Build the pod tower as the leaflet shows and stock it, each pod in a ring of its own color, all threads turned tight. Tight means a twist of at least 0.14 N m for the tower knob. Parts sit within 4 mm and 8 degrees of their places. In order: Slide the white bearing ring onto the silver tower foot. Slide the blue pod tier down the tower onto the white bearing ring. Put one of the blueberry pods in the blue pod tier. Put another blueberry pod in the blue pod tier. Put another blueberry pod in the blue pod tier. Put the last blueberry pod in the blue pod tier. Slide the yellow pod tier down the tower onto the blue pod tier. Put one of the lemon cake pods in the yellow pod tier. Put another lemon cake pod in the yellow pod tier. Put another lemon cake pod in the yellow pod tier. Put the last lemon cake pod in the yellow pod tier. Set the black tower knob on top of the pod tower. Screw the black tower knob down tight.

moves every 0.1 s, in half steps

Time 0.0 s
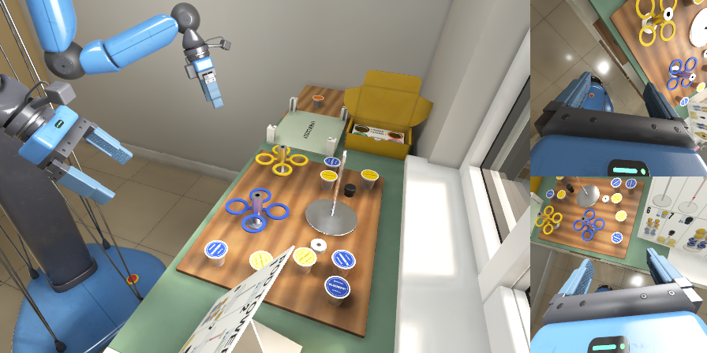C537 R438584356565576507505505400094e327566371 L464601470528595489535479409094e374567455

hold
R484494498500492500500 L496498482494486504500
R462486495498482498460 L493494454482462508460
R446480495496474496460 L490492428472440511460
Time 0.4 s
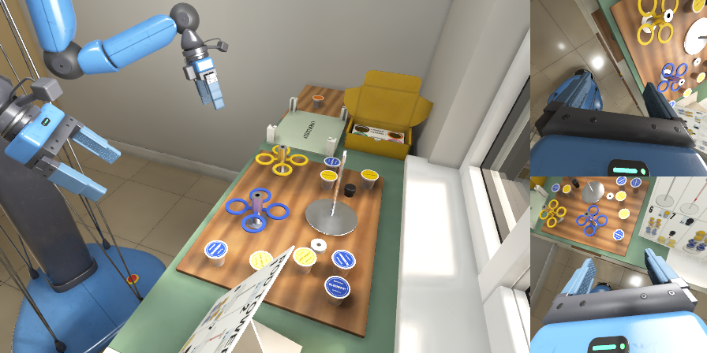C537 R433583355565575512514504401080e325566371 L463601463527595485553473420086e373567456

R436478492496468496460 L488490410468428517460
R434478492498468498473 L488488404466422519470
R436478492498468498500 L488490404463420521500
R440480494498468496500 L488490404463420525500
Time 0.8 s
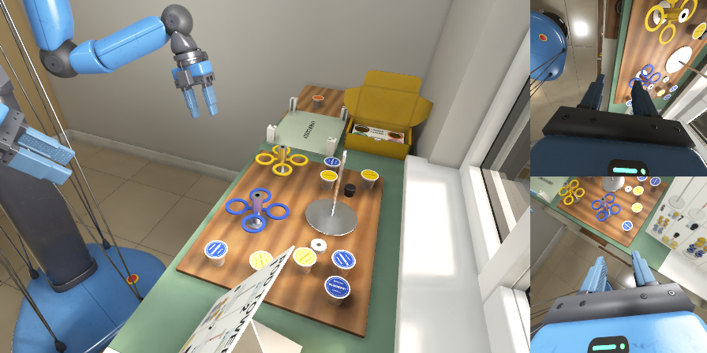C537 R419577354562574526538501407046e318567372 L461599442524594475591470472049e370567457

R448484495498474496500 L488490404465422529500
R460486495498480498500 L488490404465422529500
R478492497500488500500 L488490404467422531500
L488488404467422533500
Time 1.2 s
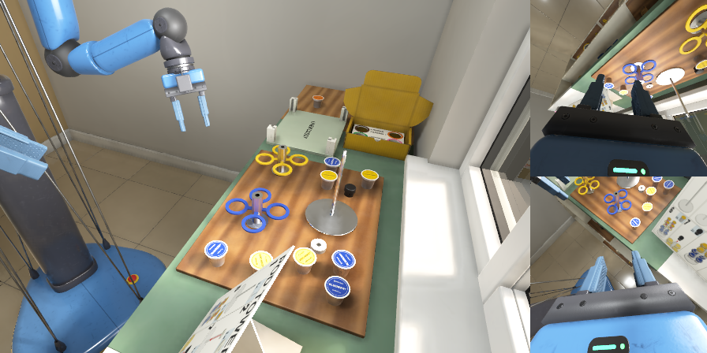C537 R411575353560573533549500413046e316567372 L458596420520592465593493535049e372567459

L489488402467422537500
L489488400467422539500
L489488398469422543500
L489486398469422545500
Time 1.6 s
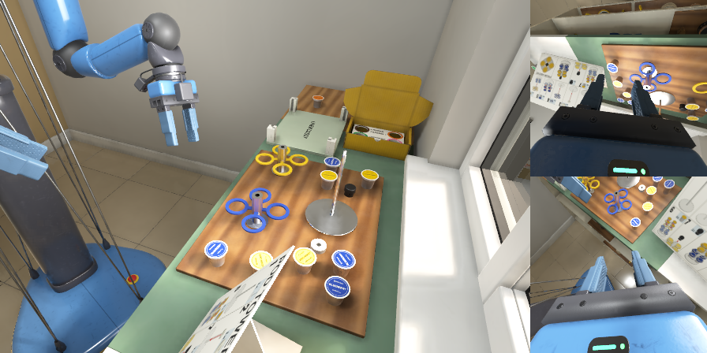C537 R412575353560573534549500413046e316567372 L455594398516588455554530578049e377567459

L489488398469422547500
L487486394469422551500
L487486394471424553500
L489486394471424555500
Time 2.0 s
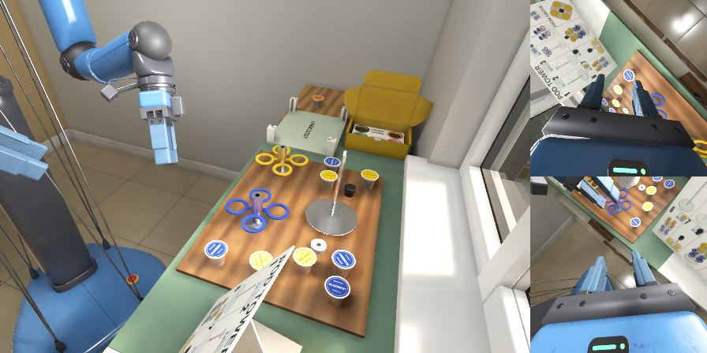C537 R412575353560573534549500413046e316567372 L452591375513582445487557581049e384567455

L489486394470424559500
L489486394472426561500
L489486394474428563500
L487486394474430565500
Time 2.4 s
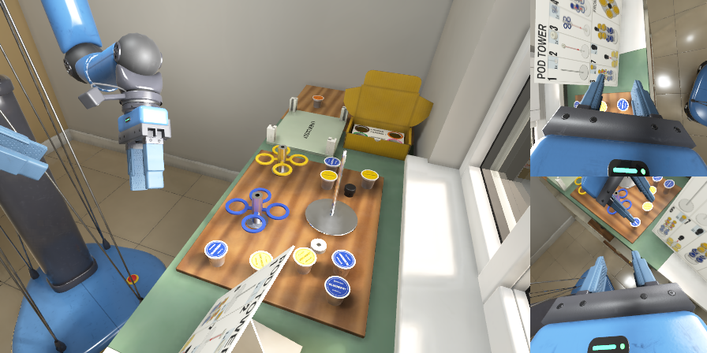C537 R412575353560573533549500413046e316567372 L449589351509576435423547544049e391566447

L487484396474432567500
L489484398476436567500
L492488412481446558500
L496490436487460544500
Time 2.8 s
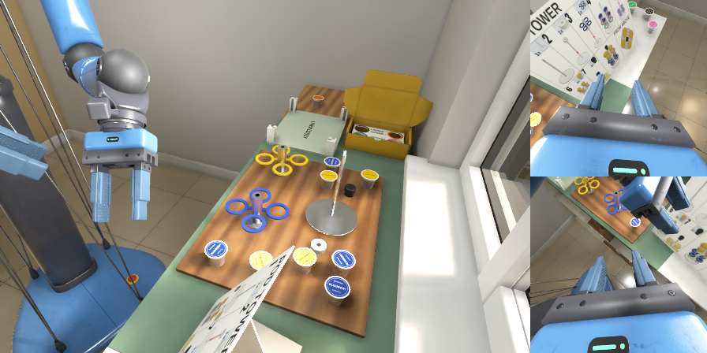C537 R412575353560573534549500413046e316567372 L447586331506568427400508499049e396564437

L497494464491478526500
L500496488496492510500
hold
hold
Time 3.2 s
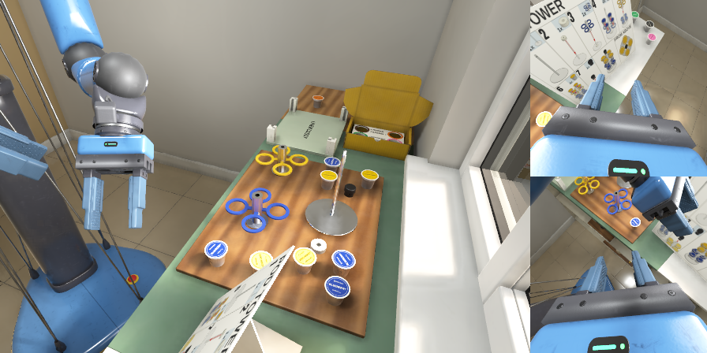C537 R412575353560573534549500413046e316567372 L446585328505567426400500493049e397563434

hold
hold
hold
B502502501
B506509504
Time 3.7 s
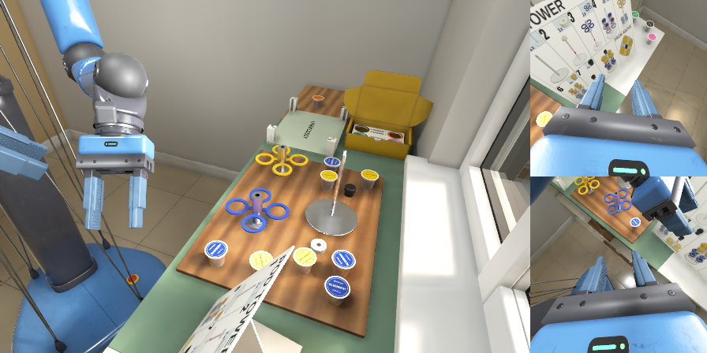C537 R412575353560573534549500413046e317567372 L447585328506567426400500493049e398563435

B512518507
B518527510
L512504504 B523535514
B527542517
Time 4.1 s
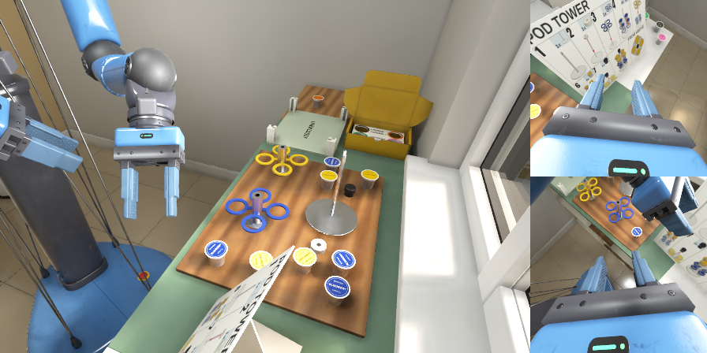C537 R426575359559573536552500414046e331567375 L462585335508567426401500489049e410563440

B531546518
L502500502 B532548519
B533550520
B533550520
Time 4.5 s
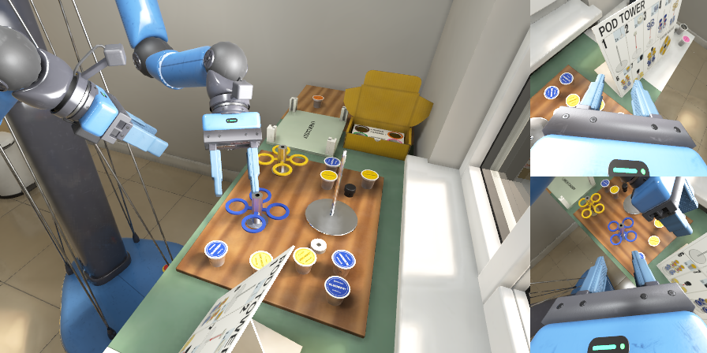C537 R456575372556573539557500418046e359567383 L493586350512567427401500484049e434563453

B532549519
B530546518
B527541516
B523534514
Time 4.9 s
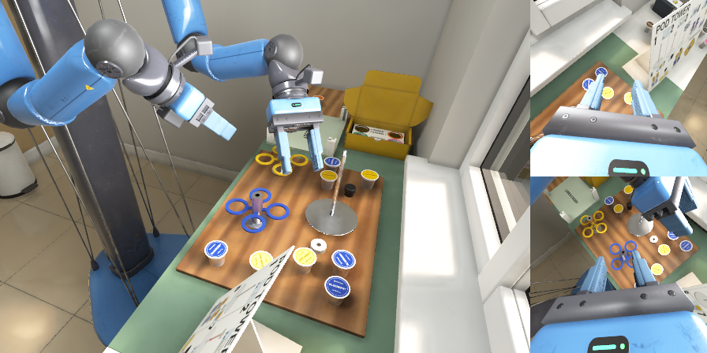C537 R483575387554573542561500421046e385567392 L521586367516567427402500478049e456563465

B518527511
B513519508
B507510504
hold
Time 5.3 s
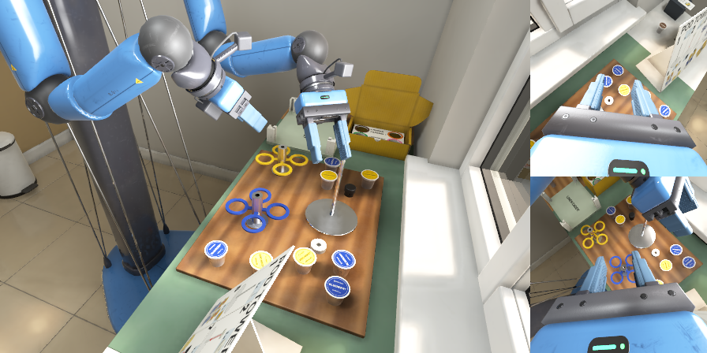C537 R495575394553573543563500423046e397567396 L533586375518567428403500476049e466563471

hold
hold
hold
hold
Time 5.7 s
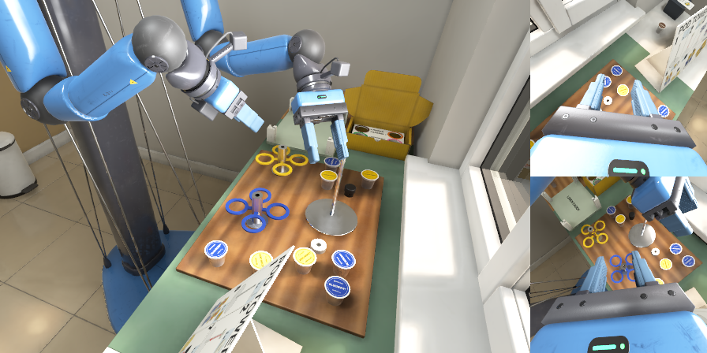C537 R493575393553573543563500423046e396567396 L532585374518567428403500476049e466563471

hold
R502502502 L502502502
R498510500e500510500 L498508500e500510500
R496520499e500522500 L496520497e500522500
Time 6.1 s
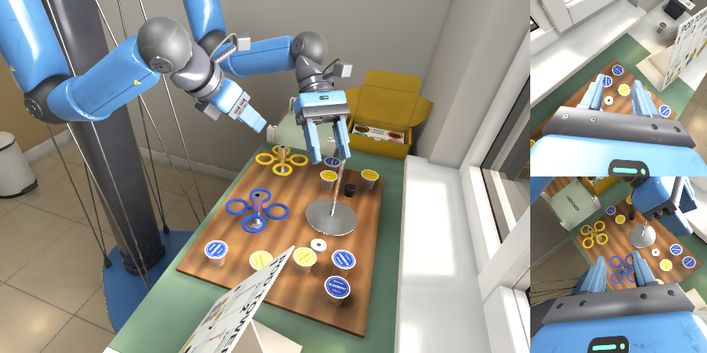C537 R494576393553573543563500423046e396568396 L533586375518567428403500476049e466564471

R498532500e502534500 L498532498e500534500
R500542500e500540500 L500542500e500540500
R502550500e496542501 L502550500e500542502
R502548500e496540501 L502548500e500540502
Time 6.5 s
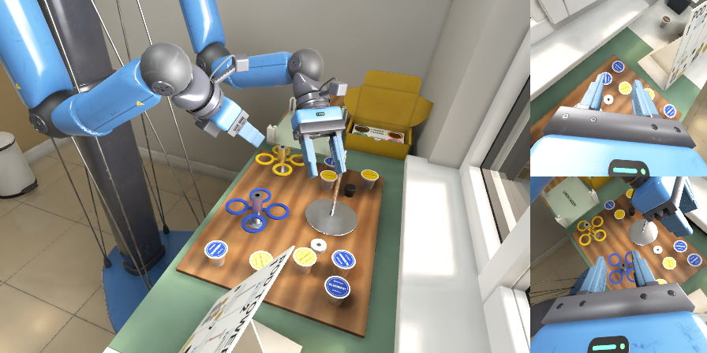C537 R494586393553573543563500423046e396576396 L532596374518567428403500476049e466572471

R500542500e498540500 L500542502e500540502
R498538500e500540500 L498538502e500540500
R498540500e500540500 L498538500e500540500
R500538500e502540500 L500536500e500540498
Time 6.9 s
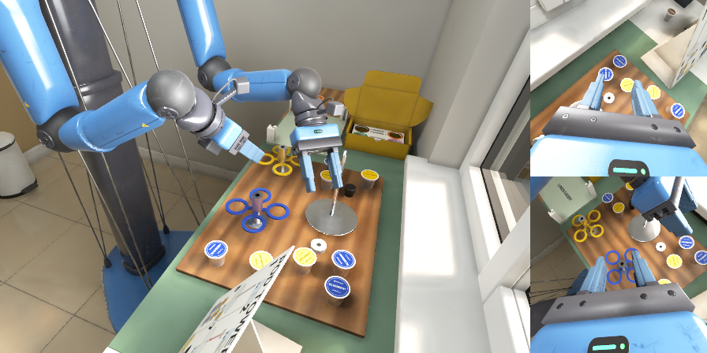C537 R494595393553573543563500423046e396585396 L532605375518567428403500476049e465581472

R500538500e502540500 L500538500e500540498
R500538500e500540500 L502540500e500540500
R500540500e500540500 L500540500e500540500
R500538500e500540500 L500538500e500540500
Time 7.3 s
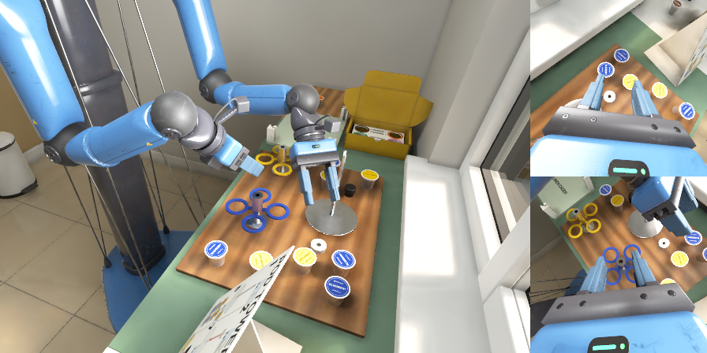C537 R494604393553573543563500423046e396594396 L532614375518567428403500476049e465590472

R500536500e502540500 L500536500e500540500
R500538500e502540500 L500536500e500540500
R500540500e500540500 L500540500e500540500
R500540500e500540500 L500540500e500540500
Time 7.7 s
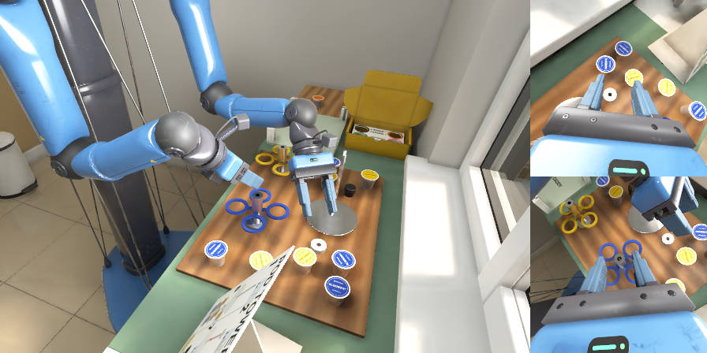C537 R494613393553573543563500423046e396603396 L532623374518567428403500476049e466599472

R500536500e500540500 L500536500e500540500
R500530500e504540499 L500528500e500540498
R500518500e504530499 L500518500e502530498
hold
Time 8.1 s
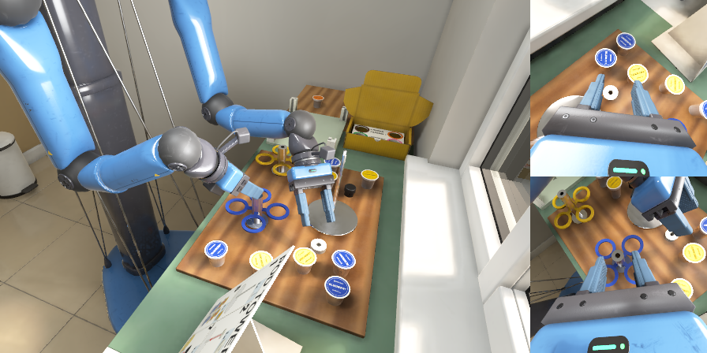C537 R494619393553573543563500422046e397611396 L533630374518567428403500476049e466607471

hold
R498500502
hold
hold
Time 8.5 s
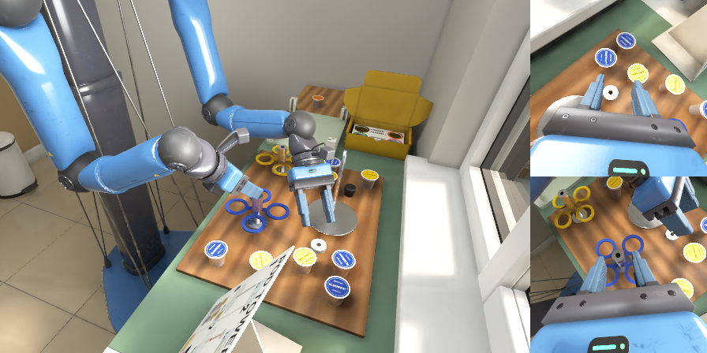C537 R494619393553573543563500423046e396611396 L532630374518567428403500476049e466607471

L502514513
L505528524
L507542516
L508552502
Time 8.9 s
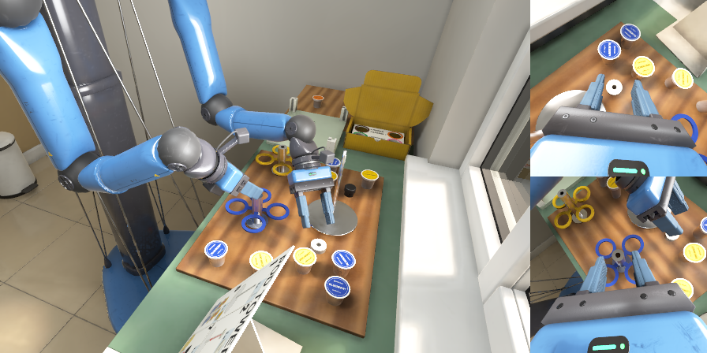C537 R494619393553573543563500423046e396611396 L534635377518567428403500476049e465608473

L506554489
L506546481
L504536480
L503526486500498500482
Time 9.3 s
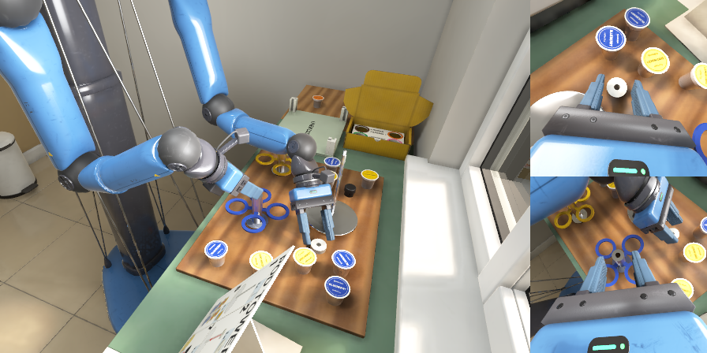C537 R494619393553573543563500423046e396611396 L535646374518567428403500476049e466607471

L501516494
hold
L500500500
hold
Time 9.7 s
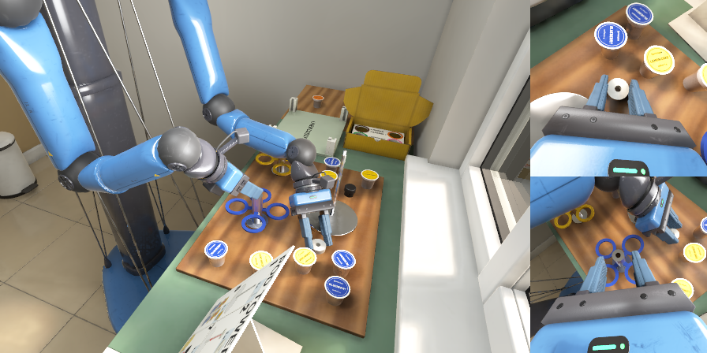C537 R494619393553573543563500423046e396611396 L535648373518567428403500475037e466607471

hold
hold
hold
L498500500
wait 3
L495480513
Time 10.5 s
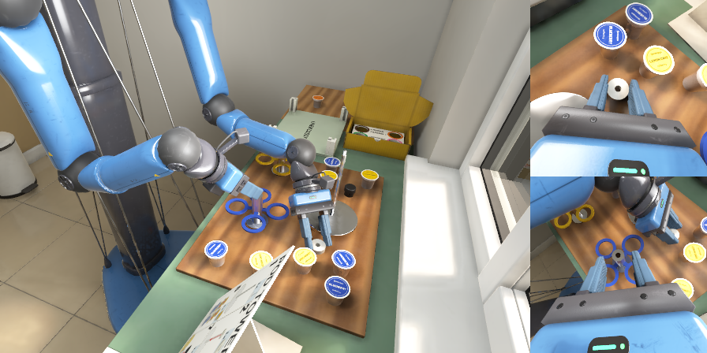C537 R494619393553573543563500423046e396611396 L535647373518567428403500475037e466607471

L490456531500498500500
L485438544500496500500
L480426551500494500500
L477422553500494500500
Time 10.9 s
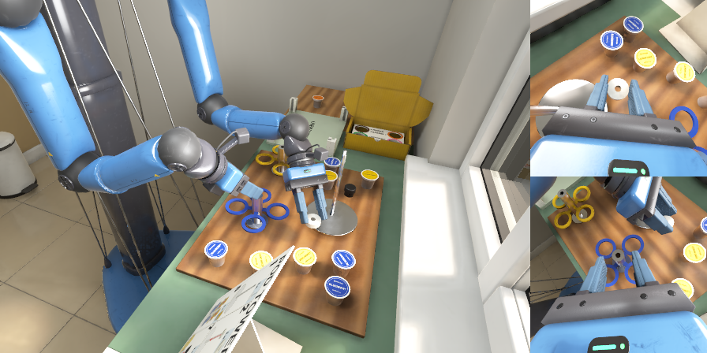C537 R494619393553573543563500423046e396611396 L531633384521567429404500471037e461609477

L479422553500494500500
L490422551500494500500
L498420551500494500500
L510418551500494500500
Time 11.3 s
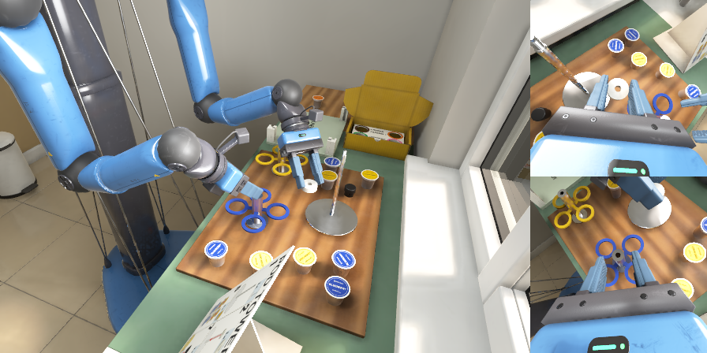C537 R494619393553573543563500423046e396611396 L529615395525567430406500467037e458610481

L519418549500494500500
L527420548500494502500
L531420547500492500500
L536422544500492500500
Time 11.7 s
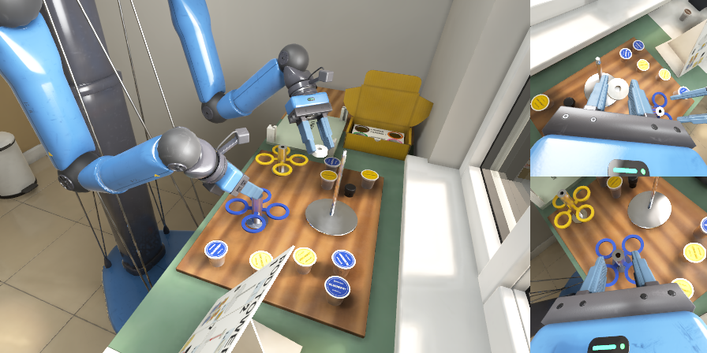C537 R494619393553573543563500423046e396611396 L535598406529567431408500462037e464609479

L535428540500494500500
L530446533
L520464520500498500500
L510482510
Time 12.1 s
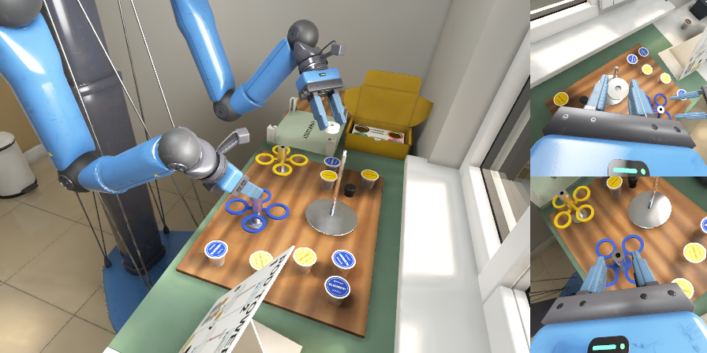C537 R494620393553573543563500423046e396611396 L541587412530567432409500459037e474606477

hold
hold
hold
hold
R507520507 L513498474
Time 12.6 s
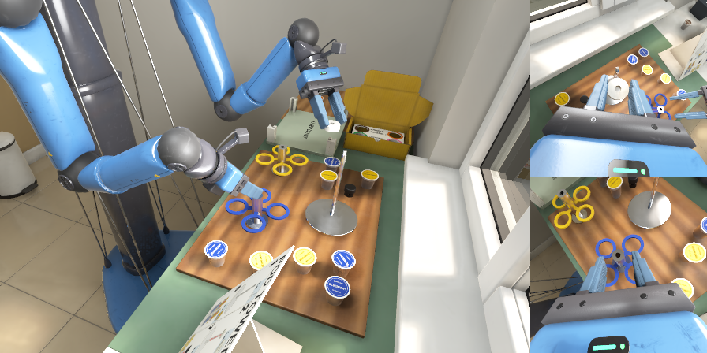C537 R494620393553573543563500423046e396611396 L541587412530567432409500459037e474606477

R511542515 L527500448502498500500
R517550518 L530504441
R519546518 L525508446
R517536516 L516518469
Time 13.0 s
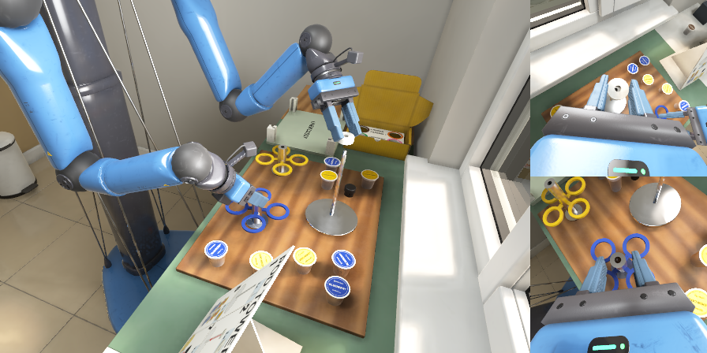C537 R498631397553573543563500423046e395612397 L547588399531567433409500459037e479603471

R514526513500500500475 L506526491
R509512508 L500528500
R501504504 L500530502
L500542500
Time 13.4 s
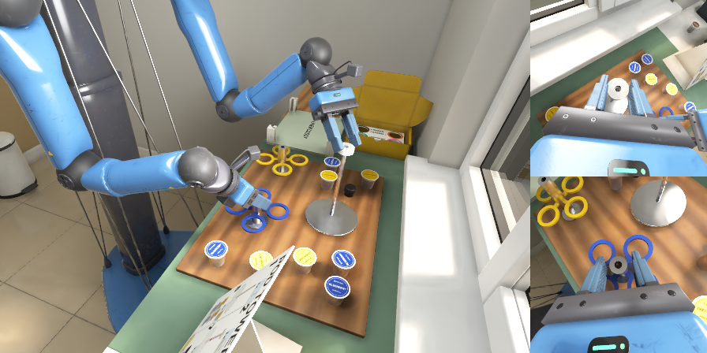C537 R499633399553573543563500423040e395612397 L548595399531567433409500458037e476604472

R500500498 L498556500
L498578500
L500594500
L500600502
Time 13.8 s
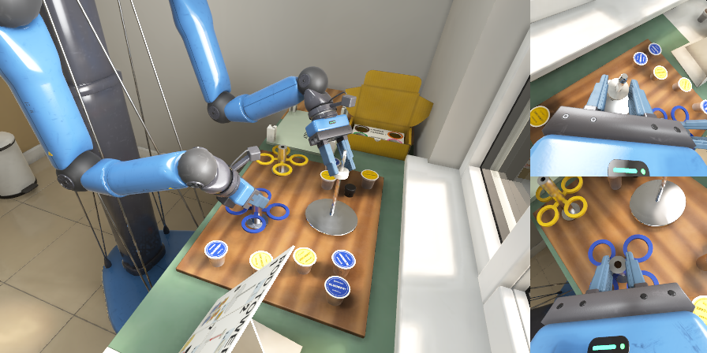C537 R499633399553573543563500423027e395612397 L548614399531567433409500459037e469607476

L500600502
L500600502
L500598502
L500582500
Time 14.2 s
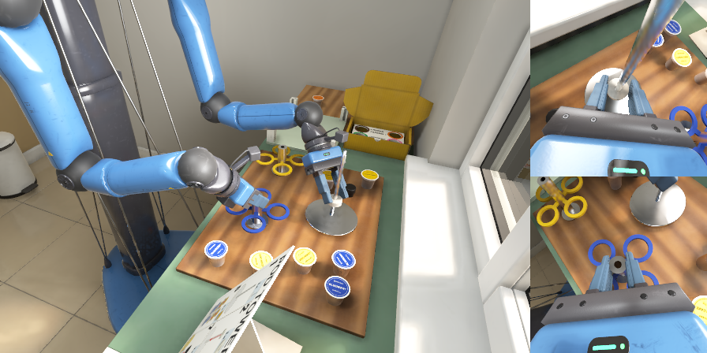C537 R499633399553573543563500423027e395612397 L548636399531567433409500459037e463609480

L498564500
L498540502
L500520502500500500511
L500508500
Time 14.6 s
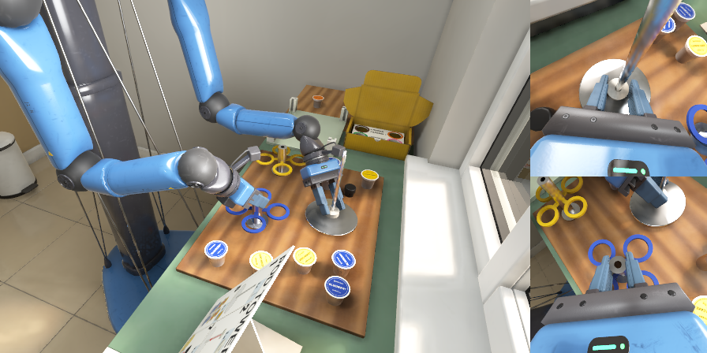C537 R499633399553573543563500423027e395612397 L548644399531567433409500458037e462610481

hold
hold
hold
hold
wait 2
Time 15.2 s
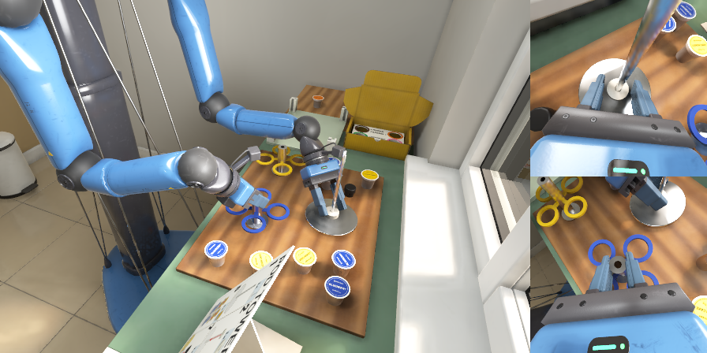C537 R499633399553573543563500423027e395612397 L548644399531567433409500458048e462610481

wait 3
R498498500
hold
R498498500
hold
hold
R500472502 L493478515
R500442502 L488456530500500500513
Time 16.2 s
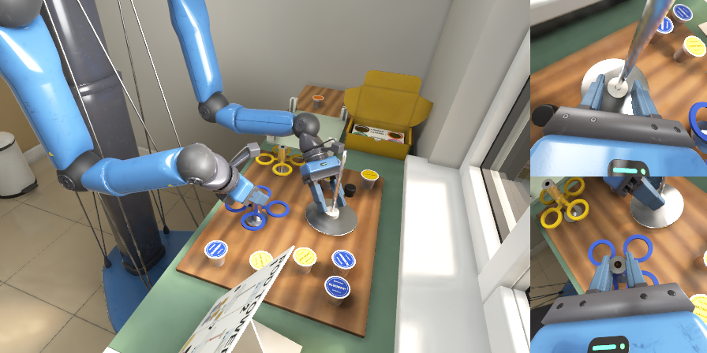C537 R499629399553573543563500423027e395612397 L547640401531567433409500458048e461610482

R502420500498502500500 L487450544
R506408499500506500500 L491454555502502500500
R518402502500508500500 L500466573504504503500
R528404502500508500500 L509478589505506503500
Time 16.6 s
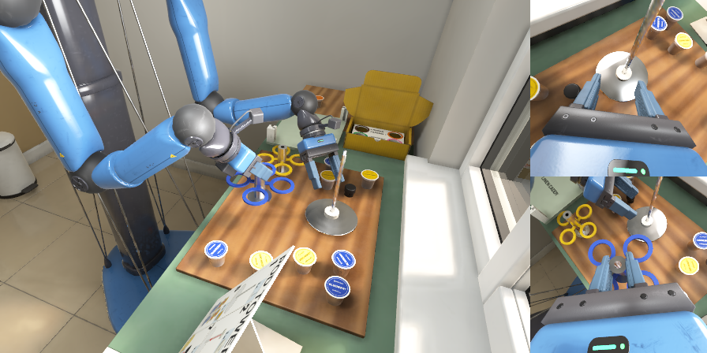C537 R502609399555573540560500420027e404611394 L546632416529569433408500460061e458611485

R538408502500508500500 L515486599507506504500
R548414504500506500500 L517492599507504504500
R560422506500506500500 L517494599505504503500
R568428506500508500500 L517494599506504501500
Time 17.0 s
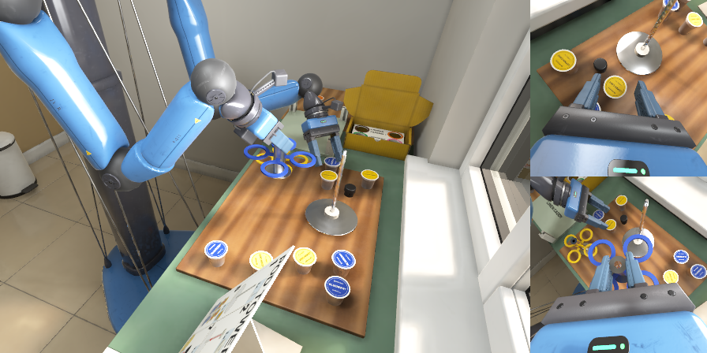C537 R513591399557574537555500417027e423605391 L549630438525572436407500463061e459611488

R576436505500508498500 L519496600508506502500
R582444506500508498500 L518498593507506504500
R587452505500508500500 L514500572
R589456506500508500500 L511500549504502501500
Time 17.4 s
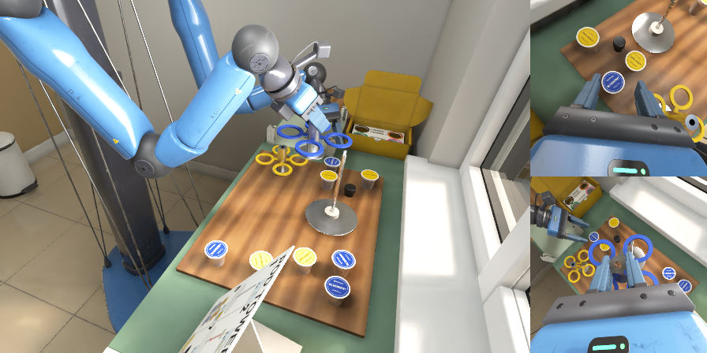C537 R532579401558574534550500413027e442595390 L552629456522575438406500466061e463610491

R587464505500508498500 L505500525
R580474506500508498500
R558492504500506498500
R535506501
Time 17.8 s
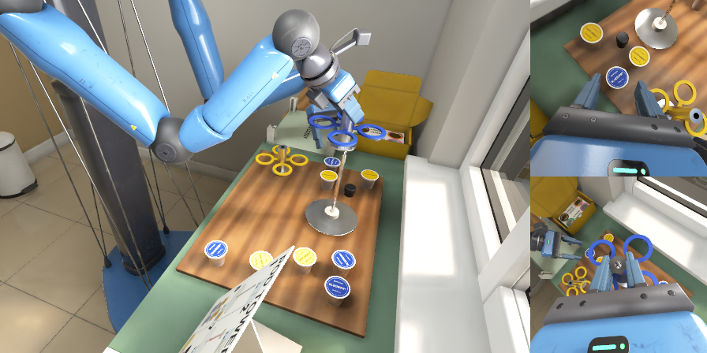C537 R548575402560573531546500411027e453586391 L553629458522576438406500467061e464610492

R514510501
hold
hold
hold
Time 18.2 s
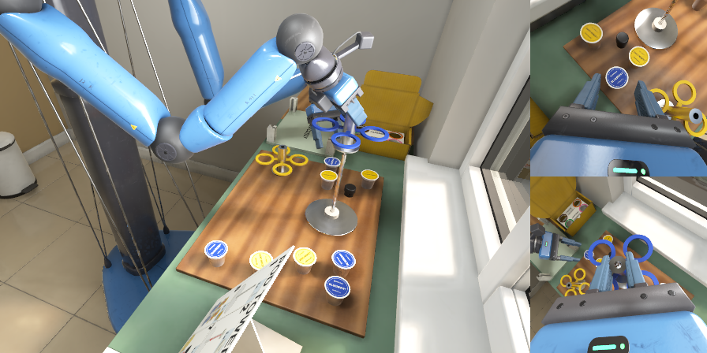C537 R549576402561573531546500411027e454586391 L553629458522576438406500467061e464610492

R498498498500502500500
hold
hold
hold
R500510502 L504514491
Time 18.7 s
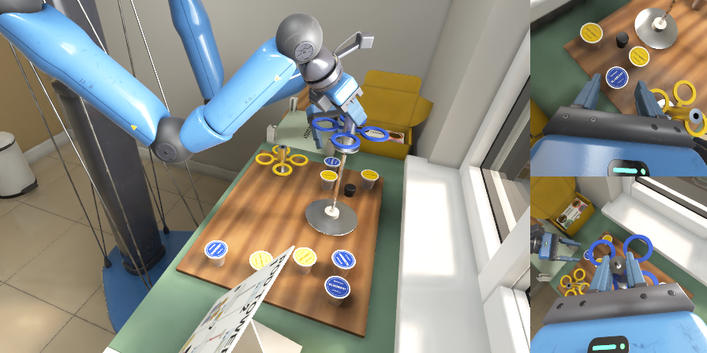C537 R549576402561573531545500411027e453586391 L553629458522576438406500467061e464610492

R502522502 L508526481498500500500
R502530502 L511532476
R500538500 L509532475
R500562500 L506526479
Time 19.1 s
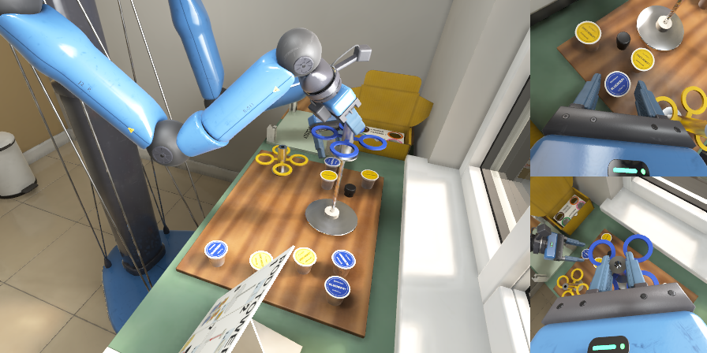C537 R549583402561573531545500411027e451589391 L555636453522575438406500467061e464610491

R498588500 L505518485500500500488
R498598500 L502510490
R498602500
R498602500 L500500500
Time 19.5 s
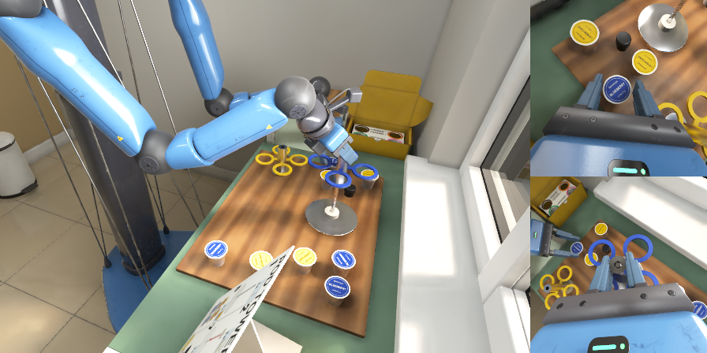C537 R549604402561573531545500411027e442596392 L556639450522575438406500467051e464610490

R498600500
R500586500
R500566500
R498540500
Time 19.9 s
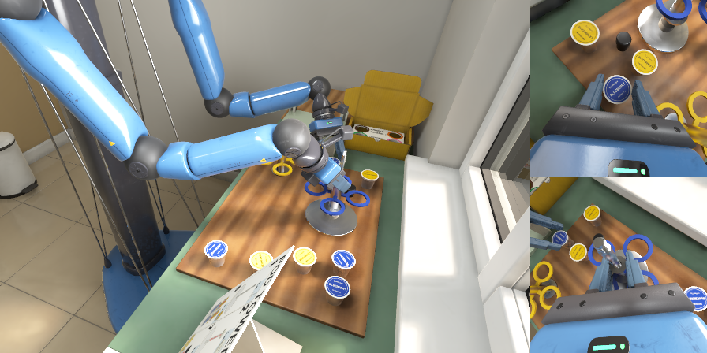C537 R549624402561573531545500411027e436599393 L556639450522575438406500467051e464610490

R498520500500500500515
R500508500
hold
hold
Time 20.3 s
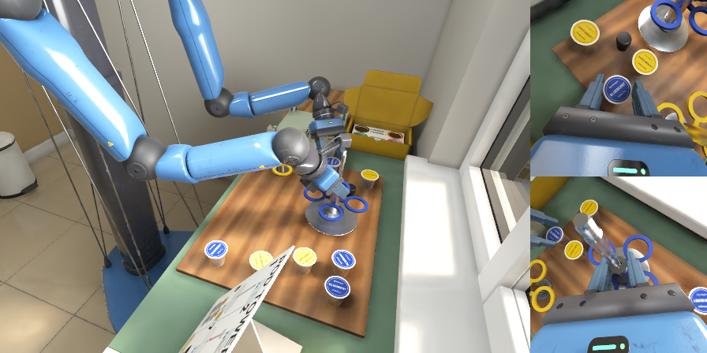C537 R549627402561573531545500411037e436600393 L556639450522575438406500467051e464610490

R498500500
hold
hold
hold
R481488492 L500474500
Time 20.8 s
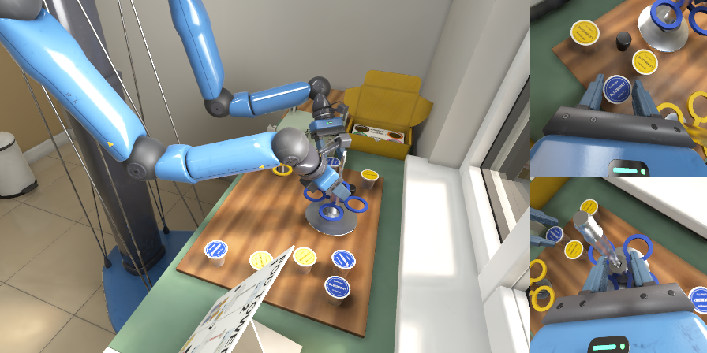C537 R549627402561573531545500411042e435600393 L556638450522575438406500467051e464610490

R464480478 L499448494
R459480459500504500500 L495434473
R464486444500508498519 L494432450
R477500424500512498500 L493440431
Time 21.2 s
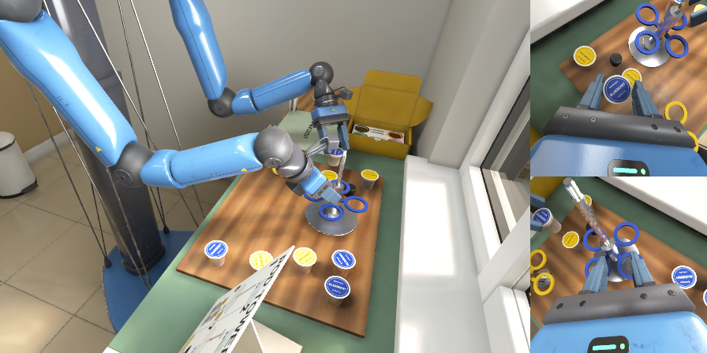C537 R540623391563572528541500409042e429603391 L555624443522575438406500467051e468609489

R487510410500514498500 L492450417
R495514405500514498500 L491460411
R498516406500514498500 L492468409
R502518409500512498500 L491478411
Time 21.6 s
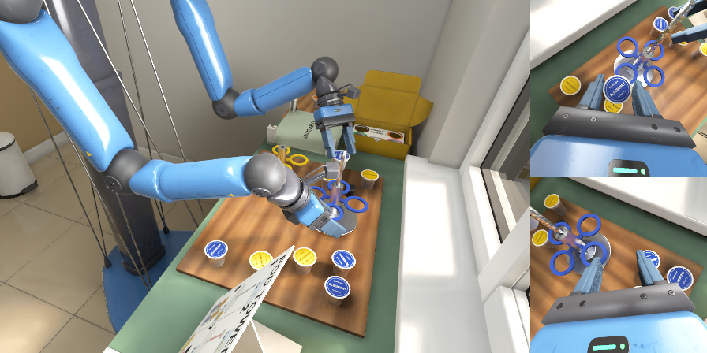C537 R539626370567571522531500405061e427603386 L553616423522575438406500467051e472607483

R503518415500512498500 L492488419
R503514433500510498500 L493504442
R503510456500508500500 L496516469
R500504480 L498512487
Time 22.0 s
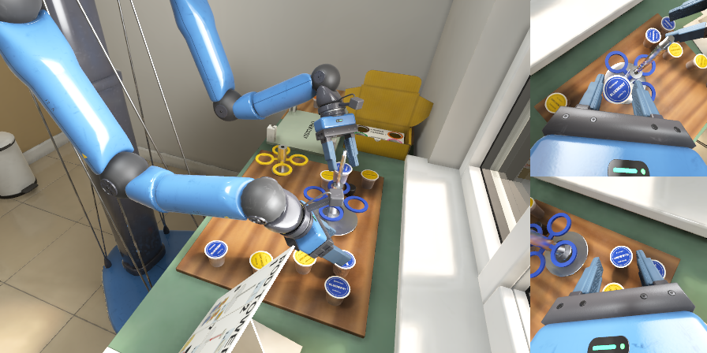C537 R540630357568571518525500403061e429601381 L552617411522575438406500467051e473606478

R499500496
hold
hold
hold
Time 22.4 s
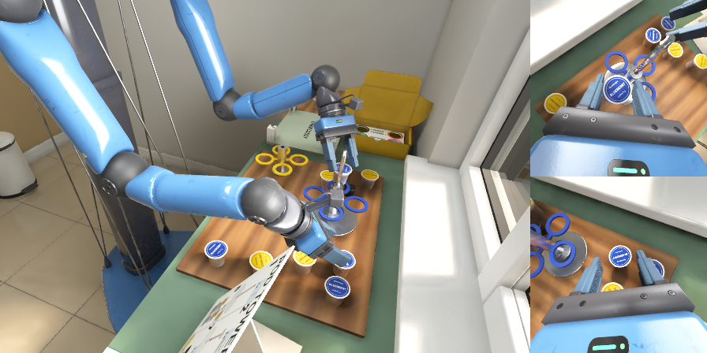C537 R540629357568571517525500403061e429601381 L552617412522575438406500467051e473607478

R510514502 L500520500
R519526506 L502540500
R525530507 L502546500
R525530507500500498500 L500542500
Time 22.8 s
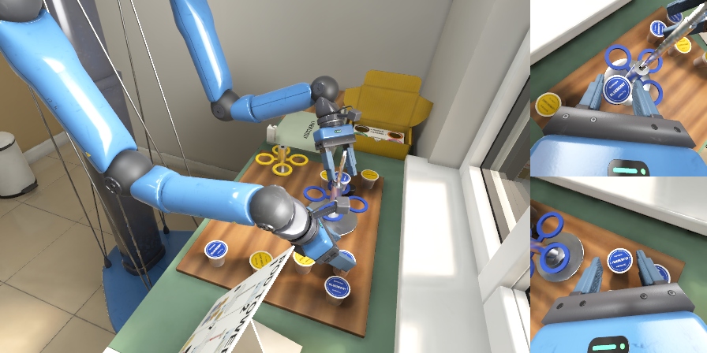C537 R544635358568571518525500403061e431600380 L552626411522575438406500467051e471607479

R521526506 L498530500
R515520505500500500488 L498516500500500500506
R507510504 L498506500
R502504500 L500502500
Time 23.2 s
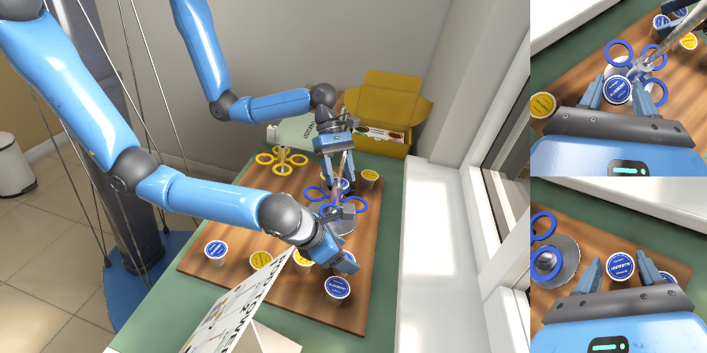C537 R547639359569571518525500403053e433599380 L552629411522575438406500467051e470608480

hold
L500500500
hold
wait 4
R500468500 L495486513
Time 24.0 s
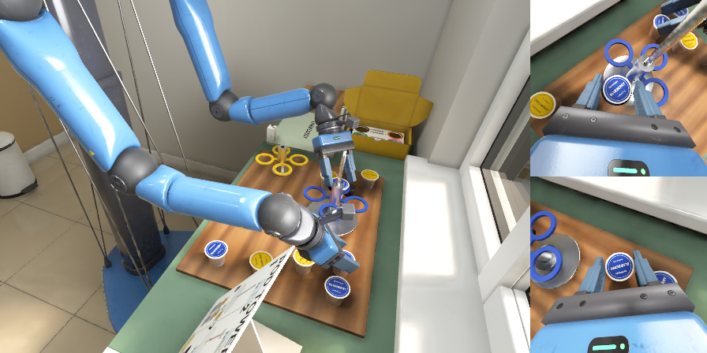C537 R547639359569571518525500403050e433599380 L552629411522575438406500467057e470608480

R499436504 L488474530498500498500
R498420518500496500500 L475484552495500497500
R494420538500490500500 L468502567490500498500
R493430568498488500500 L472510560492500498500
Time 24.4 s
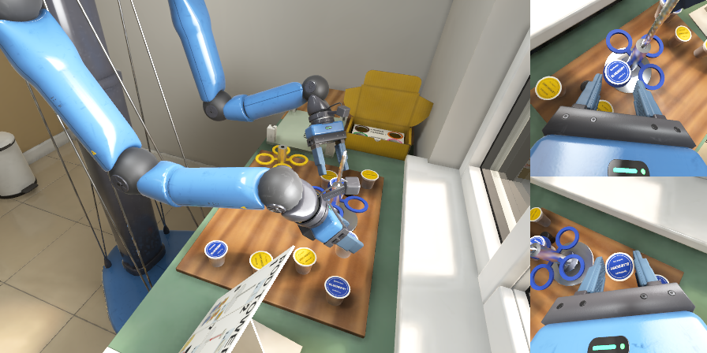C537 R547623363568571520528500404050e434599381 L548627422523572435406500467057e463610485

R490446592500486500500 L482512539495500497500
R490466600500486500500 L492508519
R491482594500486500500
R493504568502488500500
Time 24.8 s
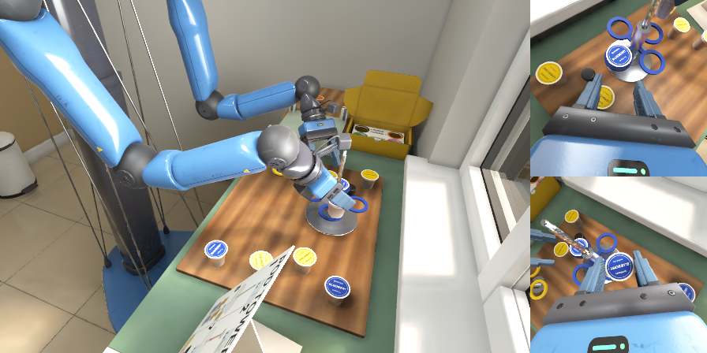C537 R545615384566571526538499407050e433600387 L545628427524570433406500467057e458611488

R496520538502492500500
R499516516
hold
hold
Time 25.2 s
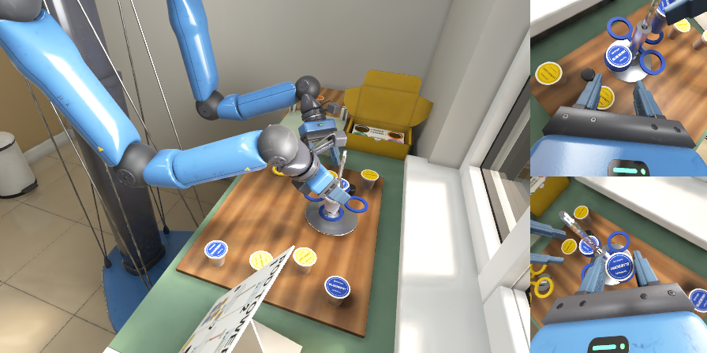C537 R544618389565571529541500409050e432601389 L545628427524571433406500467057e458611487

hold
hold
R500518500
R502538500
R500544500
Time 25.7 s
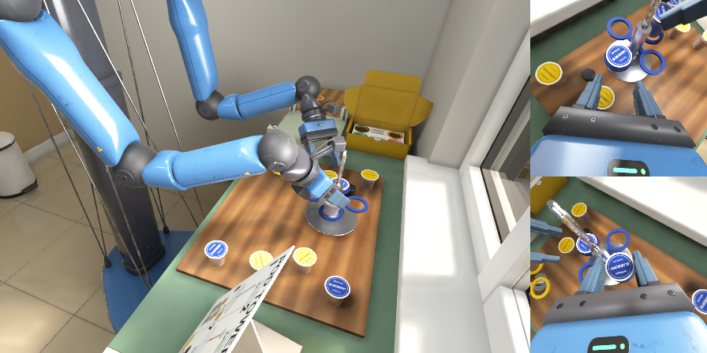C537 R544622389565571529541500409050e431602389 L545628427524571433406500467057e458611487

R500540500
R500528500
R500516500500500500506
R500508500
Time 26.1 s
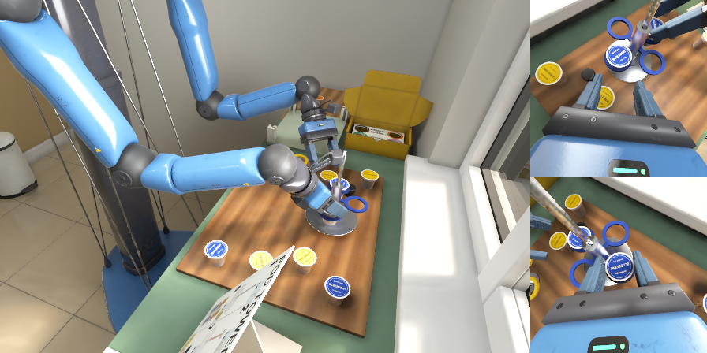C537 R544629389564571529541500409050e430602389 L545628427524571433406500467057e458611487

hold
R500500500
hold
hold
hold
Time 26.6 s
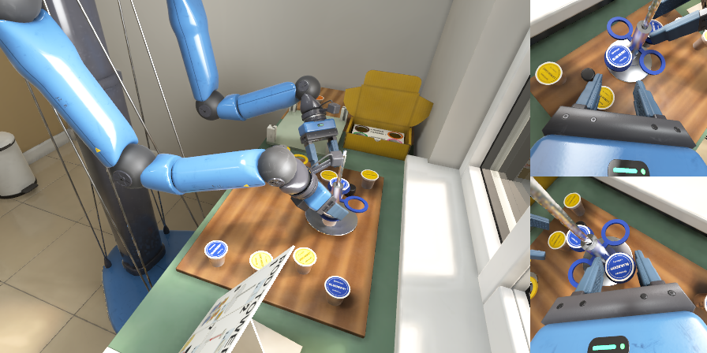C537 R544629389564571529541500409056e430602389 L545628427524571433406500467057e458611487

R475488491 L495482495
R451476480500500500505 L487464485500502500505
R428480471 L466466458498502500500
R413488464498500502500 L445476430496502499500
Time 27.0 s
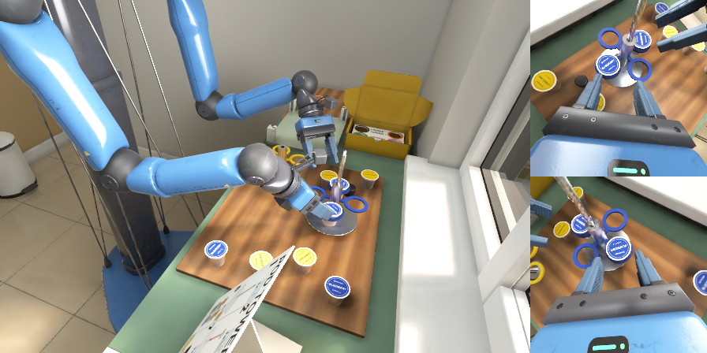C537 R532626384564571529541500409058e423605389 L540622420523570432405500468057e458611487

R405496463 L433486415496504499500
R403500464500500502500 L434494411
R403504466499500504500 L441500409498504500500
R403508464 L450502404496504499500
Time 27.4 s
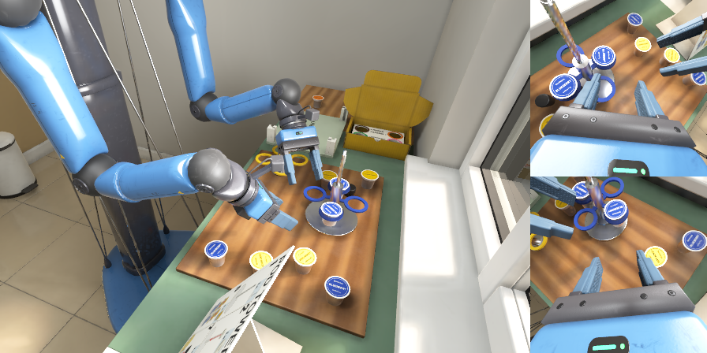C537 R511625376563572528541499409061e407610391 L526621400522569431405500470062e454611485

R405510465499498504500 L466502397
R403510464 L482502394496502499500
R403510464499500504500 L503502393496504499500
R403510466 L520502392496504499500
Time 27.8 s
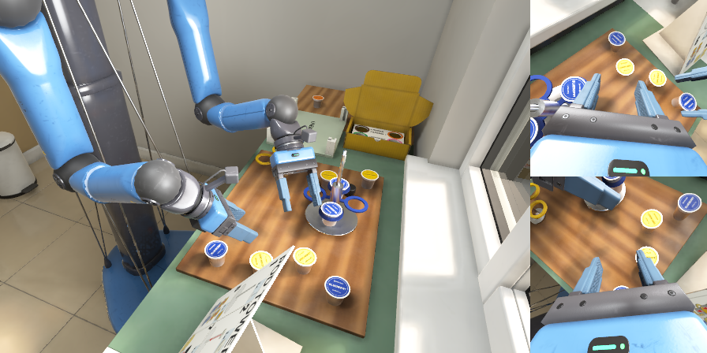C537 R489627369562574528541499409061e394612396 L524622376521567429404500472062e459609476

R405512467499500504500 L535502397496504499500
R411512468499500504500 L546504401
R430508474 L550510404496502499500
R451506482 L546518411496504499500
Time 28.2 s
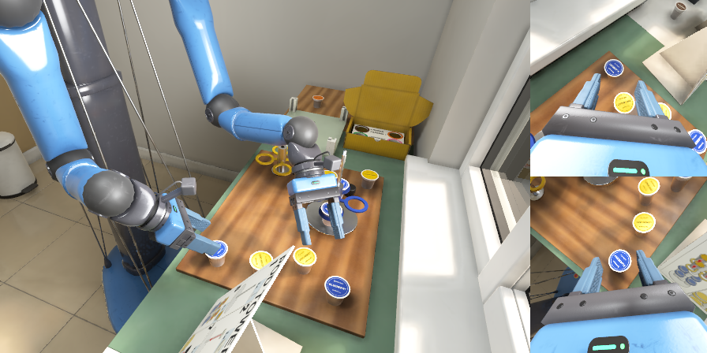C537 R472629362561574527541500409061e387612403 L533624354519565426403500475062e471603460

R475506491500500502500 L535526436
L524528464
R500500500 L513518488498500500500
hold
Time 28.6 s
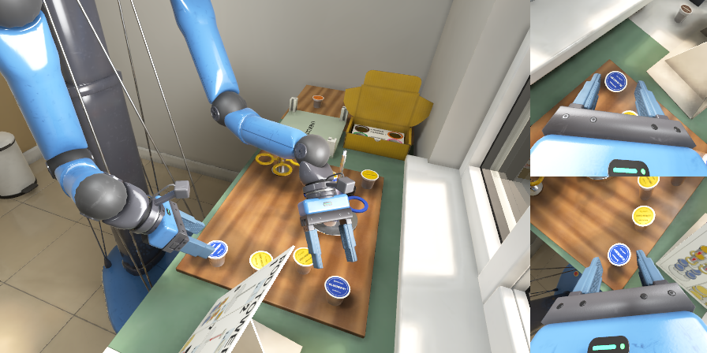C537 R470630362560575527541500409061e386611404 L537629347518564426403500476062e476597453

L502500502
hold
hold
hold
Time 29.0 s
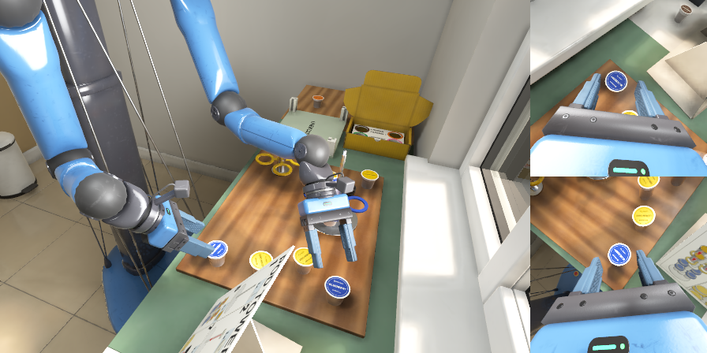C537 R470630362560575527541500409061e386611404 L537629347519564426403500475062e476597453

hold
L504512491
L508524479500500498500
L507532475
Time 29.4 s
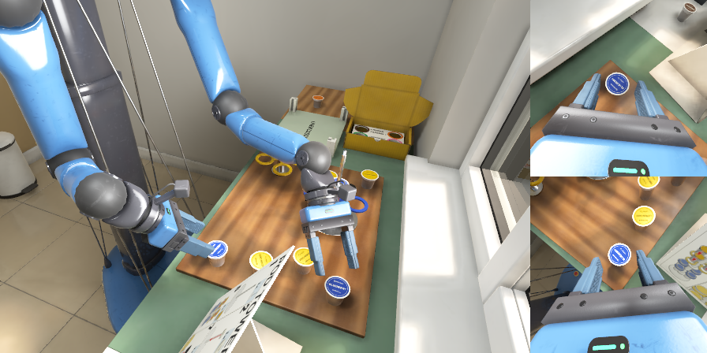C537 R470630362560575527541500409061e386611404 L538633344519564426403500475062e477596451

L507532475
L506528479
L503518484500500500487
L502510492
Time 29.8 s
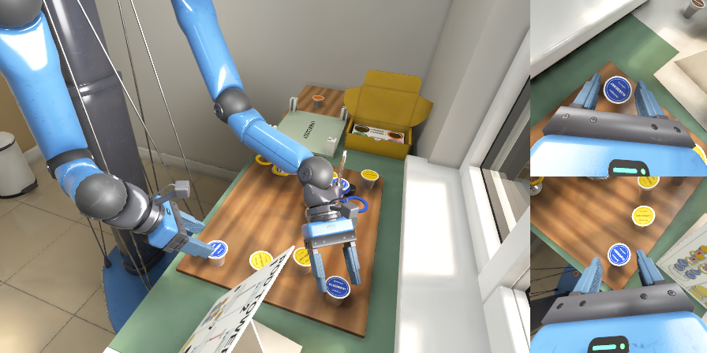C537 R470630362560575527541500409061e386611404 L539638339519564426403500476062e480593447

hold
L500502500
hold
hold
L500472502
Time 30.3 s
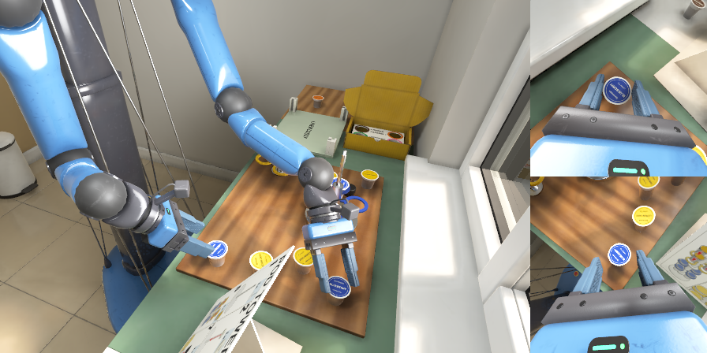C537 R470630362560575527541500409061e386611404 L539638339519564426403500475050e480592446

L500442502
L507426507500506500500
L516428520500516500500
L539442540500524500500
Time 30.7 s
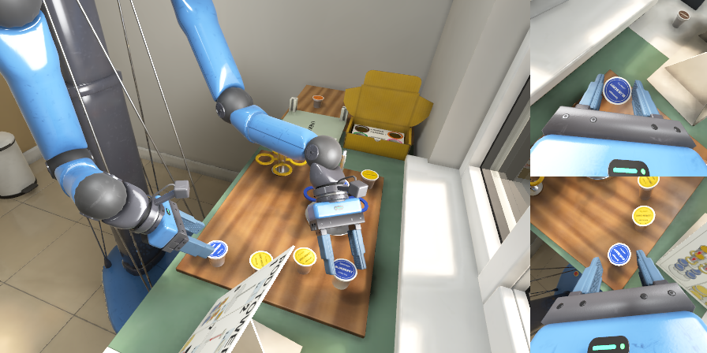C537 R470630362560575527541500409061e386611404 L541624341515564425402501481050e482592447

L557460560500528500500
L563472572500530500500
L560478579500530500500
L550482587500530500500
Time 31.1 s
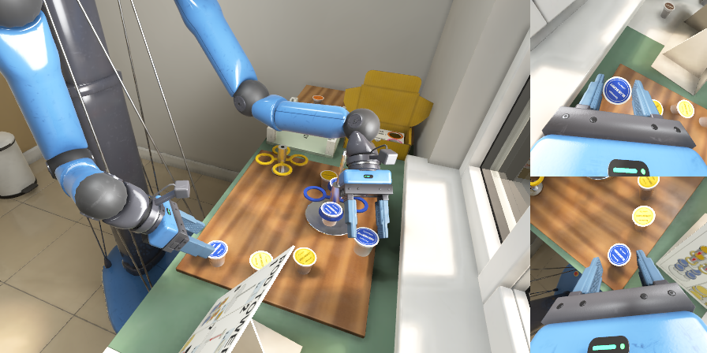C537 R470630362560575527541500409061e386611404 L554617357498564423400501503050e493588452

L536482593500532500500
L521482598500532500500
L508486604502530500500
L498492604502530502500
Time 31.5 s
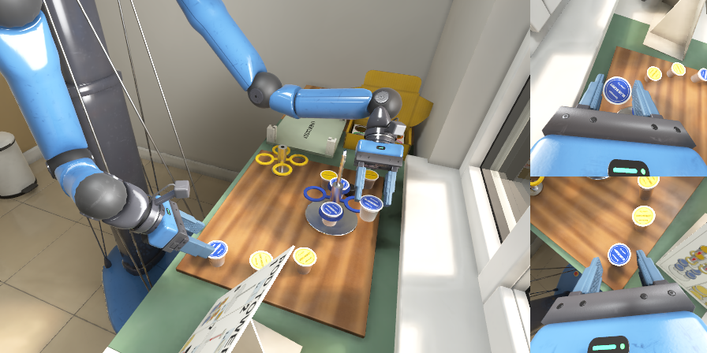C537 R470630362560575527541500409061e386611404 L559613379480564426404501527050e501586460

L495502595500528502500
L494518568500522500500
L494526538502514500500
L497518514502508500500
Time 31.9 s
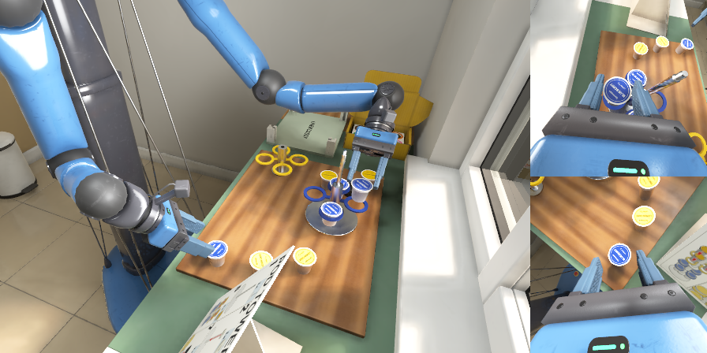C537 R470630362560575527541500409061e386611404 L558616394468564430409501542050e504586466

hold
hold
L498500500
hold
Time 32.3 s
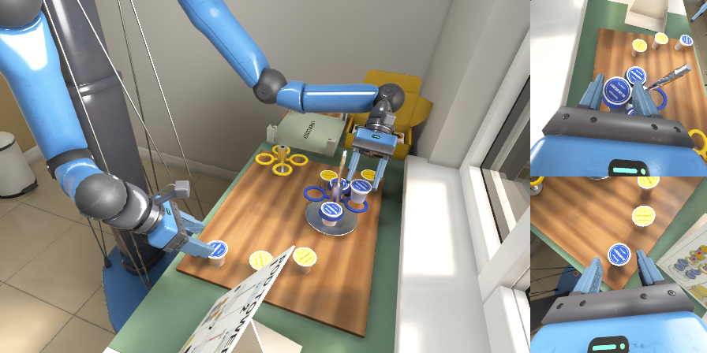C537 R470630362560575527541500409061e386611404 L558617394467564431410501544050e504586466

L500500500
hold
hold
R509512506 L498520498
R518526510498500502500 L498540498
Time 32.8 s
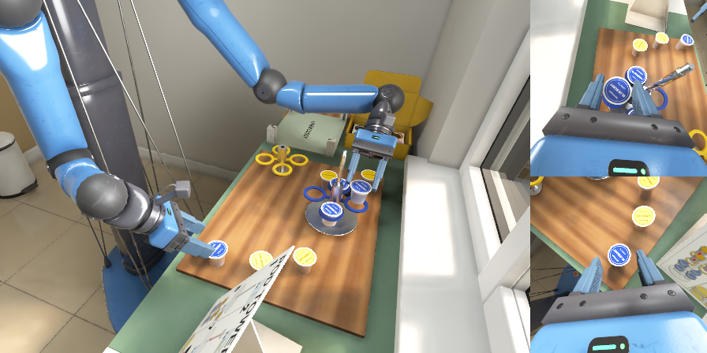C537 R471631362560575527541500409061e386611404 L558619394467564431410501543050e504586466

R522532513 L498546498
R522530511 L500542498
R518526510 L500530500
R515520507500500500488 L500516500500500500506
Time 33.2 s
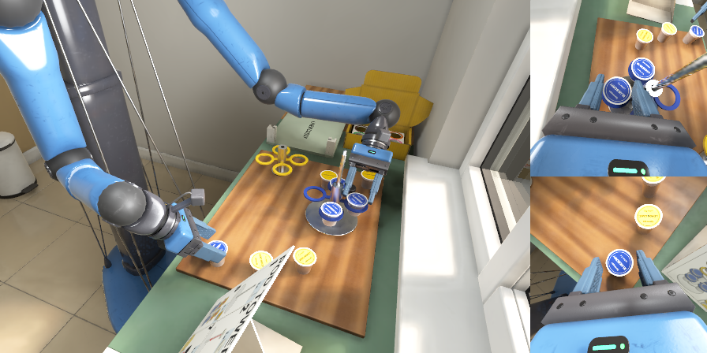C537 R476638364560576526541499409061e385611403 L558628394467564431410500544050e504586466

R507510504 L500506502
R502504502 L500502500
hold
R500500500 L500500500
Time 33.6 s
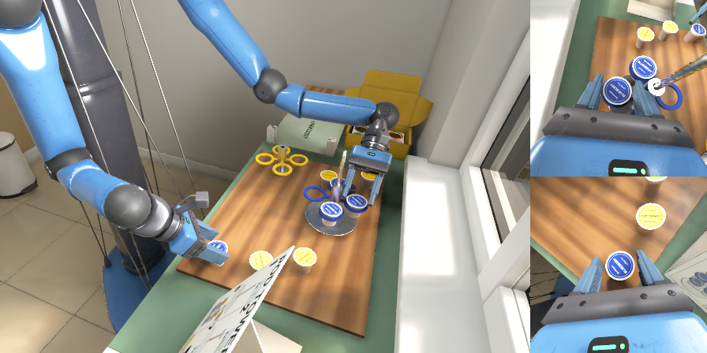C537 R477639365560576526541499409061e385611403 L558629394467564431410500544056e504585466

hold
hold
hold
hold
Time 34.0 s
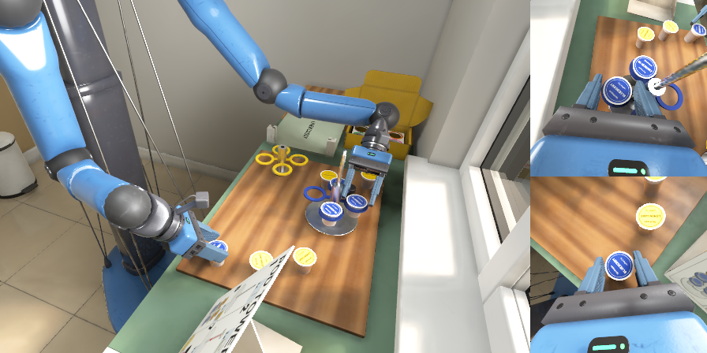C537 R477639365560576526541499409050e385611403 L558629394467564431410500544056e504585466

hold
hold
R505480503 L511482515500492500500
R514460511 L524468531502482500505
R539454530 L540476545502474500500
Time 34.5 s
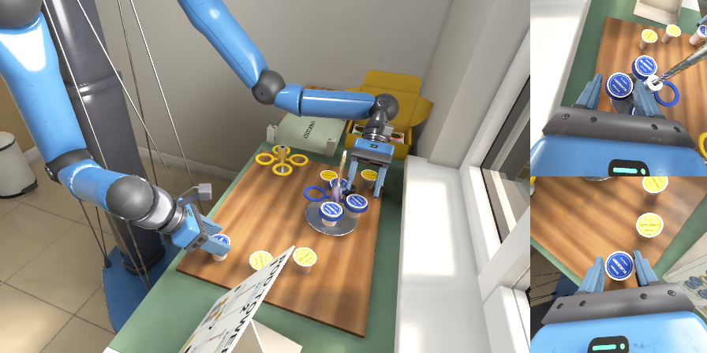C537 R479634367560576526541499409050e386612402 L562625398473565429406500535056e503587468

R564456546 L553490553502468498500
R579460555 L558500557504464499500
R582464557 L556508556504462501500
R582468557 L547510562504462499500
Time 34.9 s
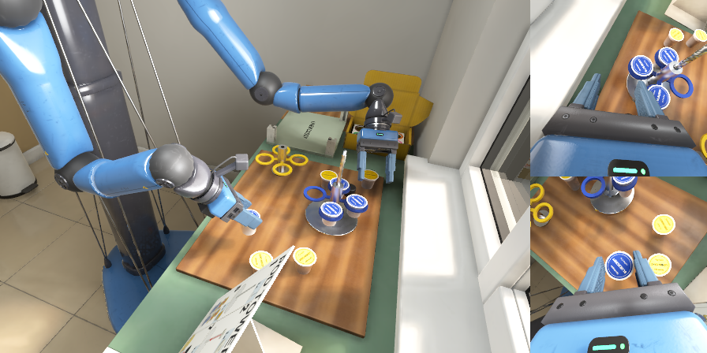C537 R497625379559576526541499409050e394612396 L575625411494567426400500508061e502591475

R580470557 L533510570504464499500
R580470559 L520510575504464501500
R582470559 L511510578502462500500
R582474557 L505510578502462500500
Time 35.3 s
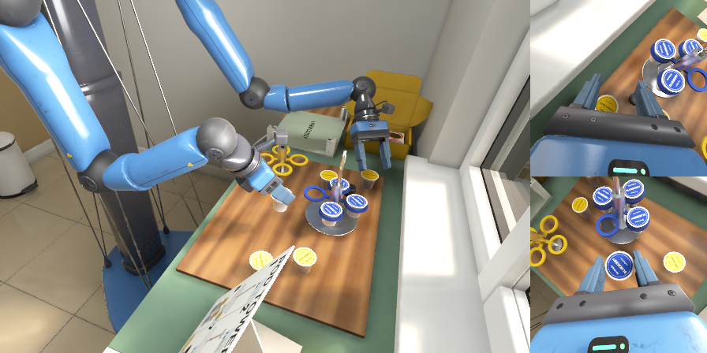C537 R515619392559576526541499409050e409610393 L579628428515569429402500479061e493598482

R582478557 L500510573504464501500
R582482557 L498508563504470501500
R579490555 L496506550502478500500
R557504540 L496504528502488500500
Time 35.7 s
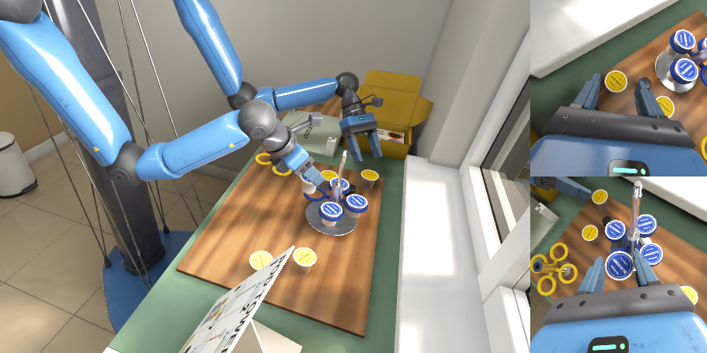C537 R533616404559576526541499409050e424605395 L578629441529570435409500460061e484603487

R536514524
R516512509
L498498498500500500500
hold
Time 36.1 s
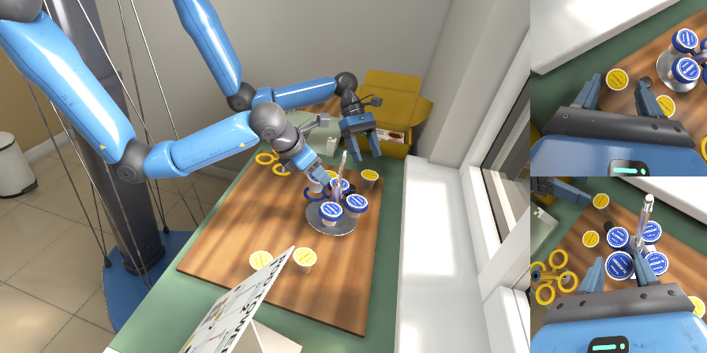C537 R536618406559576526541499409050e428604396 L578629441529571435409500459061e483604487

hold
L500500500
hold
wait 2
R500518498502500500500
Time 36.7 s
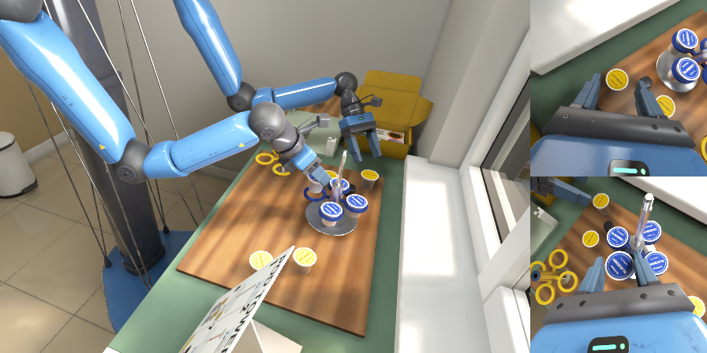C537 R536618406559576526541499409050e427604396 L578629441529571435409500459061e483604487

R500538498
R500544500502500500500
R500540500
R500528500
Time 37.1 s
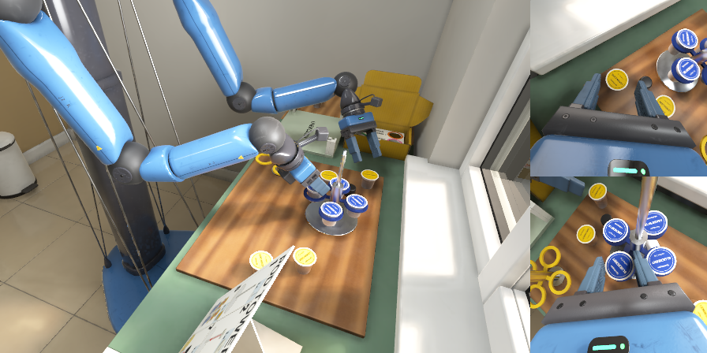C537 R536627406559576528541501409050e425605396 L578629441529571435409500459061e483604487

R500516500500500500506
R500506500
R498502500
hold
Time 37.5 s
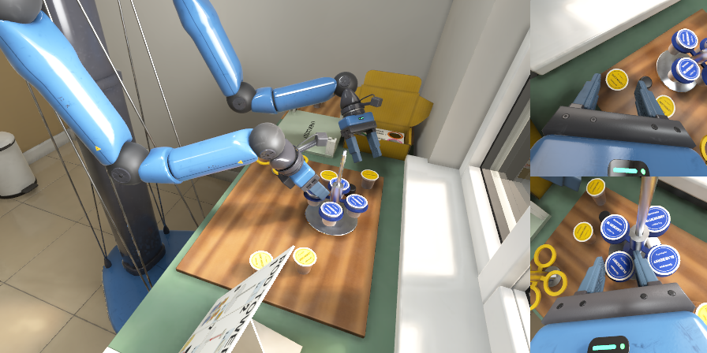C537 R536630406559576528541501409052e425605396 L578629441529571435409500459061e483604487

R500500500
hold
hold
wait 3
R488484498500498500500
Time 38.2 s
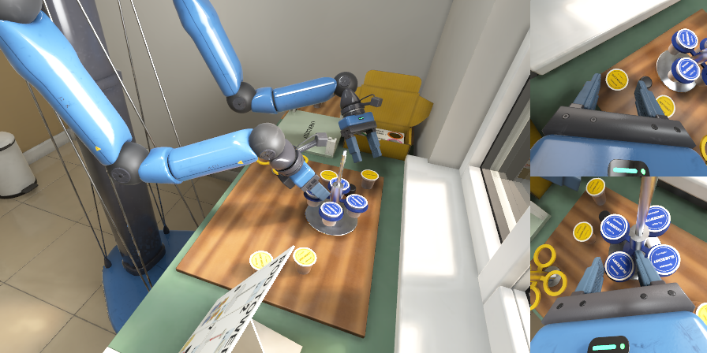C537 R536629406559576528541501409056e425605396 L578629441529571435409500459061e483604487

R476468497500494500500
R466464516500484498500
R461468541501474496490
R462478560503470495500
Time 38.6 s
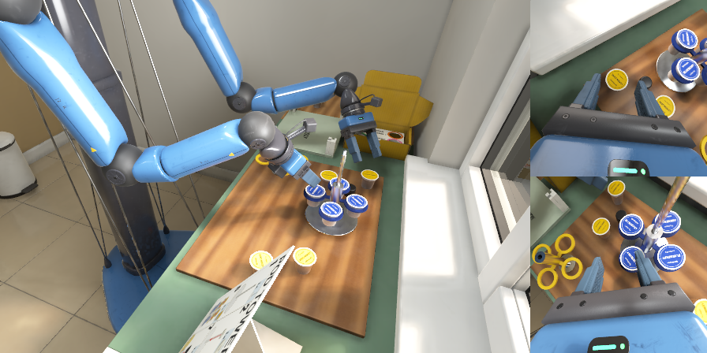C537 R529622412556574536554500416056e422606396 L578629441529571435409500459061e483604487

R463488570503468495500
R466494577503468496500
R468498577505468497500
R468502577505466497500
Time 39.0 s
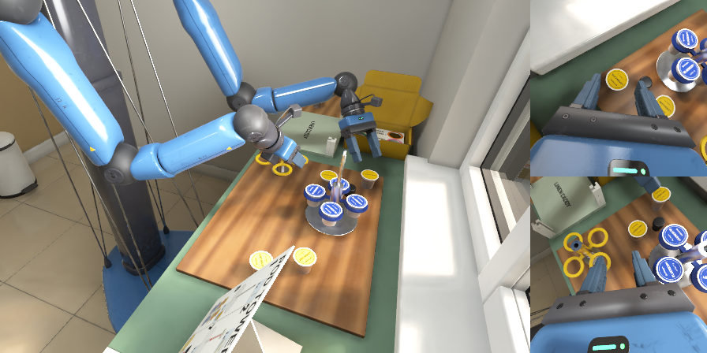C537 R521621429548572551573500432046e419607398 L578629441529571435409500459061e483604487

R471502576505466497500
R472502576505468497500
R473502574505470497500
R476504560505474497500
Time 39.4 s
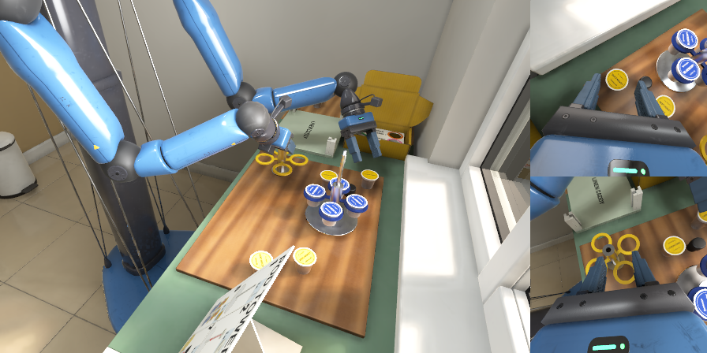C537 R515622445536569563587500451046e419607401 L578629441529571435409500459061e483604487

R483504542502482498500
R492500521500490500500
hold
hold
R500500500
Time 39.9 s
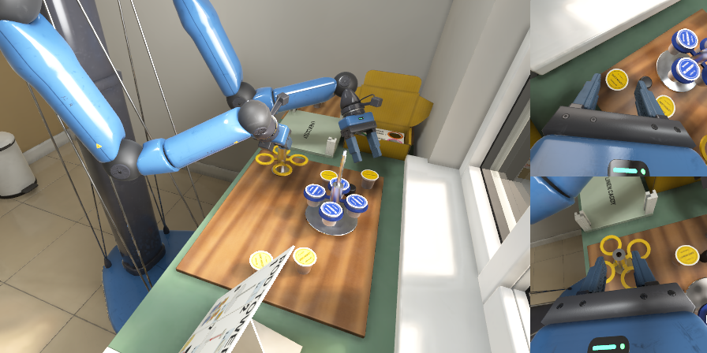C537 R513622449532568566590500457046e419607402 L578629441529571435409500459061e483604487

hold
hold
R504516509
R509532518
R510536522
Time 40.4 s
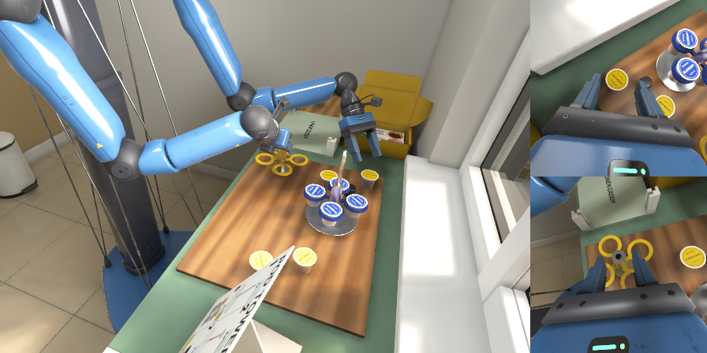C537 R515627452531568566590500457046e420607402 L578629441529571435409500459061e483604487

R510534522
R508530520
R507522516500502498475
R504512509
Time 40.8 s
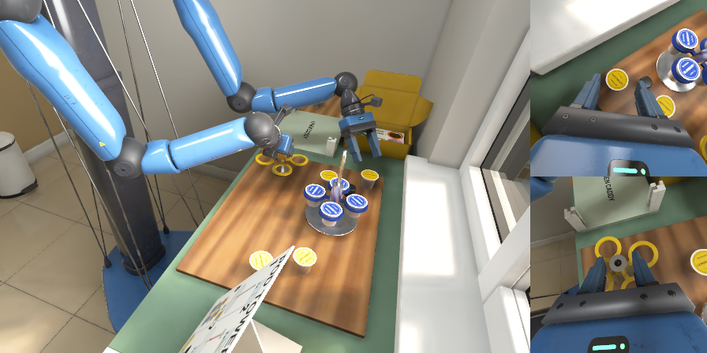C537 R517633456532568566590499456046e420607404 L578629441529571435409500459061e483604487

R502506502
hold
hold
hold
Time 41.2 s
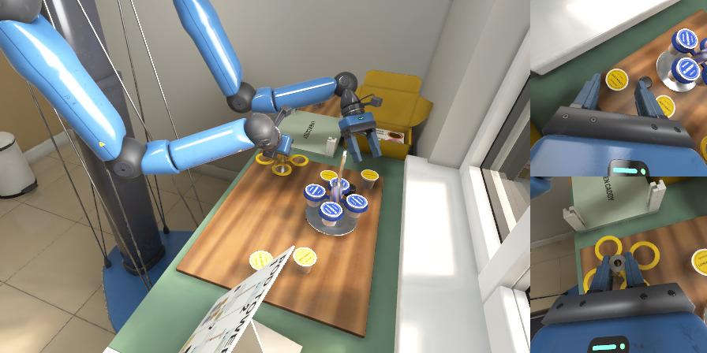C537 R517633456533568566590499456025e420607404 L578629441529571435409500459061e483604487

hold
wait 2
R498468500
R498436498
R503416484500504500500
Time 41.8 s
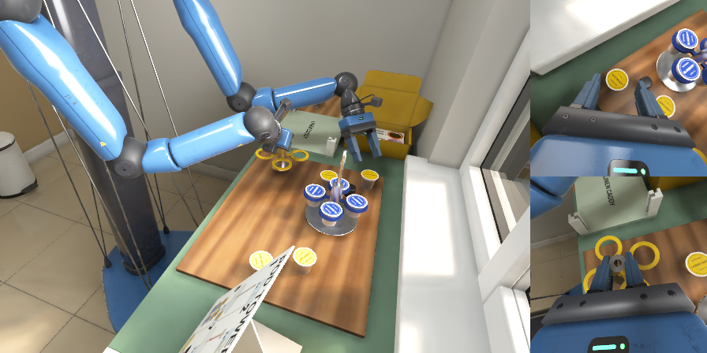C537 R517626456533568566590499456025e421606404 L578629441529571435409500459061e483604487

R506412469502508500500
R509416447502510500500
R511424427500512500500
R515430415500512500500
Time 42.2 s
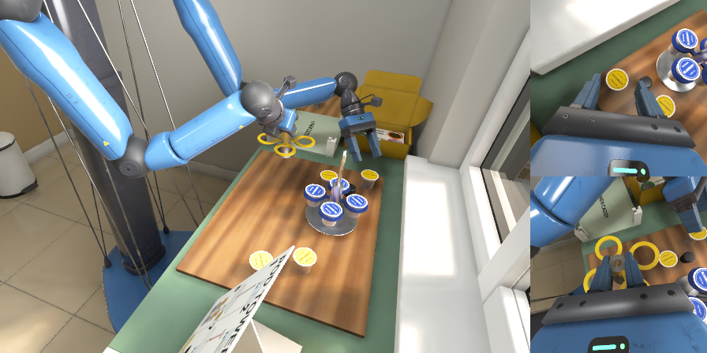C537 R518608444537568563586500449025e425605401 L578629441529571435409500459061e483604487

R517434414500512500500
R525436415500514500500
R535436419500514500500
R544436423500512500500
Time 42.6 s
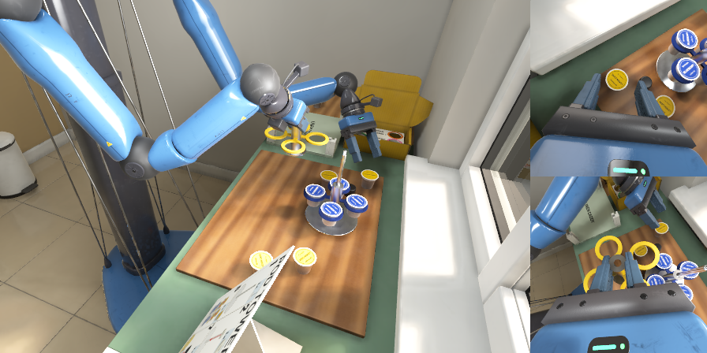C537 R524594426543568559581500441025e434601395 L578629441529571435409500459061e483604487

R553436429500512500500
R560436435500514500500
R565438440500514500500
R568446444500512500500
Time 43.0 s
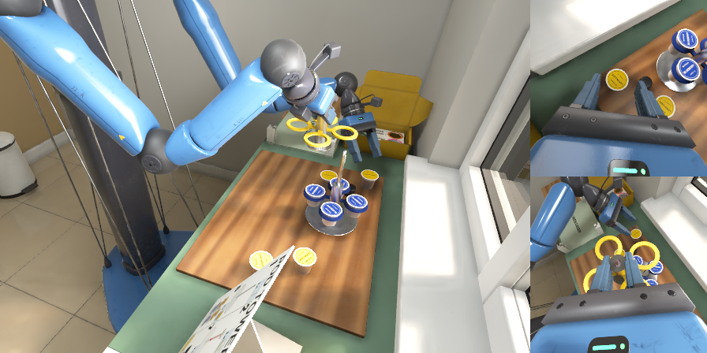C537 R537580411549568555575501433025e448591389 L578629441529571435409500459061e483604487

R565458450500512498500
R548484465498510498500
R527506479498506500500
R510510492
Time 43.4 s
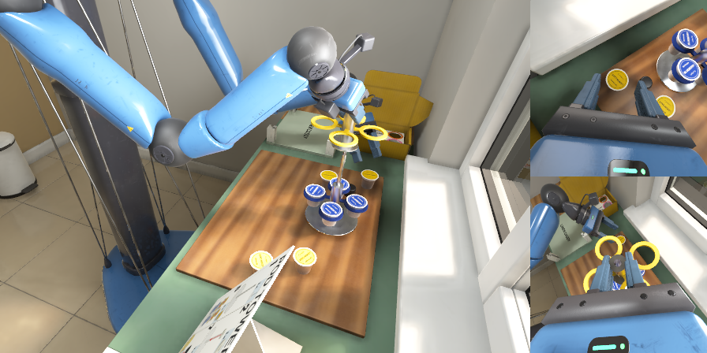C537 R548576402552568551570500428025e455584385 L578629441529571435409500459061e483604487

R500502498
hold
hold
hold
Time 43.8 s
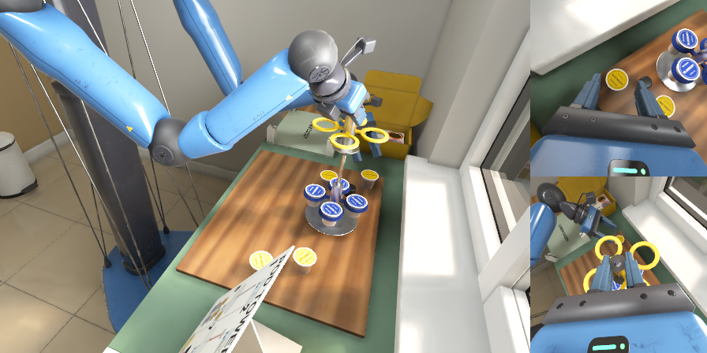C537 R548576402553568551570500428025e455584385 L578629441529571435409500459061e483604487

R502510502500496500500 L504512491
R501522504500492500500 L508526481
R502530502 L511532478
R500540500 L511530478
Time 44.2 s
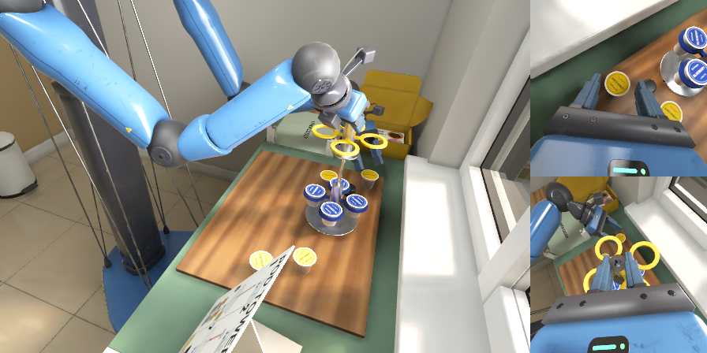C537 R549582403551568553572500431025e454585385 L580635437529571435409500459061e484603486

R500566500 L508524479
R500586500 L505518485500500500488
R498584500 L502510492
R498566500 L500504498
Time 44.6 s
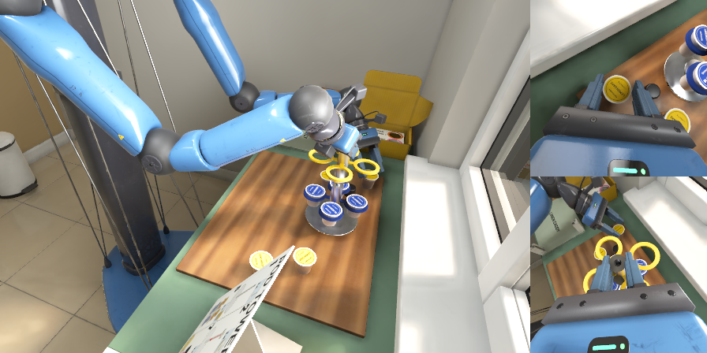C537 R549599403551568553572500431025e448590386 L581639434529571435409500459051e485602485

R500540500
R500520500500500500517
R500510500
hold
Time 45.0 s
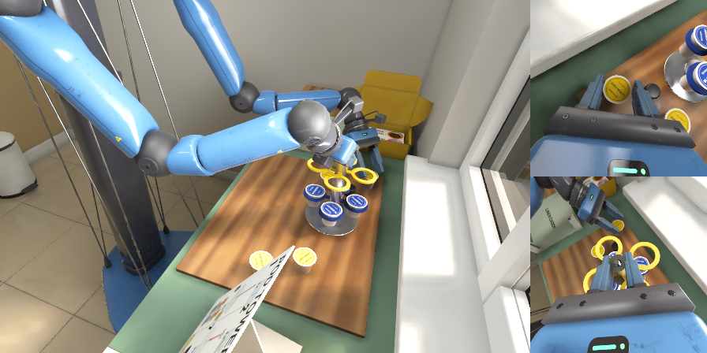C537 R549604403551568553572500431025e446592387 L581639434529571435409500459051e485602485

hold
hold
hold
R483488484 L500470500
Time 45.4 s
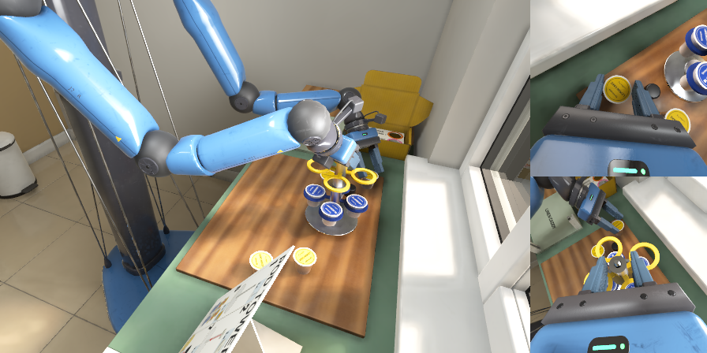C537 R548604402551568553572500431042e446592387 L581638434529571435409499459051e485602485

R466480465500502500519 L500438500
R456486446500510500500 L496410497
R448498434500516500500 L491396494
R447518428500520502500 L484392487
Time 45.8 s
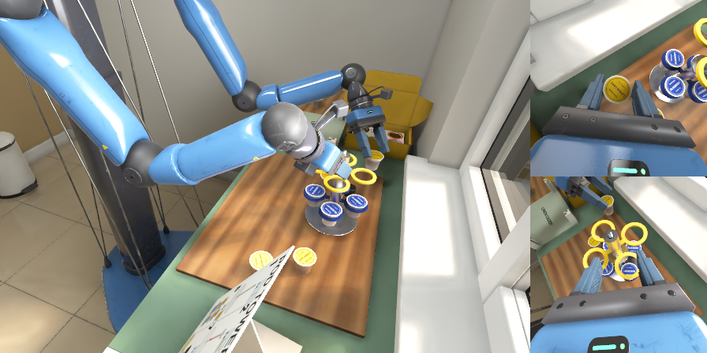C537 R538602389555568548566500425061e439596384 L580618434529571436409500459051e487601484

R449534427500522502500 L475398481
R453546427498524502500 L465408471
R457552428498524502500 L453418460
R457554428500522502500 L438436451
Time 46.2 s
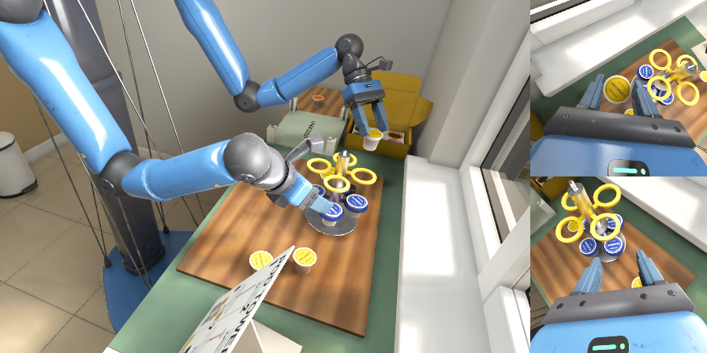C537 R528612373562569537551500414061e426603382 L571598426529571436409500459051e489600481

R459556431500522502500 L430452443
R462560437500522502500 L424468440
R466562446498522502500 L426482442
R477552463498518502500 L447504459
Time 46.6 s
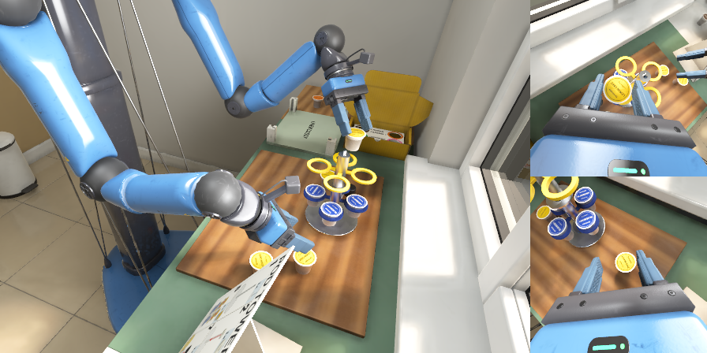C537 R520626360566570526536500407061e416607384 L555592414529571436409500459051e483602476

R488538479500512502500 L470518476
R497520493 L488516489
R500506500
hold
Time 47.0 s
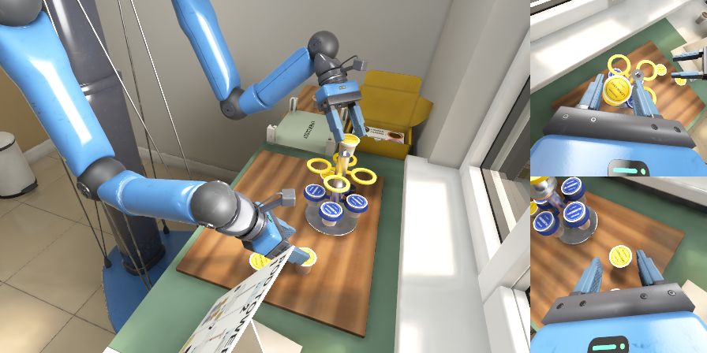C537 R519630358567571524533500406061e413608385 L552595412529571435409500459051e479604476

R500500500
hold
hold
R513508505 L500518500
R527518509498500500500 L498538500
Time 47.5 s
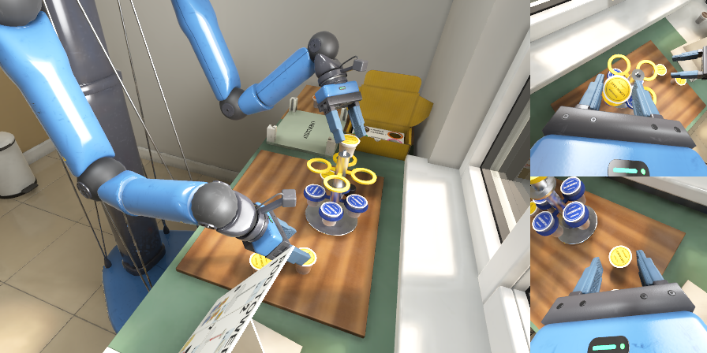C537 R520630359567571524533501406061e414607384 L552597411529571435409500459051e478604476

R529526508 L498544500500500498500
R523530507 L500540500
R515530505 L500528500
R509522504500500498488 L500516500500500500506
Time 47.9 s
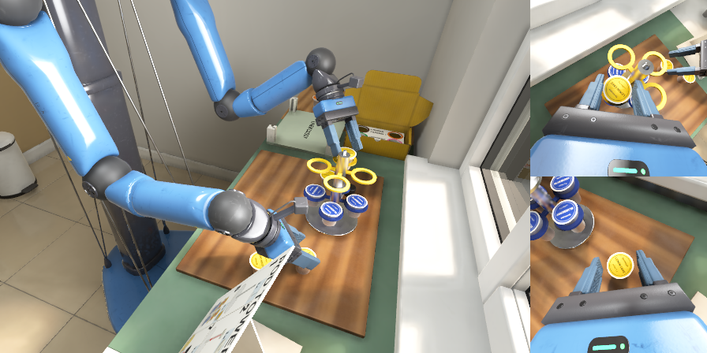C537 R525637360567571523533500406061e417607384 L552605411530571436409501459051e474606478

R504512501 L500508500
R500506500
L500500502
hold
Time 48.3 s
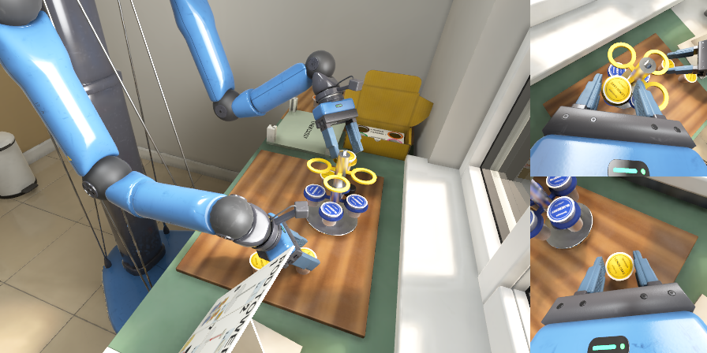C537 R526639360567570523533500406050e417607384 L552606411529571436409501459057e473606478

hold
hold
R500470500 L490488520
R500438502 L479480543500500500505
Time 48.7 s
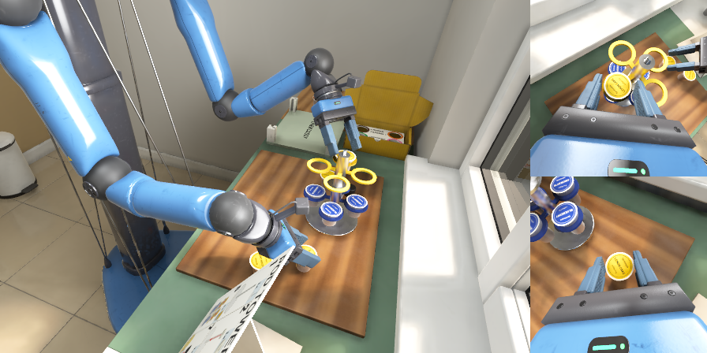C537 R526634360567570523533500406050e417607384 L551605414529571436409501459057e473607479

R501414504500498500500 L478496557502500500500
R502400509500496500500 L481520564504500503500
R507396516500496502500 L489548565504500503500
R514400523500496502500 L496572562505500503500
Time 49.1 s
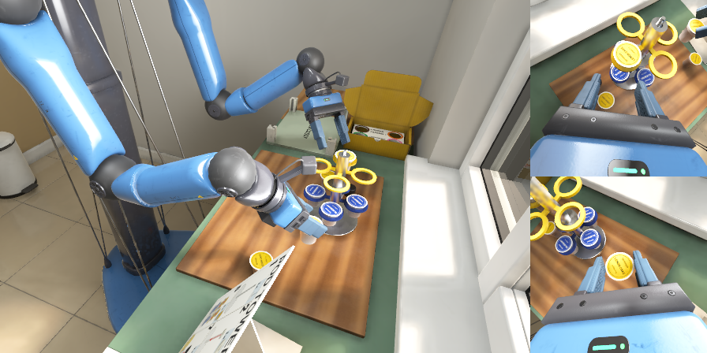C537 R527613363566571525535499406050e422604382 L548612428529572437409500459062e466609484

R522408535500494500500 L496584558505500503500
R529418547 L498582553506500501500
R539432561500496500500 L500564539
R547448573500496500500 L501544525502500500500
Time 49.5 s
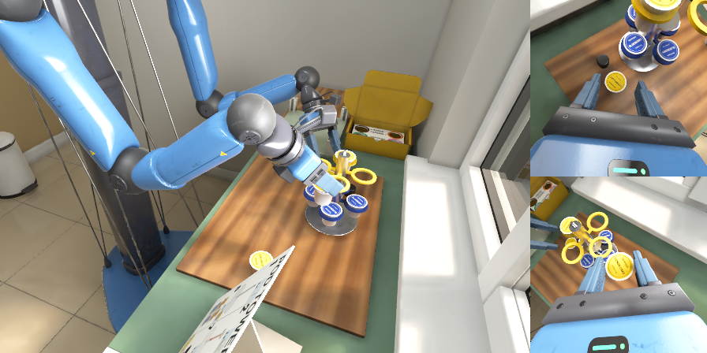C537 R535596374565571527538499408050e433600382 L547627438528575439409500459062e458611488

R549466579500496500500 L500522512
R548482575500496500500
R534502554500496498500
R518516530
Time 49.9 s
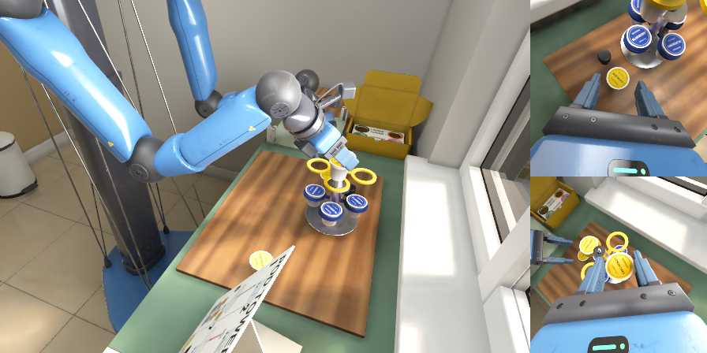C537 R544594389565571528541499409050e440596387 L547629440527575440409500459062e457611489

R506514511
hold
L500500500
hold
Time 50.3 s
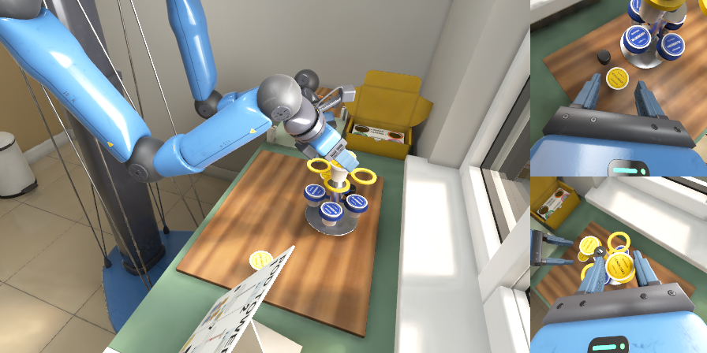C537 R544595389565570528541499409050e440596387 L547629439527575440409500459062e457611489

hold
hold
hold
R500520500502500502500 L504512491502500500500
R500540498 L508526481
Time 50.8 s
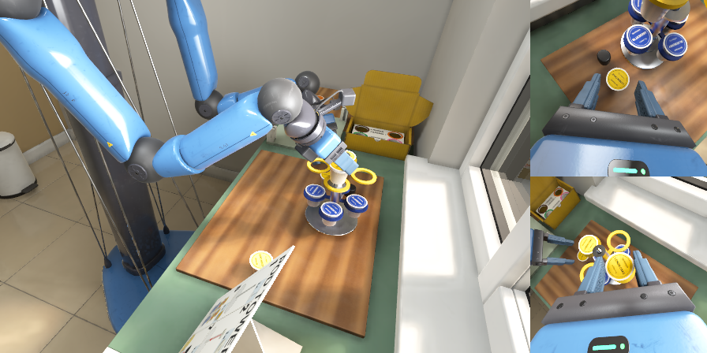C537 R544598389564571529541500409050e440597387 L548631438527575440409501459062e457611489

R500546498 L511532478500498502500
R500542500 L511530478
R500530502 L508526481
R498516502500498500506 L505518487500500500487
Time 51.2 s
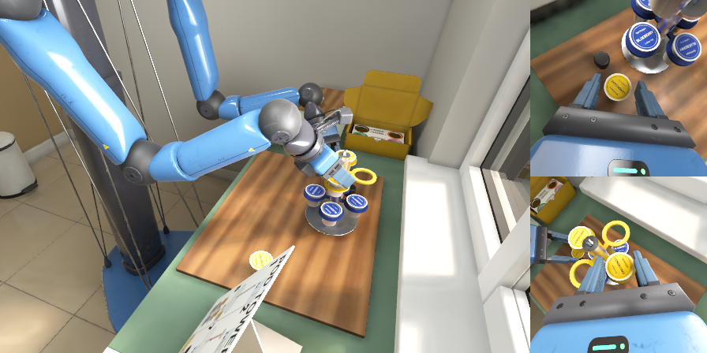C537 R544606389564571529541500409050e436599388 L550638433527576440409500458062e458611488

R498506500 L502510492
R500504500 L500504498
R500502500
hold
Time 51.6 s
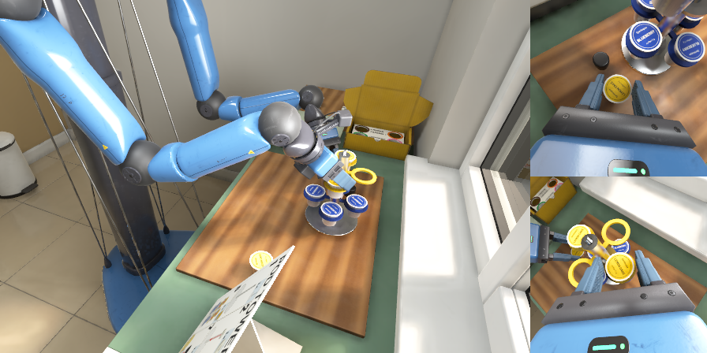C537 R544607389564571530542500409056e436599388 L550639433527575440409500458051e459611488

hold
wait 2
R479488492 L500472500
R457480479500502500505 L500442500
R441490468497508505500 L498416498
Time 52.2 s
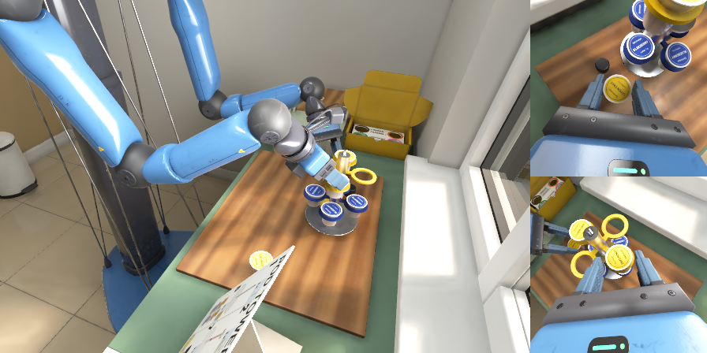C537 R538604386564571528540500408056e433600387 L550630433527575440409500458051e460610487

R431508458496512511500 L495402497
R426524452495514515500 L491398496
R423538446494516517500 L485402493
R425546446494518517500 L474408487
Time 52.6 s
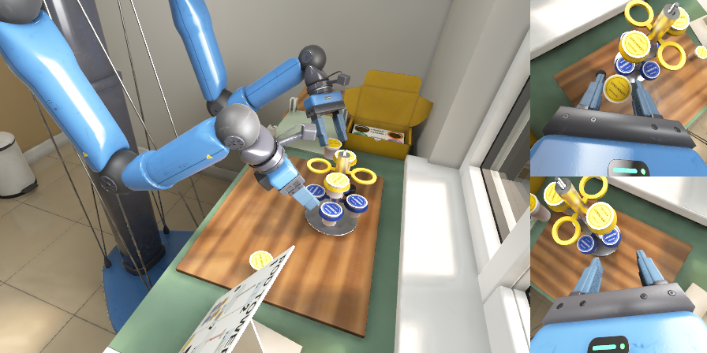C537 R521611375558579518529500404061e424605387 L548608432527576440409500458051e467609485

R425550448494518517500 L463418480
R427552449494518517500 L447438469
R427554449496516518500 L440456455
R429554449496516518500 L449466437
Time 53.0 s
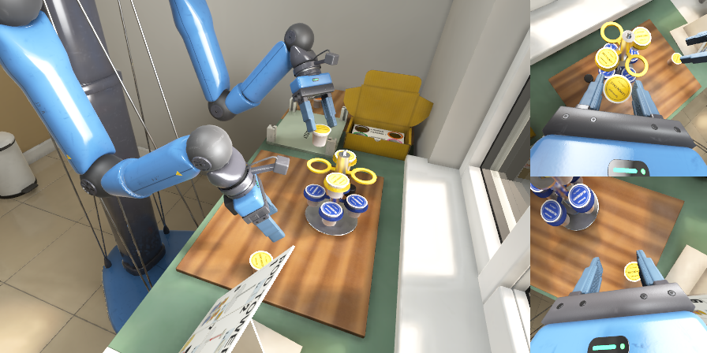C537 R505622364549587509516500401061e413608388 L536595423527576441409500458051e469608481

R434550452497516516500 L471470421
R450540463498512512500 L493478413
R468528475498508510500 L508490420
R486514489 L511510447
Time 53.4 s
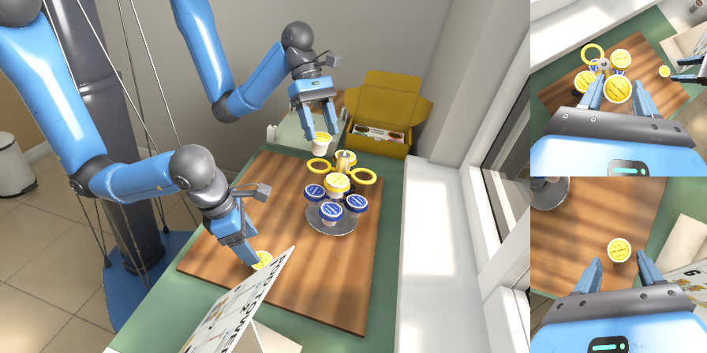C537 R495630356542591504508500400061e407610390 L535592405527576441409500458051e473605473

R495502497500502502500 L507522475
L501518494
R500498502 L498506500
hold
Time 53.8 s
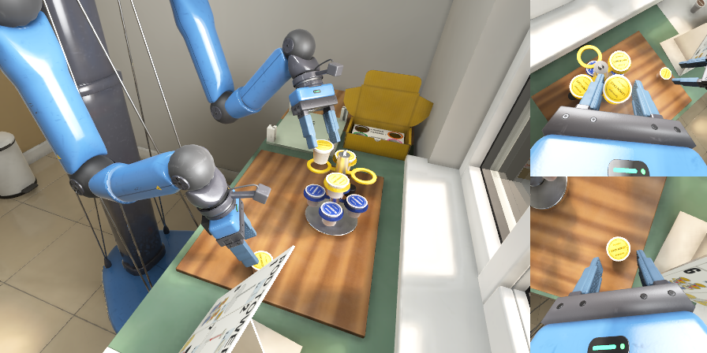C537 R495630356542591503508500400061e406610390 L535595404527576440409500458051e472606472

hold
hold
hold
R510512502 L500518502
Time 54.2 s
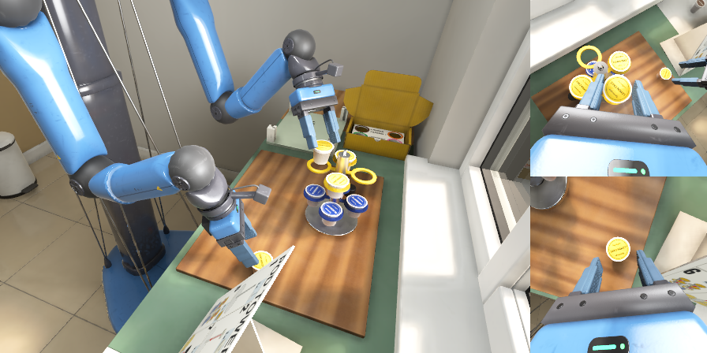C537 R495631356542591503508500400061e407610390 L535596403527575440409500458051e472606472

R522526502 L499538504500502498500
R526532503 L499544504
R526530501 L500540500
R522526502 L500530500
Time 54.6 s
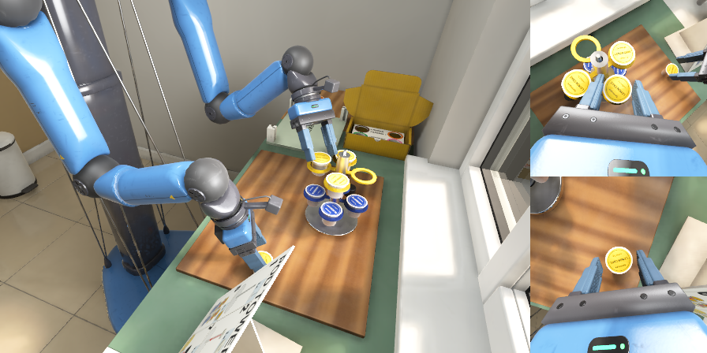C537 R501638357542591503508500400061e408609389 L535605404527575440409500459051e467608476

R516520501500500498487 L500516500500500500506
R508510502 L500508500
R502502500
hold
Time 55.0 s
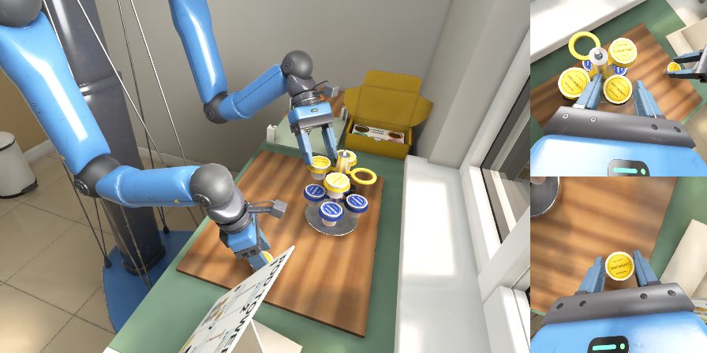C537 R503640357543590503508500400050e409609389 L535607404527575440409500459057e466608477

hold
hold
R506478501 L493480515
R516454499500498500500 L487462532500500500492
R545440499500494500500 L492468551498502500500
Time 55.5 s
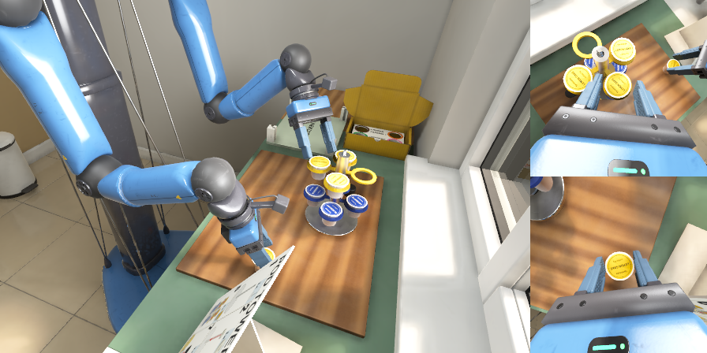C537 R504635357543590504508500400050e412609388 L534602407527575440409501459057e466608477

R571436500500492500500 L502492564498504500500
R586438501500492500500 L513524568498504500500
R590442500500492500500 L525552566496504499500
R591444502500492500500 L540566555496504499500
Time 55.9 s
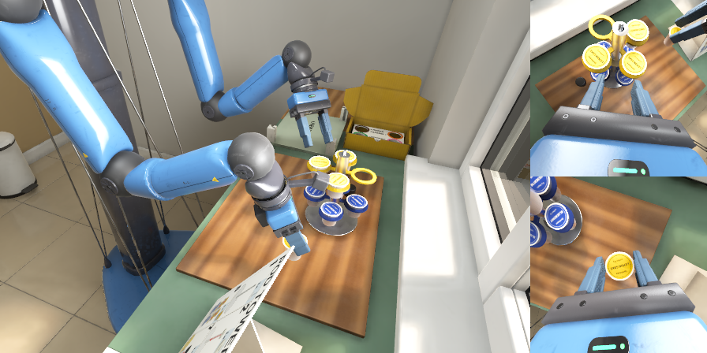C537 R522622357542591506514500401050e430601382 L537607422526574438408500462049e462610484

R588444508500492500500 L553568543498504498500
R584442519500492500500 L561568533498504498500
R579440532500494500500 L569568524496504499500
R572440547498494498500 L572564517
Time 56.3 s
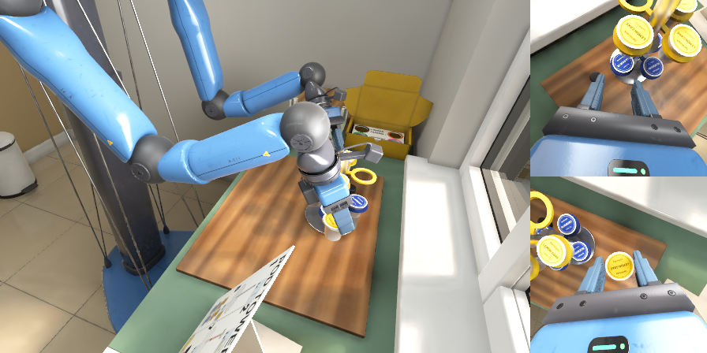C537 R541609361541591509520500402050e448588379 L550622429524572435406500465049e464610486

R564440560498492498500 L571558512498502498500
R551442571500492500500 L556544507498502498500
R543444578500492500500 L536528503498502498500
R536450585500492498500 L518512502
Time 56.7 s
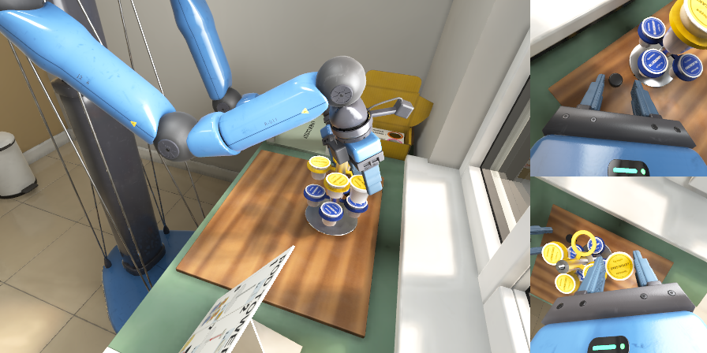C537 R554596376541591511526500403050e459578384 L563632431523571433406500467049e472608486

R531458588500492498500
R531478582500492500500 L500498500
R527500571500494500500
R518522544500496500500 L500500498
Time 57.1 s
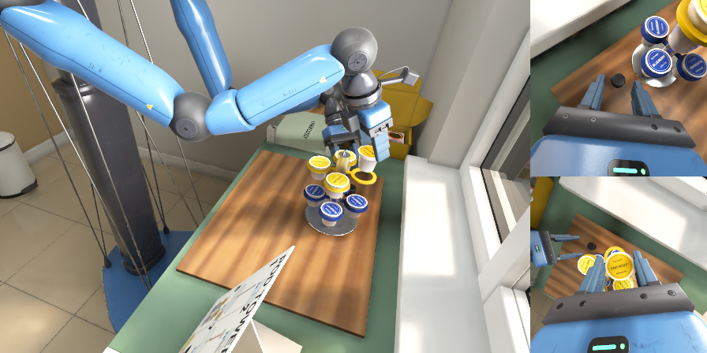C537 R560591394540591513531500405050e465573392 L563633431524571433406501467049e472607486

R508532520
R501522506502498498500
hold
hold
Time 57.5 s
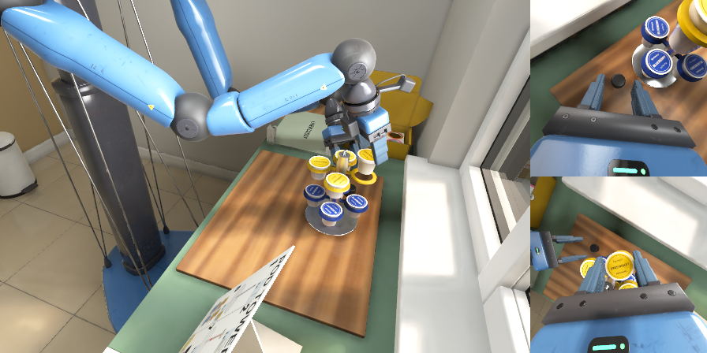C537 R561596397540590514533500406050e464574393 L563633431524571433406501467049e472607486

hold
hold
R500520500498500502500 L502518490500500502500
R500542500 L504536478
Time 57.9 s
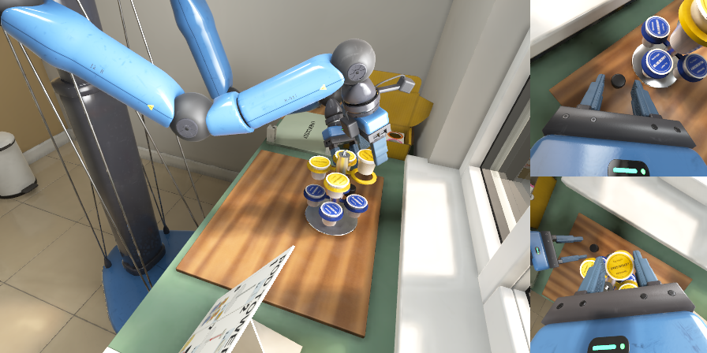C537 R561598397540591514533500406050e464574394 L563634430523571433406500467049e473607485

R500548500 L505542475
R500542500 L505542475
R500530500 L506536479
R500516500500500500506 L505526485500500500478
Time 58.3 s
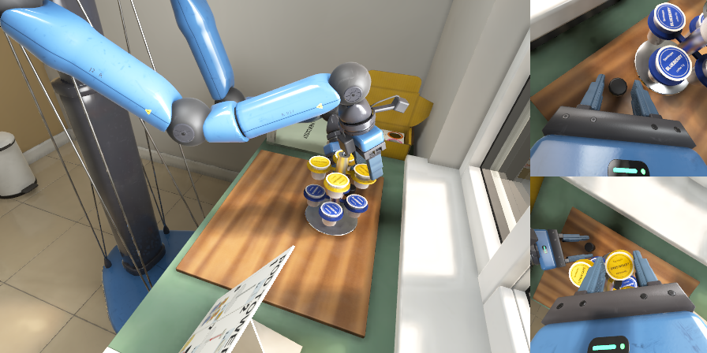C537 R562607397540591513533500406050e462577394 L565644425523571433406500467049e474607484

L502514492
R498502502
hold
R500500500
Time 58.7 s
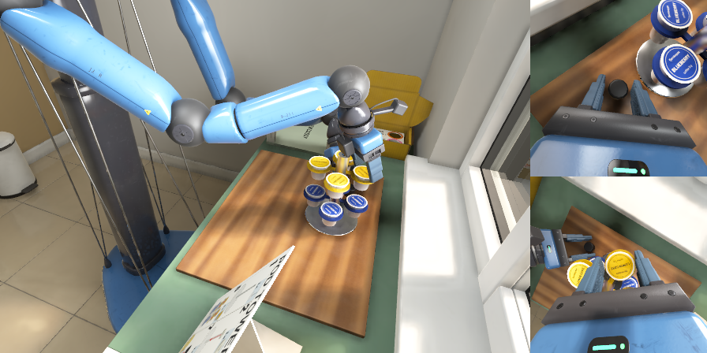C537 R561608397540591513533500406056e462577394 L565645424523571433406500467039e474607483

hold
hold
hold
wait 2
R501480496500500498500 L493474517
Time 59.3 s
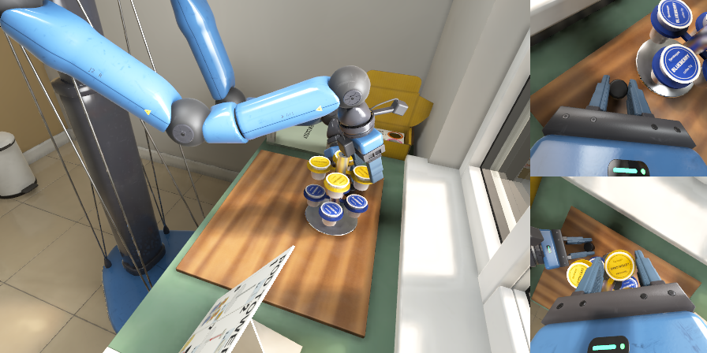C537 R562608397540591513533500406056e462577394 L565645424523571433406500467033e474607483

R503462486501500494500 L485446534
R510464459505500487500 L476424540
R516478430508498481500 L470408537
R520496410509500477500 L461404521
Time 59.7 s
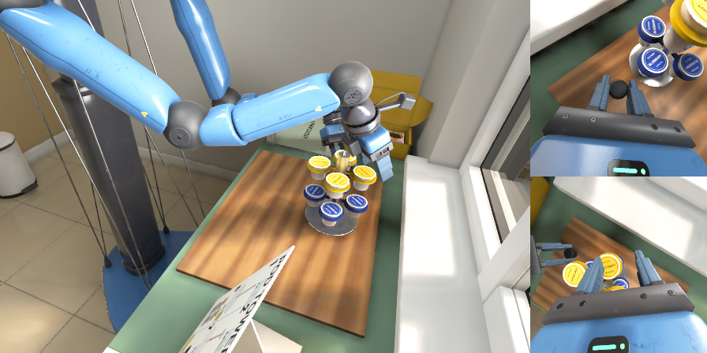C537 R564601388548586517533500406056e461577389 L560630432523571433406500467033e471608486

R521512406509500475500 L453404503
R518534420509500475500 L447410479
R514550440507500477500 L447416459
R509552465506500483500 L456418442
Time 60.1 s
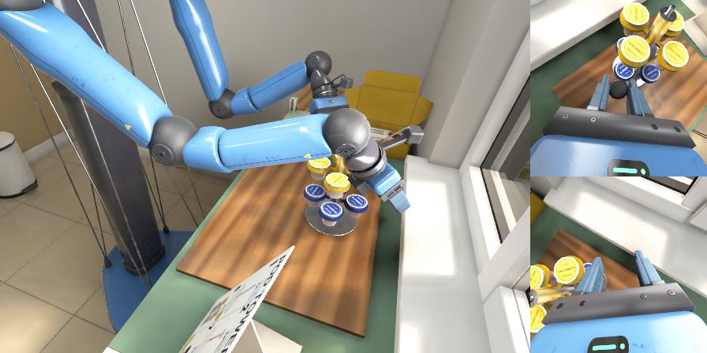C537 R568608370562575522533500406056e456581379 L550610428523571434406500467033e469608485

R505542487504500489500 L471418433
R502522498 L489422424
L500428418
L506438418
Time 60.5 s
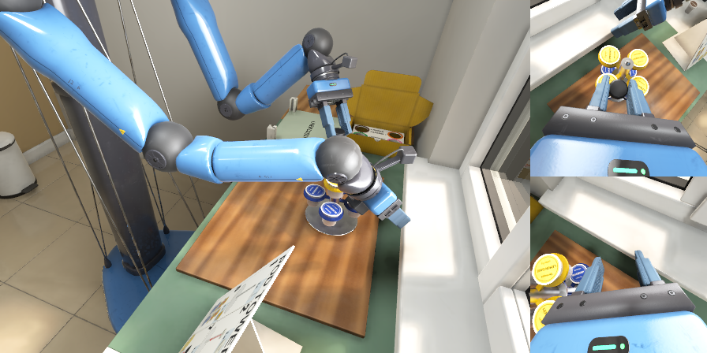C537 R569614369566571523533500406056e454582379 L546593412523571433406500467033e478604476

L509452424
L507480444
R498500502500500498500 L504504468
L502508488
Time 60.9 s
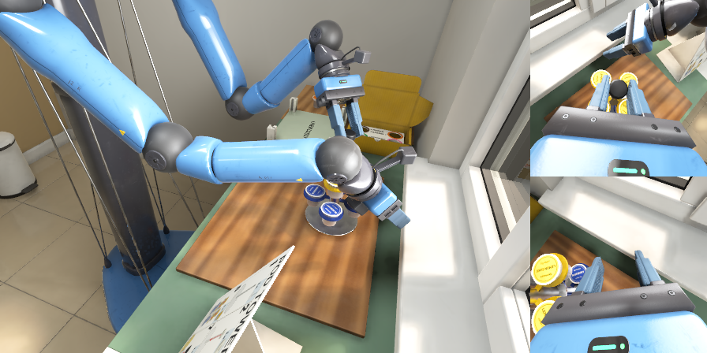C537 R569614369566571523533500406056e454583379 L548588399523571433406500467033e484600468

hold
hold
hold
L498500500
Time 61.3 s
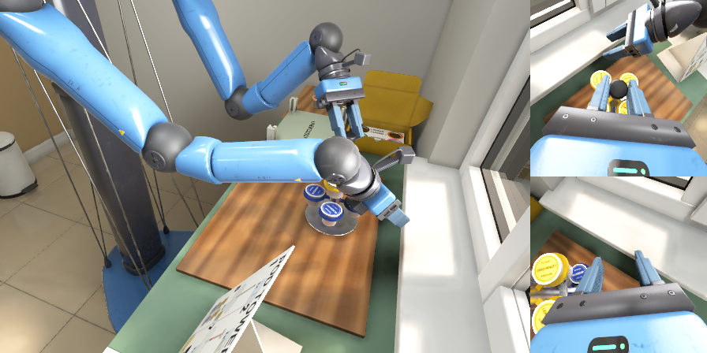C537 R569614369567571523533500406056e454583379 L548588399523571433406500467033e483600468

hold
R500498500
hold
L500500500
L500508500
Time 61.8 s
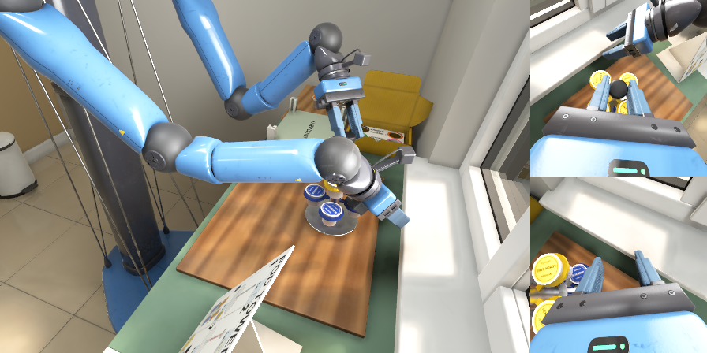C537 R569614369567571523533500406056e454583379 L548588399523571433406500467033e483600468

L498518500
L498520500
L500516500498498498514
L500510500
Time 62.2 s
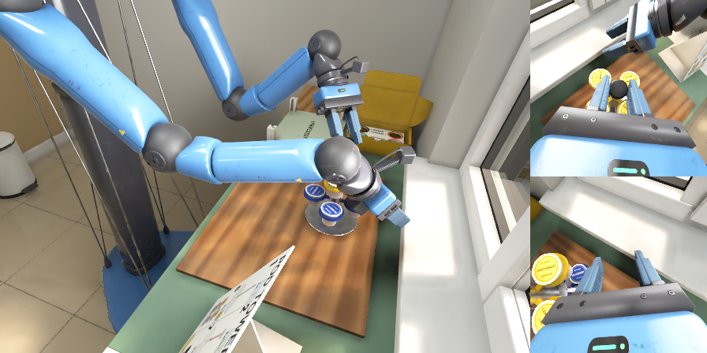C537 R569614369567571523533500406056e454583379 L548592399524570433406500467033e481602470

L500504500500500500500
hold
hold
hold
R500496500 L500494500
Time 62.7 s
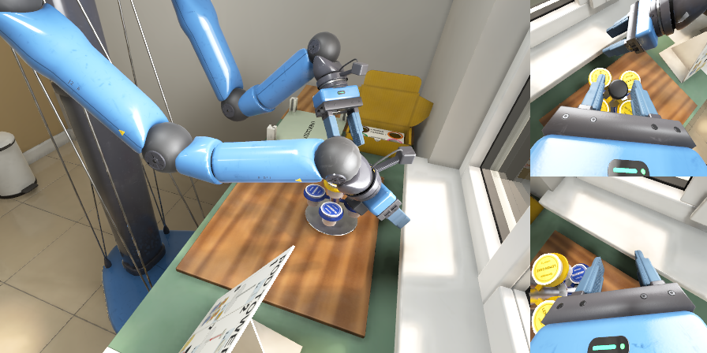C537 R569614369567571523533500406056e454583379 L548593399524570433406500467047e481602470

R500484500e500484500 L498484500e500484500
R500468500e500466500 L498468500e498468500
R500454500e500458500 L498454500e502458498
R498448502e502458500 L500450502e505456497
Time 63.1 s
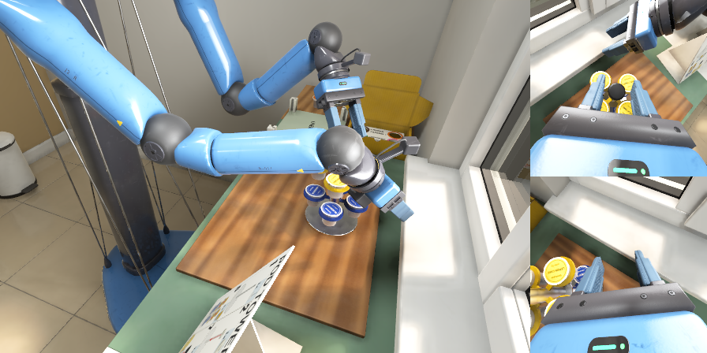C537 R569607369567571523533500406056e454577379 L548586398524570433406500467047e481596470

R498452502e500458500 L500452502e504458499
R500460500e500460500 L500458500e500458500
R500460500e500460500 L500460500e500460500
R500460500e500460500 L500460500e500460500
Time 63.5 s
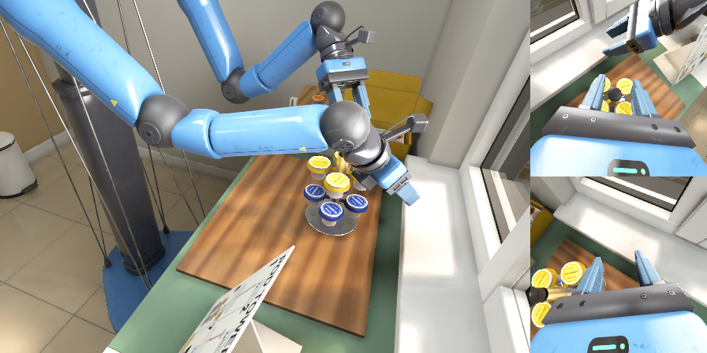C537 R569597369567571523533500406056e454568379 L548576399524570433406500467047e482587469

R498462500e500460500 L498462500e498460502
R498472500e498460502 L498472500e493462505
R500486500
L500498502
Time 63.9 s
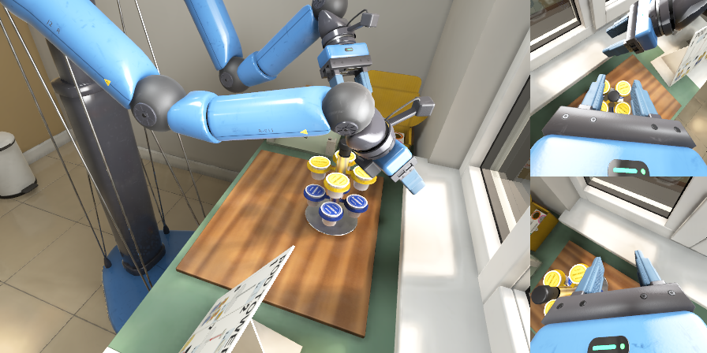C537 R569591369567571523533500406056e454560379 L547570398524570433406500467047e480579470

hold
hold
hold
R495496507478478498500 L522500511
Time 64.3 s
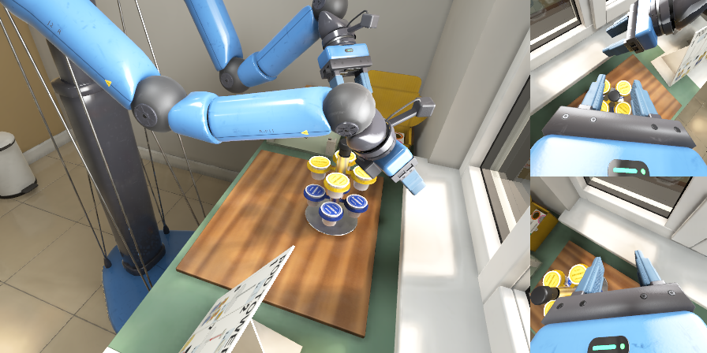C537 R569591369566571523533500406056e454560379 L548571399524570433406500467047e481580470

R489492514455452493500 L546504526
R488490518440436492500 L566510538
R487492522435426491500 L579514544
R489490522433420491500 L585512546
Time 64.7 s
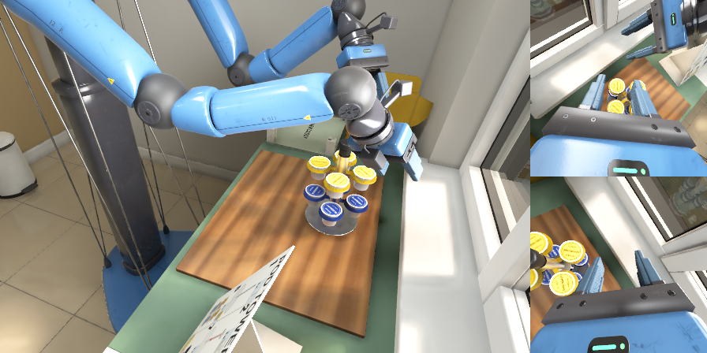C537 R566590372561577521569462438056e455560381 L561573406524570433406500467047e488577472

R487490522434418493500 L585512546
R485488522436416493500 L583512545
R484490519438414494500 L583512545
R485490522442412494500 L581512545
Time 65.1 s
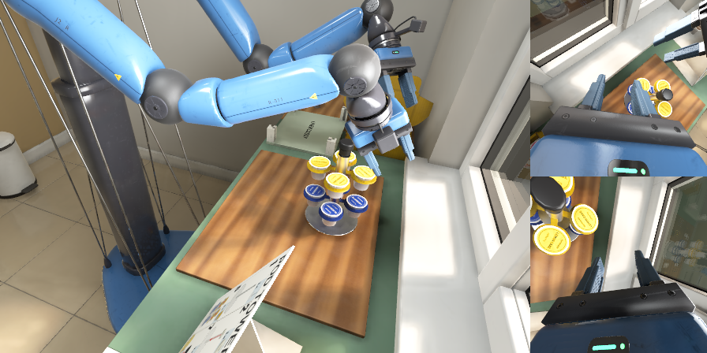C537 R563588377552583518582445515056e457559384 L580576416523570433406500467047e498571475

R487490522444410495494 L575512542
R485490522445410497500 L561508533
R485490522447408498500 L540504522
R485490522451406498500 L518502512
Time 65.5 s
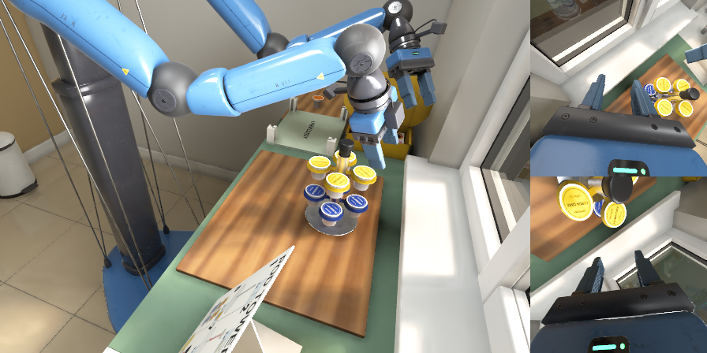C537 R560586382543589515545464582050e459556386 L594578423523570433406500467047e507564478

R484490521453406499500
R484492521455404499500
R484492521457402500500 L498498500
R485492522461402500500
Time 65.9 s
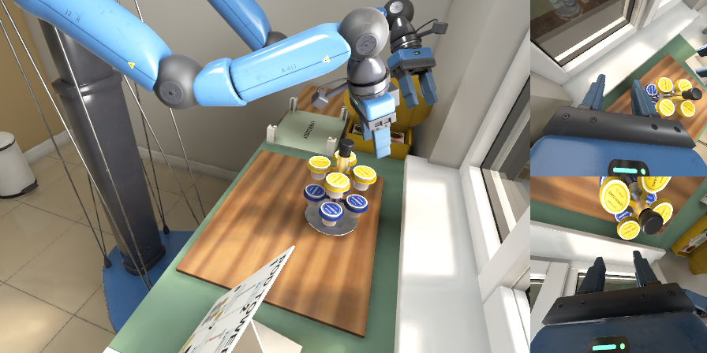C537 R557584387534593512475497597050e462554389 L594578424524570433406500467047e507564478

R485492524463400503500
R485494522465400503500
R485494522469400504500
R483494523471398504500
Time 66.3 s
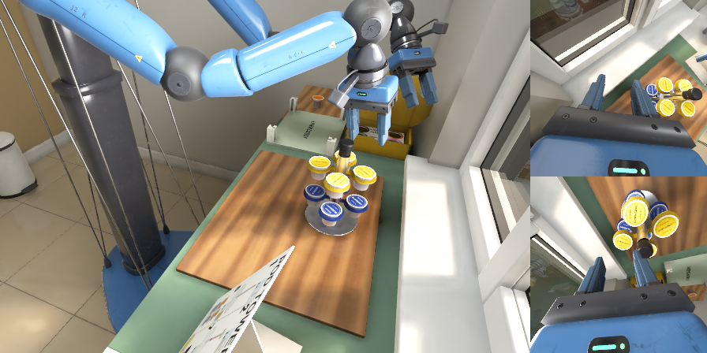C537 R554583392524597508415516551050e464551393 L595578424524570433406500467047e507564478

R483494523473396505500
R483498523476396507500
R484500521478398508500
R485502524482396509500
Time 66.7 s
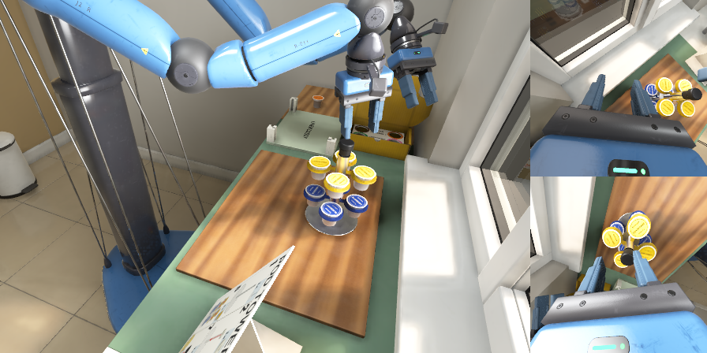C537 R550582397514599505405514472050e466549396 L594578424524570433406500467047e507564478

R485508522484396509500
R487514516488398510500
R489518514490400510500
R492516509492416509500
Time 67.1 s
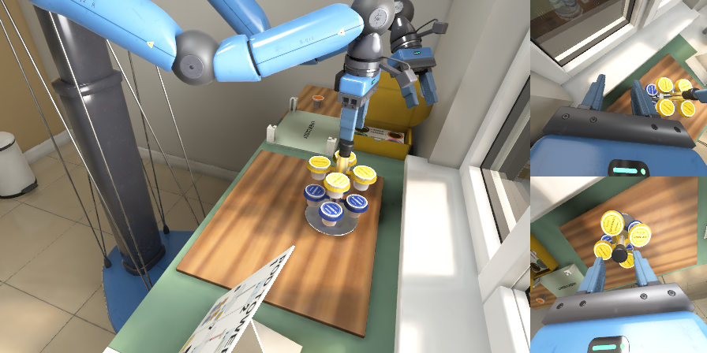C537 R547585401504600501453503412050e468546399 L595578424524570433406500467047e507564478

R495514503496440507500
R498506500499468504500
hold
hold
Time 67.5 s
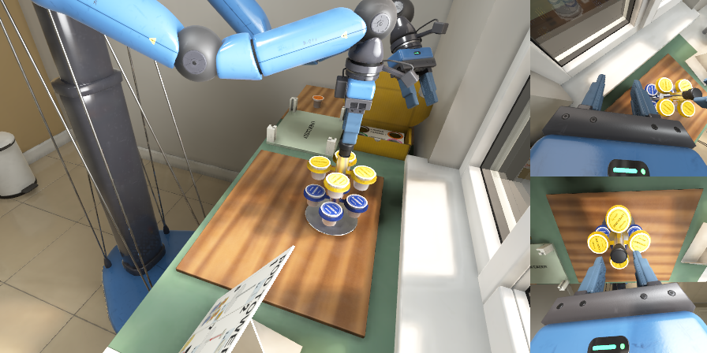C537 R547587401500600500480500402050e469545400 L595578424524570433406500467047e507564478

hold
R500500500500500500500
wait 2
R500516500
R498534500
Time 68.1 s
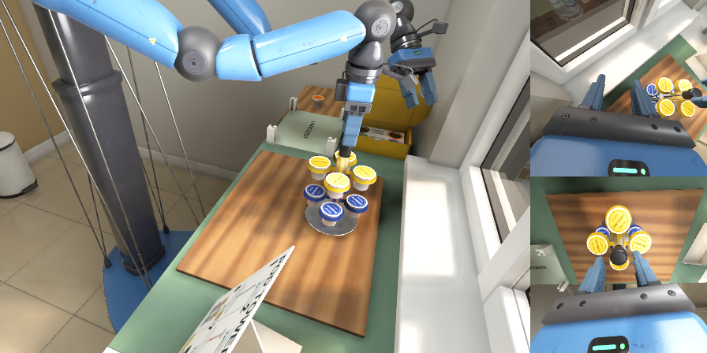C537 R547590401500600500480500402050e469545400 L595578424524570433406500467047e507564478

R498538500
R500532500
R500520500
hold
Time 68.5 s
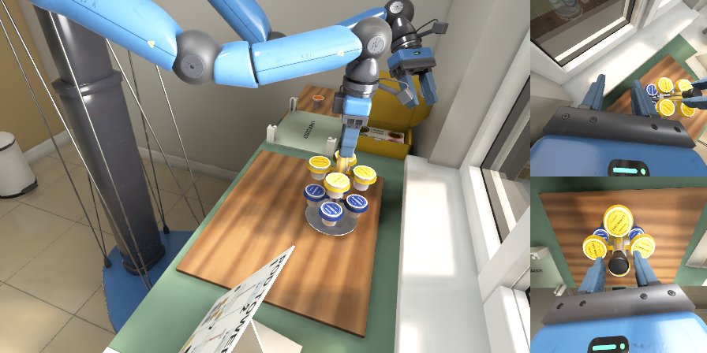C537 R547596401500600500480500402050e468547400 L595578424524570433406500467047e507564478

hold
R498498500500500500476
hold
hold
hold
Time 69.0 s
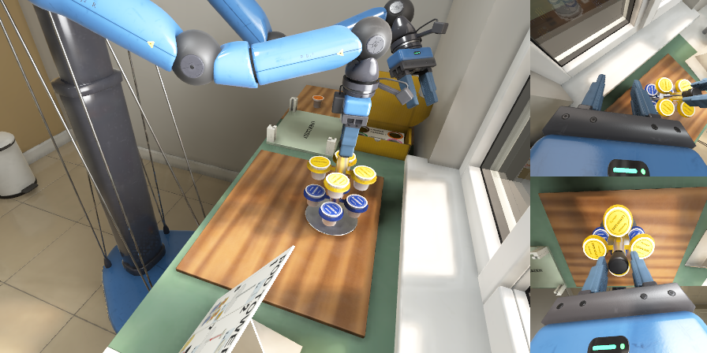C537 R547595401500600500480500402035e468547400 L595578424524570433406500467047e507564478

hold
hold
R500500500
R500502500
R500504500500508500500
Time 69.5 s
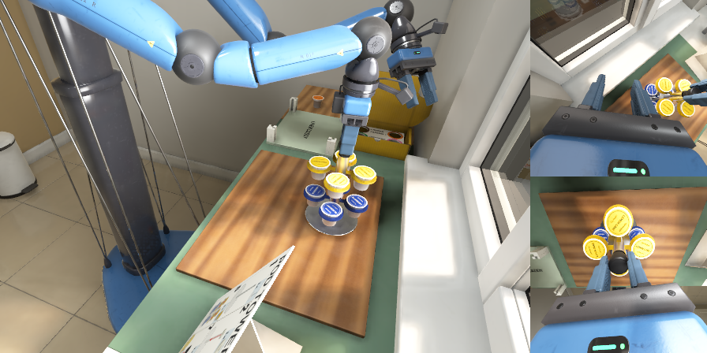C537 R547595401500600500479500402032e468546400 L594578424524570433406500467047e507564478

R500504500500546500500
R500506500500588500500
R500506500500606500500
R500506500500610500500
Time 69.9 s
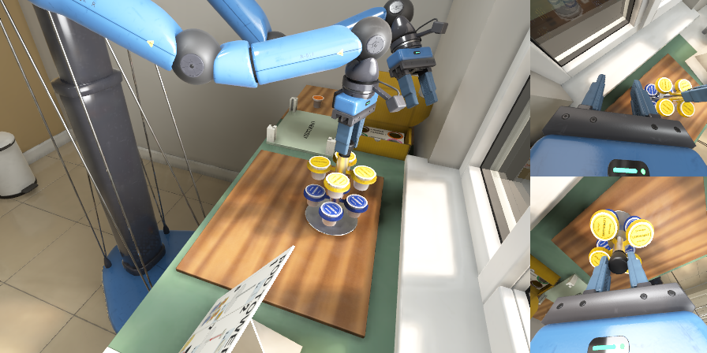C537 R547595401500600500424500435032e468546400 L594578424524570433406500467047e507564478

R500506500500610500500
R500506500500610500500
R500506500500610500500
R500504500500610500500
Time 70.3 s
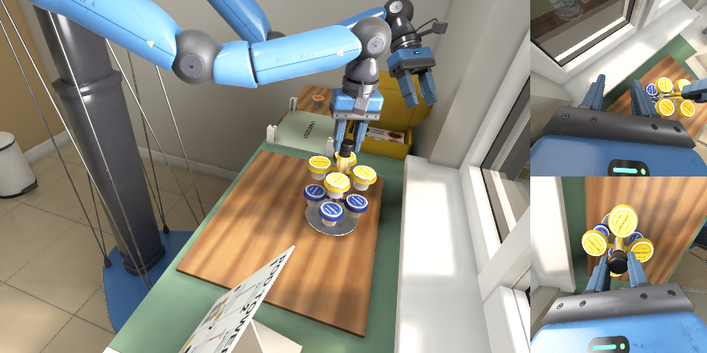C537 R547595401500600500401500512032e468546400 L594578424524570433406500467047e507564478

R500504500500612500500
R500504500500610500500
R500504500498610500500
R500506500498610500500
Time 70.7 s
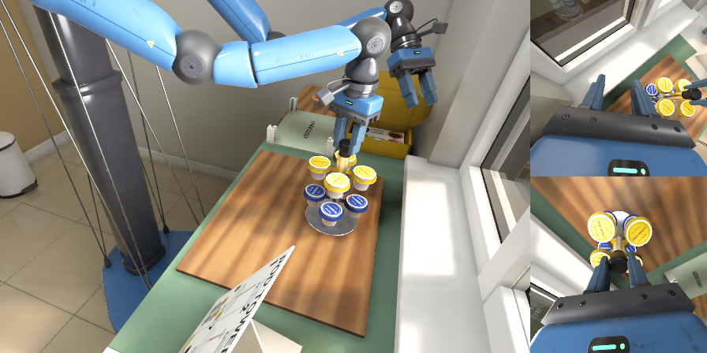C537 R547595401500600500443500582032e468547400 L594578424524570433406500467047e507564478

R500506500500610500500
R500506500500610498500
R500506500500610498500
R500506500500610500500
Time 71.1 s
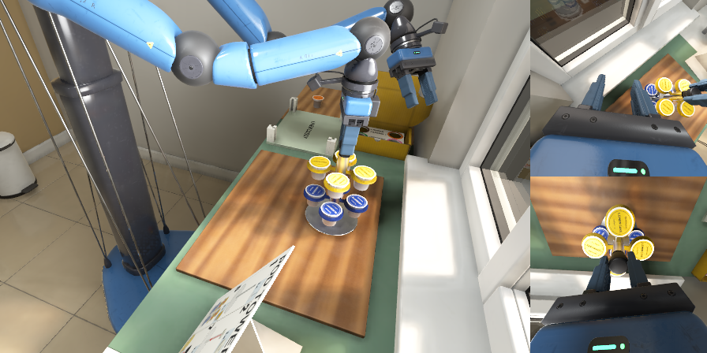C537 R547596401500600500522500598032e467547400 L594578424524570433406500467047e507564478

R500506500500610500500
R500506500500610500500
R500504500500610500500
R500504498500610500500
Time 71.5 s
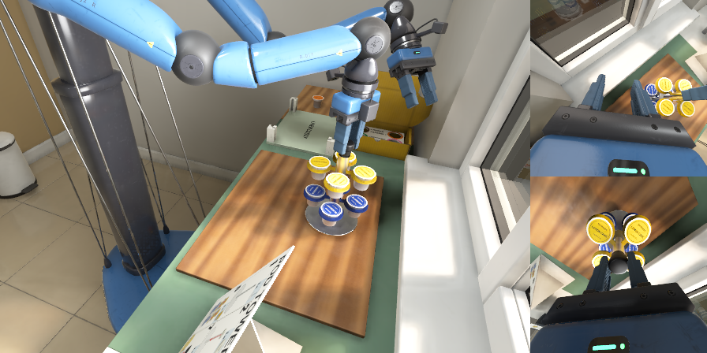C537 R547596401500600500587500549032e467547400 L594578424524570433406500467047e507564478

R500504498500612500500
R500504498500610500500
R500504500500610500500
R500504500500612498500
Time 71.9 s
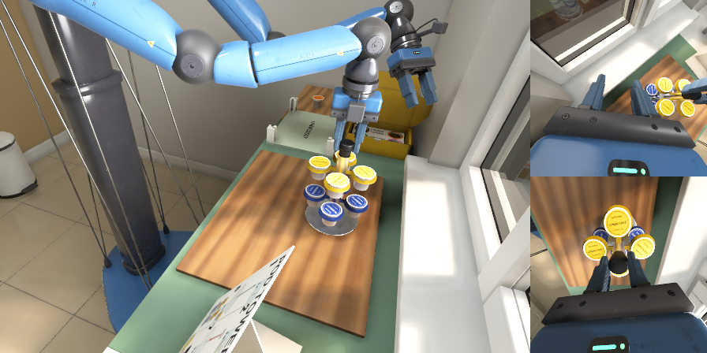C537 R547596401500600500595500468032e468546400 L594578424524570433406500467047e507564478

R500504500500610498500
R500504498500610500500
R500504498500610500500
R500504500500604500510
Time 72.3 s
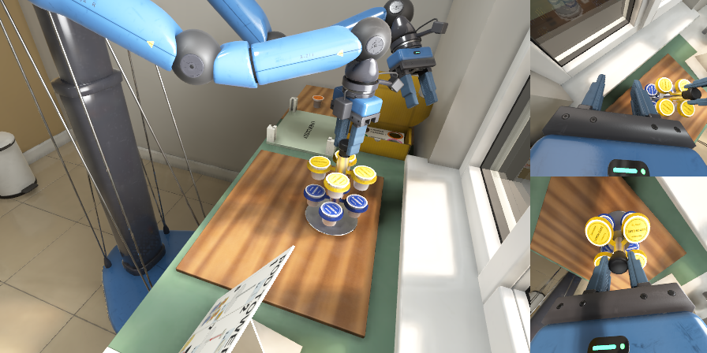C537 R547596401500600500541500409032e468547400 L594578424524570433406500467047e507564478

R500504500500564500509
R500504500500522500500
hold
hold
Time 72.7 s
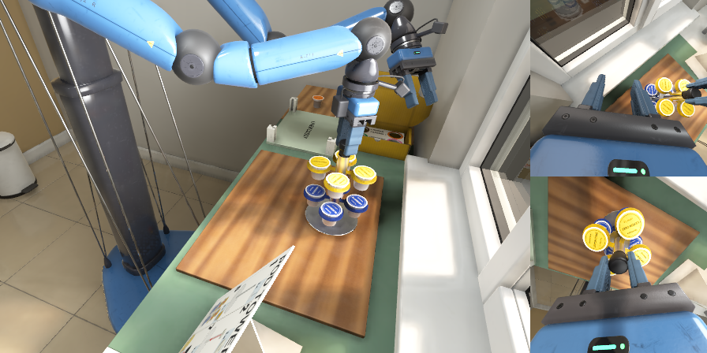C537 R547596401500600500523500403034e468546400 L594578424524570433406500467047e507564478

hold
hold
R498500500
R498500500500494500500
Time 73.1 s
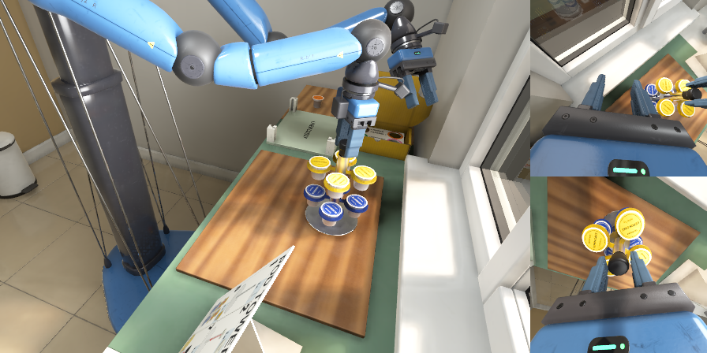C537 R547596401500600500524500403041e468547400 L595578424524570433406500467047e507564478

R498498500500454500500
R500498500500412500500
R500500500500396500500
R500500500500392500500
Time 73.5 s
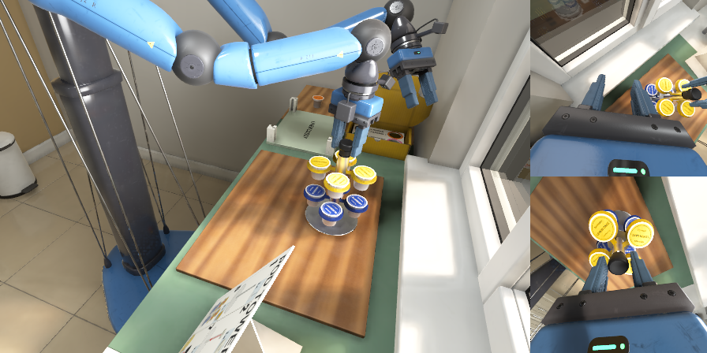C537 R547596401500600500577500437041e468547400 L595578424524570433406500467047e507564478

R500498500500390500500
R500498500500390500500
R498498500500392500500
R498500500500392500500
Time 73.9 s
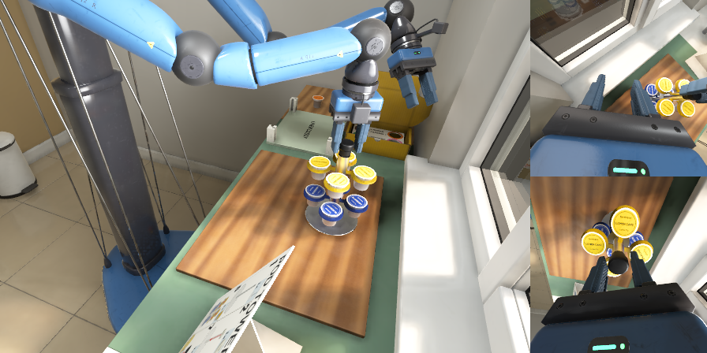C537 R547596401500600500599500515041e467547400 L595578424524570433406500467047e507564478

R500500500500392500500
R500498500500392500500
R500498500500392500500
R500500502500390500500
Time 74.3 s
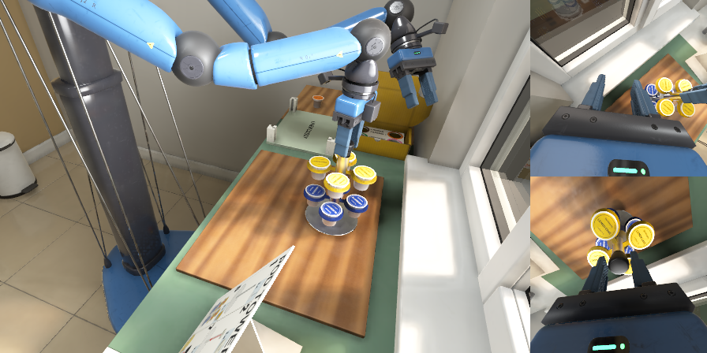C537 R547596401500600500555500584041e467547400 L595578424524570433406500467047e507564478

R500498502500390500500
R498498500500392500500
R498498500498392500500
R500500500498392502500
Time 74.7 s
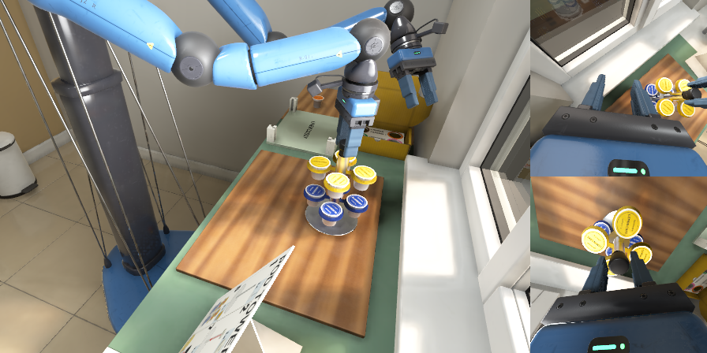C537 R547596401500600500475501597041e467547400 L595578424524570433406500467047e507564478

R500498500500390502500
R500498500500390500500
R498500500500392500500
R498500500500392500500
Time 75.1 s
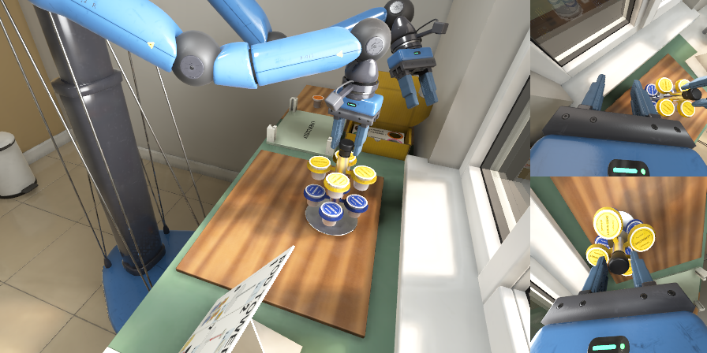C537 R547596401500600500411500547041e467547400 L595578424524570433406500467047e507564478

R500498500500392500500
R500498500500390500500
R500498500500390500500
R500500500500392500500
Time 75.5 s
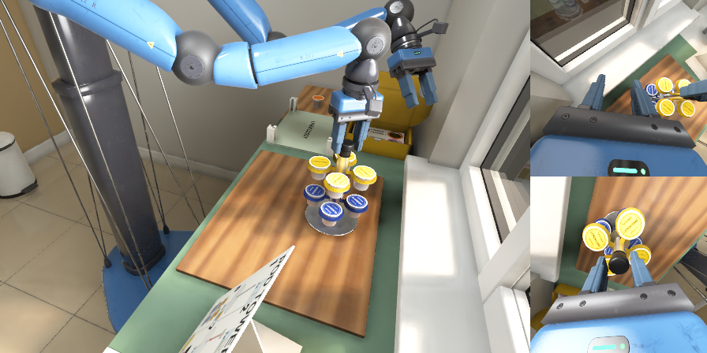C537 R547596401500600500406500465041e467547400 L595578424524570433406500467047e507564478

R500500500500392500500
R498498500500392500500
R498498502500392500500
R500500502498398500500
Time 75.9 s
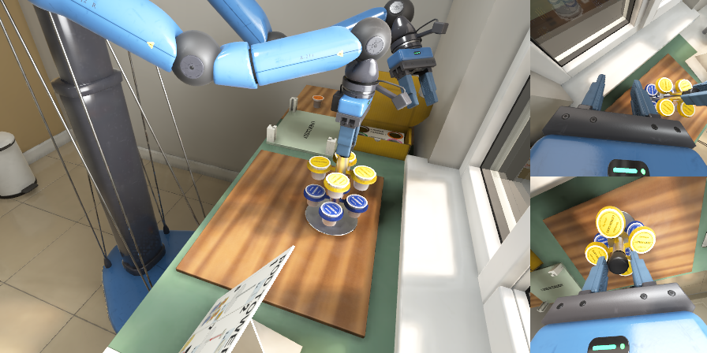C537 R547596401500600500462500408041e467547400 L595578424524570433406500467047e507564478

R500500500498436500500
hold
hold
R500500500500500500485
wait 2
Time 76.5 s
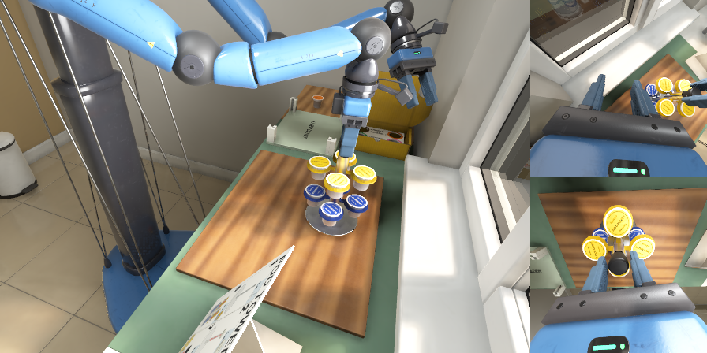C537 R547596401500600499480499402041e468547400 L595578424524570433406500467047e507564478

hold
R498498500
R498498500
hold
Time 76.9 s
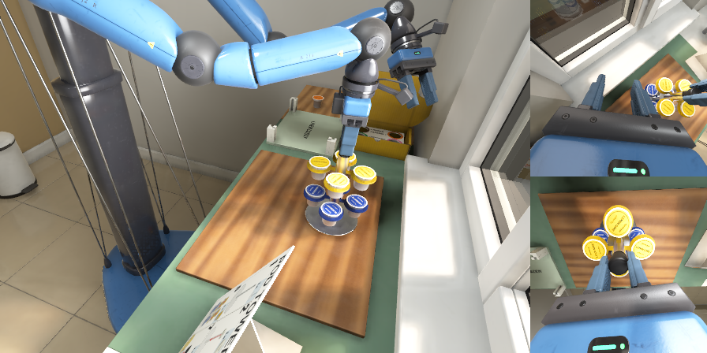C537 R547596401500600499480499402032e467547400 L595578424524570433406500467047e507564478

hold
hold
R498498500500546500500
R498498500502594500500
R498498500502608500500
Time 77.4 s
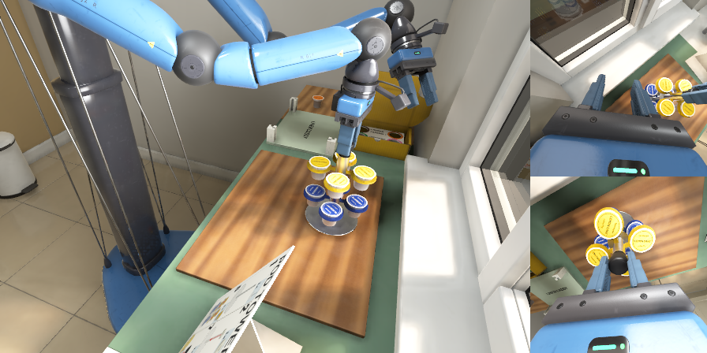C537 R547596401500600500439499421032e468547400 L595578424524570433406500467047e507564478

R498498500500608498500
R500498500500610498500
R500498502500610498500
R500498502500608498500
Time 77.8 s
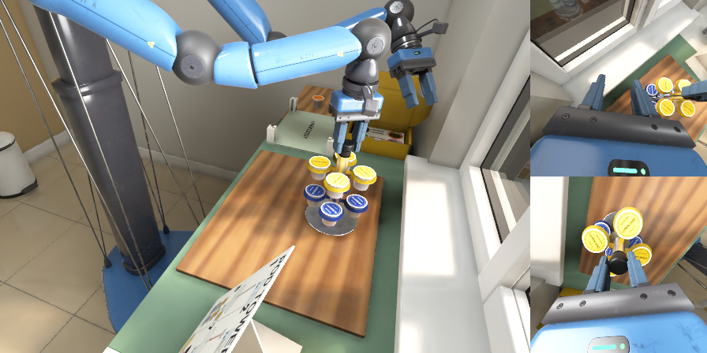C537 R547596401500600499400500493032e468547400 L595578424524570433406500467047e507564478

R500498500500608498500
R500500500500608498500
R500500500500610498500
R500500500500610498500
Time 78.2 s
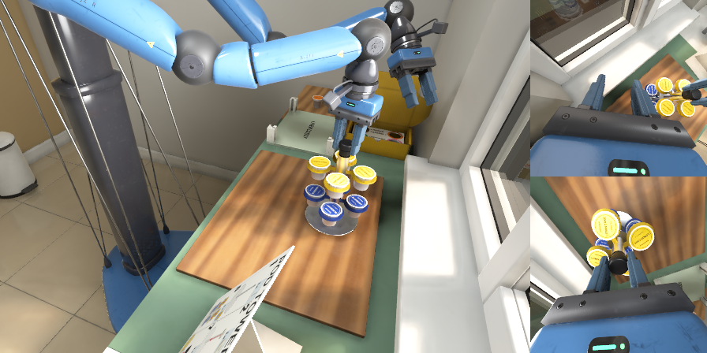C537 R547596401500600500427500569032e468547400 L594578424524570433406500467047e507564478

R500500500500608498500
R502500500498608500500
R502500500498610500500
R502500500498610498500
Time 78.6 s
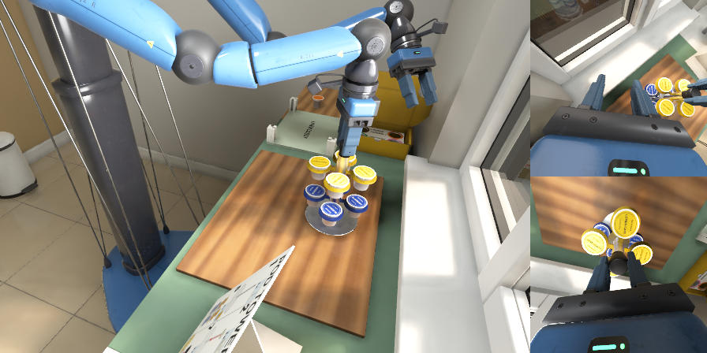C537 R547596401500600500503500600032e468547400 L594578424524570433406500467047e507564478

R502500500498608498500
R502500498500608500500
R502500498500608500500
R500500498498610500500
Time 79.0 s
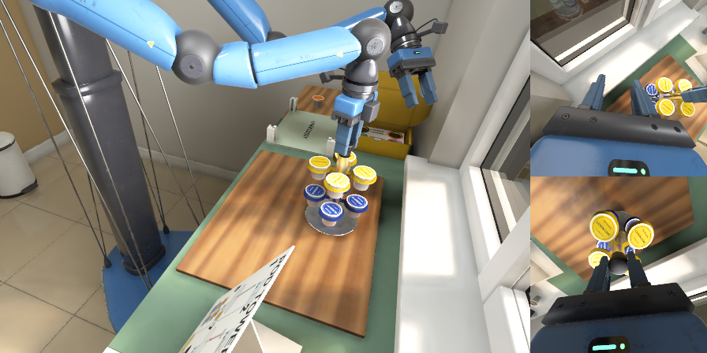C537 R547596401500600500575500566032e468547400 L594578424524570433406500467047e507564478

R500500498498610500500
R500500498500608500500
R500500498500608500500
R500500498500610500500
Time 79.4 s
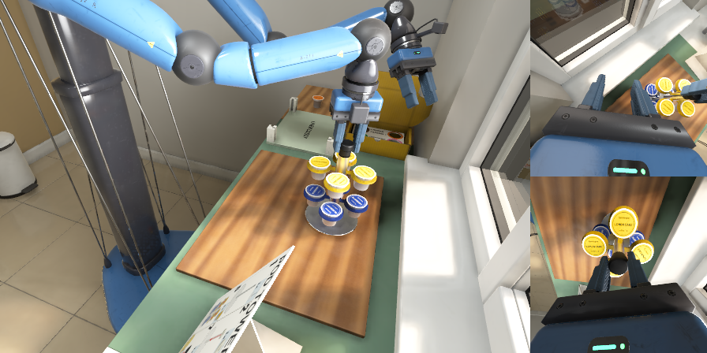C537 R547596401500600500599500488032e468547400 L594578424524570433406500467047e507564478

R500500498500610500500
R500500498500608500500
R500500498498610500500
R498500498498610500500
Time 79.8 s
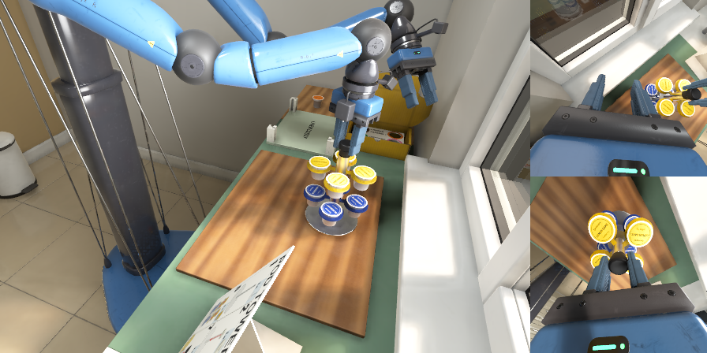C537 R547596401500600500558500418032e468547400 L595578424524570433406500467047e507564478

R498500498500602498510
R498500500500562500509
R498500500498520500500
hold
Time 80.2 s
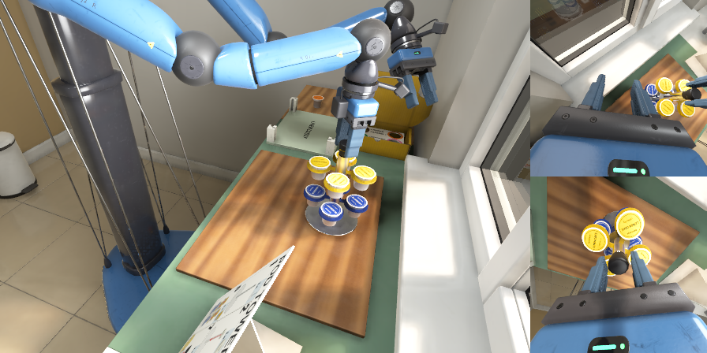C537 R547596401500600500523499403042e467547400 L595578424524570433406500467047e507564478

R500500500500492500500
R500498500500454500500
R500498500500412500500
R500500502500394500500
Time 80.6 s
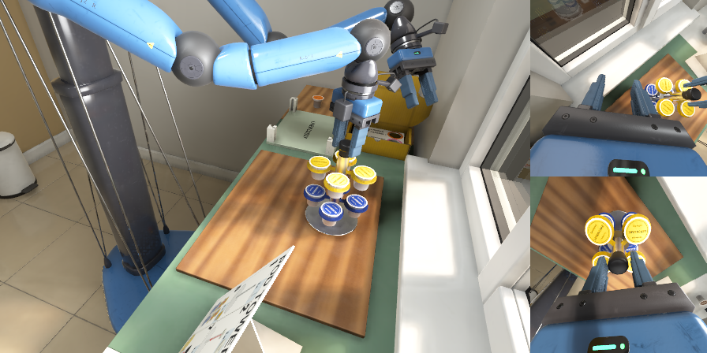C537 R547596401500600500563500422041e467547400 L595578424524570433406500467047e507564478

R500498500500392500500
R498498500500392500500
R498498500500392502500
R500500500500392502500
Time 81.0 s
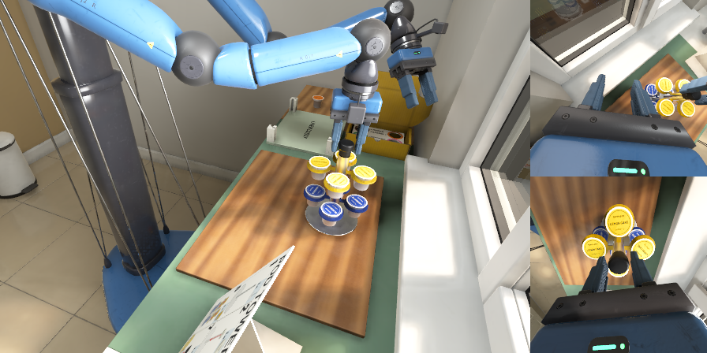C537 R547596401500600500600500495041e467547400 L594578424524570433406500467047e507564478

R500500500500390500500
R500500500500392500500
R500500500500392500500
R500498500500392500500
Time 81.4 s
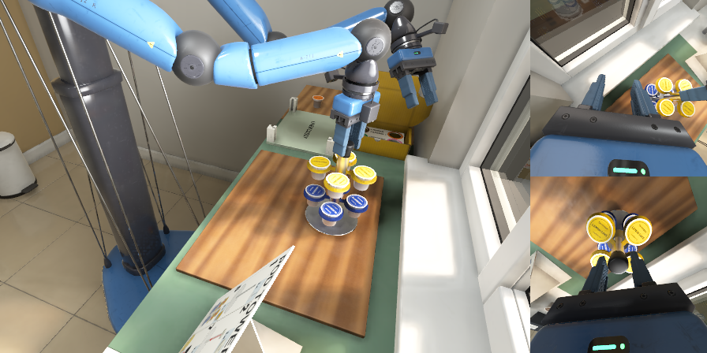C537 R547596401500600500571500570041e467547400 L595578424524570433406500467047e507564478

R498500500500390500500
R498498502500390500500
R498498502500392500500
R500498500500392500500
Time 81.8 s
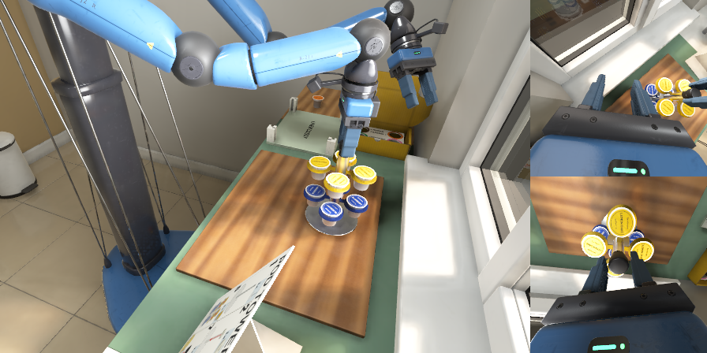C537 R547596401500600500496500600041e467547400 L595578424524570433406500467047e507564478

R500500500498392502500
R500500500498390500500
R500500500500392500500
R498498500500392500500
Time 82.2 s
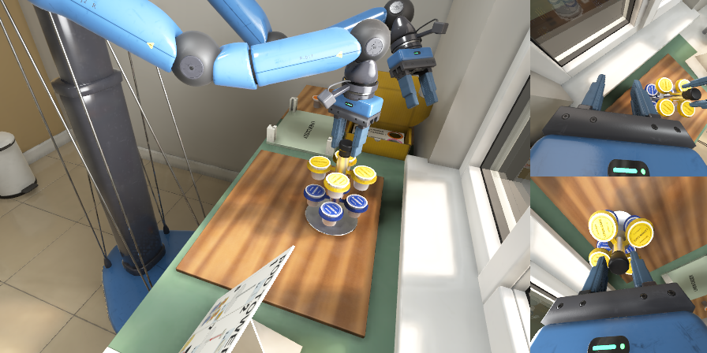C537 R547596401500600500423500564041e467547400 L595578424524570433406500467047e507564478

R500498500500392500500
R500500500500390502500
R500498500500390500500
R498500500500392500500
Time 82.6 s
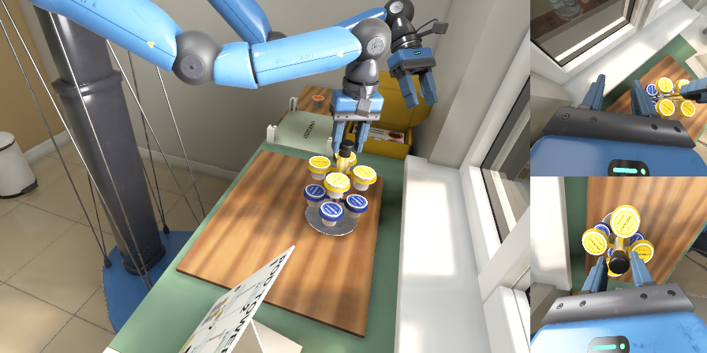C537 R547596401500600500401500485041e468547400 L595578424524570433406500467047e507564478

R498500500500392500500
R500498500500392500500
R500498500500392500500
R500500500500392500500
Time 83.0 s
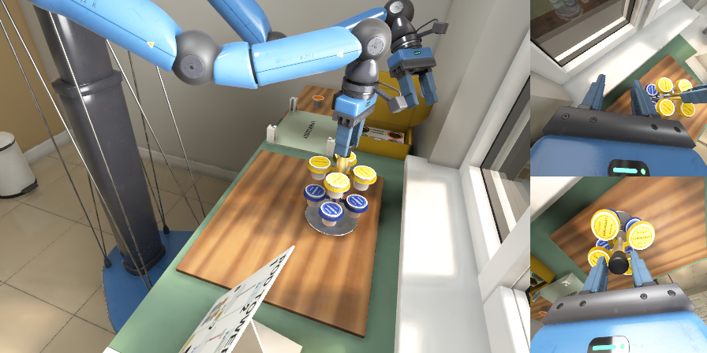C537 R547596401500600500444500417041e468547400 L595578424524570433406500467047e507564478

R500500502500398500500
R498500502500436500500
hold
hold
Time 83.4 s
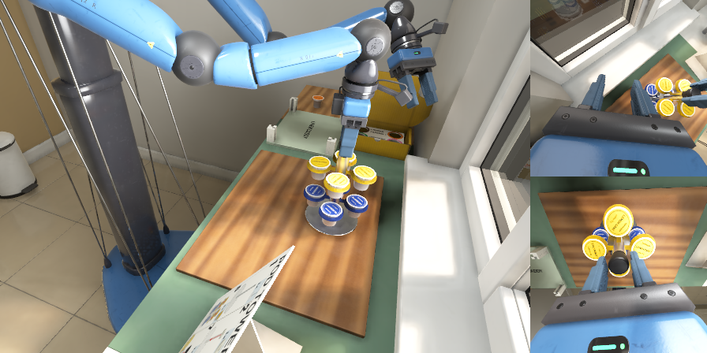C537 R547596401500600500479500402041e467547400 L595578424524570433406500467047e507564478

R500498500500500500485
hold
hold
hold
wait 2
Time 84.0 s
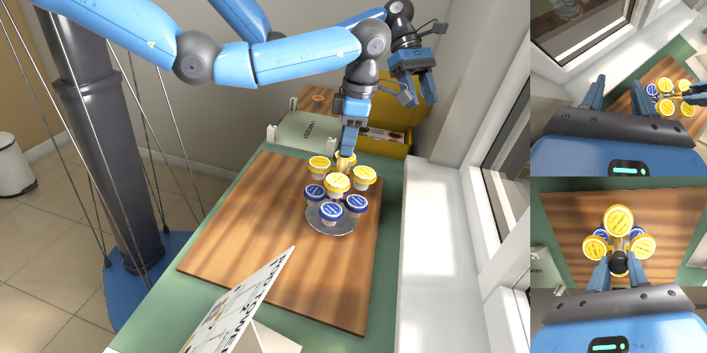C537 R547596401500600500480500402032e468547400 L595578424524570433406500467047e507564478

R500500500500546500500
R500500500500594500500
R500500500500608500500
R500500500500608500500
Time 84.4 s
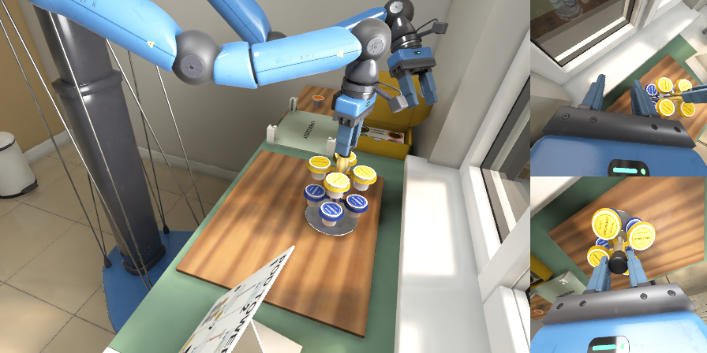C537 R547596401500600500431500428032e468547400 L594578424524570433406500467047e507564478

R500500500498608500500
R500500500498610500500
R500500500500610500500
R500500500500608500500
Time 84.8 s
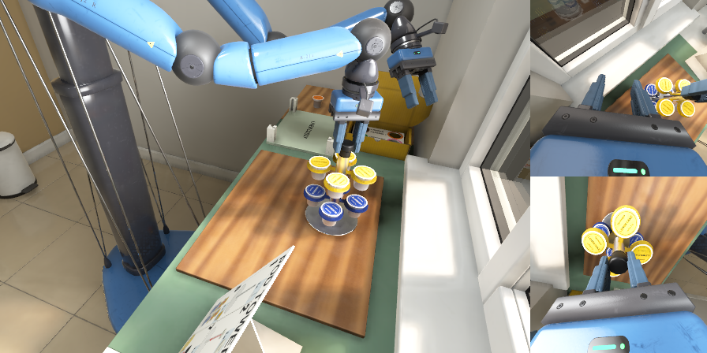C537 R547596401500600500400500503032e468547400 L594578424524570433406500467047e507564478

R500500500500608498500
R500500500500610498500
R500500500500610500500
R500500500500608500500
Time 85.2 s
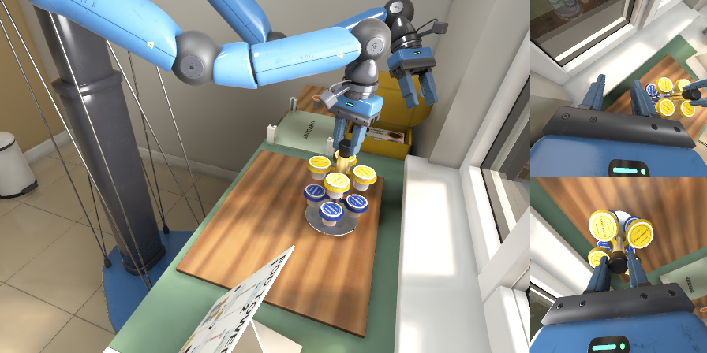C537 R547596401500600500435500576032e468547400 L594578424524570433406500467047e507564478

R500500500500608500500
R500500500500608500500
R500500500500610500500
R500500500500610500500
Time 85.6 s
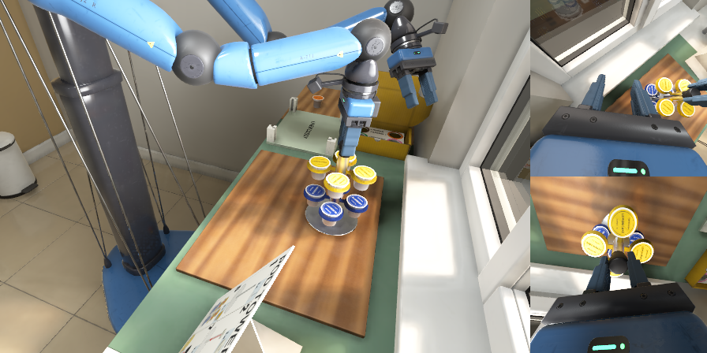C537 R547596401500600500512500599032e468547400 L594578424524570433406500467047e507564478

R500500500498608500500
R500500500498608500500
R500500500500610498500
R500500500500610498500
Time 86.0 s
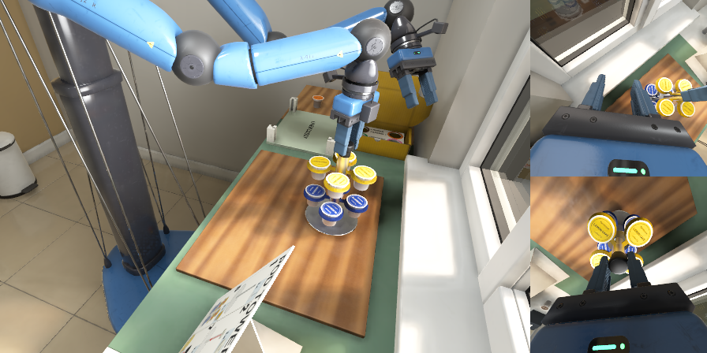C537 R547596401500600500582500557032e467547400 L594578424524570433406500467047e507564478

R500500500500610500500
R500502500500608500500
R500502500500608500500
R500502500500608500500
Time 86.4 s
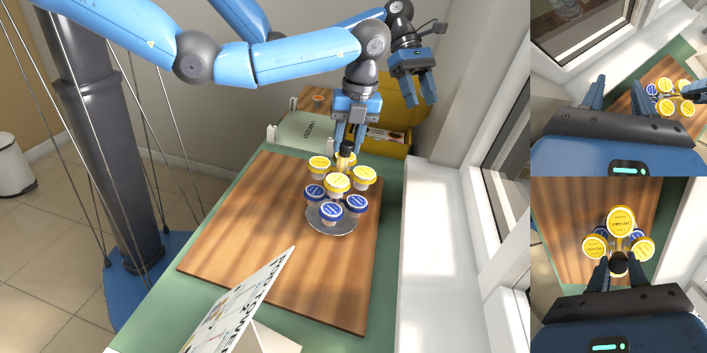C537 R547596401500600500597500478032e468547400 L594578424524570433406500467047e507564478

R500502500500608500500
R500502500500610500500
R500502500500610498500
R500502500500602498510
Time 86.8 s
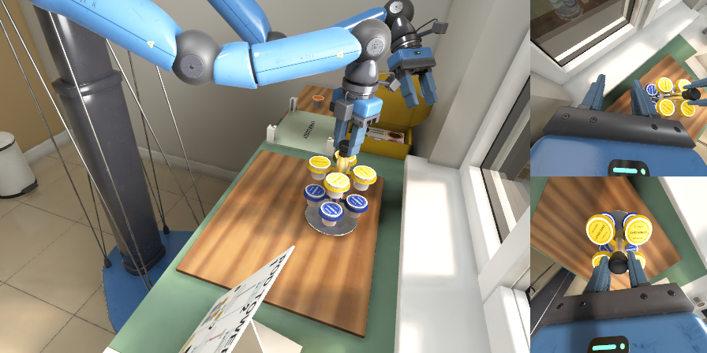C537 R547596401500600500549500413032e467547400 L594578424524570433406500467047e507564478

R500502500500562500509
R500502500498520500500
hold
R500500500500500500500
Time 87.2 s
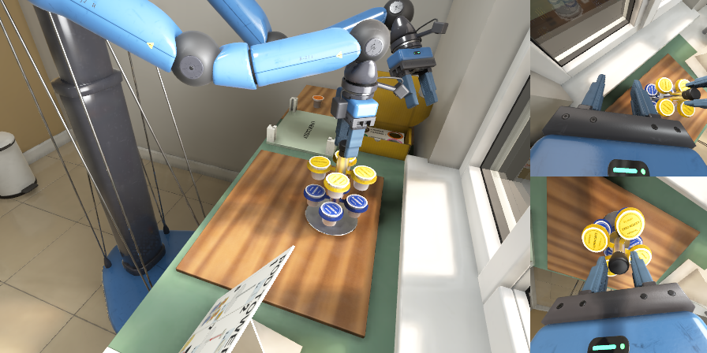C537 R547597401500600499523499403041e467547400 L594578424524570433406500467047e507564478

R500498500
R500498500500492500500
R498500500500456500500
R498498500500420500500
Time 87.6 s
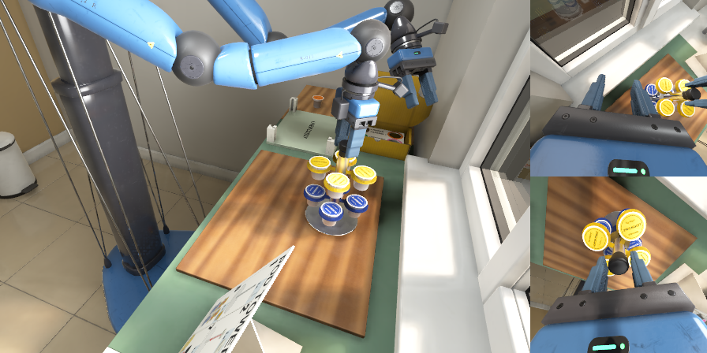C537 R547597401500600500537500407041e467547400 L595578424524570433406500467047e507564478

R500498500500402500500
R500498500500398500500
R500500500500398500500
R500500500500400500500
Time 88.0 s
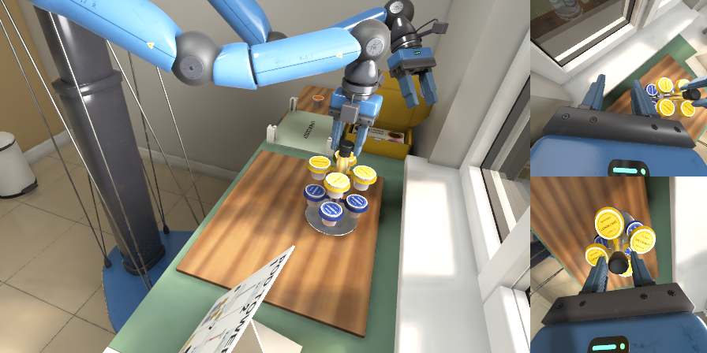C537 R547597401500600500591500458041e467547400 L595578424524570433406500467047e507564478

R500498500500400500500
R498498500500406500500
R498498500500442500500
R500500500500480500500
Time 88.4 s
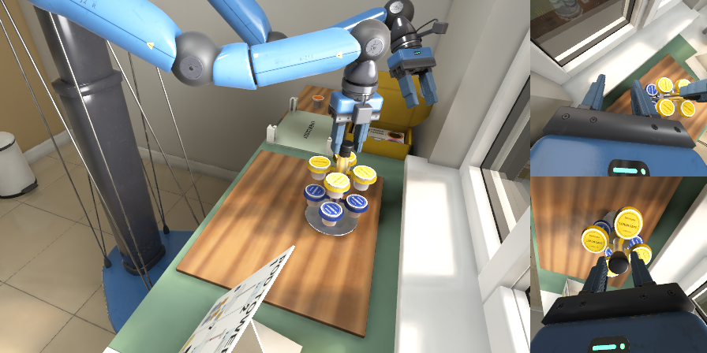C537 R547596401500600500598500520041e467547400 L595578424524570433406500467047e507564478

hold
R500498500500500500486
hold
hold
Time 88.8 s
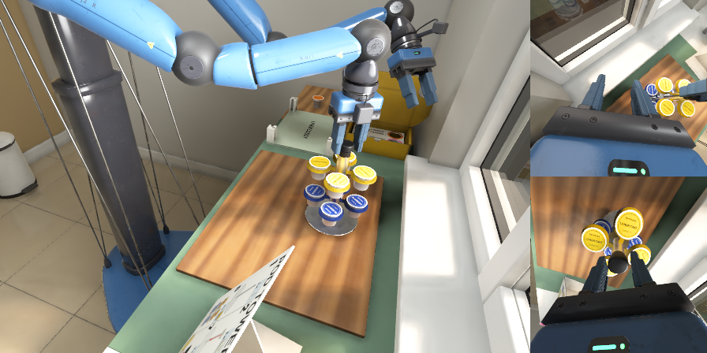C537 R547596401500600500598500522036e467547400 L595578424524570433406500467047e507564478

R498500500
hold
hold
R500500500500508500500
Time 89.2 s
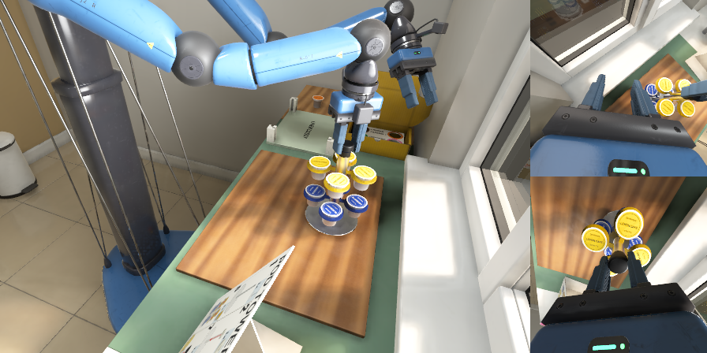C537 R547596401500600500598500521032e467547400 L595578424524570433406500467047e507564478

R500500500500544500500
R500500500500582500500
R500500500500598500500
R500502500500600500500
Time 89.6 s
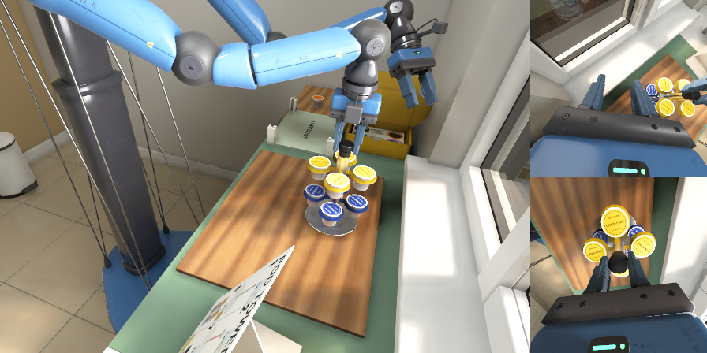C537 R547596401500600500592500461032e467547400 L594578424524570433406500467047e507564478

R500502500500600500500
R500502500500602500500
R500502500500602500500
R500502500500594500500
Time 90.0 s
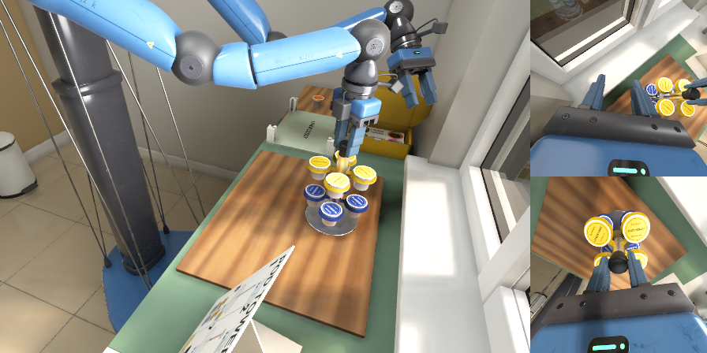C537 R547596401500600500540500408033e467547400 L594578424524570433406500467047e507564478

R500502500500560500500
hold
hold
R500500500500502500500
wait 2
R500500500500502500513
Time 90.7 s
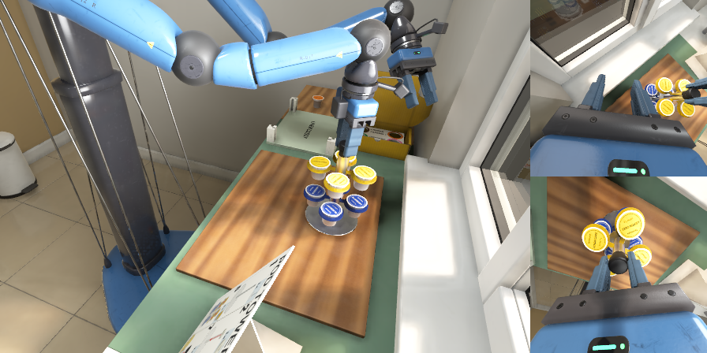C537 R547596401500600500523500403033e467547400 L594578424524570433406500467047e507564478

hold
hold
hold
R500500500500500500500
hold
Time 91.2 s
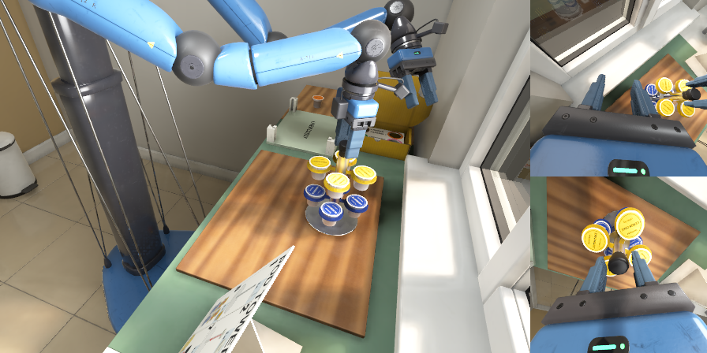C537 R547597401500600500523500403046e467547400 L595578424524570433406500467047e507564478

hold
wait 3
R498476500499500496500
R496454499500500490500
R482452500502500482500
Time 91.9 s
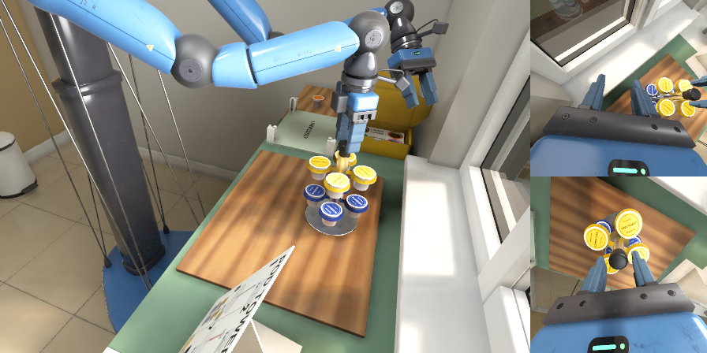C537 R547592401504600500523499403046e466549400 L595578424524570433406500467047e507564478

R465458499501500476500
R451466500500500471500
R441474500500500467500
R435484499501500465500
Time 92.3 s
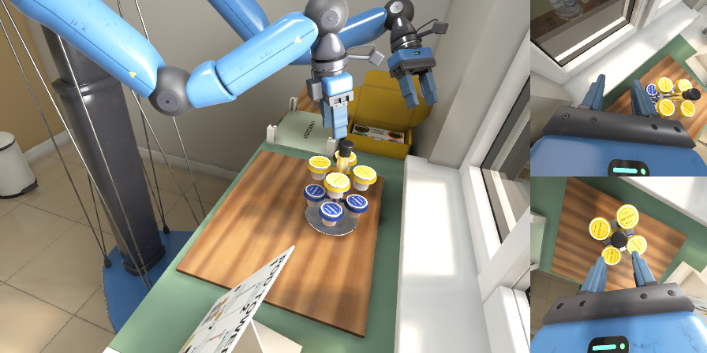C537 R537584401526597500522494403046e452565400 L595578424524570433406500467047e507564478

R431490498500500467500
R441494498500500471500
R453496499500500478500
R473498501500500488500
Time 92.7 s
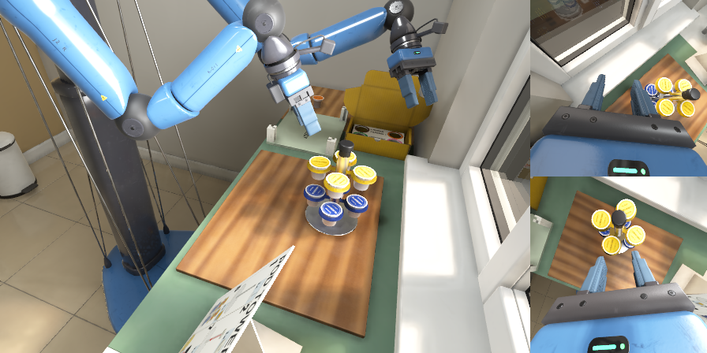C537 R524582400546589500520490403046e433578399 L594578424524570433406500467047e507564478

hold
R500500500
R500500500500500500500
hold
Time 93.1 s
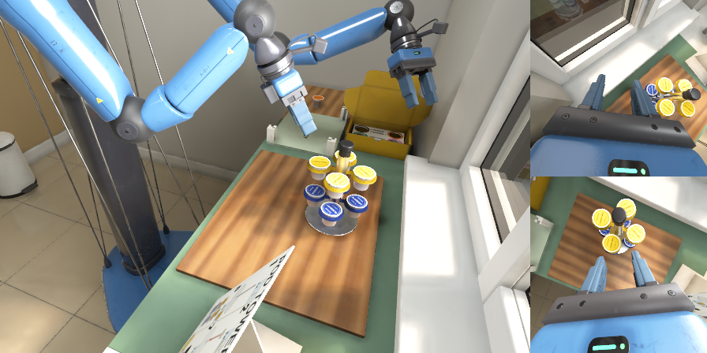C537 R523582400548588500520489403046e432579399 L595578424524570433406500467047e507564478

hold
hold
hold
hold
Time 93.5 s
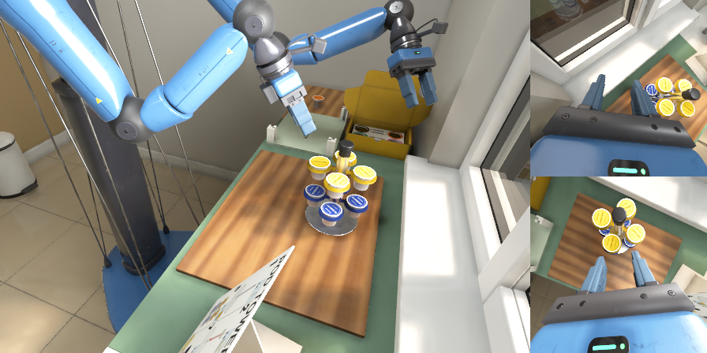C537 R523582400548588500520489403046e432579399 L594578424524570433406500467047e507564478

hold
hold
hold
hold
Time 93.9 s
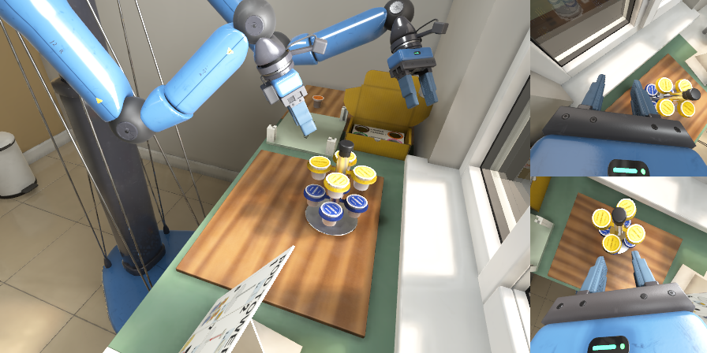C537 R523582400548588500520489403046e432579399 L595578424524570433406500467047e507564478

hold
hold
hold
hold
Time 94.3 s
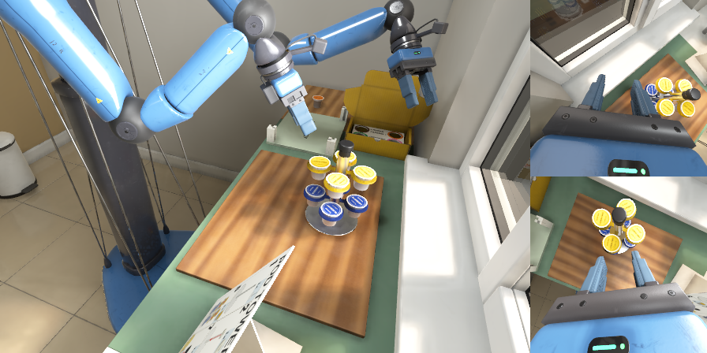C537 R523582400548588500520489403046e432579399 L595578424524570433406500467047e507564478

done
